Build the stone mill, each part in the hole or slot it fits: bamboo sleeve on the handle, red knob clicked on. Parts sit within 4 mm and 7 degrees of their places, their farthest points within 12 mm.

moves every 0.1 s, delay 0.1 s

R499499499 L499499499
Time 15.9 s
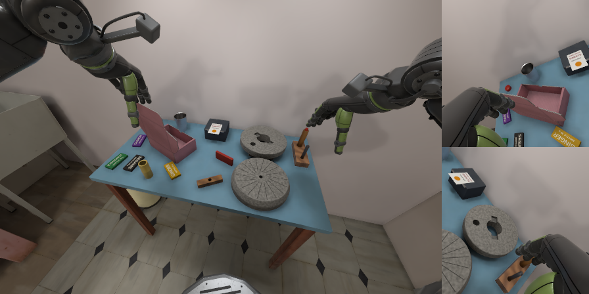C542 R572567330499600499485500599096t515488623i521606624m504606625r487607622l472604602e629560271 L452550333500600500515500401096t515512623i521394624m504394625r487393622l472396602e394531272

R499496499 L499497499
R499491499e500492500 L499491499e500492500
R500484499e501484499 L499484499e500484500
R500478499e500479500 L500478499e500479500
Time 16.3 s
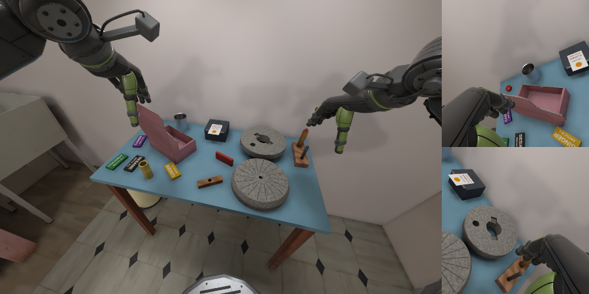C542 R572566330499600499485501599096t515488623i521606624m504606625r487607622l472604602e629561271 L452550333499600500515500401096t515512623i521394624m504394625r487393622l472396602e394532272

R499473499e498479504 L499474499e501477500
R499473499e498478504 L499473499e501477500
R499477499e500479501 L499477499e500479500
R499478499e500479500 L499479499e500480500
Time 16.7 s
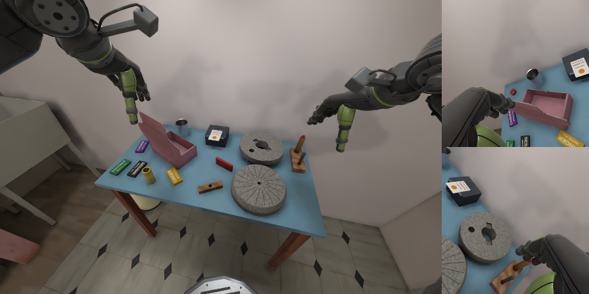C542 R572565330499600499485501599096t515488623i521606624m504606625r487607622l472604602e628561272 L452548333500600500515500401096t515512623i521394624m504394625r487393622l472396602e395531272

R499479499e500480500 L499480499e500481500
R499480499e500481500 L500481498e500481500
R499481499e500481499 L500481498e500481500
R499481499e501481499 L499481499e499482500
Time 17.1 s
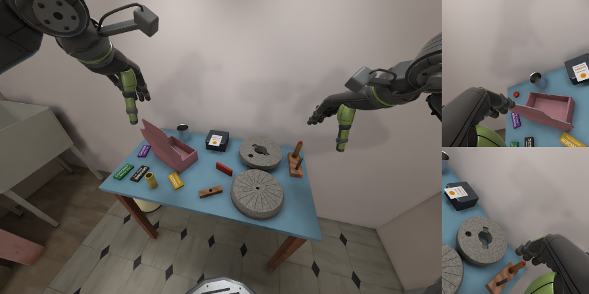C542 R572565330499600499485501599096t515488623i521606624m504606625r487607622l472604602e628560272 L452548333499600500515500401096t515512623i521394624m504394625r487393622l472396602e395530272

R499481498e501481499 L499481499e499482500
R499483498e502481497 L499484499e498482500
R500489499e502485495 L499490498e498488500
R500496499 Le499496500
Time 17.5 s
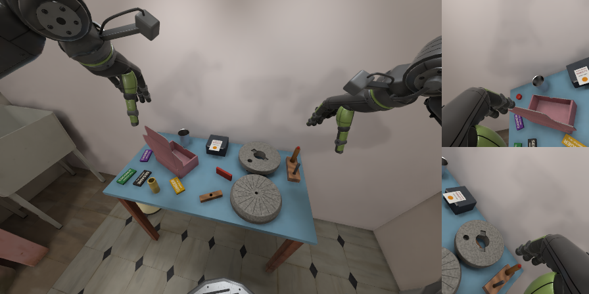C542 R572567330499600499485500599096t515488623i521606624m504606625r487607622l472604602e629560270 L452550333499600500515500401096t515512623i521394624m504394625r487393622l472396602e394531272

hold
hold
hold
hold
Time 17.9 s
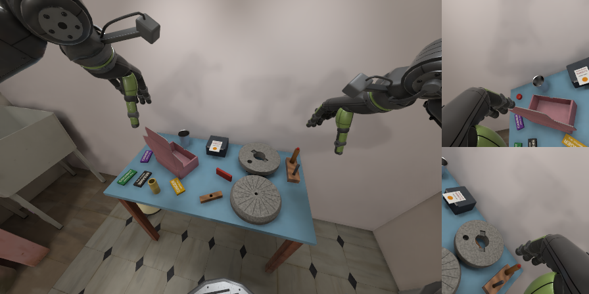C542 R572567330499600499485501599096t515488623i521606624m504606625r487607622l472604602e629560270 L452550333499600500515500401096t515512623i521394624m504394625r487393622l472396602e394531272

B501501497
B505505487
B510511473
B515516459
B520520447
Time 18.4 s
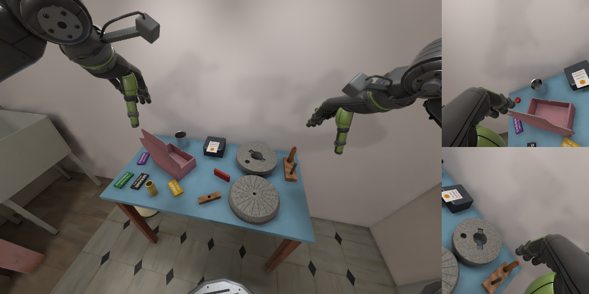C542 R572567330499600499485500599096t515488623i521606624m504606625r487607622l472604602e628560271 L452550333499600500515500401096t515512623i521394624m504394625r487393622l472396602e393531272

B524523438
B526525431
B527526428
B528527427
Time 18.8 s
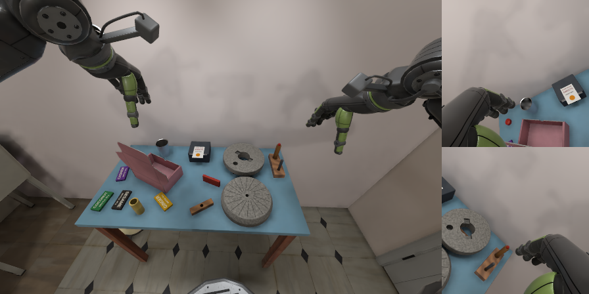C542 R572567330499600499485500599096t515488623i521606624m504606625r487607622l472604602e629560271 L452550333500600500515500401096t515512623i521394624m504394625r487393622l472396602e394531272

B527526429
B525524434
B522521443
B518517453
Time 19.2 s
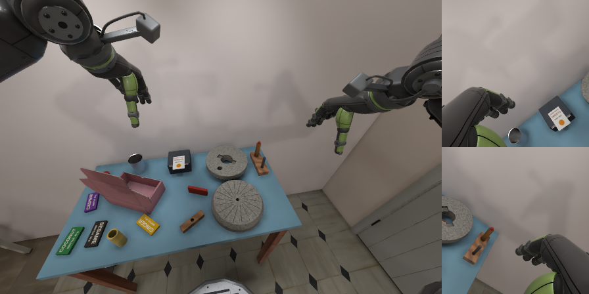C542 R572567330499600499485501599096t515488623i521606624m504606625r487607622l472604602e630560270 L453550333500600500515500401096t515512623i521394624m504394625r487393622l472396602e395531272

B512513465
B507508479
hold
hold
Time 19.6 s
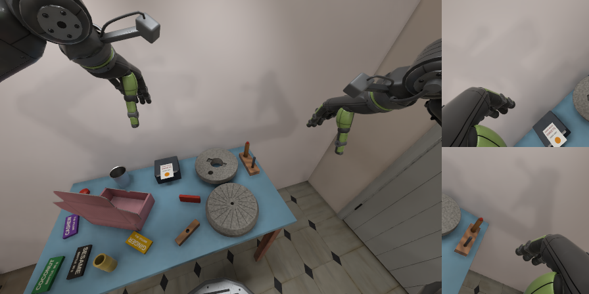C542 R572567329499600499485501599096t515488623i521606624m504606625r487607622l472604602e630560269 L453550332500600500515500401096t515512623i521394624m504394625r487393622l472396602e395531271

hold
hold
hold
hold
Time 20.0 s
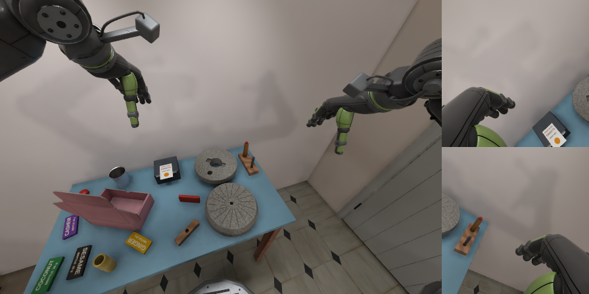C542 R572567330499600499485500599096t515488623i521606624m504606625r487607622l472604602e629560271 L452550333499600500515500401096t515512623i521394624m504394625r487393622l472396602e394531272

hold
hold
hold
hold
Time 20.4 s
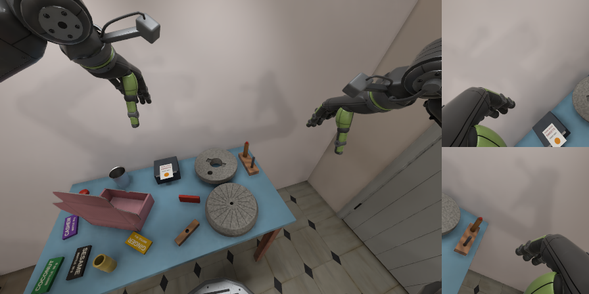C542 R572567330499600499485501599096t515488623i521606624m504606625r487607622l472604602e629560270 L452550333499600500515500401096t515512623i521394624m504394625r487393622l472396602e394531272

hold
Lr500504501
Li501500500m501500500r500524499l501512505
Li502500500m502500500r501557481l504543504
Li502500500r502559455l507562480
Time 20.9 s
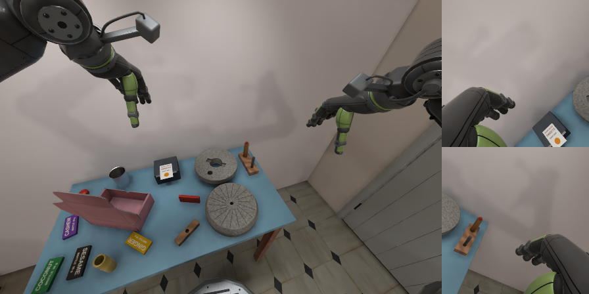C542 R572567330499600499485501599096t515488623i521606624m504606625r487607622l472604602e629560270 L452550333499600500515500401096t515512623i521394624m504394625r488402623l472399604e394531272

Lr503537450l505549456
Lr501510468l502521458
Lr501501489l500501477
Lr500501497l501499495
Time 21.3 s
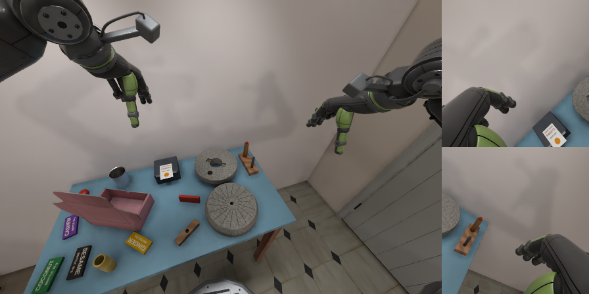C542 R572567330499600499485501599096t515488623i521606624m504606625r487607622l472604602e629560270 L452550333499600500515500401096t515512623i523394624m506394625r490461572l478463568e394531272

Lr500499496l501499497
Rr500497501
Ri501500500m501500500r500476499l501488505 Lr500500499
Ri502500500m502500500r501442481l504457504 Lr500500499l500500499
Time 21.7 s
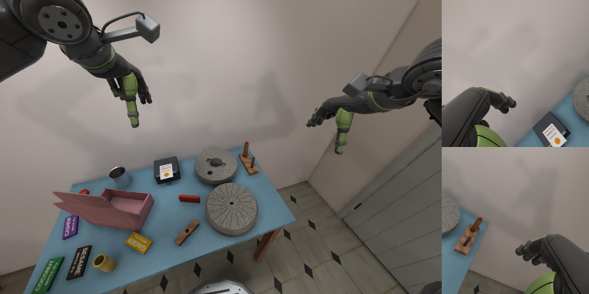C542 R572567330499600499485501599096t515488623i521606624m504606625r487604622l472604602e629560270 L452550333499600500515500401096t515512623i523394624m506394625r490460566l479461560e394531272

Ri502500500r502441455l507438480
Rr502464451l505451456
Rr501490469l503479458
hold
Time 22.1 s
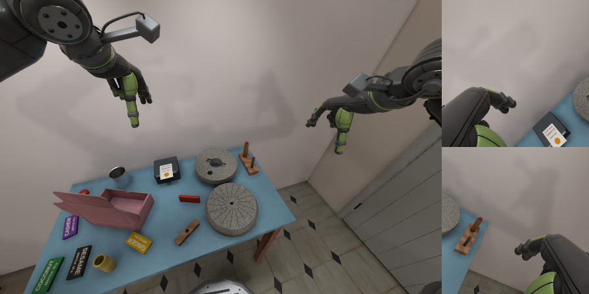C542 R572567330499600499485501599096t515488623i523605624m506606625r489541581l478540584e629560270 L452550333499600500515500401096t515512623i523394624m506394625r490460566l479461560e394531272

Rr501500498
R498501501t500508501i500489501m500492500r501501495l500501496
R494506507500498500500t500512501i500485501m500488500
R489513514500496500500t500514501i501487500m500488500
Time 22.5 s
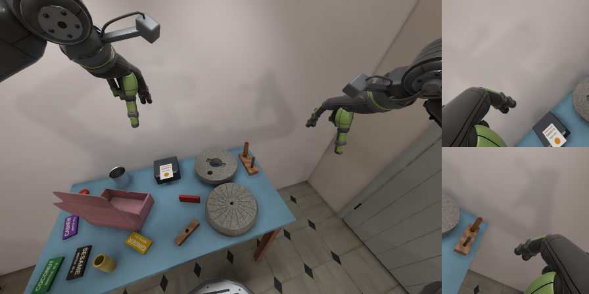C542 R572567330499600499485500599096t515490624i523602625m506604625r490540569l479538562e629560271 L452550333499600500515500401096t515512623i523394624m506394625r490460566l479461560e394531272

R485523520501495500500t500512500i501489500m500488500
R482531524501494500500t500513500i500488500m500488500
R481534525501494500500t500513500i500488500m500488500
R481535525501494500500t500512500i500488500m501488500
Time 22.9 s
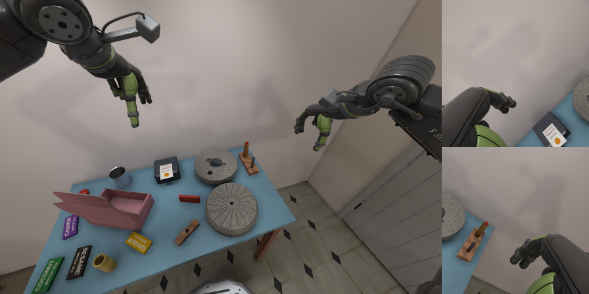C542 R566577339499600500478500598064t515507624i524584625m506588625r490540566l478539560e626565276 L452550333499600500515500401096t515512623i523394624m506394625r490460566l479461560e394531272

R482536525502493500500t500510500i500488500m501488500
R482537526502493500500t500509500i500495500m500488500
R481536526501494500500t500508500i500495500m500495500
R481536526501494501500t500503500m500495500
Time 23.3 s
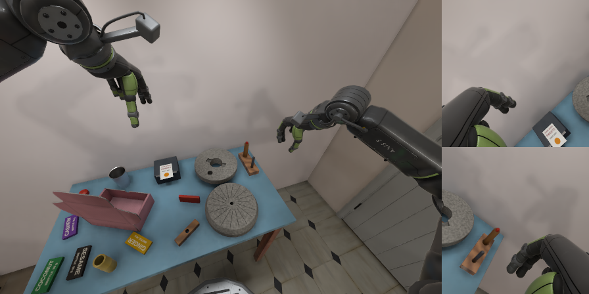C542 R558593350499600501468499595036t515521624i524570625m507572625r490540566l478539560e621572281 L452550333499600500515500401096t515512623i523394624m506394625r490460566l479461560e394531272

R482536526502494501500t500503500
R482536526502494500500t500503499i500498499m500496499
R481536526502494500500t500502500i500499500m500499500
R482536525501494500500
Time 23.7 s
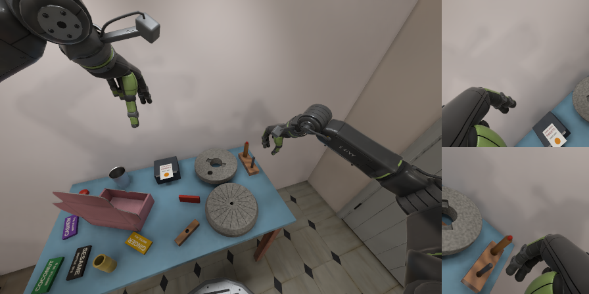C542 R550609362498600502460498592027t515526624i524567625m507567625r490540566l478539560e614581288 L452550333499600500515500401096t515512623i523394624m506394625r490460566l479461560e394531272

R484533523501494500500i500501500
R486527520502495500500
R489520515501496500500
R493513510501497500500
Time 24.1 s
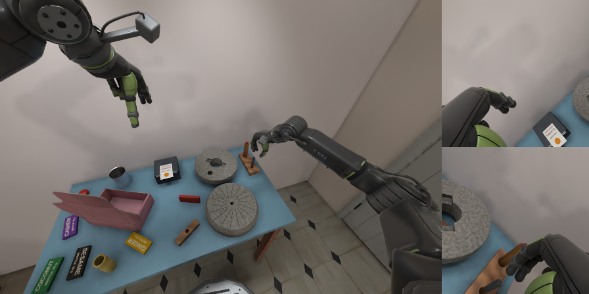C542 R543625373498600503451497587026t515526624i524567625m507567625r490540566l478539560e603588294 L452550332499600500515500401096t515512623i523394624m506394625r490460566l479461560e394531271

R496506504
R499501500
hold
R500498499
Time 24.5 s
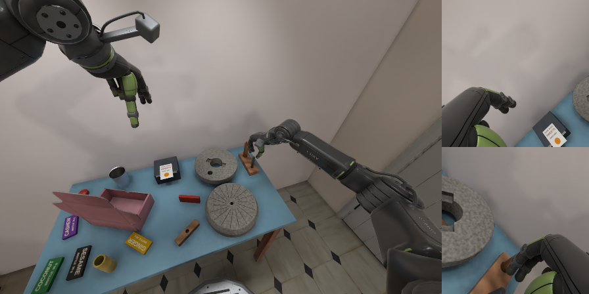C542 R541628375498600503450496586026t515526624i524568625m507567625r490540566l478539560e602589294 L452550332500600500515500401096t515512623i523394624m506394625r490460566l479461560e394531271

hold
hold
R500497499
hold
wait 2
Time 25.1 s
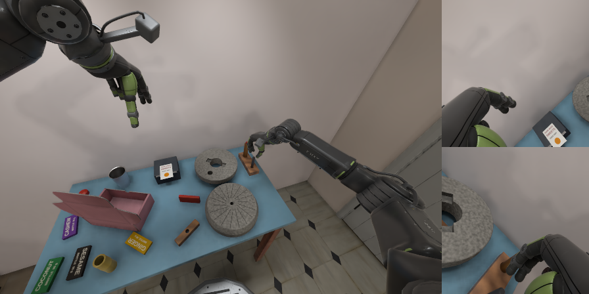C542 R541628375498600503450496586026t515526624i524568625m507567625r490540566l478539560e602589294 L452550332500600500515500401096t515512623i523394624m506394625r490460566l479461560e394531271

R500507500
R501517500501501501500
R501526500
R501528500
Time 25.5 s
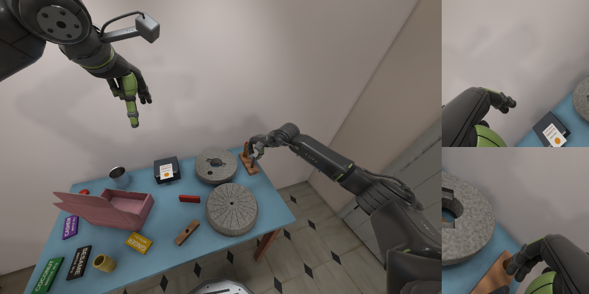C542 R542633376497600504450495587026t515526624i524568625m507567625r490540566l478539560e602590294 L452550332500600500515500401096t515512623i523394624m506394625r490460566l479461560e394531271

R500525499
R499519499
R500511499
hold
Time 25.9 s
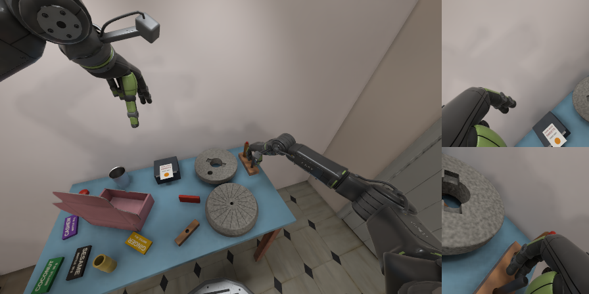C542 R542643376497600504450495587026t515526624i524568625m507567625r490540566l478539560e601594292 L452550332500600500515500401096t515512623i523394624m506394625r490460566l479461560e394531271

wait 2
Rt500506500i500496500m500495500
hold
Rt500505500m500494500
Rt500505500i500496501m500494500
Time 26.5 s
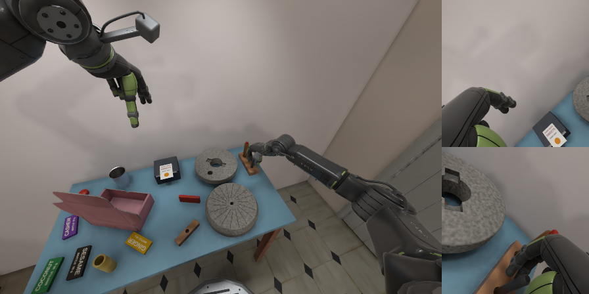C542 R542644376497600504451495587017t515531625i524564625m507563626r490540566l478539560e601594292 L452550332500600500515500401096t515512623i523394624m506394625r490460566l479461560e394531271

Rt500505500m500494500
Rt500505500i500495500
Rt500501499i500497499
Rt500505498i499496499m500497498r500500499l501500499
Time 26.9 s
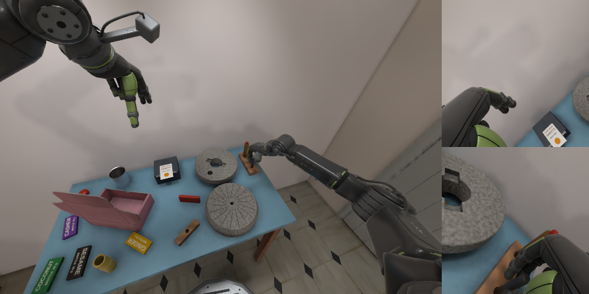C542 R542644376497600504451495587008t515535625i524560626m507557626r490540566l478539560e601594292 L452550332500600500515500401096t515512623i523394624m506394625r490460566l479461560e394531271

Rt500506498i499497499r500500497l501500497
Rt500505499
Rt500505498r500500497l501500497
Rt500506498i500497499m499497499r500500497l501501497
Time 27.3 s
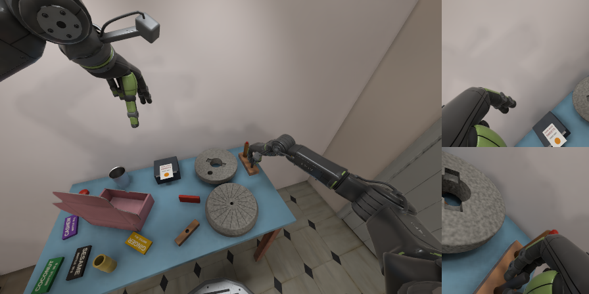C542 R542644376497600504451495587006t515537624i523558625m507556625r491540564l479539557e601594292 L452550332500600500515500401096t515512623i523394624m506394625r490460566l479461560e394531271

hold
Rt501507498i499496499r499500497l500500498
Rr499500497l500500498
hold
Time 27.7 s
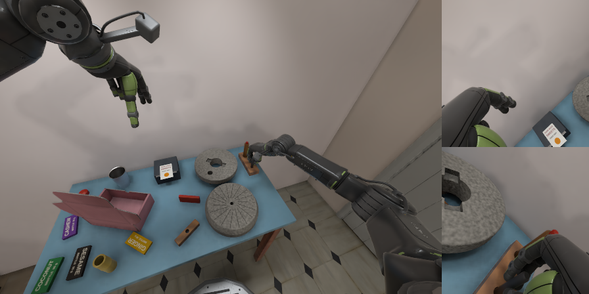C542 R542644376497600504451495587004t515537624i524558625m506555625r490540560l479540554e601594292 L452550332500600500515500401096t515512623i523394624m506394625r490460566l479461560e394531271

hold
Ri499495498r500501498l500501499
hold
hold
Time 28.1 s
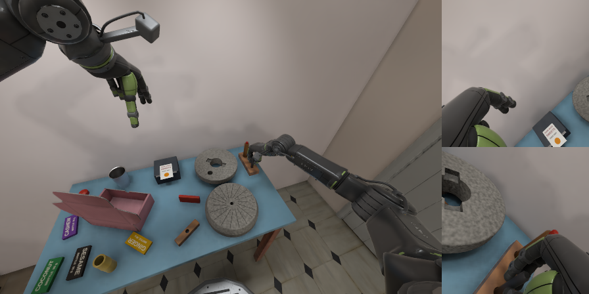C542 R542644376497600504451495587004t515538624i523558625m506555625r490541558l479540552e601594292 L452550332500600500515500401096t515512623i523394624m506394625r490460566l479461560e394531271

R500490499t500506499r500501499l500501499 L501504502499496498500t500489501i500515501m500512500
R500481499 L503510505498492496500
R500477500 L504517508496488495500t500486501i501512500m500512500
R499477498 L505523511496486494500t500488500i501511500m500512500
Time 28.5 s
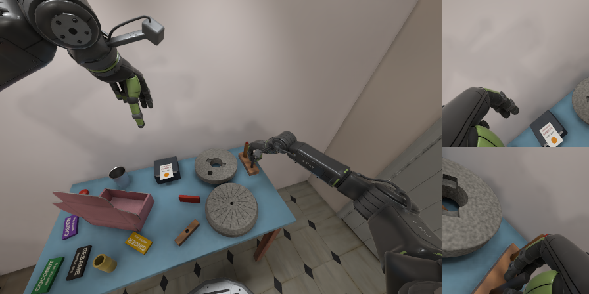C542 R542639376497600504451495587004t515537624i523558625m506555625r490542557l478541551e601593293 L453553334504600498523497403080t515502624i523409625m506405625r490460566l479461560e395532273

R495476490500497500500t501508497i499495498m500497499r500502500 L506527512496485493500t500488500i500511500m500512500
R489476480500495500500i499494498r500502499 L506528512495484493500t500489500i500505500m500511500
R483481469499492500500t501509497 L505528511495483493500t500496500i500504500m500505500
R479486461499489500500i499493498m500496499e508501492 L505529511495483493500t500497500m500503500
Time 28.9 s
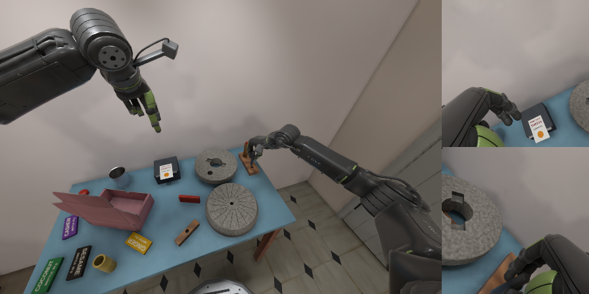C542 R539630370497600504446495584004t515538624i523558625m506555625r490543556l478541551e604589292 L456565340515599493544487411054t515488625i524419625m506419625r490460566l479461560e399536278

R477492456500488500500t501510497 L505530512496484493500t500496500i500504500m500503500
R476494456500489500500 L506530512496484493500t500498500i500501500m500501500
R476496456499489500500 L506530511495484493500t500494499i500503499m500504499l500500499e510513510
R476496456499488500500t501508497i499495498m500498498 L506530511495483493500t500501500i500499500m501500500l501500500e510512509
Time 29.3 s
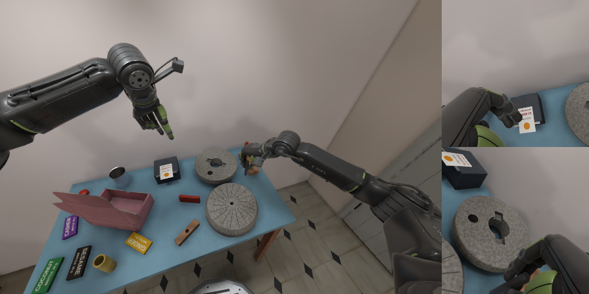C542 R528626349497600503431495572003t515538624i524558625m506554625r490543556l478541551e608590288 L460580346529595491564473428047t515484624i524422625m506422625r490460566l479461559e403544284

R476498456500488501500t501507498m500498499 L505529512496483493500
R476499457500488501500t501506498m500499499 L505530512496484493500m500498500
R478501460499489500500t501507498i499494498m500498499 L505530511496484493500t500501500
R480503465499491500500 L506530511495484493500
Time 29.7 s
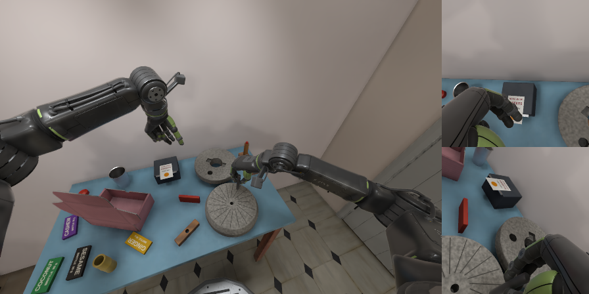C542 R518626331496600502419495559004t514538624i524558625m506555625r490543556l478541551e609592287 L463593352541591493577462448050t515486624i524421626m506421625r490460566l479461560e408551288

R486506474500493500500t501508497 L506530511495483493500
R491507483500495500500 L506530511496483493500
R495504492 L506530511496484493500
R498501497t502509497i498493498m500497499 L505530511496484493500
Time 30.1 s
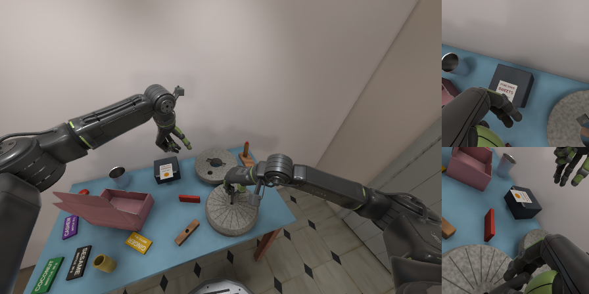C542 R514629323496600502415495553003t514538624i524558625m506555625r490543556l478541551e608594286 L466605357551586498582451469050t515486624i524421626m506421625r490460566l479461560e412557290

L506530511496483492500e513517505
Rt502510497 L506530511495483493500e515516504
L506530510495484493500e517517505
Rt502509497 L506530510496484493500e517517505
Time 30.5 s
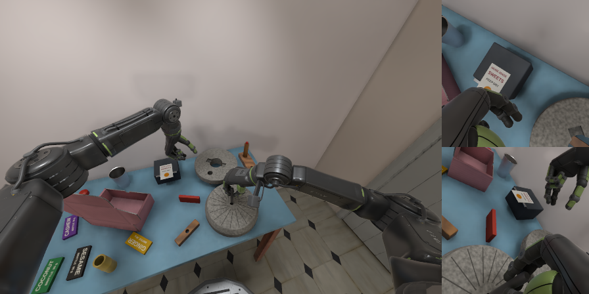C542 R514630323496600502415496553003t515538624i524558625m506554625r490543556l478541551e608594286 L469619362560580506580441493050t515486624i524421626m506421625r490460566l479461560e417565292

L505528510496484493500
Rt501508498 L505526509496486494500
Rm500498499 L504520506497489495500
L503513504498492497500
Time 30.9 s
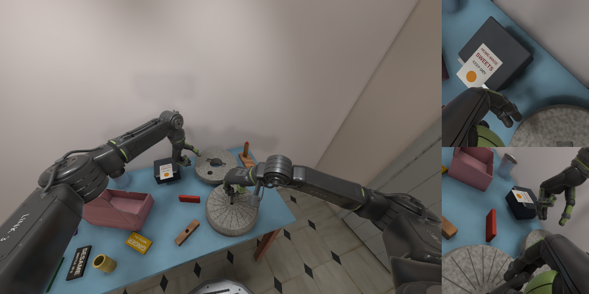C542 R514630323496600502415496553003t515538624i524558625m506554625r490543556l478541551e608594286 L471631367565575514573433514050t515486624i524421626m506421625r490460566l479461560e425572294

Rt501507498i499494498 L501506501
Rt501506498i499495498m500499500
Rt501505498r500499501l500500501 L499499499501500500500
Ri499496499m501500500
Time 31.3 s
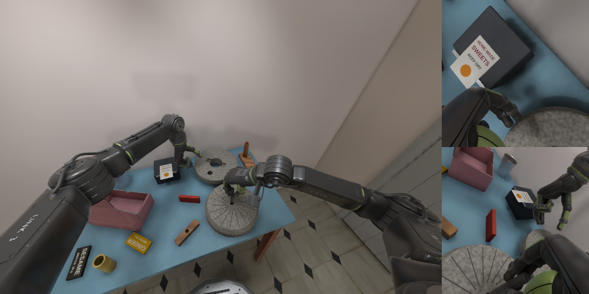C542 R514630323496600502415495553004t514537624i524558625m506555625r490543556l478541551e607594286 L472633368566573517571432519050t515486624i524421626m506421625r490460566l479461560e427574294

Rt501505499r500499502l501500502
Rt502506498i499495498m500499499
Rl501500500 L499497498
Rr500500499
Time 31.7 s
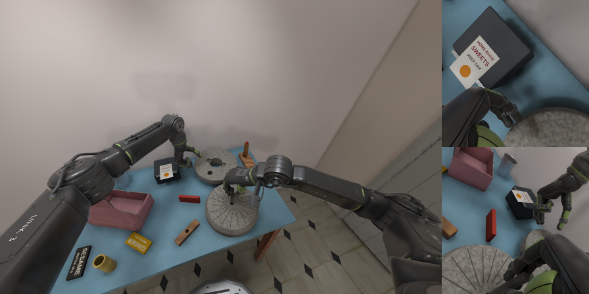C542 R514630323496600502415496553004t515537624i524558625m506555625r490542558l479541553e608594286 L472633368566573517571432518050t515486624i524421626m506421625r490460566l479461560e427575294

Rt501507498 L499497499
Rt501509497i498493498m500498499
Rt502510497m500497499r499501499l500500499
hold
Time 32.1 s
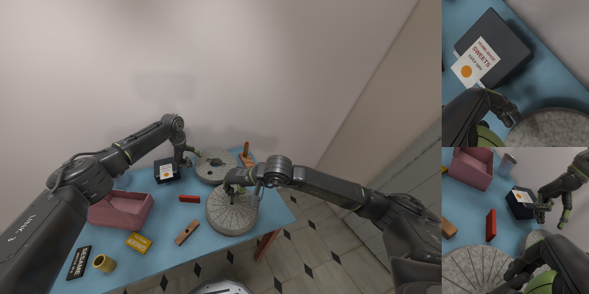C542 R514630323496600502415496553004t515538624i524558625m506555625r490542557l479541552e608594286 L472633368566573517571432518050t515486624i524421626m506421625r490460566l479461560e427574294

R500500499500500501500
R501503498501500501500
R501506498501500501500t501508498m500498499r500500499
R500506498501500502500
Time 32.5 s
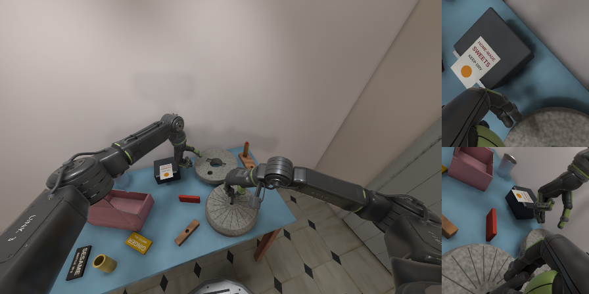C542 R514631323495600502415494553003t515538624i524558626m506554625r490543556l478541551e608594285 L472633368566573517571432518050t515486624i524421626m506421625r490460566l479461560e427574294

R500506499t501507498i499494498m500499500
R500505499
R500504499t501506498i499495498
R499504499t501505499r500500501l500500501
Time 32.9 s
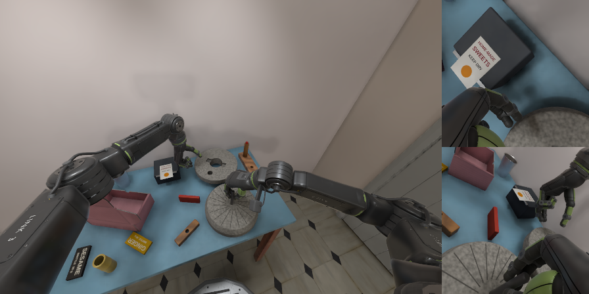C542 R514634323493600503416492553004t515538624i524558625m506555625r490543556l478541551e609595283 L472633368566573517571432518050t515486624i524421626m506421625r490460566l479461560e427574294

R499505499t501504499i499496499r500500502
Rr500499502l501500502
Rm500500499
Rt501504499i499497499r500499501l501499501
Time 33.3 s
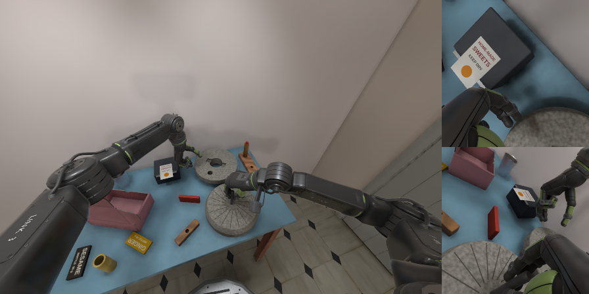C542 R514635323493600503416492553004t515537624i524558626m506555625r490542558l479541553e609596283 L472633369566573517571432518050t515486624i524421626m506421625r490460566l479461560e427574294

Rt501503499r500500501l500499501
Rt501502499i500499499
R500500499t500501500i500499500r500500499l500501500
R500499499t500498500i500502500m500502500r500500499l500501499
R500498499t500496500i500504500m500504501
Rt500489500i500510500m500513501r500500502l500500501
Rt500482500i500519499m500522500
R499498499i500514500m500517500l501498503
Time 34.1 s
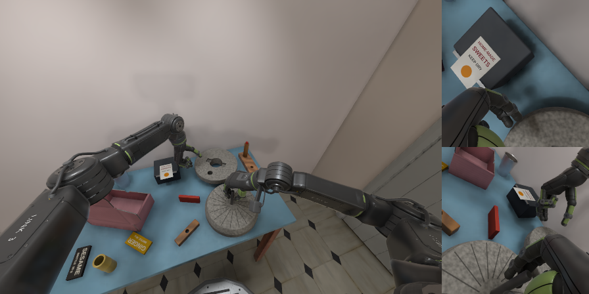C542 R514635323493600503416493553015t515532624i524563626m506560625r490542559l478541553e609596283 L472633368566573517571432518050t515486624i524421626m506421625r490460566l479461560e427574294

Ri500507500m500508500r500500502l501498503
Rl500500503
R499498498r500500502l500500503
R498492496499500499500r500500502
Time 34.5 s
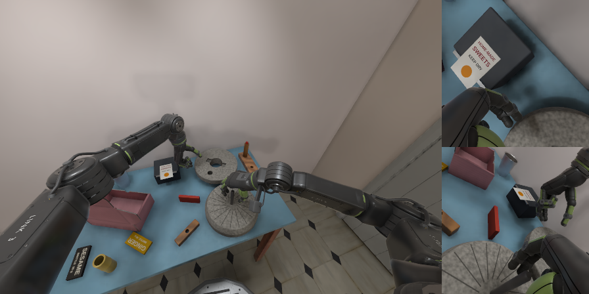C542 R514635323493600503416493553044t514517624i524577625m506576625r490542562l478539556e609596283 L472633368566573517571432518050t515486624i524421626m506421625r490460566l479461560e427574294

R497486493499500497500r500500502
R496489488498500495500r500500502l501500501
R496496483498500495500
R499501482499500497500r500499501
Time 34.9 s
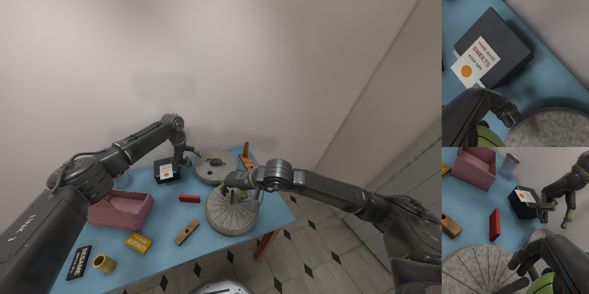C542 R514631320497600501415497553044t514517624i524576626m506576625r490541564l478539559e607595286 L472633368566573517571432518050t515486624i524421626m506421625r490460566l479461560e427574294

R502504485r500499501
R503506490
R501507495r500499501
R500508498
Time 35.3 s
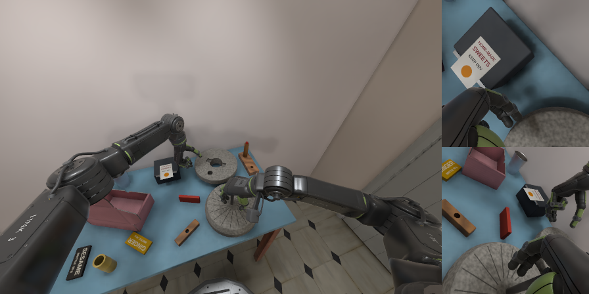C542 R514633315500600500415500553044t514517624i524576626m506576625r490541565l479539559e608596284 L472633368566573517571432518050t515486624i524421626m506421625r490460566l479461560e427574294

R500511498499500499500r500500501
R501514498
R502517498
R503519498
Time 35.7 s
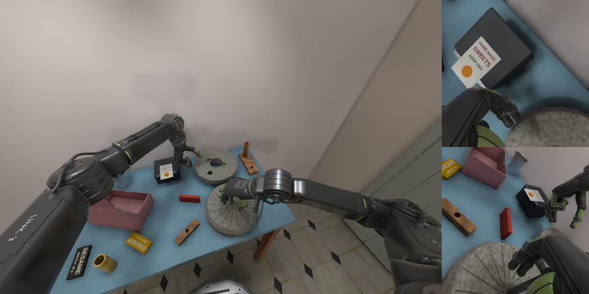C542 R514634315499600503415498553044t514517624i524576626m506576625r490540566l479539559e608596284 L472633369566573517571432518050t515486624i524421626m506421625r490460566l479461560e427574295

R503522497
R503523497
R503523496
R503523496
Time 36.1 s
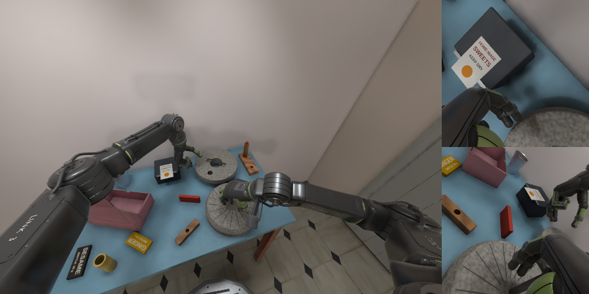C542 R514637316499600505415496553044t514517624i524576626m506576625r490540566l479540559e608598283 L472633369566573517571432518050t515486624i524421626m506421625r490460566l479461560e427575295

R503523496
R504520496
Rr499500500
hold
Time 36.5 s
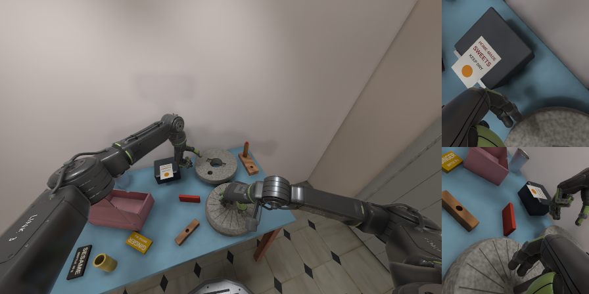C542 R514640316498600505415496553044t514517624i524576626m506576625r490540566l479540559e608599282 L472633369566573517571432518050t515486624i524421626m506421625r490460566l479461560e427575295

hold
R503505496t501497500i500503500m500503500 L500496500
R503495496 L500494500
R501486498r500500499 L501498500
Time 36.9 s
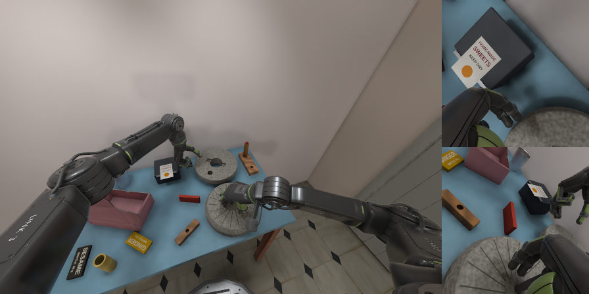C542 R514640315499600503415498553046t515516624i524577626m506577625r490540567l479540559e609598282 L472632369566573517571432518050t515486624i524421626m506421625r490460566l479461560e427574295

R500478499 L501503498
R500475498 L500503498
R499475500499501500500
R500479505497505500500 L500499499
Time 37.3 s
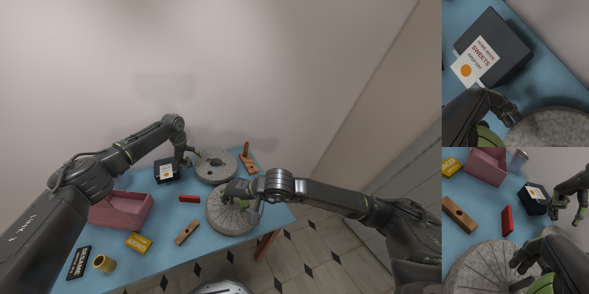C542 R515632314500600500415500553050t515514624i524579625m506579625r490540566l479540559e609595284 L472633368566573517571432518050t515486624i524421626m506421625r490460566l479461560e427574294

R500485510495510501500
R501490515494515501500
R501494518493517501500
R501497518493517501500
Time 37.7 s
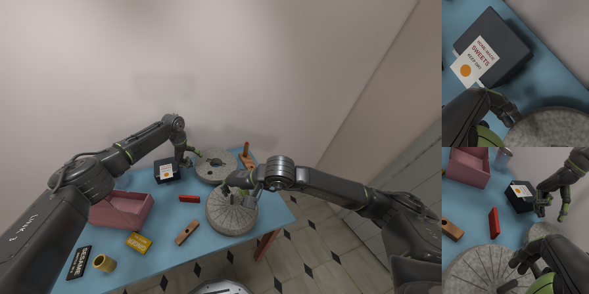C542 R515626318499600494424503564050t515514624i524579625m506579625r490540566l479540559e607593288 L472633369566573517571432518050t515486624i524421626m506421625r490460566l479461560e427574294

R502499518493517501500
R502500518493518501500
R502500518493518501500
R502500518493517501500
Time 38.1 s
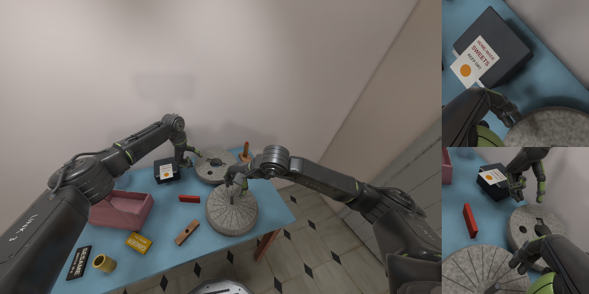C542 R516625326494598483443510581050t515514624i524579625m506579625r490540566l479540559e603594290 L472633368566573517571432518050t515486624i524421626m506421625r490460566l479461560e427574294

R502501518494517502500e490504505
R502501518494517501500e489506505
R502502517493517501500
R502502517493517501500
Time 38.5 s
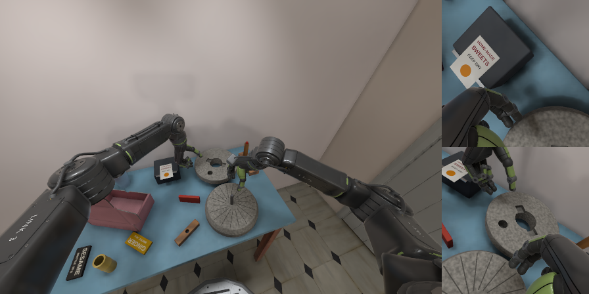C542 R516626334487596476465519592050t515514624i524579625m506579625r490540566l479540559e599595293 L472633368566573517571432518050t515486624i524421626m506421625r490460566l479461560e427574294

R502502517493517501500
R502501518493518501500
R502501518493518502500
R502502517493517501500
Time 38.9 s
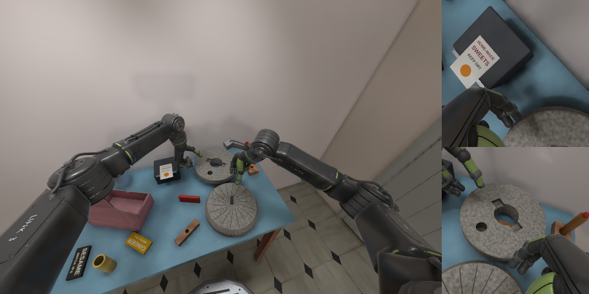C542 R517627343476592469493530595050t515514624i524579625m506579625r490540566l479540559e593596296 L472633368566573517571432518050t515486624i524421626m506421625r490460566l479461560e427574294

R502503516493517501500
R502503517494517501500
R502502517494517501500
R503502517493518501500
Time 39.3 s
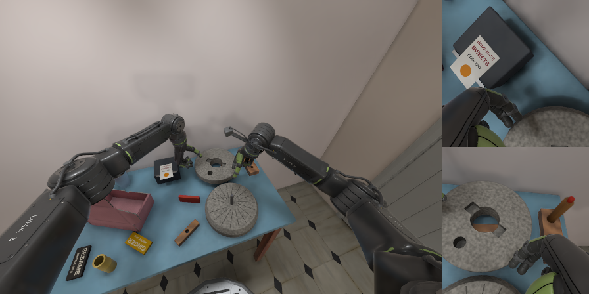C542 R518628349467588467513539591050t515514624i524579625m506579625r490540566l479540559e590596298 L472633368566573517571432518050t515486624i524421626m506421625r490460566l479461560e427574294

R502503517493518501500
R502503517493517501500
R502502516493517501500
R502502516493517501500
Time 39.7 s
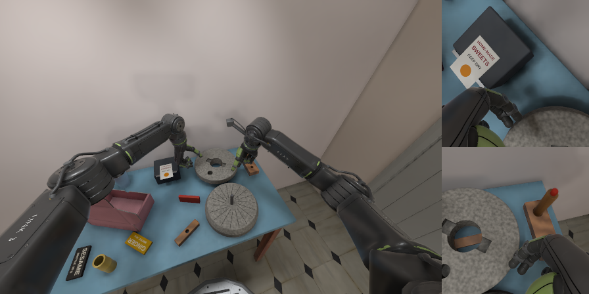C542 R518630357457584467536549579050t515514624i524579625m506579625r490540566l479540559e584595301 L472633368566573517571432518050t515486624i524421626m506421625r490460566l479461560e427574294

R503502516494517501500e483499507
R502502516494517501500
R502503516493518501500
R502503517493518501500
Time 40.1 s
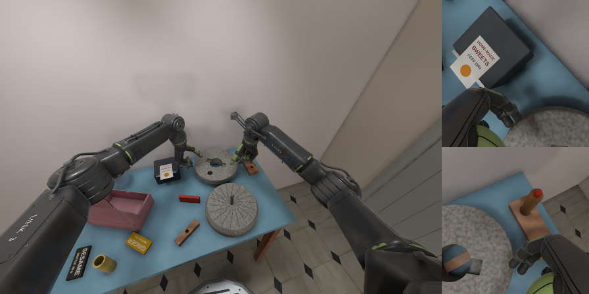C542 R519631365447580471553558562050t515514624i524579625m506579625r490540566l479540559e578595304 L472633368566573517571432518050t515486624i524421626m506421625r490460566l479461560e427574294

R502502516493517502500
R502502516493517501500
R503502516494517501500
R502502515494517501500
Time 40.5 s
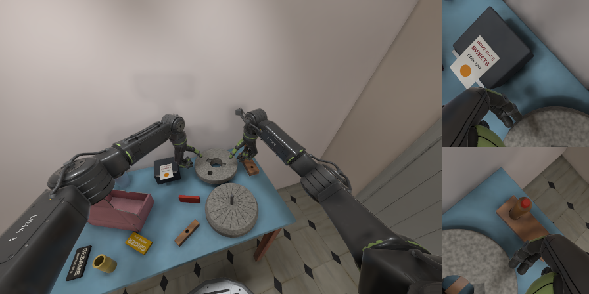C542 R520633373439576477565565539050t515514624i524579625m506579625r490540566l479540559e571591307 L472633368566573517571432518050t515486624i524421626m506421625r490460566l479461560e427575294

R502502513494515501500
R501500510496512501500
R501500507497508500500
R500499503499504500500
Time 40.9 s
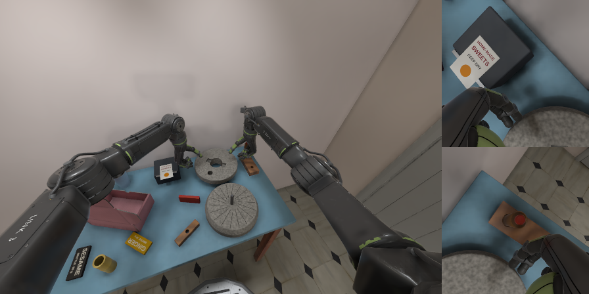C542 R520634379433573484570569518050t515514624i524579625m506579625r490540566l479540559e564587310 L472633368566573517571432518050t515486624i524421626m506421625r490460566l479461560e427574294

hold
hold
hold
hold
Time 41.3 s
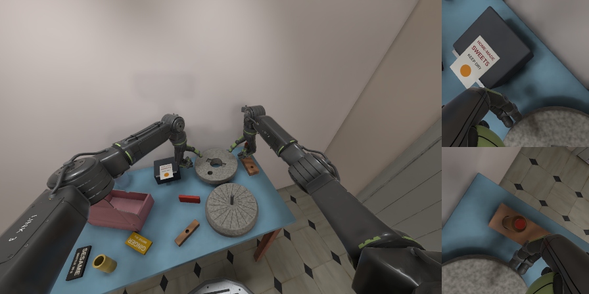C542 R520634380433572486571569515050t515514624i524579625m506579625r490540566l479540559e563585311 L472633368566573517571432518050t515486624i524421626m506421625r490460566l479461560e427574294

R500499498
hold
R501499498
hold
R500499498
hold
R499504498 L499504499
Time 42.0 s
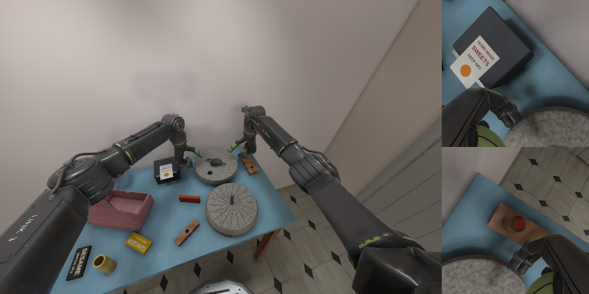C542 R520634380433572486571569515050t515514624i524579625m506579625r490540566l479540559e563586311 L472633368566573517571432518050t515486624i524421626m506421625r490460566l479461560e427574294

R499513498 L499513499
R498519498499500500500 L499520499
R498521499 L500522499
R498519499 L501519499
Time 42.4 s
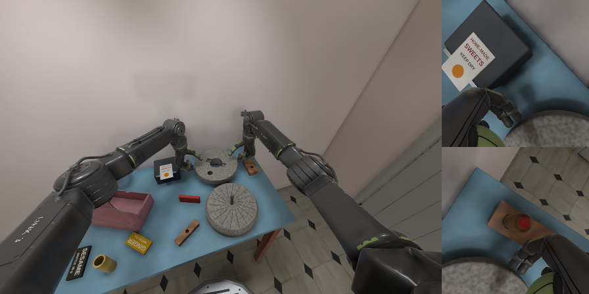C542 R520640380432572485571569514050t515514624i524579625m506579625r490540566l479540559e562587310 L472640369566573517571432519050t515486624i524421626m506421625r490460566l479461560e429577294

R497517497 L503517499
R495511497 L505511500
R493504497 L506504500
R493499497 L507499500
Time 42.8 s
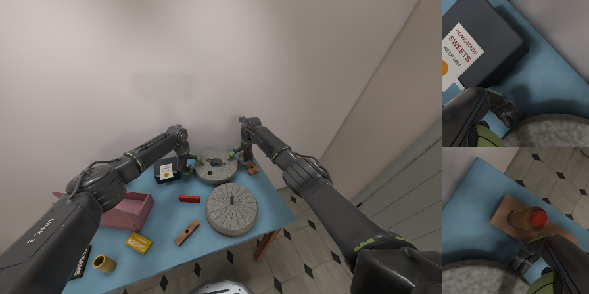C542 R518647379432572485571569514050t515514624i524579626m506579625r490540566l479540559e558589310 L474646369566573517571432518050t515486624i524421626m506421625r490460566l479461560e433581294

R492498497 L507498500
R494498497 L506498500
R497498498
Ri499498500 Lm500502500
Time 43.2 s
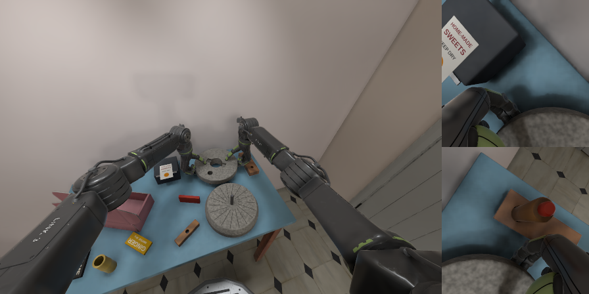C542 R516647379433573486571569514052t515514624i524581626m506580625r490540566l479540559e557589309 L476646369566573517571432519051t515486624i524419626m506420625r490460566l479461560e435581294

Ri499497500 Li499503499
Li499504499
Rt500505500i500499500m501500500 Lt500495500i500501500m501500500
Ri500500499 Li500500501m501500500
Ri500501500 Lm500499500
Rt500504500 Lt500496500i500501500m499500500
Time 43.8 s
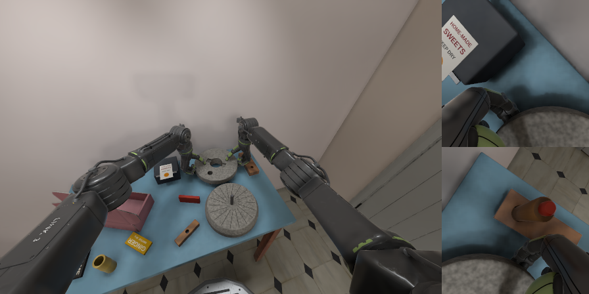C542 R516647379433573485571569514049t515518624i524582625m507581625r490540566l479540559e557589309 L476646369566573517571432518049t515482624i524417626m507419625r490460566l479461560e435581294

Rm499499500 Lt500496500i500499500
Rt500503500
Rt500504500i500497500m500497500 Lt500497500
Rt501518496i499489499m500489498r500500498l500500498 Lt500496499i500503499m500503499
Rt502531490i499482498m500482496r500500497 Lt501481495i499510499m500511498r500499498l500500498
Rt503534487i499481497m499480494l501500497 Lt503469489i498517498m500518495r500500497
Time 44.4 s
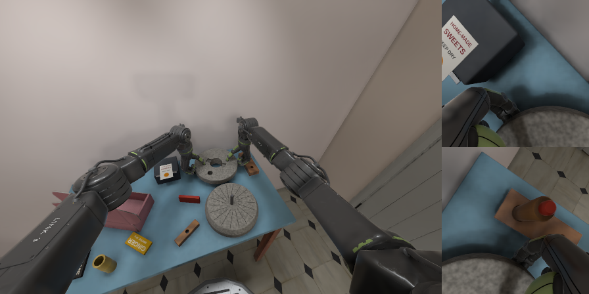C542 R516647379433572485571569514043t515523624i523581625m506581626r490540565l479540558e557589310 L476646370566573517571432518044t515477624i524417625m506419625r490460566l479461559e435581294

Rt503534487i498479496m499477493r500500497 Lt504467487i498518497m500520494r500500497l500500497
Rr500500497l501501498 Lt504467487i499519497m500521494r500500497
Rl500500498 L500499499500500500500i499519497r500500497l501499498
Rr500500497l500500498 Lr500500497l501499498
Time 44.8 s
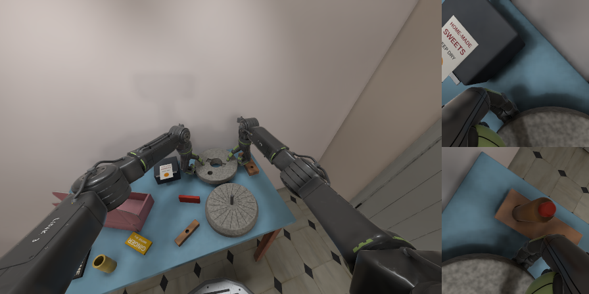C542 R516647379432572485570570514041t515525624i523580625m506581626r490540561l479540555e557589310 L476646369567572517570431518039t515473623i524419625m506420625r490460562l479461556e435581294

Lr500500497l500499498
R498497498r500501497l500501498 L501497499
R498494498 L501494499r500499497l500500498
R498490498 L501490499
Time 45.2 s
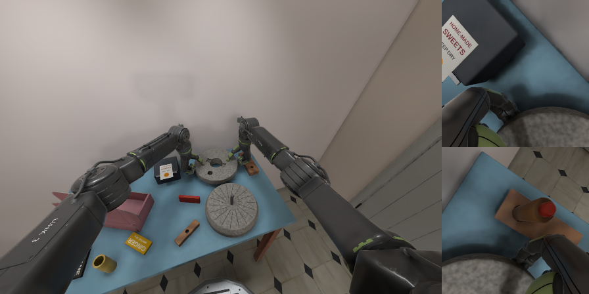C542 R516647379432572485570570514040t515526624i523580625m506581626r490540558l478541553e557589309 L476646369567572517570431519038t515473623i524419625m506420625r490460559l479460554e435581294

R499485497t504531488m500476492r500501498l500501498 L501485499t504469488l500499498
R499481498 L501481498t504471489i498520497m499522493r499499499
R499477499t504530488i499478496m499477492r500501499 L500478498t504472488i498520497m499522493l500499499
R499478498 L500480497e502487503
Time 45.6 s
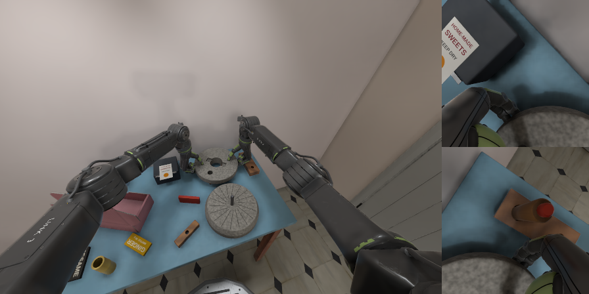C543 R516644377431571484570570513039t515529623i524583625m507583627r490541556l478542551e560588308 L477643368568572517569430519036t515468622i524416626m506418626r490458557l478459552e432579292

R500479498m499476492r500502499 L498481497i498521497r500498499
hold
hold
R501493498
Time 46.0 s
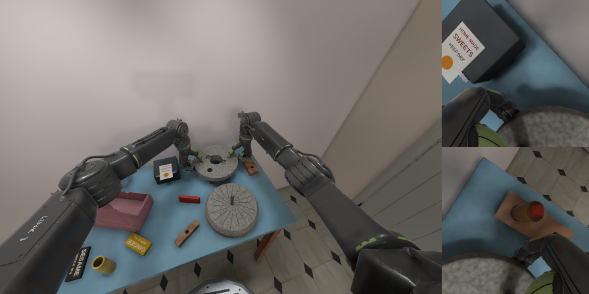C543 R516641378431571485569571513038t515531622i524583625m507584627r490543556l478542551e561588308 L476639368568571518569430518035t515467622i524416626m506418626r490457556l478458551e431577293

R501488497 L499489497
R501480496e494497502 L499480496
R502471494502500497500e499497501 L499471494
R503464489502501497500e506496501 L500464491500501503500
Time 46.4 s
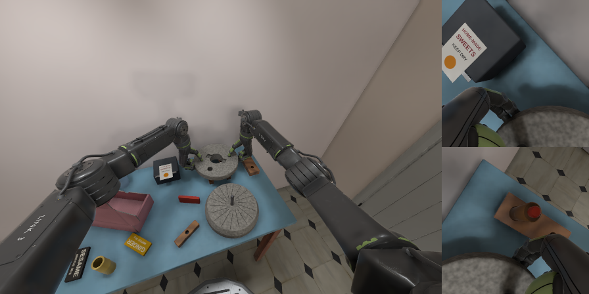C543 R516637377431571485569571513038t515531622i524584625m507584627r490543555l478542551e561588308 L477636368568571518569430518035t515467622i524416626m506417626r490457556l478458551e430576292

R506461481501503497500e515498499 L503461484500503503500
R509460472501504497500e526499496 L505460477500504503500
R511464463501505497500e536498493 L507464470500505503500
R513470456501506497500e543494491 L509470466500506503500
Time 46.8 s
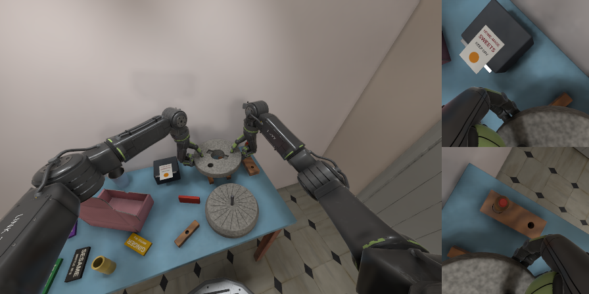C543 R519622367430571490570571509038t514531622i524583625m507584627r490543555l478542550e574590305 L480621359569571514570430514035t515467622i524416626m506417626r490457556l478458551e421570291

R515478451500506497500e545490489 L510478463499507503500
R516485449500507497500e546486486 L511485462499508503500
R515488449500507497500e544482485 L511488462500508503500
R515492448500507497500e538484484 L511491461500508503500
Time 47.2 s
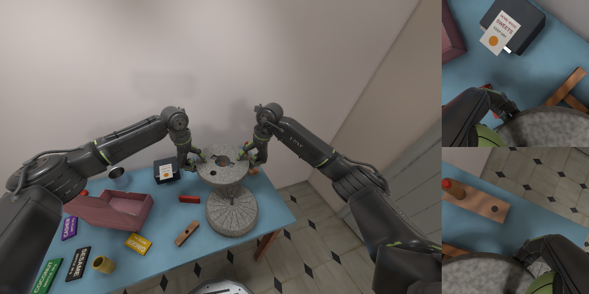C542 R525617349430571496571570503038t514531622i524583625m507584627r490543555l478542550e590588301 L484617346570571508571430508035t515467622i524416626m506417626r490457556l478458551e415569289

R515493449500507497500e531491482 L512493461499508503500
R515496449499507497500e526497480 L512496461499508503500
R513501453499507497500e522499481 L511501464500507503500
R511507460500506497500e517502482 L508507470500506503500
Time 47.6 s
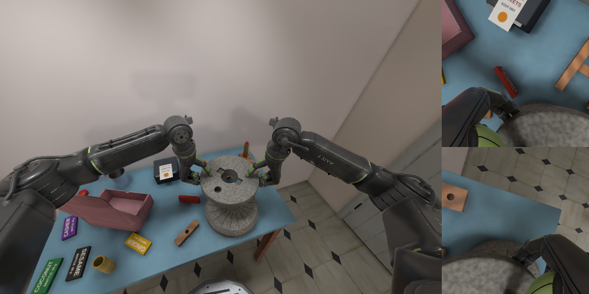C542 R532618327430571504571570493038t514531622i524584625m507584627r490543555l478542550e609584289 L491617328570571499571430499035t515467622i524416626m506417626r490457556l478458551e411571288

R507512473e509502488 L505513480500504503500
R503517488500501497500e502504494 L501518490
R501519497e498506498 L498520497
R500519500e496508500 L497519499
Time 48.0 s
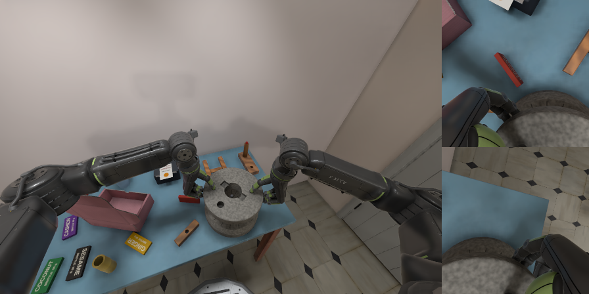C542 R533627320430571507571570491037t515531622i524583625m507584627r490543555l478542550e613587284 L493627323570571496571430497035t515467622i524416626m506417626r490457556l478458551e411576286

R500516498e496507500 L498516499500500504500
R501511497e496504501 L499512497500501505500
R501505497e496502503 L499505497
Re495501505 L498500497501500504500
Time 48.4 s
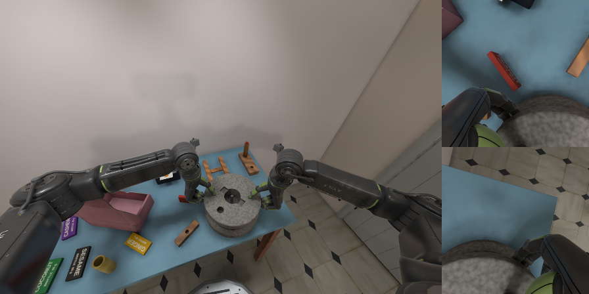C542 R533635320430571506571570491037t515532622i524584625m507584627r490543555l478542550e613589282 L493634323569572495572430497035t515467622i524415626m506417626r490457556l478458551e412579286

hold
L498494499
hold
R501495499 L498496499
R501499499499500497500 L498499499500500504500
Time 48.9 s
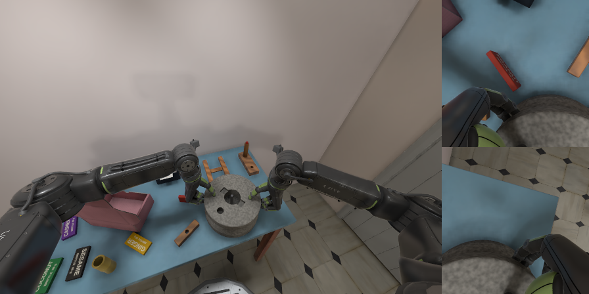C542 R533635320430571506571570491037t515532622i524584625m507584627r490543555l478542550e613589282 L493635323570572495572430497035t515467622i524415626m506417626r490457556l478458551e412580286

R501501499 L498502499
R501502499499500496500 L499503499500500504500
R501501499 L499502499
R501500498 L498501499
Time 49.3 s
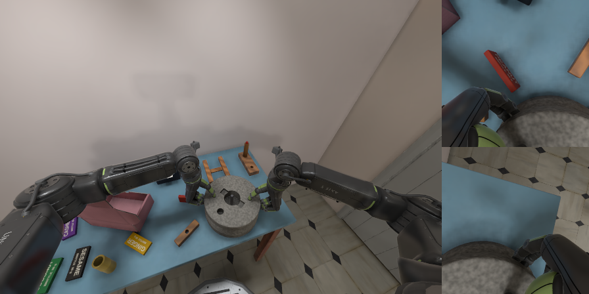C542 R533638321430571506571570489037t514532622i524584625m507584627r490543555l478542550e613591282 L493638324569572495572430498035t515467622i524415626m506417626r490457556l478458551e413582285

R501498498 L498498498
hold
R501498498
hold
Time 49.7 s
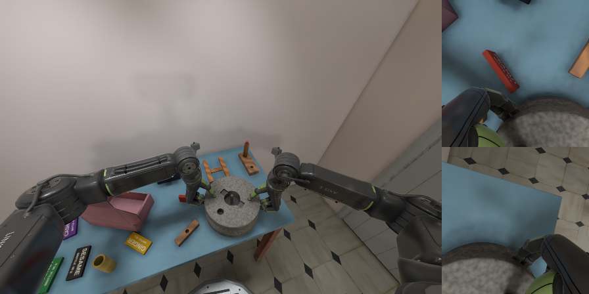C542 R533639321430571506571570490037t515531622i524583625m507584627r490543555l478542550e613591282 L493638324570572495572430498035t515467622i524415626m506418626r490457556l478458551e413582286

hold
R499503498500500497500t503523491i498479497m499477493r500500501l500500501 L500503499500500502500t502487495i499511499m500512497
R500503498t502507498i499487499m499486496r500498504 Lt500499500i500500501m500501500
Rt501488502i499496500m500496498r500498507l501497505 L500502498t500502500i500497500m500497500
Rt500482502i500501500m500500498r500498508l501497508 Lt500503500i500495500m500495500
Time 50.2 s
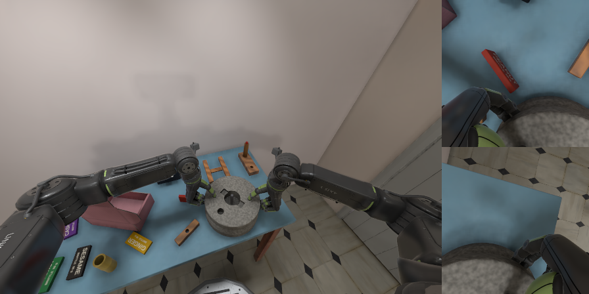C542 R534640322431572506571570490039t515527623i524581625m506581627r490541559l478541552e613591283 L493639325570571495571430498039t514469622i524414626m506416627r490457556l478458551e413582287

Rt501481502i500501500 Lt500514501i500493499m500494499r500501502l500501501
Ri500502500r500499503 Lt501520502i500496499m500494499r500504503l500502504
Rt500496500m500501499r500500502 Lt501519502i500501500r500501505l500501503
Rt500501500m500501499 L498501498500500501500t500509501i500506500m500494500r500501503l501501505
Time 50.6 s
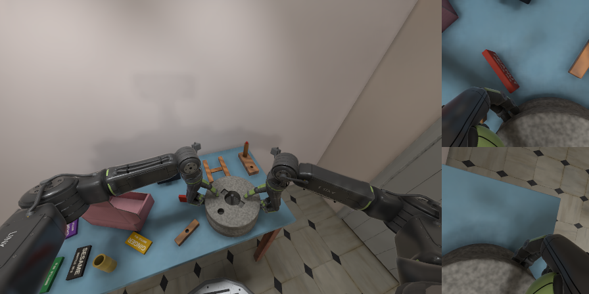C542 R534640322432573506572568490057t515509625i524582625m506582626r490540565l479539559e612591283 L493639325569572495572431498058t515484623i524409625m506415625r490459558l478460554e413582287

Ri500502501 Lt500501501i500508500m500496500r500499505l501501504
R499500498m500501499 Lm500505500l501501504
R500500498 L498499499m500508500
R501501498 L496499499r500500502
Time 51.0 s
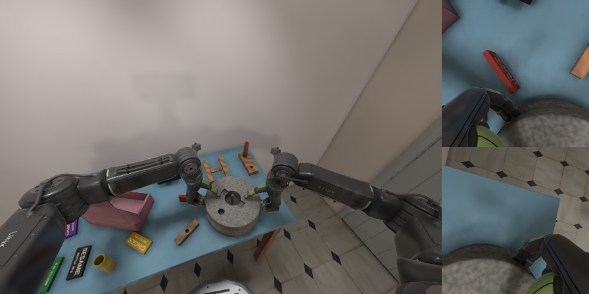C542 R534640322432573506573568490056t515511625i523582625m506583626r490541566l479539559e612591283 L493640325568573495573432498058t515489625i524417625m506414625r490459564l479461559e413582287

R503500497 L495498499
R504500497m500501499 L495498499
R505498497i500504500 L494497499r500501501
R506497497 L494497499
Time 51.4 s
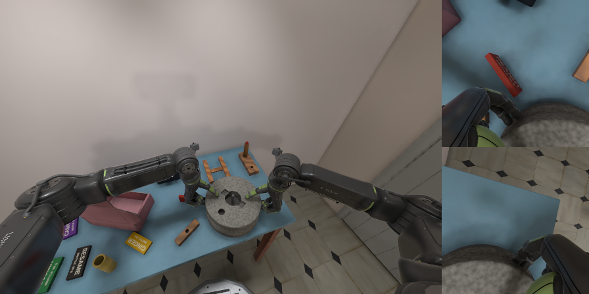C542 R535640321432573506572569490055t515511625i524579625m506583625r490541566l479539559e613591282 L491639325568573495573432498056t515488625i524417625m506417625r490459565l479461559e412582286

R506497497i500506500 L496497499
R505497498m500499500
Rm500499501
Ri500498500 L499499500
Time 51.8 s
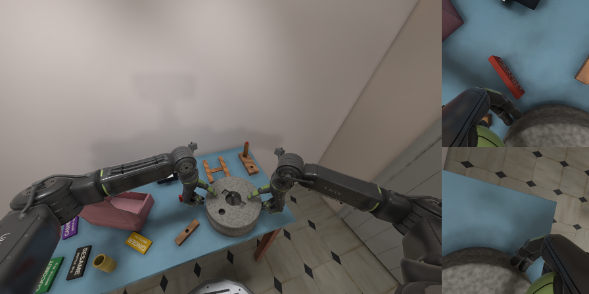C542 R537639321432573506572568490058t515511625i524585625m506583625r490541566l479539559e614590281 L490639325568573495573432498056t515488625i524417625m506417625r490460566l479461559e411582286

hold
hold
Ri500499500
R499499499 L499499499
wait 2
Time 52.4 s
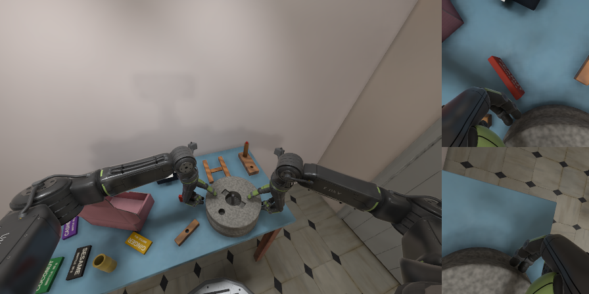C542 R537639321432573505572568490057t515511625i524583625m506582625r490541566l479539559e614590282 L489639325568573495573432498056t515488625i524417625m506417625r490460566l479461559e411582286

R502498499t500504500i500495500m500495500 L499491499t500496500i500505500m500505500
R505497499 L499481499
R504490498t500504500i500495500m500495500 L499477499t500496500i500505500m500505500
R502481498t500504500i500496500m500496500 L500477499t500499500i500501500m500501500
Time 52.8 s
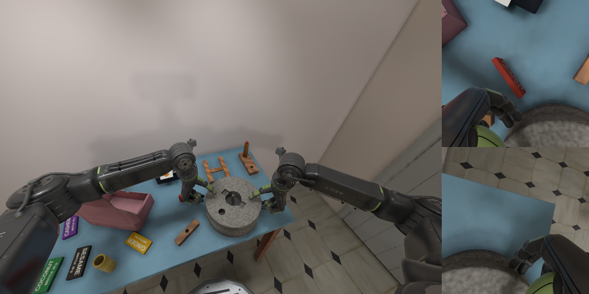C542 R538639321432573505573568490049t515514625i524578625m506578626r490541566l479539559e615589281 L489634325568573495573432498049t515485625i524421625m506422625r490460566l479461559e411580286

R501477499t500504500m500497500 L499480498500502501500t500493499i499504500m500504499r500500499l500500499
R500476500t500504499m500498499 L497483496501503503500t500498500i500502500m500501500r500500501l500500501
R499476501501498499500t500511498i500494499m500494498r500500498l500501498 L494492492503506506500t500493499i499504500m500504499r500500499l501500500
R499476505502496499500t499501500i500499500m501500500r500499500l500500501 L492500488505509509500t500501500i500499500m500499500r500500501l500500501
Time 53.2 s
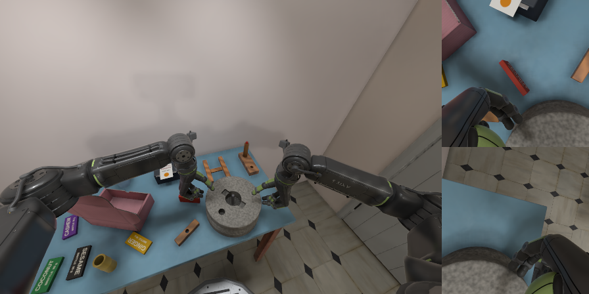C542 R539629321432573506573568490041t516519624i524575625m506574625r490541566l479539559e616586282 L489626324565575494575434495041t515481624i524425625m506425625r490460566l479461559e410576287

R498481512504492497500m500501501l500500501 L490505485505510512500i500499500
R498486518505487496500r500500501 L489508484506511513500e502492503
R498491521506485495500t500498500 L490508484506512512500
R498493522508484494500 L490508483506512512500t500501500
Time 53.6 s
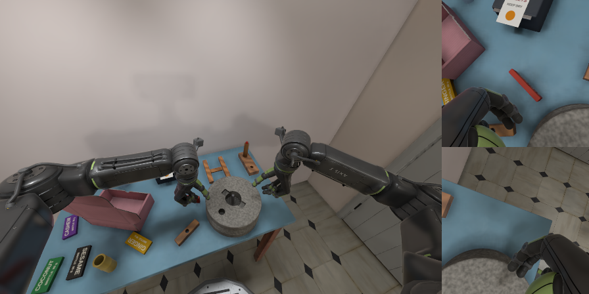C542 R538622327435576500576565505040t515520625i524574625m506574625r490540566l478539560e613583286 L484630318550586491583450477042t515481624i524424625m506424625r490460566l478461560e410573288

R497494522508484494500 L490509483506511513500
R498494522508484494500 L490509483506511513500
R498495522508484495500 L490510483505511513500
R497496522507484495500 L490511483505511513500
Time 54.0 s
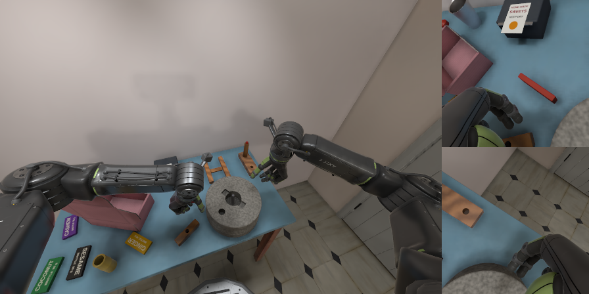C542 R538620337442582494577556531040t515519624i524574625m506574625r490540566l478539560e609582291 L479634311531595492586469459043t515482624i524424625m506424625r490460566l478461560e412572289

R497496522507484494500 L490512483506512513500
R498496521508484494500 L490512483506511512500
R498497521508484495500 L491513483505510511500
R498497521508484495500 L492514485504509510500e512503504
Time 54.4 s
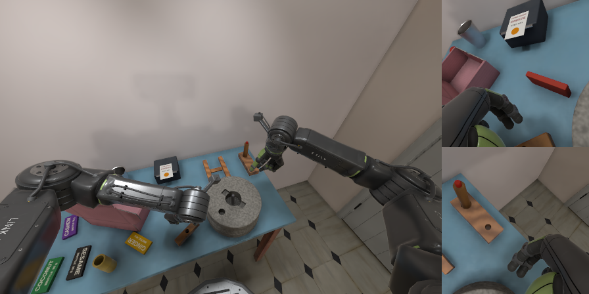C542 R537619348452587490569545558040t515519624i524574625m506574625r490540566l478539560e605580296 L474641303509600497581491442043t515482624i524424625m506424625r490460566l478461560e416573291

R497497521508484494500 L493514489503507508500
R497497521508484494500 L495513492503505506500
R497497522508485495500 L497508495
R498498521507485495500
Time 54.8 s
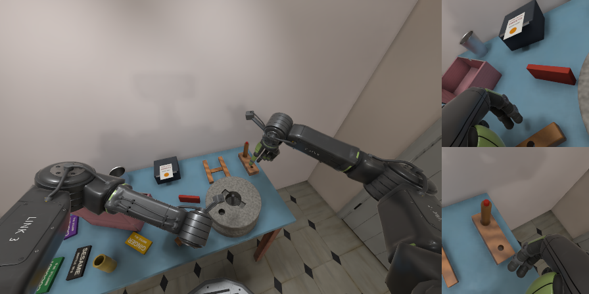C542 R537619356461591489557533575040t515519624i524574625m506574625r490540566l478539560e603579298 L471646300500600501576501435043t515482624i524424625m506424625r490460566l478461560e419575292

R497497521507484494500 L499499499500500500500
R497498521508484494500
R498498521508484495500
R498498520508484495500
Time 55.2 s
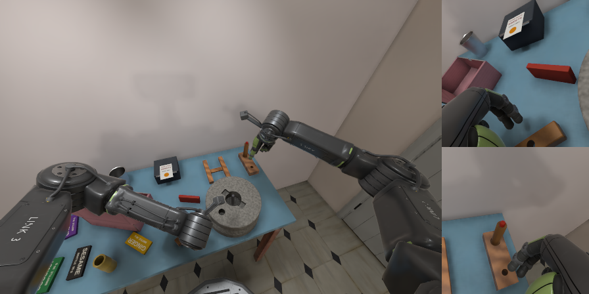C542 R536619367472596491537519591040t515519624i524574625m506574625r490540566l478539560e600578300 L471647300500600501576501435043t515482624i524424625m506424625r490460566l478461560e420575292

R497498520508484494500 L500499499
R497498520508484494500
R498499521507484495500
R498499521507484495500
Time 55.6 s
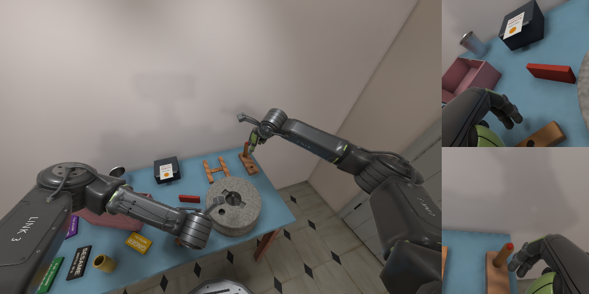C542 R536619376480598496517508598040t515519624i524574625m506574625r490540566l478539560e599577302 L471647300500600501576501435043t515482624i524424625m506424625r490460566l478461560e420575292

R497499520508484495500
R497499520508484495500
R498501520508484495500
R498501520508484494500
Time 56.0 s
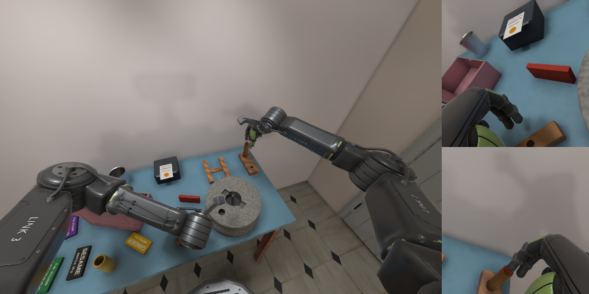C542 R535619385488599503493496600040t515519624i524574625m506574625r490540566l478539560e596576304 L471647300500600501576501435043t515482624i524424625m506424625r490460566l478461560e420575292

R498502519507485494500
R498502517506487496500
R499504512505490497500
R499505508504493497500
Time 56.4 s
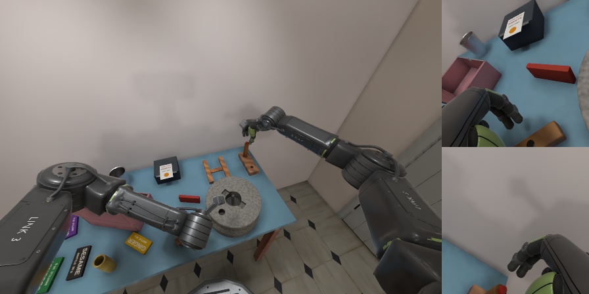C542 R535621394494599510471488595040t515519624i524574625m506574625r490540566l478539560e592576305 L471647300500600501576501435043t515482624i524424625m506424625r490460566l478461560e420575292

R499504503
R499501500501499500500
hold
hold
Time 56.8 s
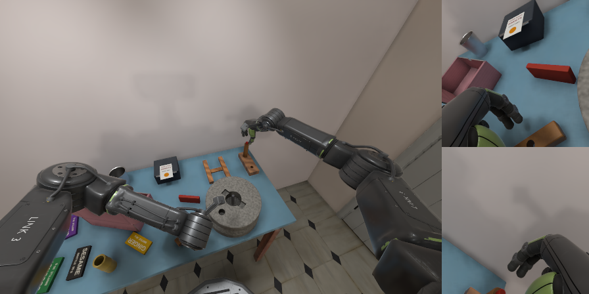C542 R535623396495599513467486593040t515519624i524574625m506574625r490540566l478539560e591577306 L471647300500600501576501435043t515482624i524424625m506424625r490460566l478461560e420575292

L500508499
L500517499
L500519499
L500516499
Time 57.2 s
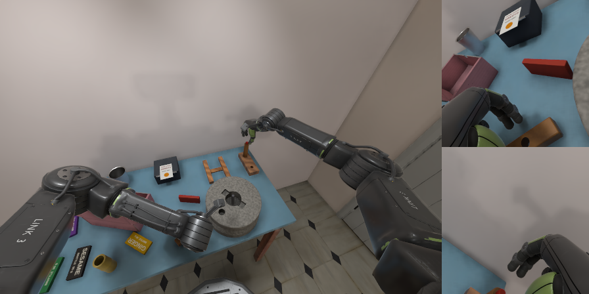C542 R535623396495599513467486593040t515519624i524574625m506574625r490540566l478539560e591577306 L472651300500600501576501435043t515482624i524424625m506424625r490460566l478461560e421578291

L499510499
hold
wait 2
L500499499t500495500i500505500m500504500
hold
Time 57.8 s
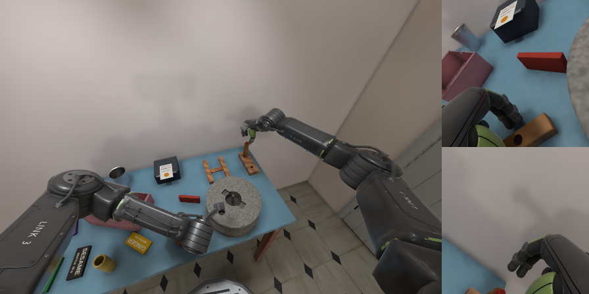C542 R535623396495599513467486593040t515519624i524574625m506574625r490540566l478539560e591577306 L472655300500600501576501435043t515482624i524424625m506424625r490460566l478461560e421581291

Li500505500m500504500
Lt500496500i500505500m500504500
Li500504500m500504500
Lt500496500i500505500m500504500
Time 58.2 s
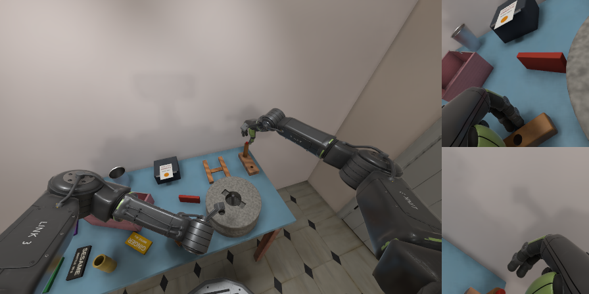C542 R535623396495599513467486593040t515519624i524574625m506574625r490540566l478539560e591577306 L472655300500600501576501435032t515477624i524430625m506429625r490460566l478461560e421581291

Lt500496500i500505500m500504500
Lt500496500i500505500m500504500
Lt500496500i500501500m500504500
Lt500501500i500499500m500504501
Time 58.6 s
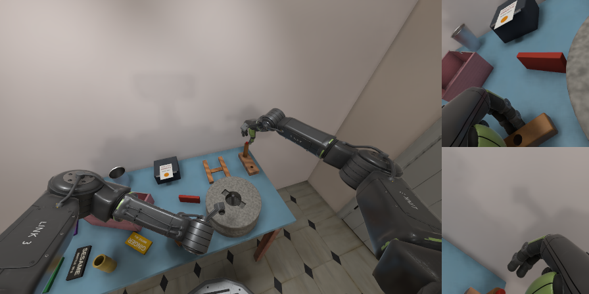C542 R535623396495599513467486593040t515519624i524574625m506574625r490540566l478539560e591577306 L472655300500600501576501435023t515473624i524435626m506434625r490460566l478461560e421581291

Lt500495499i500503499m500501500
Lt501484495i499509497m500505497r500500497l501499498
Lt502474491i498514496m499510495
Lt503472489i498515495m499512494r500500497l501500497
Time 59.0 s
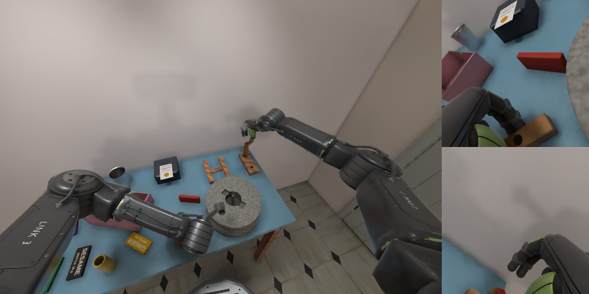C542 R535623396495599513467486593040t515519624i524574625m506574625r490540566l478539560e591577306 L472655300500600501576501435021t515472624i524436625m506435625r490460566l478461559e421581291

Lt503473490m499513495r500500497l501500497
Lr500500497
Lt504474490i497515495r500500497l500500498
Lr500500497l500500498
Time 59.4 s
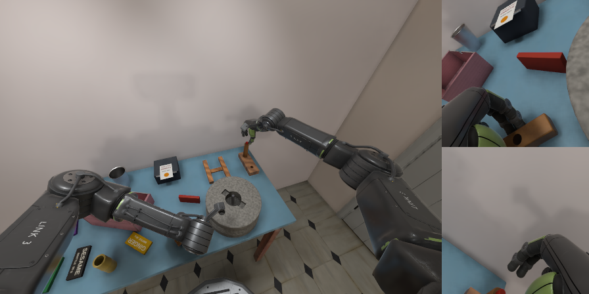C542 R535623396495599513467486593040t515519624i524574625m506574625r490540566l478539560e591577306 L472655300500600501576501435019t515470624i524437625m506436625r490460562l479460556e421581291

hold
L500492499r500499497l500499498
L500480499500501500500e498486504
L502467501500504500500e498476506
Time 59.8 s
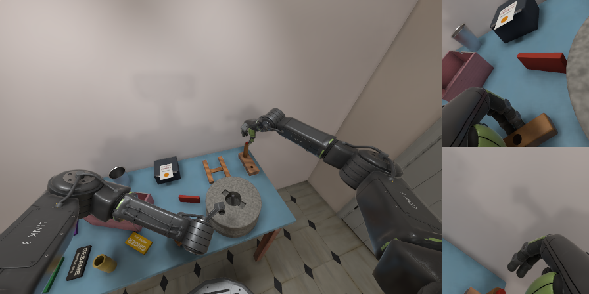C542 R535623396495599513467486593040t515519624i524574625m506574625r490540566l478539560e591577306 L472653299500600501576500435019t515470624i524436625m506436625r490460558l479460553e421578291

L506456504500508500500r499499499l500499498
L511455506500512500500
L515462507500516500500
L517470509500518500500r500499499
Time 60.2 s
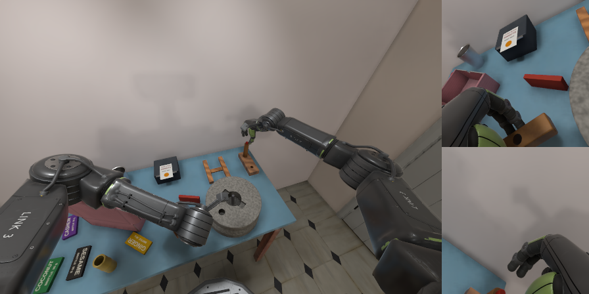C542 R535622396495599513467486593040t515519624i524574625m506574625r490540566l478539560e591577306 L475637301500600501568501427019t515470624i524436625m506436625r490459557l478459551e420569293

L517478509500519500500e501476503
L517484509500519500500
L517488509500519500500
L517491509501518499500
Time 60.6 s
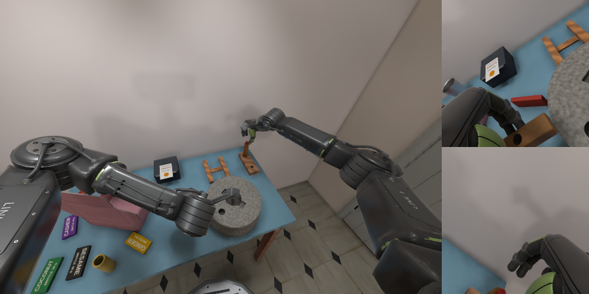C542 R535622396495599513467486593040t515519624i524574625m506574625r490540566l478539560e591577306 L482627305499600500546500411019t515470624i524436625m506436625r490458556l478459551e421559294

L517494508501518499500
L517495508500519500500
L517497509500519500500e499490500
L517498509500519499500
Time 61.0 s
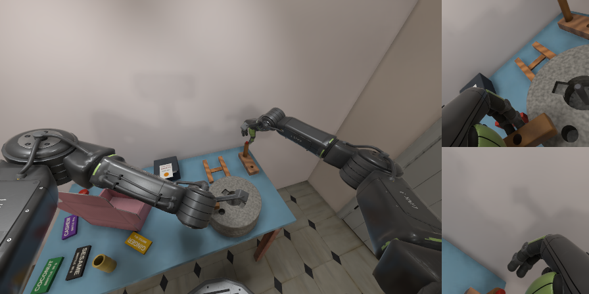C542 R535622396495599513467486593040t515519624i524574625m506574625r490540566l478539560e591577306 L490624310499600500519501402019t515470624i524436625m506436625r490458556l478459551e422555295

L517498509500518499500
L516499508500518499500
L517498508501519499500
L517498508501519499500
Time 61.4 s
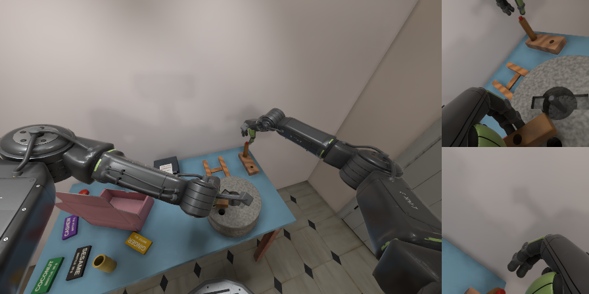C542 R535622396495599513467486593040t515519624i524574625m506574625r490540566l478539560e591577306 L498625314500600500491500400019t515470624i524436625m506436625r490458556l478459551e422553294

L517499508500518500500e503495501
L517499509500518500500e504494501
L517498509500519499500e503494500
L516499508500518499500
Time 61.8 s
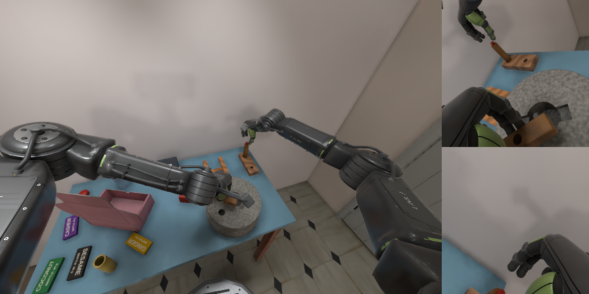C542 R535623396495599513467486593040t515519624i524574625m506574625r490540566l478539560e591577306 L505625318499600500464500407019t515470624i524436625m506436625r490458556l478459551e423551295

L515497507501517499500
L513498506501514499500
L509499505500511500500
L505499503500507500500
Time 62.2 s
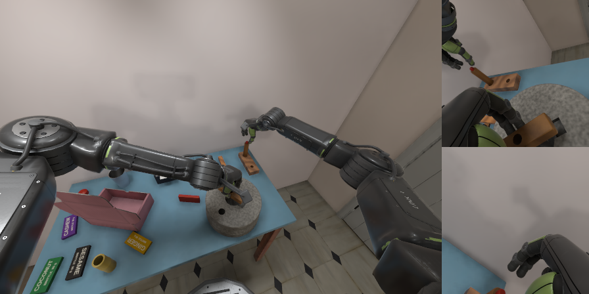C542 R535622396495599513467486593040t515519624i524574625m506574625r490540566l478539560e591576306 L512623322500600501441500419019t515470624i524436625m506436625r490458556l478459551e425549295

hold
hold
Lt502474491m500513494r500499500
hold
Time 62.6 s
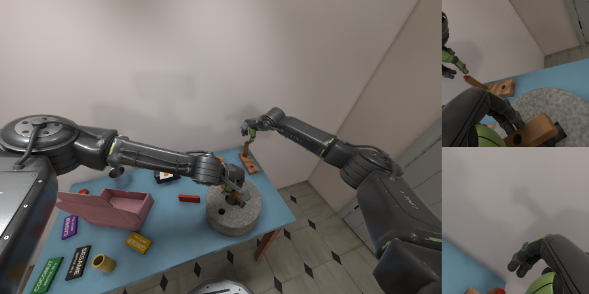C542 R535622396495599513467486593040t515519624i524574625m506574625r490540566l478539560e591576306 L514623323500600500436500423019t515470624i524436625m506436625r490458556l478459551e426549295

hold
hold
L500499498
hold
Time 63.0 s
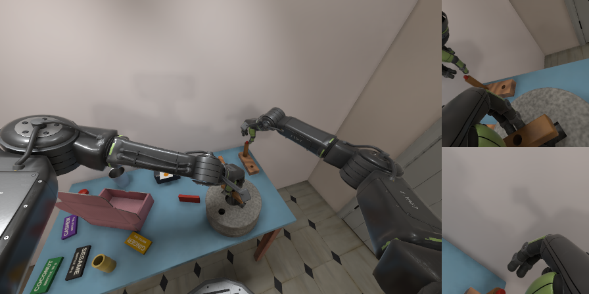C542 R535622396495599513467486593040t515519624i524574625m506574625r490540566l478539560e591576306 L514624323500600500437500423019t514471624i523437625m506436625r490457556l478459551e425549295

hold
L499499499
Lt504473490
hold
L499501499500499499500
L500503500500498499500
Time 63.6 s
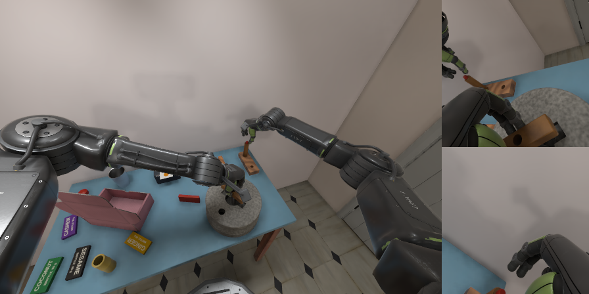C542 R535622396495599513467486593040t515519624i524574625m506574625r490540566l478539560e591576306 L514624323500600500437500423019t514471624i524437625m506436625r490457556l478459551e426549295

L500504500499497499500
L500503500499497499500
L500505499500498499500
L500506499
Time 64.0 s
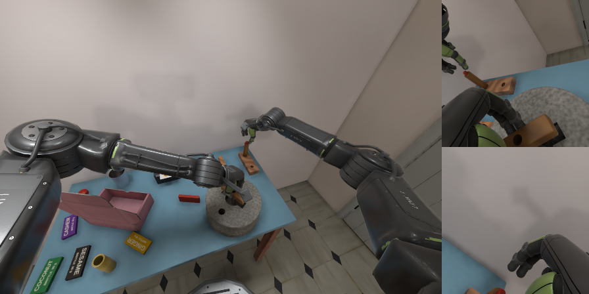C542 R535622396495599513467486593040t515519624i524574625m506574625r490540566l478539560e591576306 L514626323502600499440500420019t514471624i524437625m506436625r490457556l478459551e426551296

L499508499
L499509499
L500510499
L500509499500499500500
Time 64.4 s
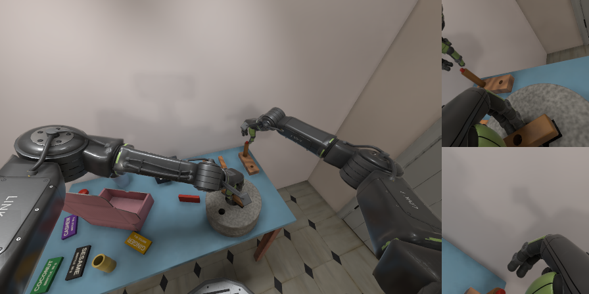C542 R535622396495599513467486593040t515519624i524574625m506574625r490540566l478539560e591576306 L514630323502600500440501420019t514471624i523437625m506436625r490457556l478459551e426555296

L500507499e502503501
L500506499
L500506499
L499507499
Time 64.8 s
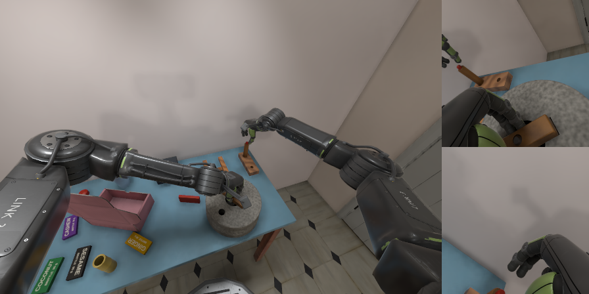C542 R535622396495599513467486593040t515519624i524574625m506574625r490540566l478539560e591577306 L514634323502600500441501419019t514471624i523437625m506436624r490457556l478459551e427557296

L499507499
L499507499
hold
hold
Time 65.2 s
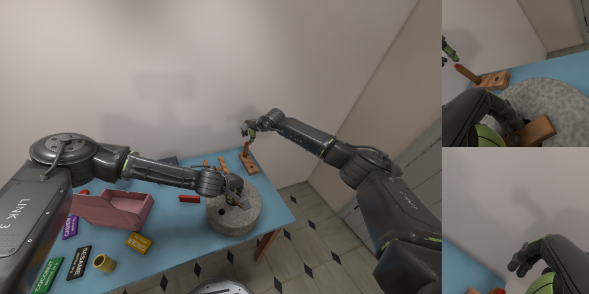C542 R535622396495599513467486593040t515519624i524574625m506574625r490540566l478539560e591577306 L515636323502600500441501420019t514471624i523437625m506437624r490457556l478459551e427559296

Lt505473490m499512495
hold
Lt504479493i499510496m499509496
L499502499t501493498i500504499m500503499
L499500499t500501500i500499500m501499500
L499499499t500503500i500497500m501497500
L498498498t500504500i499495500m500495500
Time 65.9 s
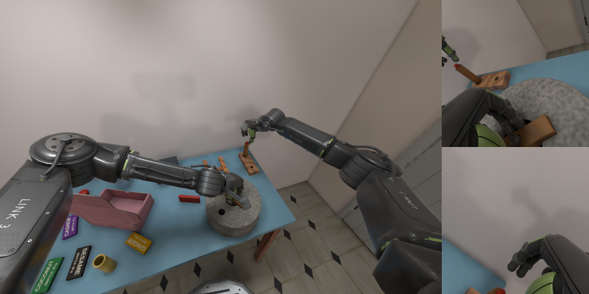C542 R535623396495599513467486593040t515519624i524574625m506574625r490540566l478539560e591577306 L515636323502600499441501420023t514473624i524436625m506435624r490457556l478459551e427559296

Lt500510500i500487500m500488500r500501502l500500503
L499498499i500490500m500491501r500502506l500501503
Lt501505500r500501504l501502506
Lt501506501i500495501m500494502l500501504
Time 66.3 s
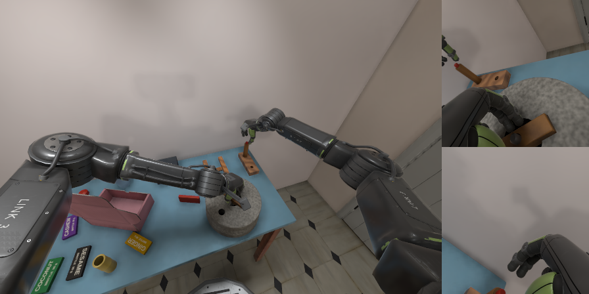C542 R535622396495599513467486593040t515519624i524574625m506574625r490540566l478539560e591577306 L514636323502600499441500419034t514478624i523428625m506429624r490459560l478459554e427559296

R500500499 L500497500t501510501i500492501m500490502r500500502l500500503
R500508498 L500490500t501511501i501490501m500489502l500500502
R500518498501499499500 L500482500t501512500i501490500m500488501r500500502
R500526498 L499476499t501505500i500497500m500497500r500500502e498481499
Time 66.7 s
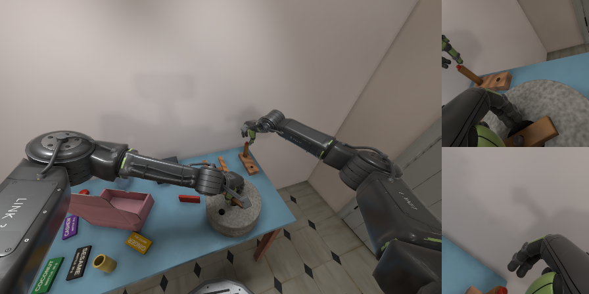C542 R535626396495599513466486593040t515519624i524574625m506574625r490540566l478539560e591578305 L514632323502600499441501419054t515488625i524419626m507418626r490459563l478460558e427556296

R500529498500500500500 L498471499t500499500i500502500m500502499r500500502l501500501e496477498
R499530499 L497463499t500497500r500500502e494472496
R499530499 L495456499t500497500m500503500e493469494
R499526498 L491451498r500501501l500501501e489468491
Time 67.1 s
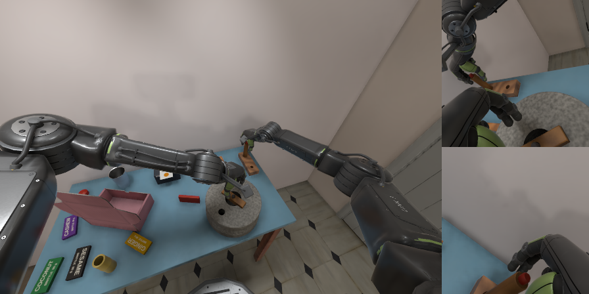C542 R535638396495599513466486593040t515519624i524574625m506574625r490540566l478539560e589582305 L514619323502600500441501419052t515487625i524420626m506420625r490459565l479460559e425548295

R499518499 L486449498m500501500r500501501e484467487
R499510499 L478451498e477470483
L470456497500499500500e472477480
L462464497e465483476
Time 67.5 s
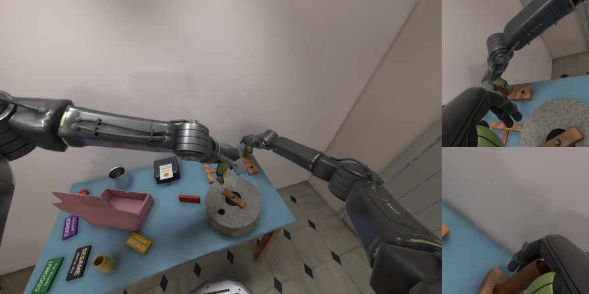C542 R535646396495599513466486593040t515519624i524574625m506574625r490540566l478539560e587587304 L504596322502600500441501419050t516486625i524421626m506421625r490460566l479461560e414532287

L456472496500499500500e461490473
L451481496500499500500e460498471
L448490495500499501500e459505469
L447496493500499501500e460508466
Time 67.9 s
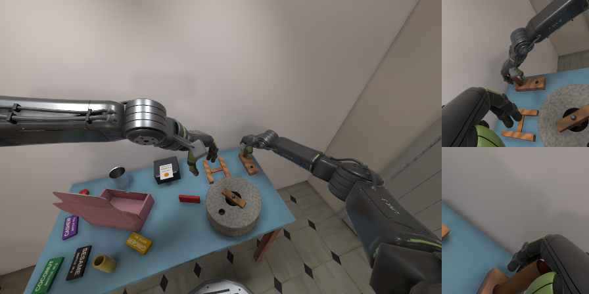C542 R535646396495599513466486593040t515519624i524574625m506574625r490540566l478539560e587587304 L487588321502600500443501418050t516486625i524421626m506421625r490460566l479461560e402529277

L447498491500498500500e463510463
L449498488500498500500
L450498484
L451498479500499501500
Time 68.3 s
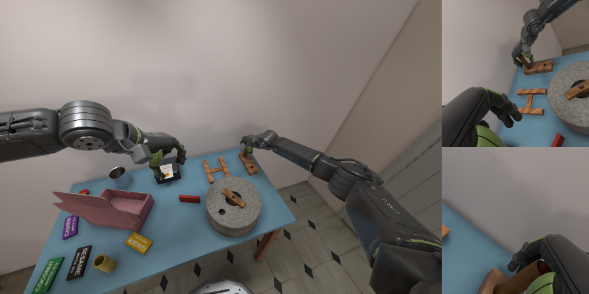C542 R535646396495599513466486593040t515519624i524574625m506574625r490540566l478539560e587587304 L465587317502600500444501417050t516486625i524421626m506421625r490460566l479461560e385534260

L453498475500498501500
L455498472500498501500
L457498469499498501500
R501499499 L460498465
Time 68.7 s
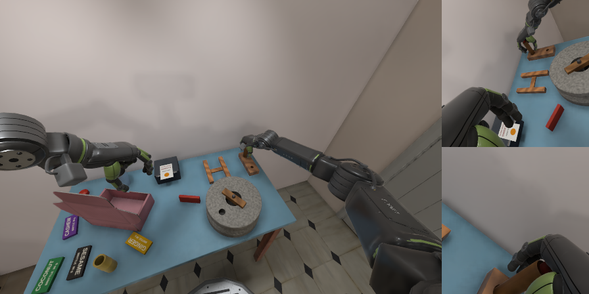C542 R535646396495599513466486593040t515519624i524574625m506574625r490540566l478539560e588587305 L442586304501600501447501415050t516486625i524421626m506421625r490460566l479461560e371546232

L463499463500499501500
L465504462500498501500
L466510463
L469521466499499501500e510536447
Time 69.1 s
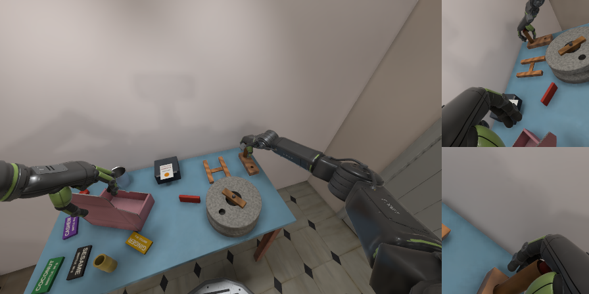C542 R536646396495599513466486593040t515519624i524574625m506574625r490540566l478539560e588587305 L428588290501600501448501414050t516486625i524421626m506421625r490460566l479461560e370555213

L473531470499499501500e515535451
L480539476
L485544481500499500500
L489548486
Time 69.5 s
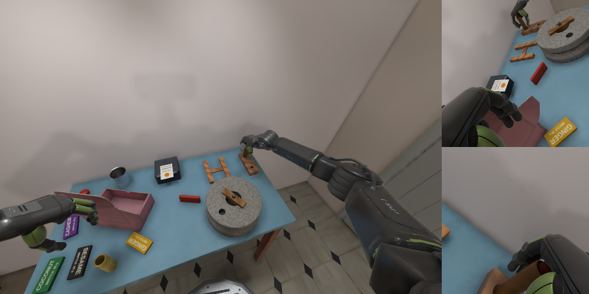C542 R536646396495599513466486593040t515519624i524574625m506574625r490540566l478539560e587587305 L417606277501600501450501414050t516486625i524421626m506421625r490460566l479461560e379571187

L492549490e511505480
L495547493e507504490
L498542496e501496498
L499533498e496487504
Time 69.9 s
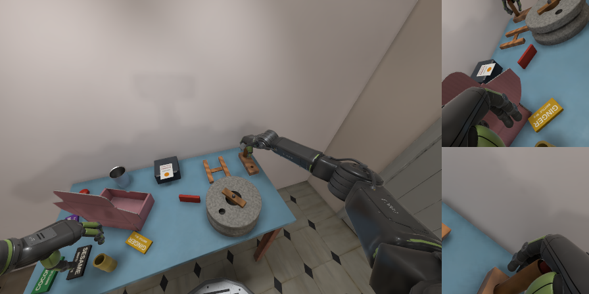C542 R535645396495599513466486593040t515519624i524574625m506574625r490540566l478539560e587587305 L414624274501600500450501413050t516486625i524421626m506421625r490460566l479461560e382572181

L500523499e494486506
L501511499e496490506
L501503499e499498502
hold
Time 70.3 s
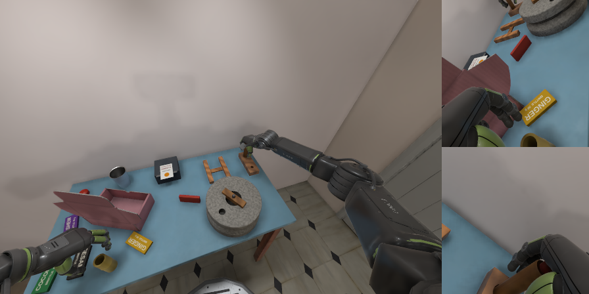C542 R536646396495599513466486593040t515519624i524574625m506574625r490540566l478539560e587587305 L414633274501600501450501413050t516486625i524421626m506421625r490460566l479461560e380567183

hold
hold
hold
R501499500 L501498500
R502499500 L502498501
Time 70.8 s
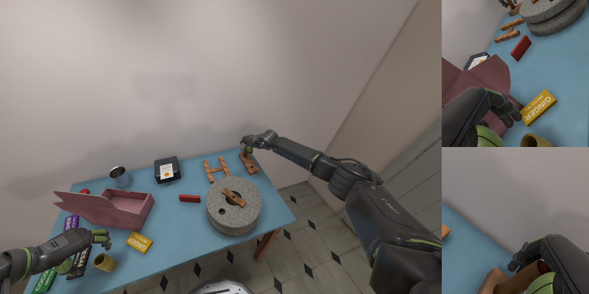C542 R536645396495599513466486593040t515519624i524574625m506574625r490540566l478539560e587587305 L414633274501600501450501413050t516486625i524421626m506421625r490460566l479461560e380567183

hold
hold
hold
R501499498t500512500i500488500m500488500
hold
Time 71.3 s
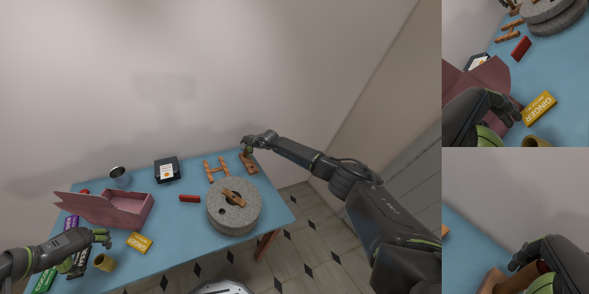C542 R536645396495599513466486593040t515519624i524574625m506574625r490540566l478539560e588586305 L414632274501600501450501413050t516486625i524421626m506421625r490460566l479461560e380567183

Rt500506500i500495500m500495500
R500499499t501505499i500497499m500497499r500500499l501500499
Rt501510497i499495498m500495498r500500497l501500497
Rt501514496i499492498m500493497
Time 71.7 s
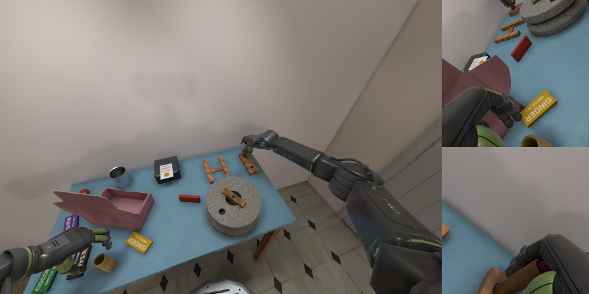C542 R536645396495599513466486593020t515529624i524565625m506565625r490540566l479539560e588587305 L414632274501600501450501413050t516486625i524421626m506421625r490460566l479461560e380567183

Rr500500497l501500497
Rr500500497l501500497
hold
Rr500500497l500500498
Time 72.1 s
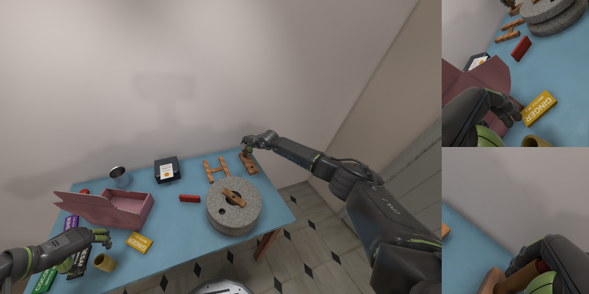C542 R536645396495599513466486593016t515531624i524563625m506562624r491540562l480539556e588587305 L414632274501600501450501413050t516486625i524421626m506421625r490460566l479461560e380567183

Rl500500498
Rr499500497
hold
Rr500501498l500501499
R501498499
R501490499
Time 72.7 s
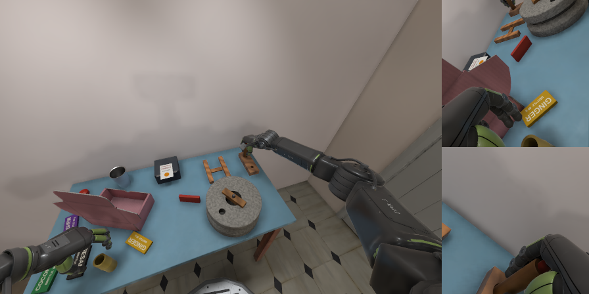C542 R536645396495599513466486593016t515531624i524563625m506562624r490540558l479540552e588587305 L414632274501600501450501413050t516486625i524421626m506421625r490460566l479461560e380567183

R501482499r499501499l500501499
R500477499
R501476498
R498472491500498500500r500502499l500501499
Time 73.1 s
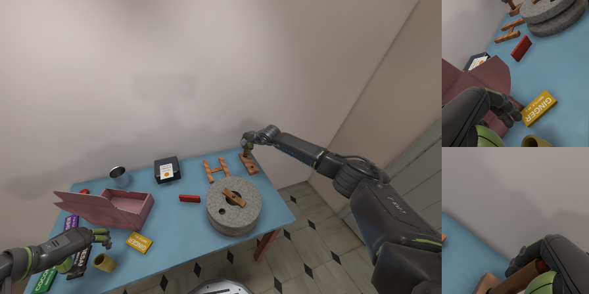C542 R536638395495599513466486593016t515531624i524563625m506562624r490541557l478541551e590584305 L414632274501600501450501413050t516486625i524421626m506421625r490460566l479461560e380567183

R495468483500495500500
R491470472500492500500
R487474462499489500500
R484479456499487500500
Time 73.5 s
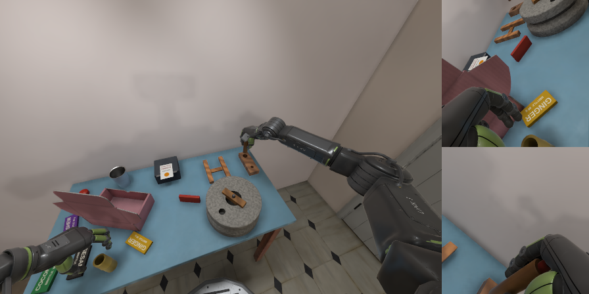C542 R532625384494599513456486589016t515531624i524563625m506562624r490543556l478542551e599578302 L414632274501600501450501413050t516486625i524421626m506421625r490460566l479461560e379567183

R484483454499487500500
R483487453499487500500
R483489453499486500500
R483491453498486500500
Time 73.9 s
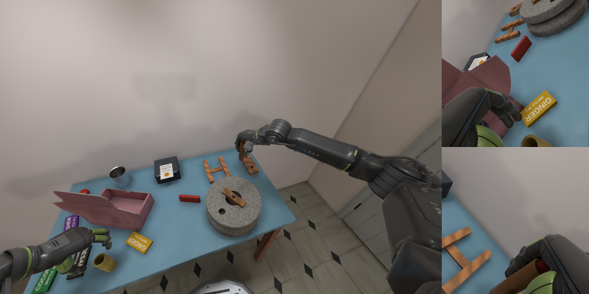C542 R525619367493599511442487580016t515531624i524563625m506562624r490543556l478542551e605576299 L414632275501600501450501413050t516486625i524421626m506421625r490460566l479461560e379567184

R483492453498486501500
R483492452499486501500
R483493452499486500500
R482495452499486500500
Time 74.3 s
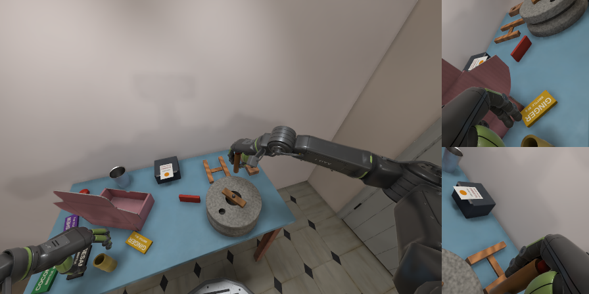C542 R518615346490599508426487566016t515531624i524563625m506562624r490543556l478542551e609575295 L414632275501600501450501413050t516486625i524421626m506421625r490460566l479461560e379567184

R482496453498486500500
R483498453498486500500
R483501454499486500500
R484506457499487500500
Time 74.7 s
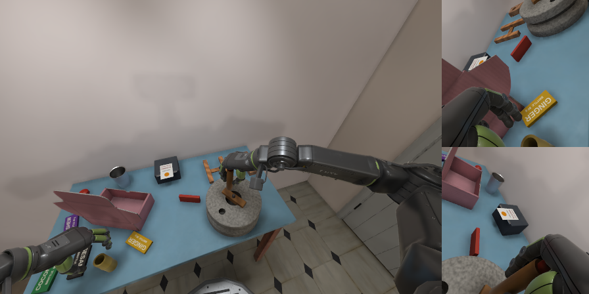C542 R509615323489599504413489547016t515531624i524563625m506562624r490543556l478542551e610576294 L414632275501600501450501413050t516486625i524421626m506421625r490460566l479461560e380567184

R486510464499489500500
R491514476499493501500
R496515487
R499510495500499500500
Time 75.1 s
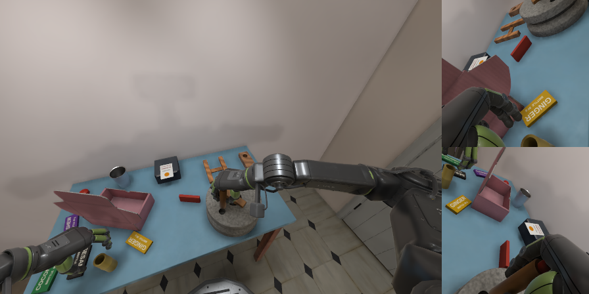C542 R505621311489599502408489538016t515531624i524563625m506562624r490543556l478542551e609580294 L414632275501600501450501413050t516486625i524421626m506421625r490460566l479461560e380567184

R500503499500499500500
hold
hold
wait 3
R501499501
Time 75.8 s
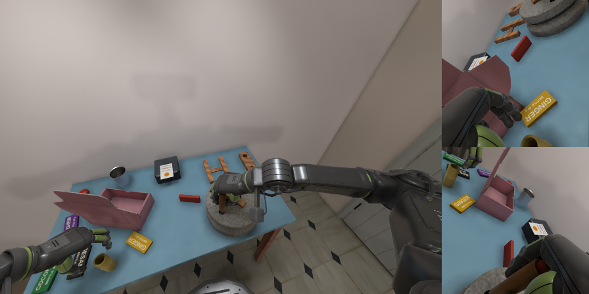C542 R505622311489599502408489537016t515531624i524563625m506562624r490543556l478542551e608580294 L414632275501600501450501413050t516486625i524421626m506421625r490460566l479461560e380567184

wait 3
R500503499
R500506499499500500500
R500507499i499493498m500496499
R500507499
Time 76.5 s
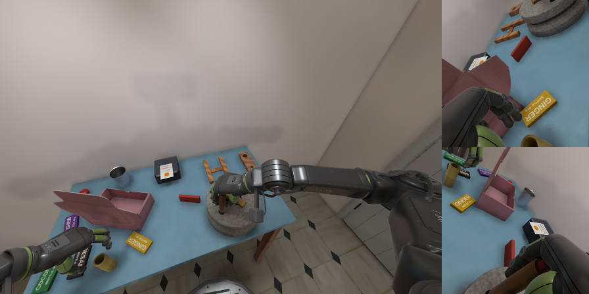C542 R505623311489599501408489537016t515531624i524563625m506562624r490543556l478542551e608581294 L414632275501600501450501413050t516486625i524421626m506421625r490460566l479461560e380567184

R501507500
R501507500
R501507500
R501509500
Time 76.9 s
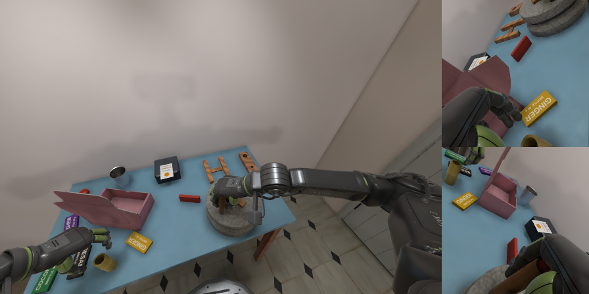C542 R505626311489599502408489537016t515532624i524562625m506563625r490543556l478542551e608582294 L414632275501600501450501413050t516486625i524421626m506421625r490460566l479461560e380567184

R501511501
R501511500
R501513500
R501515500t503512497
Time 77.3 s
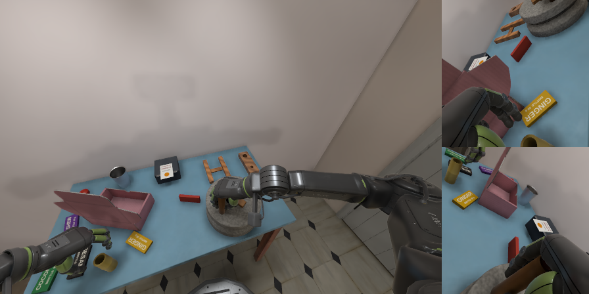C542 R504628311488599502408488537016t514532623i524562625m506563625r490543556l478542551e608583294 L414632275501600501450501413050t516486625i524421626m506421625r490460566l479461560e379567184

Rt502512497i499494498m500495498
R502513500
hold
hold
R502515500
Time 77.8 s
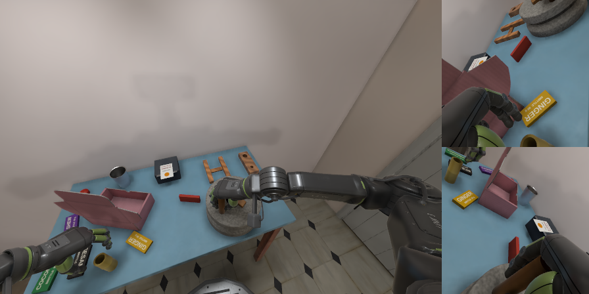C542 R504629312488599503408488537016t514531624i524562625m507562624r490543556l478542551e608584294 L414632275501600501450501413050t516486625i524421626m506421625r490460566l479461560e379567185

R502519500
R502521500
R502522500
R502522500
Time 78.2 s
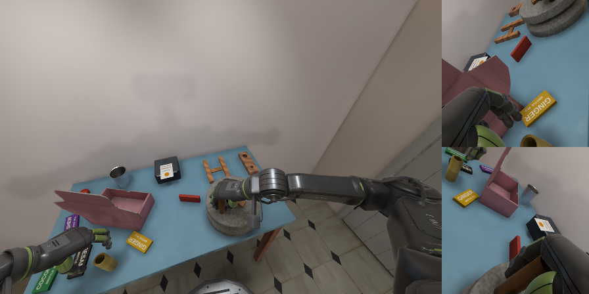C542 R504631312487599503408487537016t514531624i524561625m507562624r490543556l478542551e608585293 L414632275501600501450501413050t516486625i524421626m506421625r490460566l479461560e379567185

R502522500
R502522500
R502521499
R502519499
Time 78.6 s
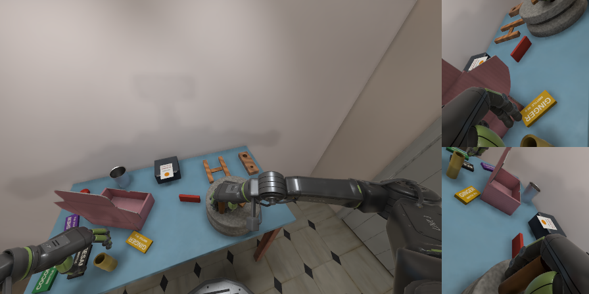C542 R504634312488599503408487536016t514531624i524561625m507562624r490543556l478542551e608586293 L414632275501600501450501413050t516486625i524421626m506421625r490460566l479461560e379567185

hold
hold
R502509500t501507498i499498499m500498499
R502502500t500501500i500500501m500500501
R502501500t500497500i500502500m500502500
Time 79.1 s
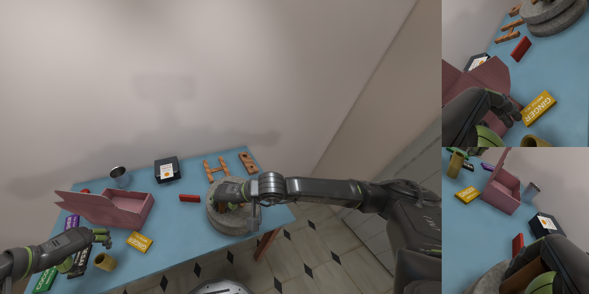C542 R504634312488599502408488537016t514531624i524562625m507562624r490543556l478542551e608586293 L414632275501600501450501413050t516486625i524421626m506421625r490460566l479461560e379567185

R502500500t500495500i500503500m500504500
Rt500489500i500510500m500511500r500499502l500499501
R501501500t501491500i500511500m500511500r500497503l501498505
Ri500508500m500507500r500498506l500499504
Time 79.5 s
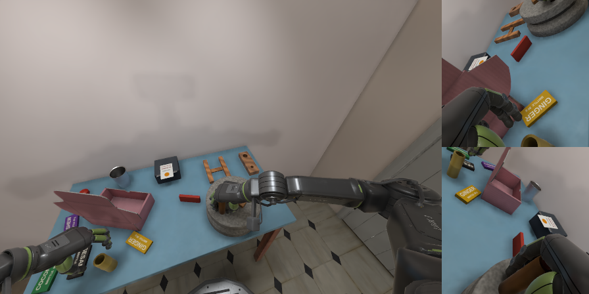C542 R505633311489599502408489537027t514525624i524567625m507568625r490543556l478542551e608586292 L414632275501600501450501413050t516486625i524421626m506421625r490460566l479461560e380567184

Rr500499504l501498504
R501499500l501499504 L500501500
R501492500r500500502l501499504 L500507500499500501500e496493504
R501483500r500500502 L499515500e493488509
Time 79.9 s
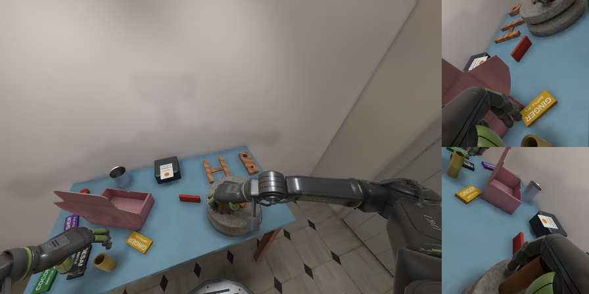C542 R505633311489599502408489537041t514519624i524575625m507575625r490540562l479539556e608586292 L414633275501600501450501413050t516486625i524421626m506421625r490460566l479461560e380567184

R501477501r500500502 L499519500e493489512
R501476500r500500502l500500501 L500519500e493490513
R501476500r500500502 L501517500e493490514
R501477500r500500502 L501515499e494492513
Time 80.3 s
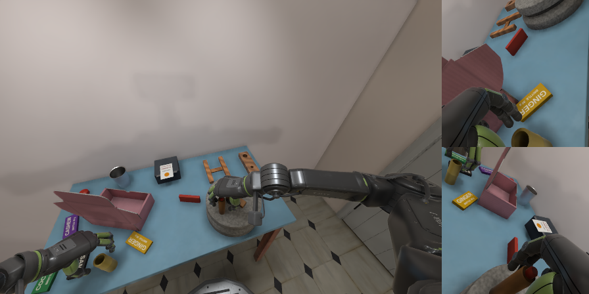C542 R505624311489599502408489537041t514519624i524575625m507575625r490540564l479539559e608581294 L414641274500600500450500413050t516486625i524421626m506421625r490460566l479461560e376562191

R501477500 L501509500e496495508
R501477501
R503476502499501500500
R508476504499504499500
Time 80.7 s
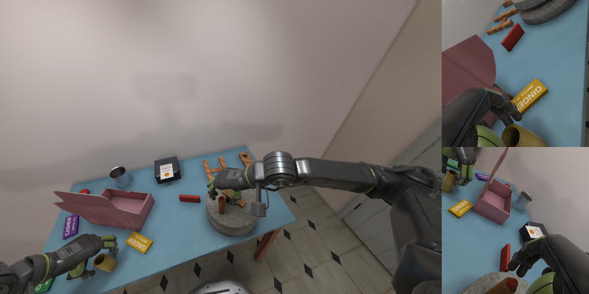C542 R505615311489599501408489537041t514519624i524575625m507575625r490540566l479539560e608577296 L414645274500600500450500413050t516486625i524421626m506421625r490460566l479461560e375561193

R521481510500509499500
R533489516499514499500
R541495520498517499500
R543499522499519498500
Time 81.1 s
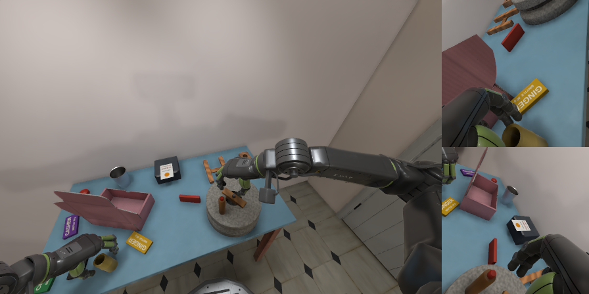C542 R513607315490600502413491548041t514519624i524575625m507575625r490540566l479539560e614572292 L414645274500600500450500413050t516486625i524421626m506421625r490460566l479461560e375561193

R543502522499519498500
R542503522499519498500
R542503522499519498500
R542504521499518498500
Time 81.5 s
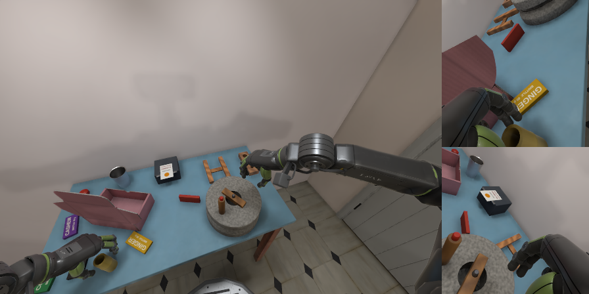C542 R531607325493600502430494571041t514519624i524575625m507575625r490540566l479539560e623568281 L414645274500600500450500413050t516486625i524421626m506421625r490460566l479461560e375561193

R542505521498518498500
R542505522498519498500
R542505522499519498500
R542504522499518498500
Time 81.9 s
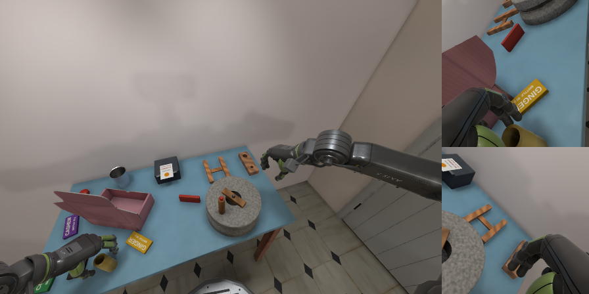C542 R549609334496600501453497588041t514519624i524575625m507575625r490540566l479539560e628565273 L414645274500600500450500413050t516486625i524421626m506421625r490460566l479461560e375561193

R540504521499518498500
R536504519499516498500
R528503514499512498500
R519502510500509499500
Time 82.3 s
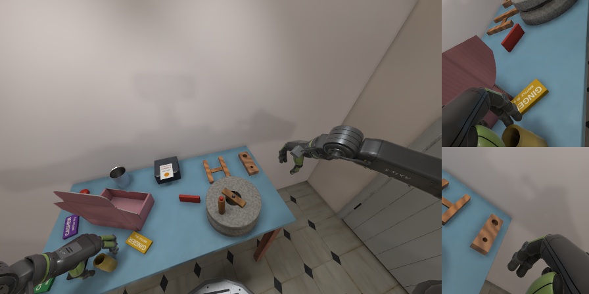C542 R567611343499600500477500597041t514519624i524575625m507575625r490540566l479539560e630564269 L414645274500600500450500413050t516486625i524421626m506421625r490460566l479461560e375561193

R510501506500505499500
R503500502
hold
hold
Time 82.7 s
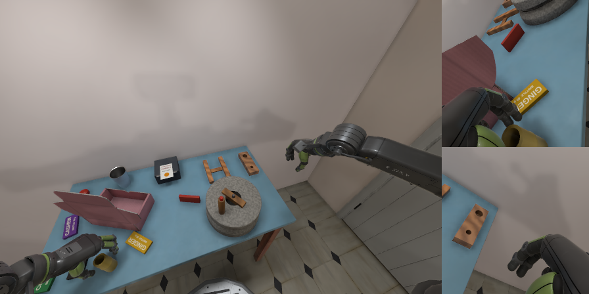C542 R572612346500600499486501599041t514519624i524575625m507575625r490540566l479539560e630564268 L414645274500600500450500413050t516486625i524421626m506421625r490460566l479461560e375561193

hold
hold
L499500500
R499500500
hold
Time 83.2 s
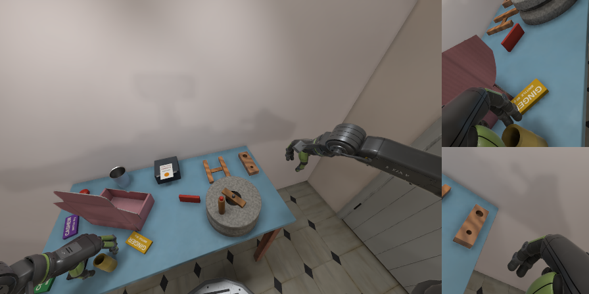C542 R572612346500600500485500599041t514519624i524575625m507575625r490540566l479539560e630564269 L413645274500600500450500413050t516486625i524421626m506421625r490460566l479461560e375561193

L500500501500499500500
hold
L500499500
Lt499495500i500505500m500505500
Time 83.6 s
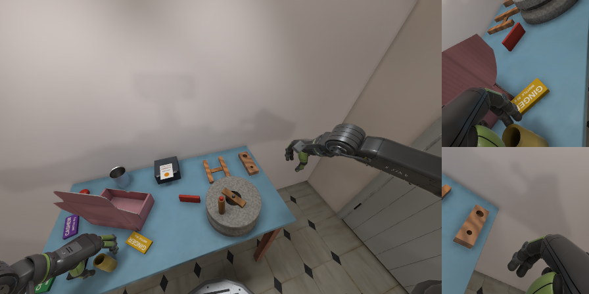C542 R572612346500600500485500599041t514519624i524575625m507575625r490540566l479539560e630564269 L413645275500600500451500413050t516486625i524421626m506421625r490460566l479461560e375561193

hold
Li500506500m500505500
Lt500496500i500506500m500505500
Lt500496500i500506500m500505500
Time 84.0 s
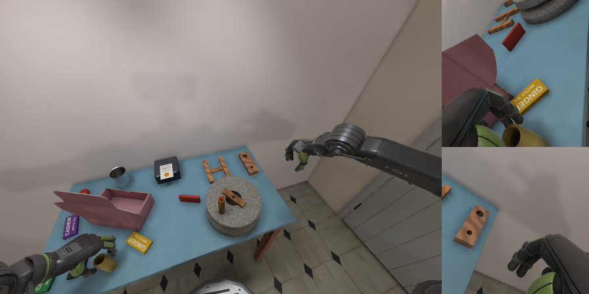C542 R572612346500600500485500599041t514519624i524575625m507575625r490540566l479539560e630564269 L413645274500600500451500413040t515481625i524427626m506427625r490460566l479461560e375561193

Lt500496500i500506500m500505500
Lt500495500i500506500m500505500
Lt500495500i500506500m500505500
Lt500500499i500501500m500505500
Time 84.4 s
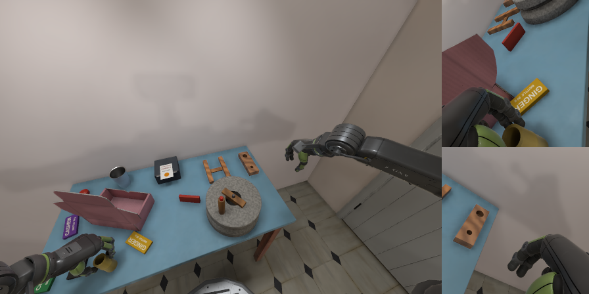C542 R572612346500600500485500599041t514519624i524575625m507575625r490540566l479539560e630564269 L413645274500600500451500413029t515477625i524434626m506433626r490460566l479461560e375561193

Lt501495499i499503499m500501499
L500500500t501489497i499505498m500503498r500500498l500499498
Lt501484497i499507498m500504498r500500497l501500497
Lt501486497r500500497l501499497
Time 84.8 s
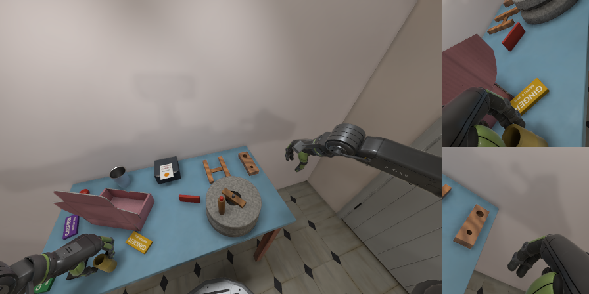C542 R572612346500600500485500599041t514519624i524575625m507575625r490540566l479539560e630564269 L413645274500600500451500413027t515476624i524434625m506434625r490460565l478461559e375561193

Lm500505498r500500497l501499497
Lr500500497
Lt502487497r500500497l500500498
Lt502486497i499508498m499506498r500500497l500500498
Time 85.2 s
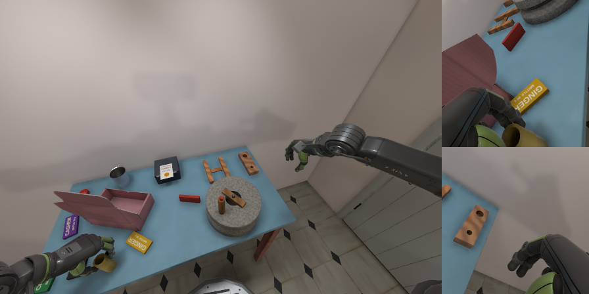C542 R572612346500600500485500599041t514519624i524575625m507575625r490540566l479539560e630564269 L413645274500600500451500413027t514476624i524434625m507434625r490460561l479460555e375561193

L500493500l500500498
L500481500r500499497l500499498e502494492
Re500496501 L501467501t502485497i498508498l500499498
L502456502
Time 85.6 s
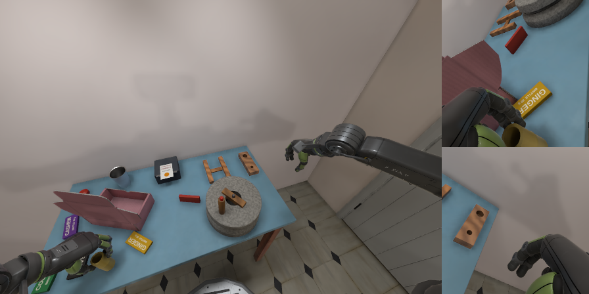C542 R572612346500600499485501599041t514519624i524575625m507575625r490540566l479539560e630564269 L413639274500600500451500413026t515476624i525434626m506434625r490459558l479459553e375560191

L504449504r499499499l500499499
L506447505500501500500e504504491
L508447508e500506502
L511448511r500498499e494502512
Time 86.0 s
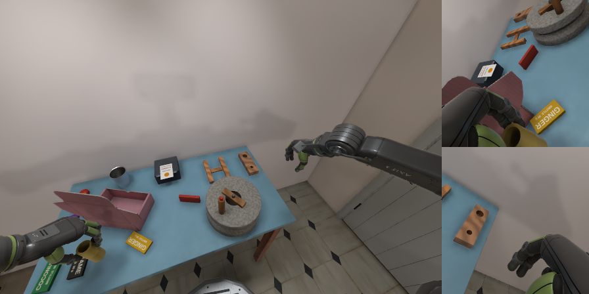C542 R572612346500600500485500599041t514519624i524575625m507575625r490540566l479539560e630563269 L415618276500600501450500413026t515475624i524434626m506434625r490458556l478458551e378560185

L516452516e489499527
L522458522499501500500e484497542
L528466528
L534478533500501500500
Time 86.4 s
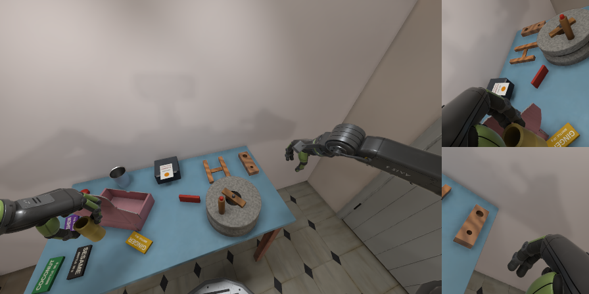C542 R572612346500600500485500599041t514519624i524575625m507575625r490540566l479539560e630563269 L423598284500600500449500414026t515475624i524434626m506434625r490457556l478458551e373560196

L539489535500502500500
L543497533
L546501529501501499500
R500499499 L548502524501502499500e513488564
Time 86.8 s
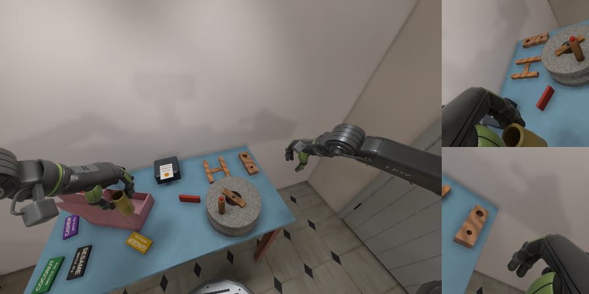C542 R572612346500600499485501599041t514519624i524575625m507575625r490540566l479539560e630563268 L443594300499600500447499415026t515475624i524434626m506434625r490457556l478458551e370553232

L550501519
L552500514501502500500
L553501511
L553501509500501500500t501486496i499509497
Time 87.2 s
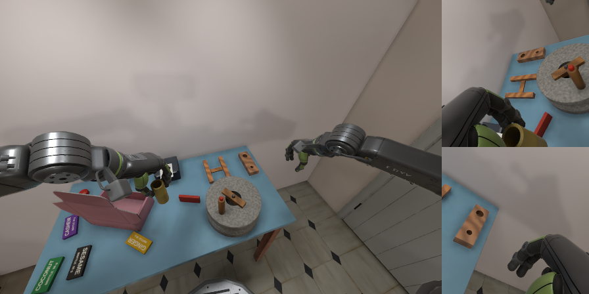C542 R572612346500600499485501599041t514519624i524575625m507575625r490540566l479539560e630563268 L463594307499600500445499416026t515475624i524434626m506434625r490457556l478458551e377549253

L553501506500502499500
L554501504e541493546
L552501502501502500500e544491541
L548500501
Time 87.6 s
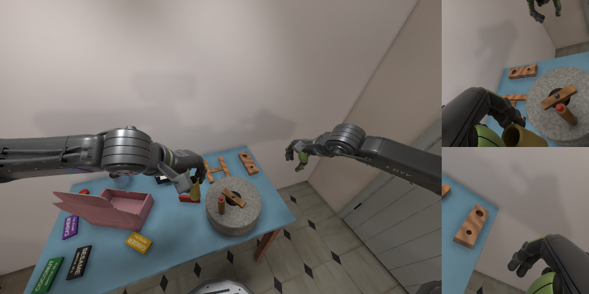C542 R572612346500600499485501599041t514519624i524575625m507575625r490540566l479539560e630563268 L486595310499600500443499418026t514475624i524434625m506434625r490457556l478458551e393547276

L541500500
L530500499500501499500
L517500499
L506499499
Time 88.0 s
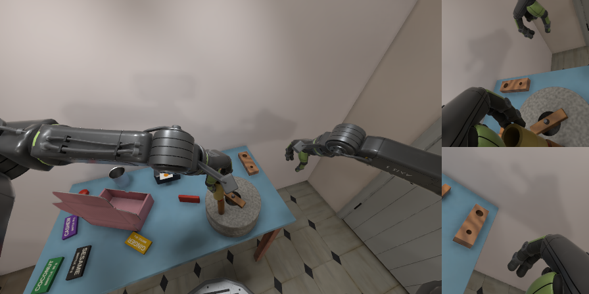C542 R571612346500600499485501599041t514519624i524575625m507575625r490540566l479539560e629563268 L502596311499600500442499419026t514475624i524434625m506434625r490457556l478458551e409545288

hold
hold
hold
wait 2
L498499498
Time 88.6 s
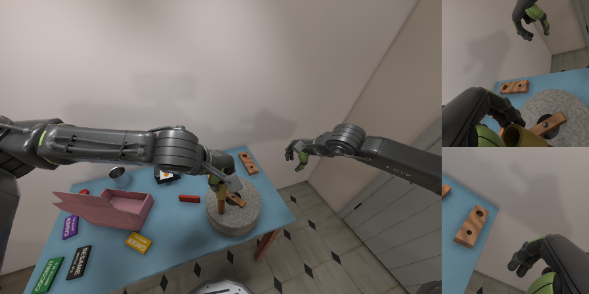C542 R571612346500600499485501599041t514519624i524575625m507575625r490540566l479539560e630563268 L503596311499600500442500419026t514475624i524434625m506434625r490457556l478458551e411545289

hold
hold
hold
L499504499500500499500
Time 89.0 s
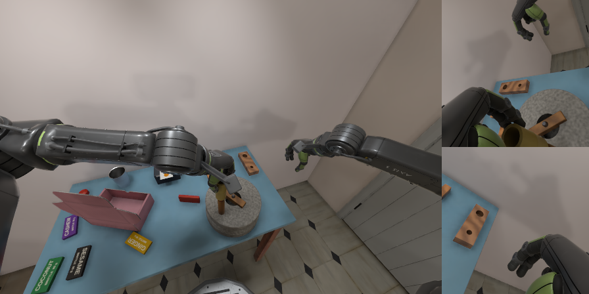C542 R571612346500600499485501599041t514519624i524575625m507575625r490540566l479539560e630563268 L503596310499600500442500419026t514475624i524434625m506434625r490457556l478458551e410545289

L498509498500500498500
L498512498
L499513499
L500517499
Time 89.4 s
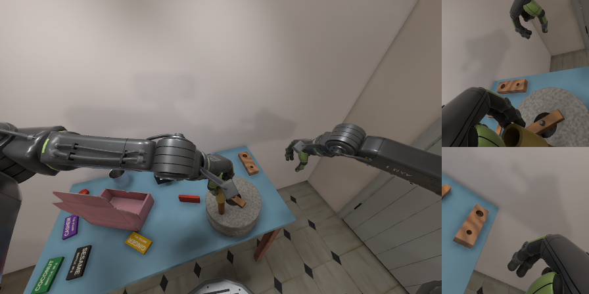C542 R571612346500600499485501599041t514519624i524575625m507575625r490540566l479539560e630563268 L502600310501600500442501419026t514475624i524434625m506434625r490457556l478458551e409548289

L500521499501500500500
L500526498501500501500e503514503
L501529498e505515504
L501529498e506516503
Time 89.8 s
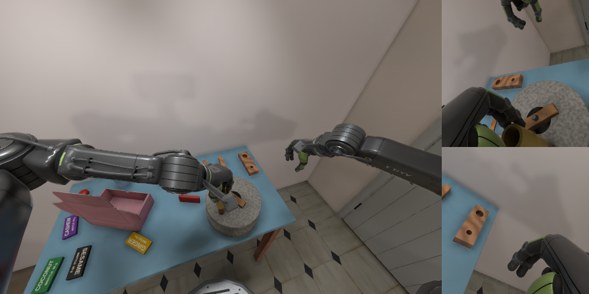C542 R571612346500600499485501599041t514519624i524575625m507575625r490540566l479539560e630563268 L503611310500600500442500419026t514475624i524434625m506434625r490457556l478458551e410554290

L500527498501500500500e503519501
L500521497e504515501
L500512498e502510500
L499506498
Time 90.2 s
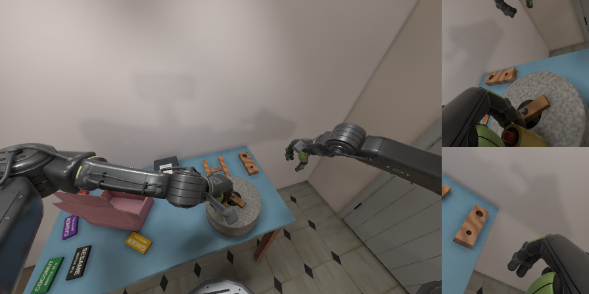C542 R571612346500600499485501599041t514519624i524575625m507575625r490540566l479539560e630563268 L503622310500600501442501419026t513475624i524435625m506434625r490457556l478458551e412562290

L499501498500500500500
hold
Lt504486497i498509498m501506498
Lt503490498i498507498m501505498
Lt501496500i499502500m500502500
Lt500501500i500499500m499499500
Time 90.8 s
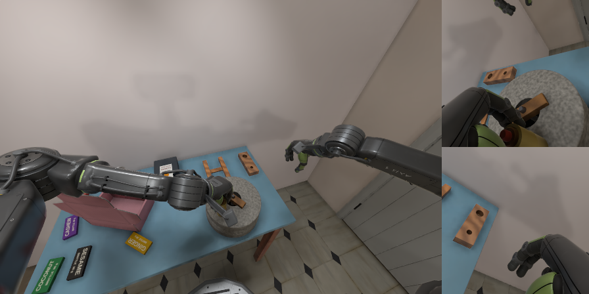C542 R571613346500600499485501599041t514519624i524575625m507575625r490540566l479539560e630563268 L503623310500600501442501419026t514475624i524434625m506434625r490457556l478458551e412563290

Lt500503500i501497500m499497500
Lt500505500i501495500m500495500
Lt501510500i500487500m500487500r500502504l501502502
Lt501507500i499490500m501489500r500501503l500501503
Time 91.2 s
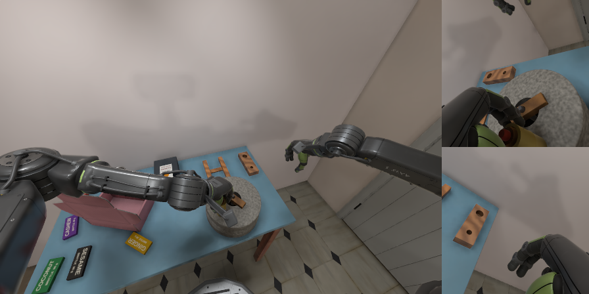C542 R571613346500600499485501599041t514519624i524575625m507575625r490540566l479539560e630563268 L503623310500600501442501419039t514481624i525427626m506427625r490457557l478459552e412563290

Lm501494500r500502507l501502506
Lr500501504l500501504
Lr500500504l500500503
Lt501500500r500500502l500500502
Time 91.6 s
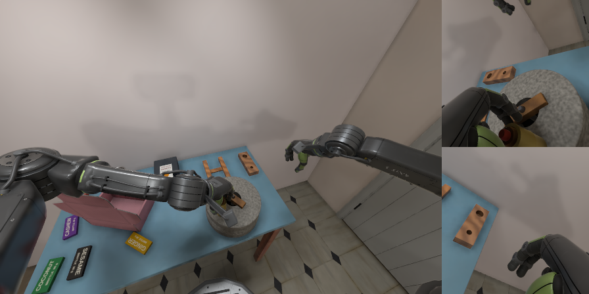C542 R571613346500600499485501599041t514519624i524575625m507575625r490540566l479539560e630563268 L503623310500600501442501419050t514486624i524421625m507421625r490459563l478460557e412563290

L500498500r500500502
L500497500r500500502
Lr500500502l501500501
Lr500501501
Lr500501501
hold
L499498499t500501500
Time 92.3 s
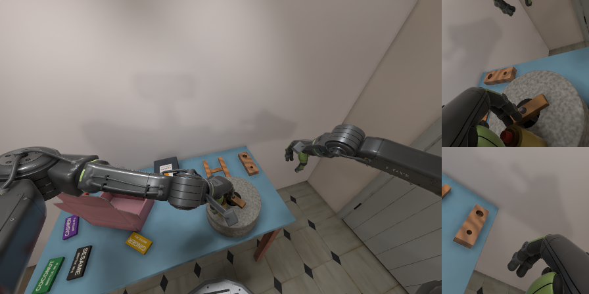C542 R571613346500600499485501599041t514519624i524575625m507575625r490540566l479539560e630563268 L503623310500600501442501419050t515485624i524421625m507421625r490460566l479461559e412563290

L499490499
L499482499
L499478499
L498477499
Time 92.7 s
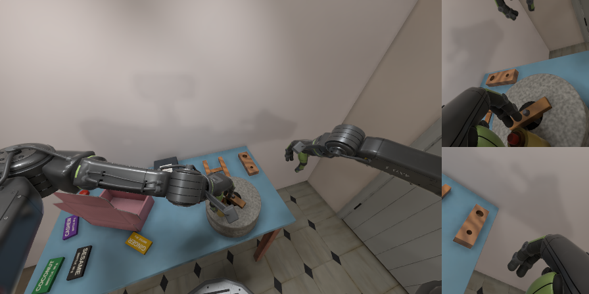C542 R571613346500600499485501599041t514519624i524575625m507575625r490540566l479539560e630563268 L503618310500600501442501419050t515486624i524421625m507421625r490460566l479461559e412561290

L496477499
L490477501500499500500
L475482504500496500500e479485487
L461489507500494500500e467489479
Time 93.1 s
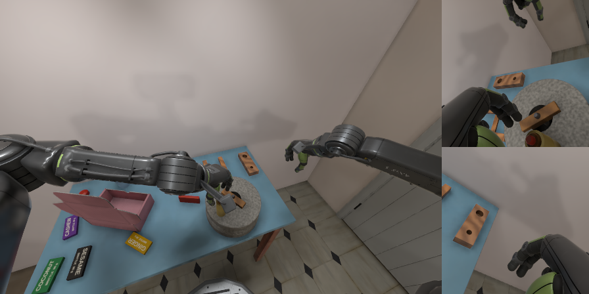C542 R571613346500600499485501599041t514519624i524575625m507575625r490540566l479539560e630563268 L500608310500600501443501418050t515486624i524421625m507421625r490460566l479461559e409555289

L452494508500493500500
L449496509500493500500
L448500509500493500500
L449500509500493500500
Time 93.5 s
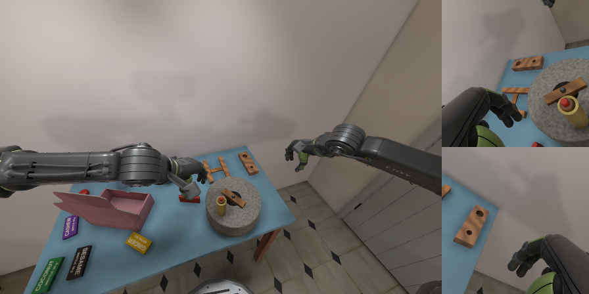C542 R571612346500600499485501599041t514519624i524575625m507575625r490540566l479539560e630563268 L480606314500600501452501412050t515486624i524421625m507421625r490460566l479461559e394552277

L449500509500493501500e471500464
L448500510500493501500e474498463
L448501510500493500500
L448502509500493500500
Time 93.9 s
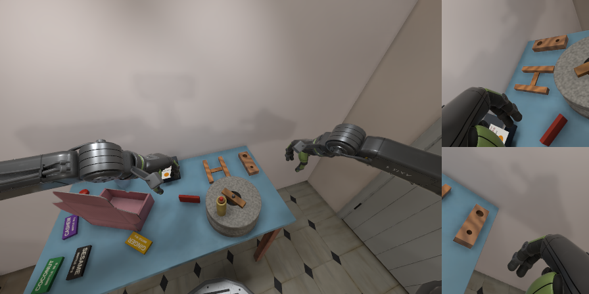C542 R572612346500600499485501599041t514519624i524575625m507575625r490540566l479539560e630563268 L454606319500600501463501407050t515486624i524421625m507421625r490460566l479461559e378552257

L448502510500492500500
L448502510500492500500
L449502509500493500500
L449502509500493500500
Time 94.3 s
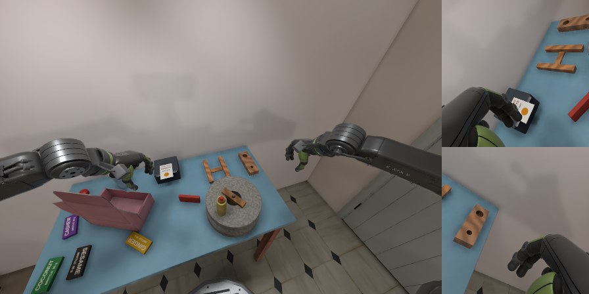C542 R572612346500600499485501599041t514519624i524575625m507575625r490540566l479539560e630563268 L435607323500600501472501404050t515486624i524421625m507421625r490460566l479461559e374554246

L449503509500493501500e494498478
L449503510500493501500
L449504510500492500500
L449506509500492500500
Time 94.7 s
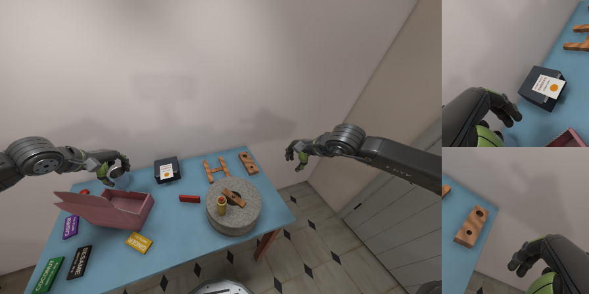C542 R572612346500600499485501599041t514519624i524575625m507575625r490540566l479539560e630563268 L412609327500600501482501402050t515486624i524421625m507421625r490460566l479461559e371555237

L449507509501493501500
L450507510501493501500
L450509509500493500500
L451511509500493500500
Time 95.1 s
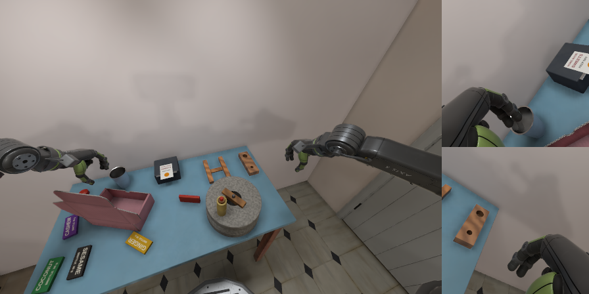C542 R572612346500600499485501599041t514519624i524575625m507575625r490540566l479539560e630563268 L390613332500600501493501400050t515486624i524421625m507421625r490460566l479461559e371557233

L451514509500493500500
L452516509500493501500
L453519509500493501500e502502513
L456523509501494500500
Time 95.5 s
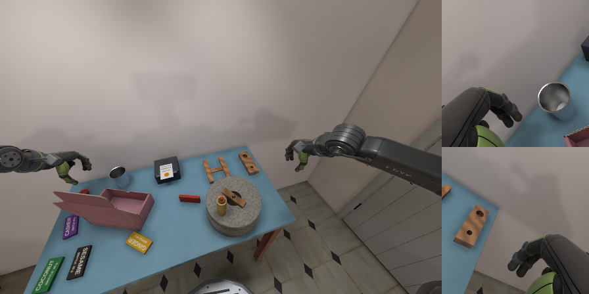C542 R572612346500600499485501599041t514519624i524575625m507575625r490540566l479539560e630563268 L369619335500600500504500400050t515486624i524421625m507421625r490460566l479461559e371559235

L459528508501494500500
L463534506500494501500
L472537504500496501500
L481536503501497501500
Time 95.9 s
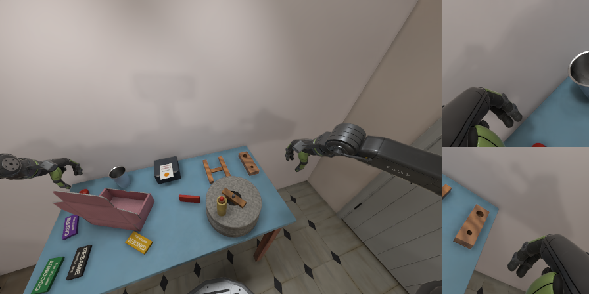C542 R572612346500600499485501599041t514519624i524575625m507575625r490540566l479539560e630563268 L352633339500600500512500401050t515486624i524421625m507421625r490460566l479461559e373562243

L490530501
L496522500
L500511499
hold
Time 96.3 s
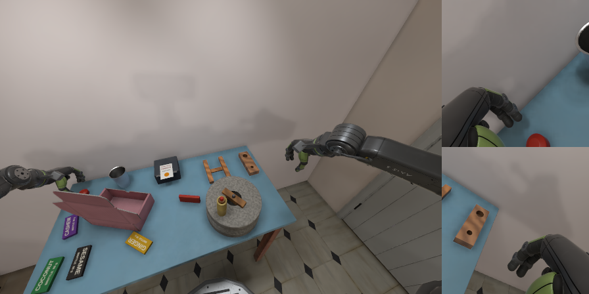C542 R572612346500600499485501599041t514519624i524575625m507575625r490540566l479539560e630563268 L348645339500600501514501401050t515486624i524421625m507421625r490460566l479461559e376570249

L501499499
hold
L501500500
L502505500
L502512499499500499500
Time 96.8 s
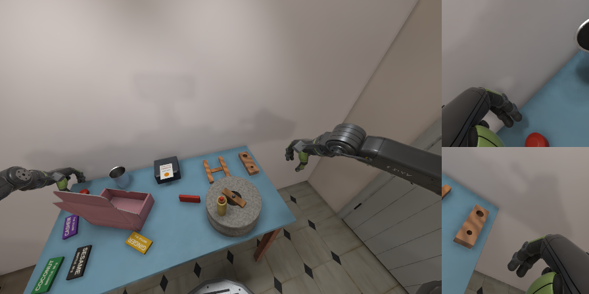C542 R572612346500600499485501599041t514519624i524575625m507575625r490540566l479539560e630563268 L348646339499600501514501401050t515486624i524421625m507421625r490460566l479461559e376571249

L502516499
L501516499
L501514499
L501512499
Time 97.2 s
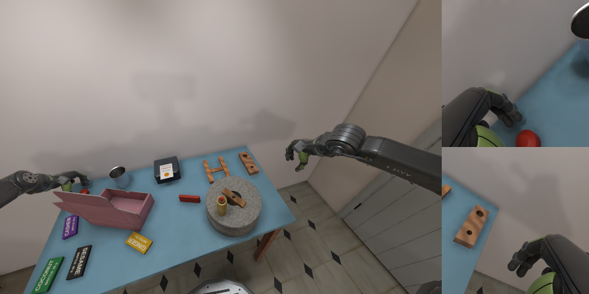C542 R572612346500600499485501599041t514519624i524575625m507575625r490540566l479539560e630563268 L349652339500600500514500401050t515486624i524421625m507421625r490460566l479461559e378575251

L500507499
hold
hold
hold
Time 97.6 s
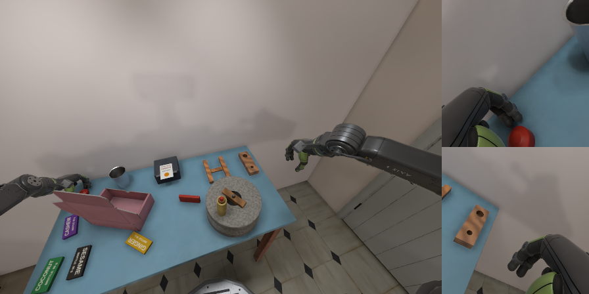C542 R572612346500600499485501599041t514519624i524575625m507575625r490540566l479539560e630563268 L349656339500600500514500401050t515486624i524421625m507421625r490460566l479461559e379577253

hold
hold
L501498499
hold
L501498500
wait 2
Lt500495500i500505500m500505500
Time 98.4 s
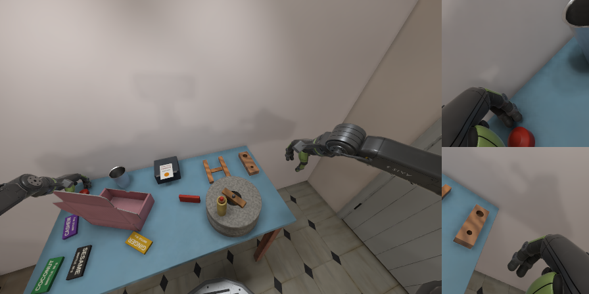C542 R572612346500600499485501599041t514519624i524575625m507575625r490540566l479539560e630563268 L349656339500600500514500401050t515486624i524421625m507421625r490460566l479461559e379577253

hold
Lt500495500i500505500m500505500
Lt500496500i500505500m500505500
Lt500496500i500505500m500505500
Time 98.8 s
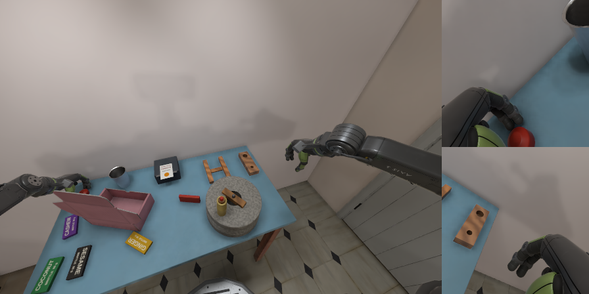C542 R572612346500600499485501599041t514519624i524575625m507575625r490540566l479539560e630563268 L349656339500600500514500401040t515481624i524426625m507426625r490460566l479461559e379577253

Li500505500m500505500
Lt500496500i500505500m500505500
Lt500496500i500505500m500505500
Lt500501500i500501500m500502500
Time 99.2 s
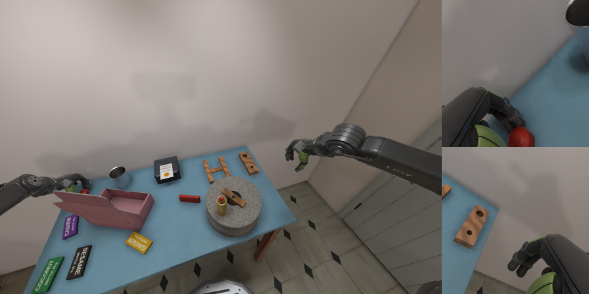C542 R572612346500600499485501599041t514519624i524575625m507575625r490540566l479539560e630563268 L349656339500600500514500401031t515478624i524432626m507432626r490460566l479461559e379577253

Lt500495499i499502499m500502499r500500499
Lt501489498i499504499m500504498r500500497l500500498
Lt501484496i499507498m500506497
Lt501486497r500500497l501500497
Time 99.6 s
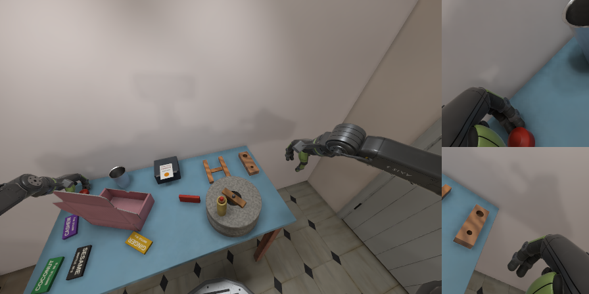C542 R572612346500600499485501599041t514519624i524575625m507575625r490540566l479539560e630563268 L349656339500600500514500401029t515477624i524433625m507433625r490460564l479461558e379577253

Lt501486497i499508498m499507498r500500497
Lr500500497l501500498
Lr500500497l500500498
Lm500507498r500500497l500500498
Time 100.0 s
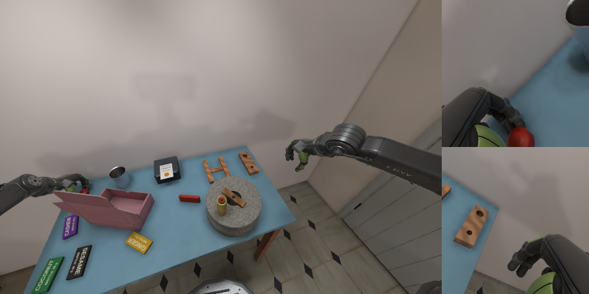C542 R572612346500600499485501599041t514519624i524575625m507575625r490540566l479539560e630563268 L349656339500600500514500401028t515477624i524433625m506434625r490460561l479461555e379577253

L501496499
L502487499t500486497r500499497l500499498
L503475499e493481491
L508463498500501500500e490474486
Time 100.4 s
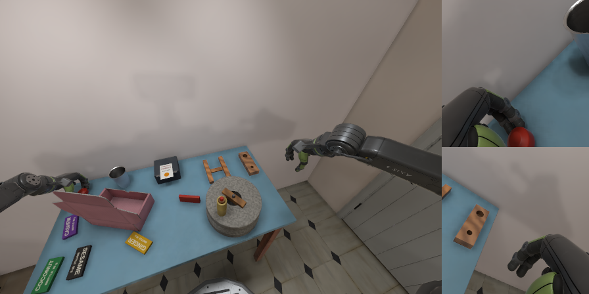C542 R572612346500600499485501599041t514519624i524575625m507575625r490540566l479539560e630563268 L349652339500600500514500401028t515477624i524434625m506434625r491460558l479460553e378576251

L514456496500503500500r499499499l500499499e488473483
L523455495500504500500e489474480
L531458494500506500500
L537462492500507500500r500498499l500499499
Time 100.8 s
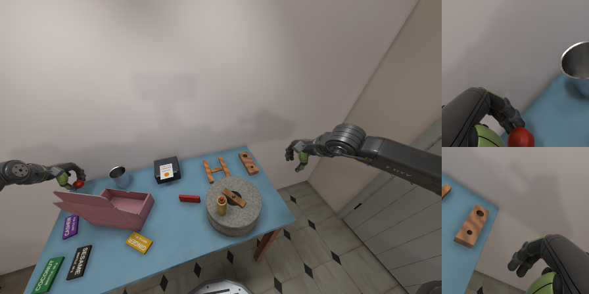C542 R572612346500600499485501599041t514519624i524575625m507575625r490540566l479539560e630563268 L357635338500600501510501400028t515477624i524434625m506434625r490459557l478459552e374564244

L541468491500508500500
L545473491500508499500
L547476491500509499500
L548480490499509500500
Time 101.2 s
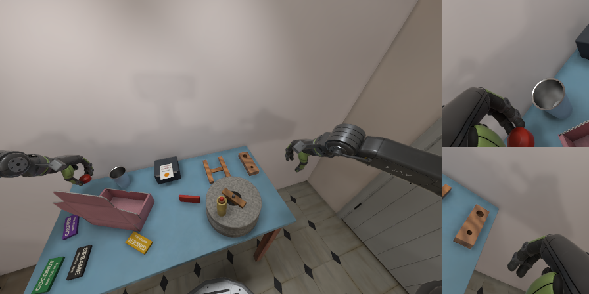C542 R572612346500600499485501599041t514519624i524575625m507575625r490540566l479539560e630563268 L375622335500600501498501400028t515477624i524434625m506434625r490457556l478458551e371559236

L549483490499509500500
L550486490500510499500e499495500
L550488489500510499500e500495502
L551490489500509499500e502497505
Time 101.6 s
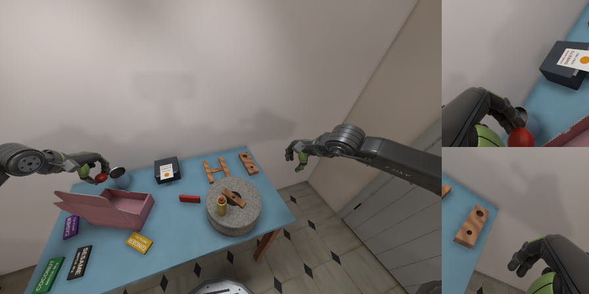C542 R572613346500600499485501599041t514519624i524575625m507575625r490540566l479539560e630563268 L396616331500600500484500401028t515477624i524434625m506434625r490457556l478458551e371558234

L551492489500509500500e503497509
L551493489500510500500
L551494489500510499500
L551495489499510499500
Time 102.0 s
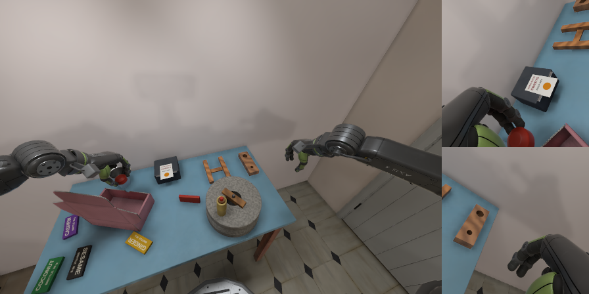C542 R572612346500600499485501599041t514519624i524575625m507575625r490540566l479539560e630563268 L418612327499600501470500405028t515477624i524434625m506434625r490457556l478458551e371556237

L551496489499510500500
L551496490500510500500
L551497489500510499500e510494526
L551497489500509499500e512495529
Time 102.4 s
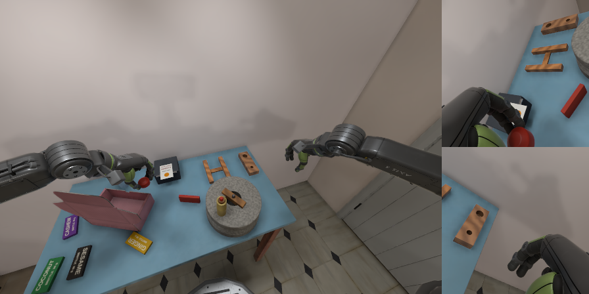C542 R572612346500600499485501599041t514519624i524575625m507575625r490540566l479539560e630563268 L440611323499600500456500410028t515477624i524434625m506434625r490457556l478458551e374555246

L551495489500509500500e514497531
L551496489500510500500e517497533
L551497489500510499500e521498534
L550495489500510499500e526498535
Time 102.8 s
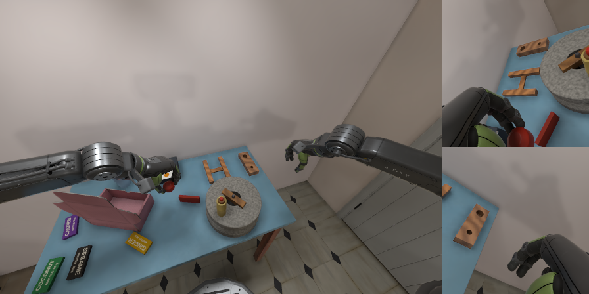C542 R572613346500600499485501599041t514519624i524575625m507575625r490540566l479539560e630563268 L463610318499600500443500418028t515477624i524434625m506434625r490457556l478458551e380554260

L550496488500510500500e528497535
L550496488500509500500e532498535
L550496489500509499500e535497533
L547496490500509499500
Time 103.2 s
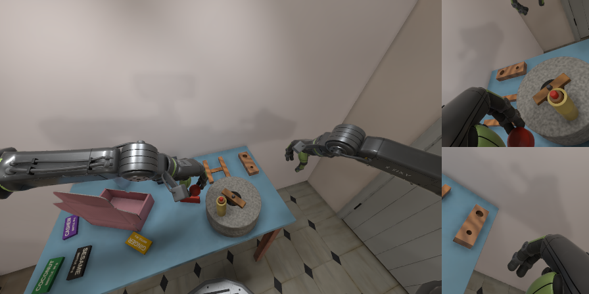C542 R572613346500600499485501599041t514519624i524575625m507575625r490540566l479539560e630563268 L488609313499600499431499428028t515477624i524434625m506434625r490457556l478458551e396552279

L541496491500508499500
L532497492500506499500
L522498494501505500500
L511498497
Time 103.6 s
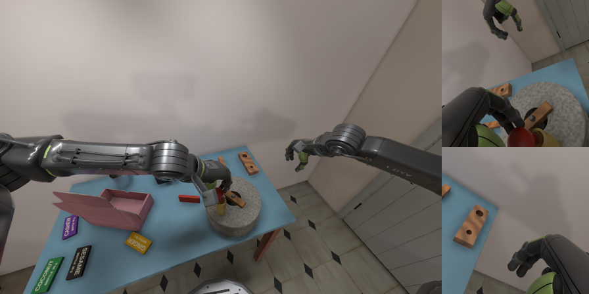C542 R571612346500600499485501599041t514519624i524575625m507575625r490540566l479539560e630563268 L502608311500600499425499434028t515477624i524434625m506434625r490457556l478458551e405552287

hold
hold
hold
hold
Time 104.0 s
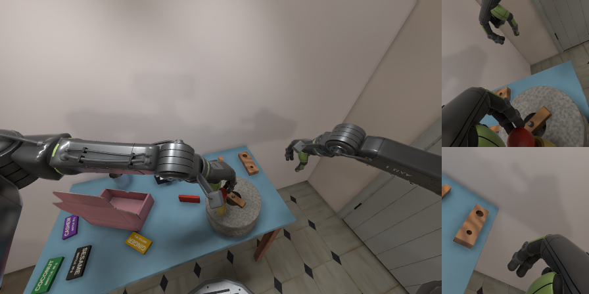C542 R571612346500600499485501599041t514519624i524575625m507575625r490540566l479539560e630563268 L503607311499600500424500436028t515477624i524434625m506434625r490457556l478458551e408551288

hold
L498500499
hold
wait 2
L499503498500500499500
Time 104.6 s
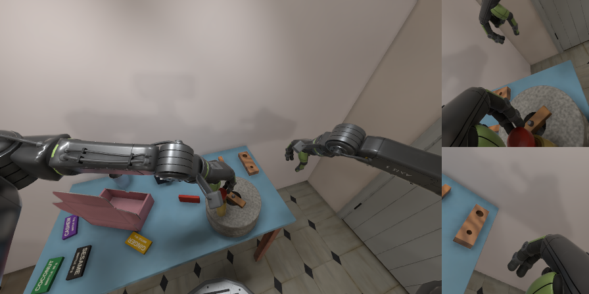C542 R571612346500600499485501599041t514519624i524575625m507575625r490540566l479539560e630563268 L503608311499600500424500436028t515477624i524434625m506434625r490457556l478458551e408552288

L499506498
L499507498
L499506498500500499500
L499505498
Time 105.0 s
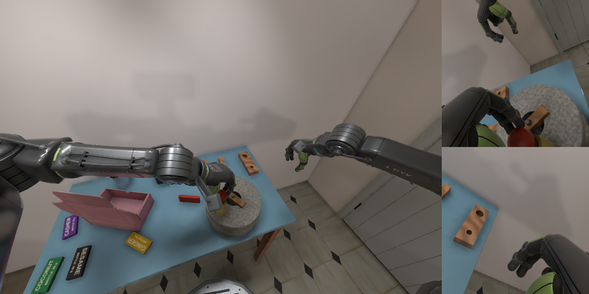C542 R571612346500600499485501599041t514519624i524575625m507575625r490540566l479539560e630563268 L503610310500600500424500436028t515477624i524434625m506434625r490457556l478458551e407554288

L499505499
L499505499
L499505499
hold
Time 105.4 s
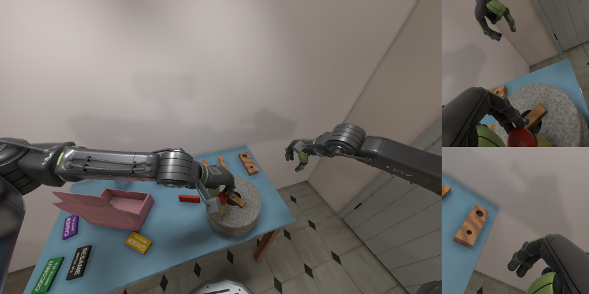C542 R571612346500600499485501599041t514519624i524575625m507575625r490540566l479539560e630563268 L503613310501600500424501436028t515477624i524434625m506434625r490457556l478458551e407556288

hold
Lt500489498i499505499m500505498
Lt500496499i500502499m500502499
Lt500501500i500499500m500499500
Lt500503500i500497500m500497500
Lt500505500i500495500m500495500
hold
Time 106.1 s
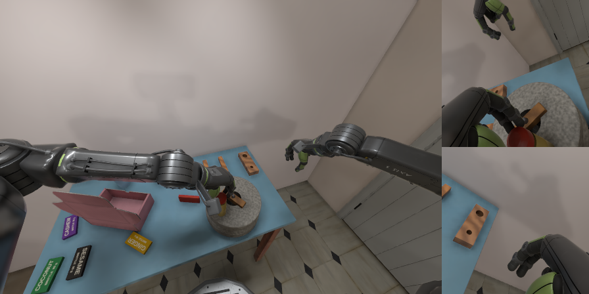C542 R571612346500600499485501599041t514519624i524575625m507575625r490540566l479539560e630563268 L503613310501600500424500436035t515480624i524430625m506430625r490457556l478458551e407556288

Lt500501500i500496500m500496500r500501502l500501501
Lm500497500r500503503l501502505
Lr500502506l500501503
Li500499500r500501504l501502505
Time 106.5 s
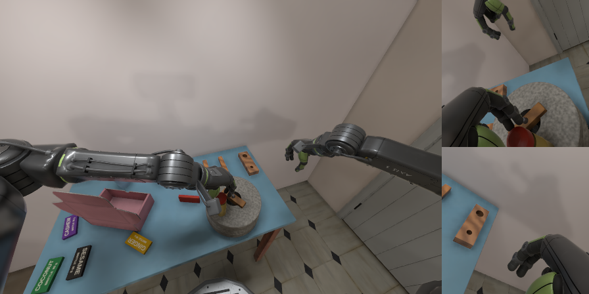C542 R571612346500600499485501599041t514519624i524575625m507575625r490540566l479539560e630563268 L503613310501600500424501436040t515481624i524427625m506426625r490459558l478459554e407556288

L500498499l501501504
L499494499r500500502
L498490499500500501500r500500502l500500502
L498488498r500500502l500500502
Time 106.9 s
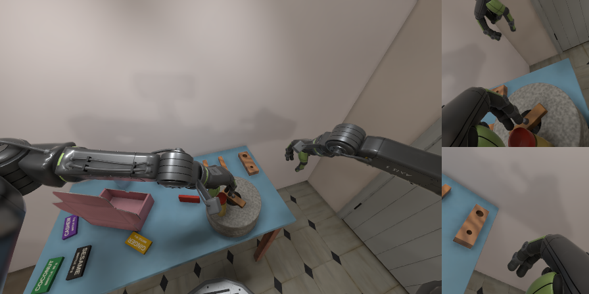C542 R571612346500600499485501599041t514519624i524575625m507575625r490540566l479539560e630563268 L503611310500600500424500435040t515481624i524426625m506426625r490460563l479461558e407555288

L498489498r500500502
L498493498501500500500r500500502
L499497499r500500502
hold
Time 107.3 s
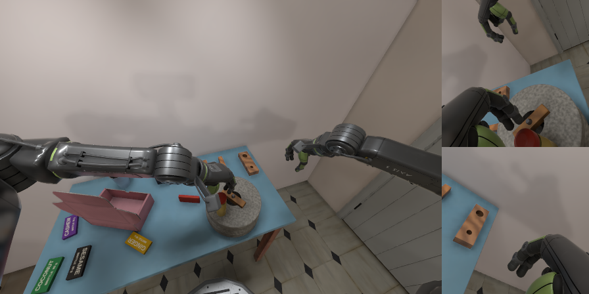C542 R571612346500600499485501599041t514519624i524575625m507575625r490540566l479539560e630563268 L502609310500600501424500436040t515481624i524426625m506426625r490460565l479461560e407553288

hold
L499500499t500494500i500506500m500506500
L499501499t500488500i500512500m500512500
L499502499t500495500i500505500m500505500
L500503499t501491498i499504499m500504498r500500499l500500499e502498501
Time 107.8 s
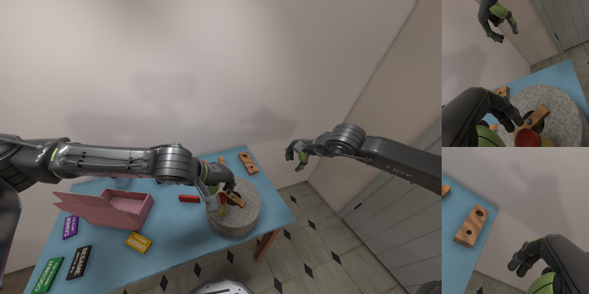C542 R571612346500600499485501599041t514519624i524575625m507575625r490540566l479539560e630563268 L502609310500600501424500436029t515475624i524432625m506431625r490460566l479461560e407553288

L500505498t500498500i500503500m500503500r500501500l501500500
L500506497m500499501r500500501
L499509497t500497500i500501500m500501501r499500500
L499512496r500499498l500500499
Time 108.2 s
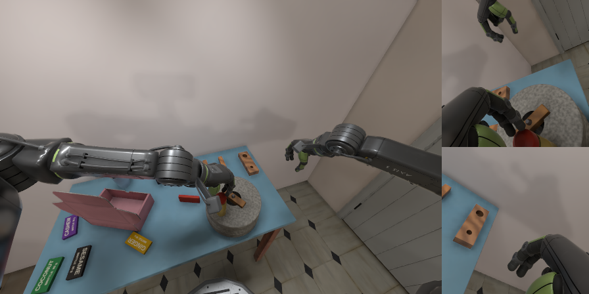C542 R571612346500600499485501599041t514519624i524575625m507575625r490540566l479539560e630563268 L503610310500600501424501435020t515471624i524437625m506436624r490460566l479461560e407553288

L499514496l500500498
L499515497t501497499m500502499r500500498l500500498
Lr500500498l500500498
hold
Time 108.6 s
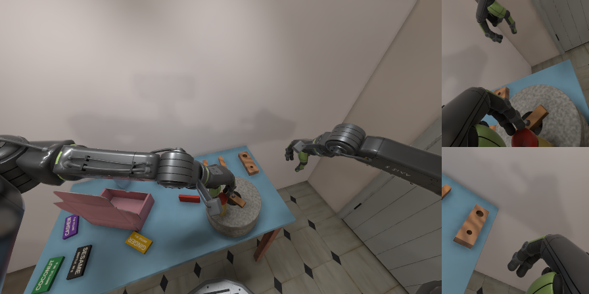C542 R571612346500600500485500599041t514519624i524575625m507575625r490540566l479539560e630563269 L504611310501600502424502436020t514470623i524436625m506433625r490459564l479461558e407554289

L497514498
L497514498
hold
L497516498
L497517498
L496518498
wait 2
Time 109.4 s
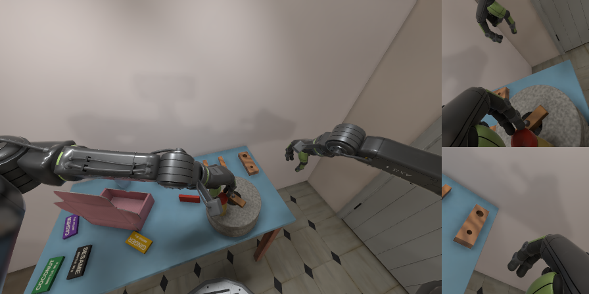C542 R572612346500600500485500599041t514519624i524575625m507575625r490540566l479539560e630563269 L504611311501600502423502436020t514470622i524436625m506433624r490460563l479461557e407555289

hold
L497509498t501499500m500501500
L497501498t500501500i500501500m500501500
L498493499t500502500i500498500m500498500
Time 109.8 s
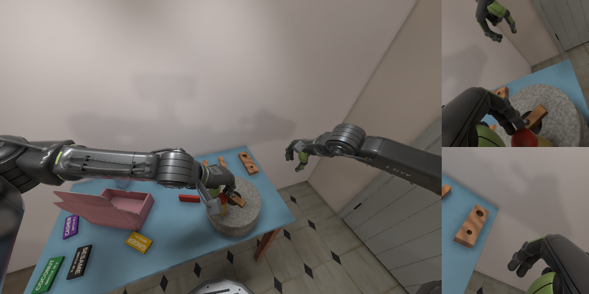C542 R572612346500600500485500599041t514519624i524575625m507575625r490540566l479539560e630563269 L503611310500600501424501435021t514470622i524435625m506433625r490460563l479461557e407554289

L497483498t500504500i500495500m500495500
L492474494t500511501i500487500m500489500r500500501l500500501
L486470488t500511501i500488500m500490500r500500502l500500502
L478471481t501510501e479480483
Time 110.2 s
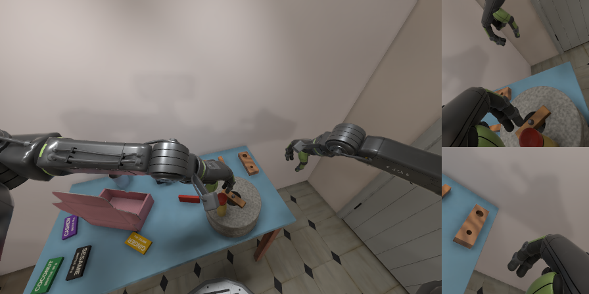C542 R571612346500600499485501599041t514519624i524575625m507575625r490540566l479539560e630563268 L501603308500600501424500435036t514477623i524427625m506425625r490460563l478461557e406550287

L471475476501500499500m501497501r500500502e473484476
L470480475i500499501l501500501e470489473
L472484477t500502501
L478488482500500500500
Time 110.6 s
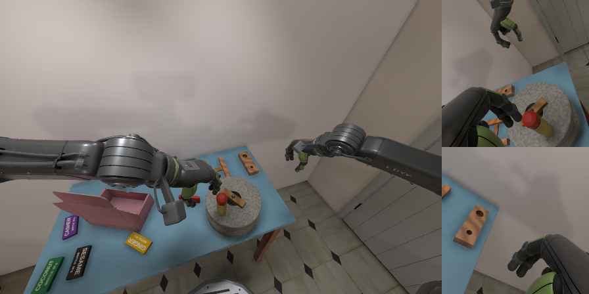C542 R571612346500600499485501599041t514519624i524575625m507575625r490540566l479539560e630563268 L488593297501600502424502435049t515485624i524421626m507421625r490460566l479461559e392543274

L485492487
L492496492
hold
hold
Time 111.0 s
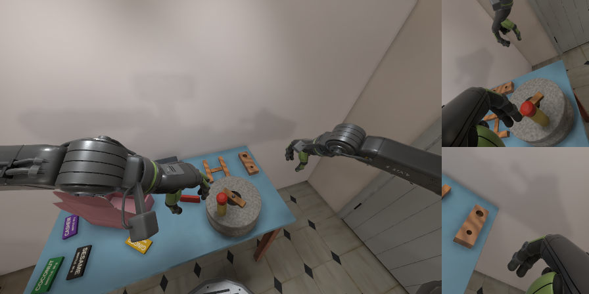C542 R572612346500600499485501599041t514519624i524575625m507575625r490540566l479539560e630563268 L484591294501600502424502435050t515486625i524421626m507421626r490460566l479461559e388543270

hold
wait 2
L499499499501500500500
hold
hold
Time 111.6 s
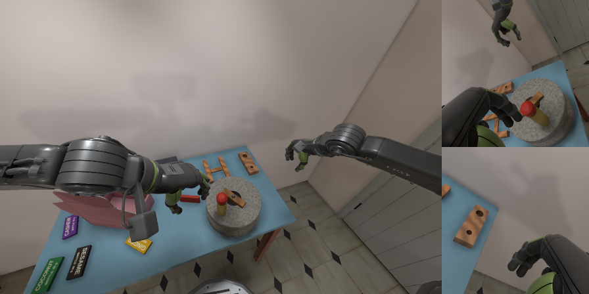C542 R572612346500600499485501599041t514519624i524575625m507575625r490540566l479539560e630563268 L484591294501600502424502435050t515486625i524421626m507421626r490460566l479461559e388542270

hold
hold
hold
hold
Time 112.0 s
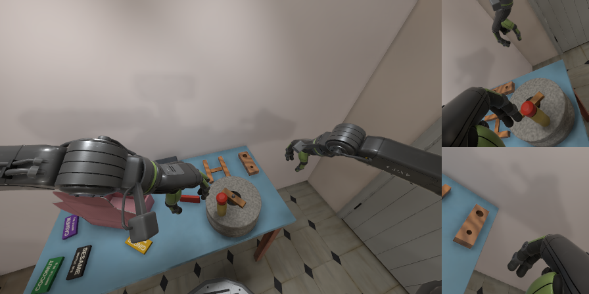C542 R572612346500600499485501599041t514519624i524575625m507575625r490540566l479539560e630563268 L484591294501600502424502435050t515486625i524421626m507421626r490460566l479461559e388542270

hold
hold
hold
hold
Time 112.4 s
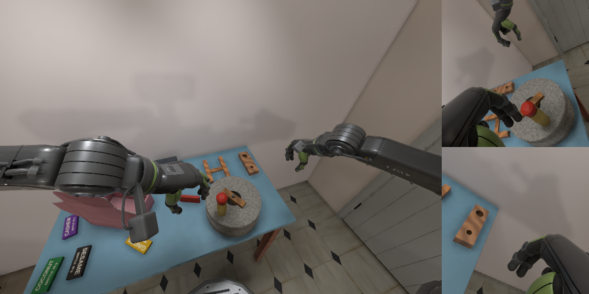C542 R572612346500600499485501599041t514519624i524575625m507575625r490540566l479539560e630563268 L484591294501600502424502435050t515486625i524421626m507421626r490460566l479461559e388542270

done
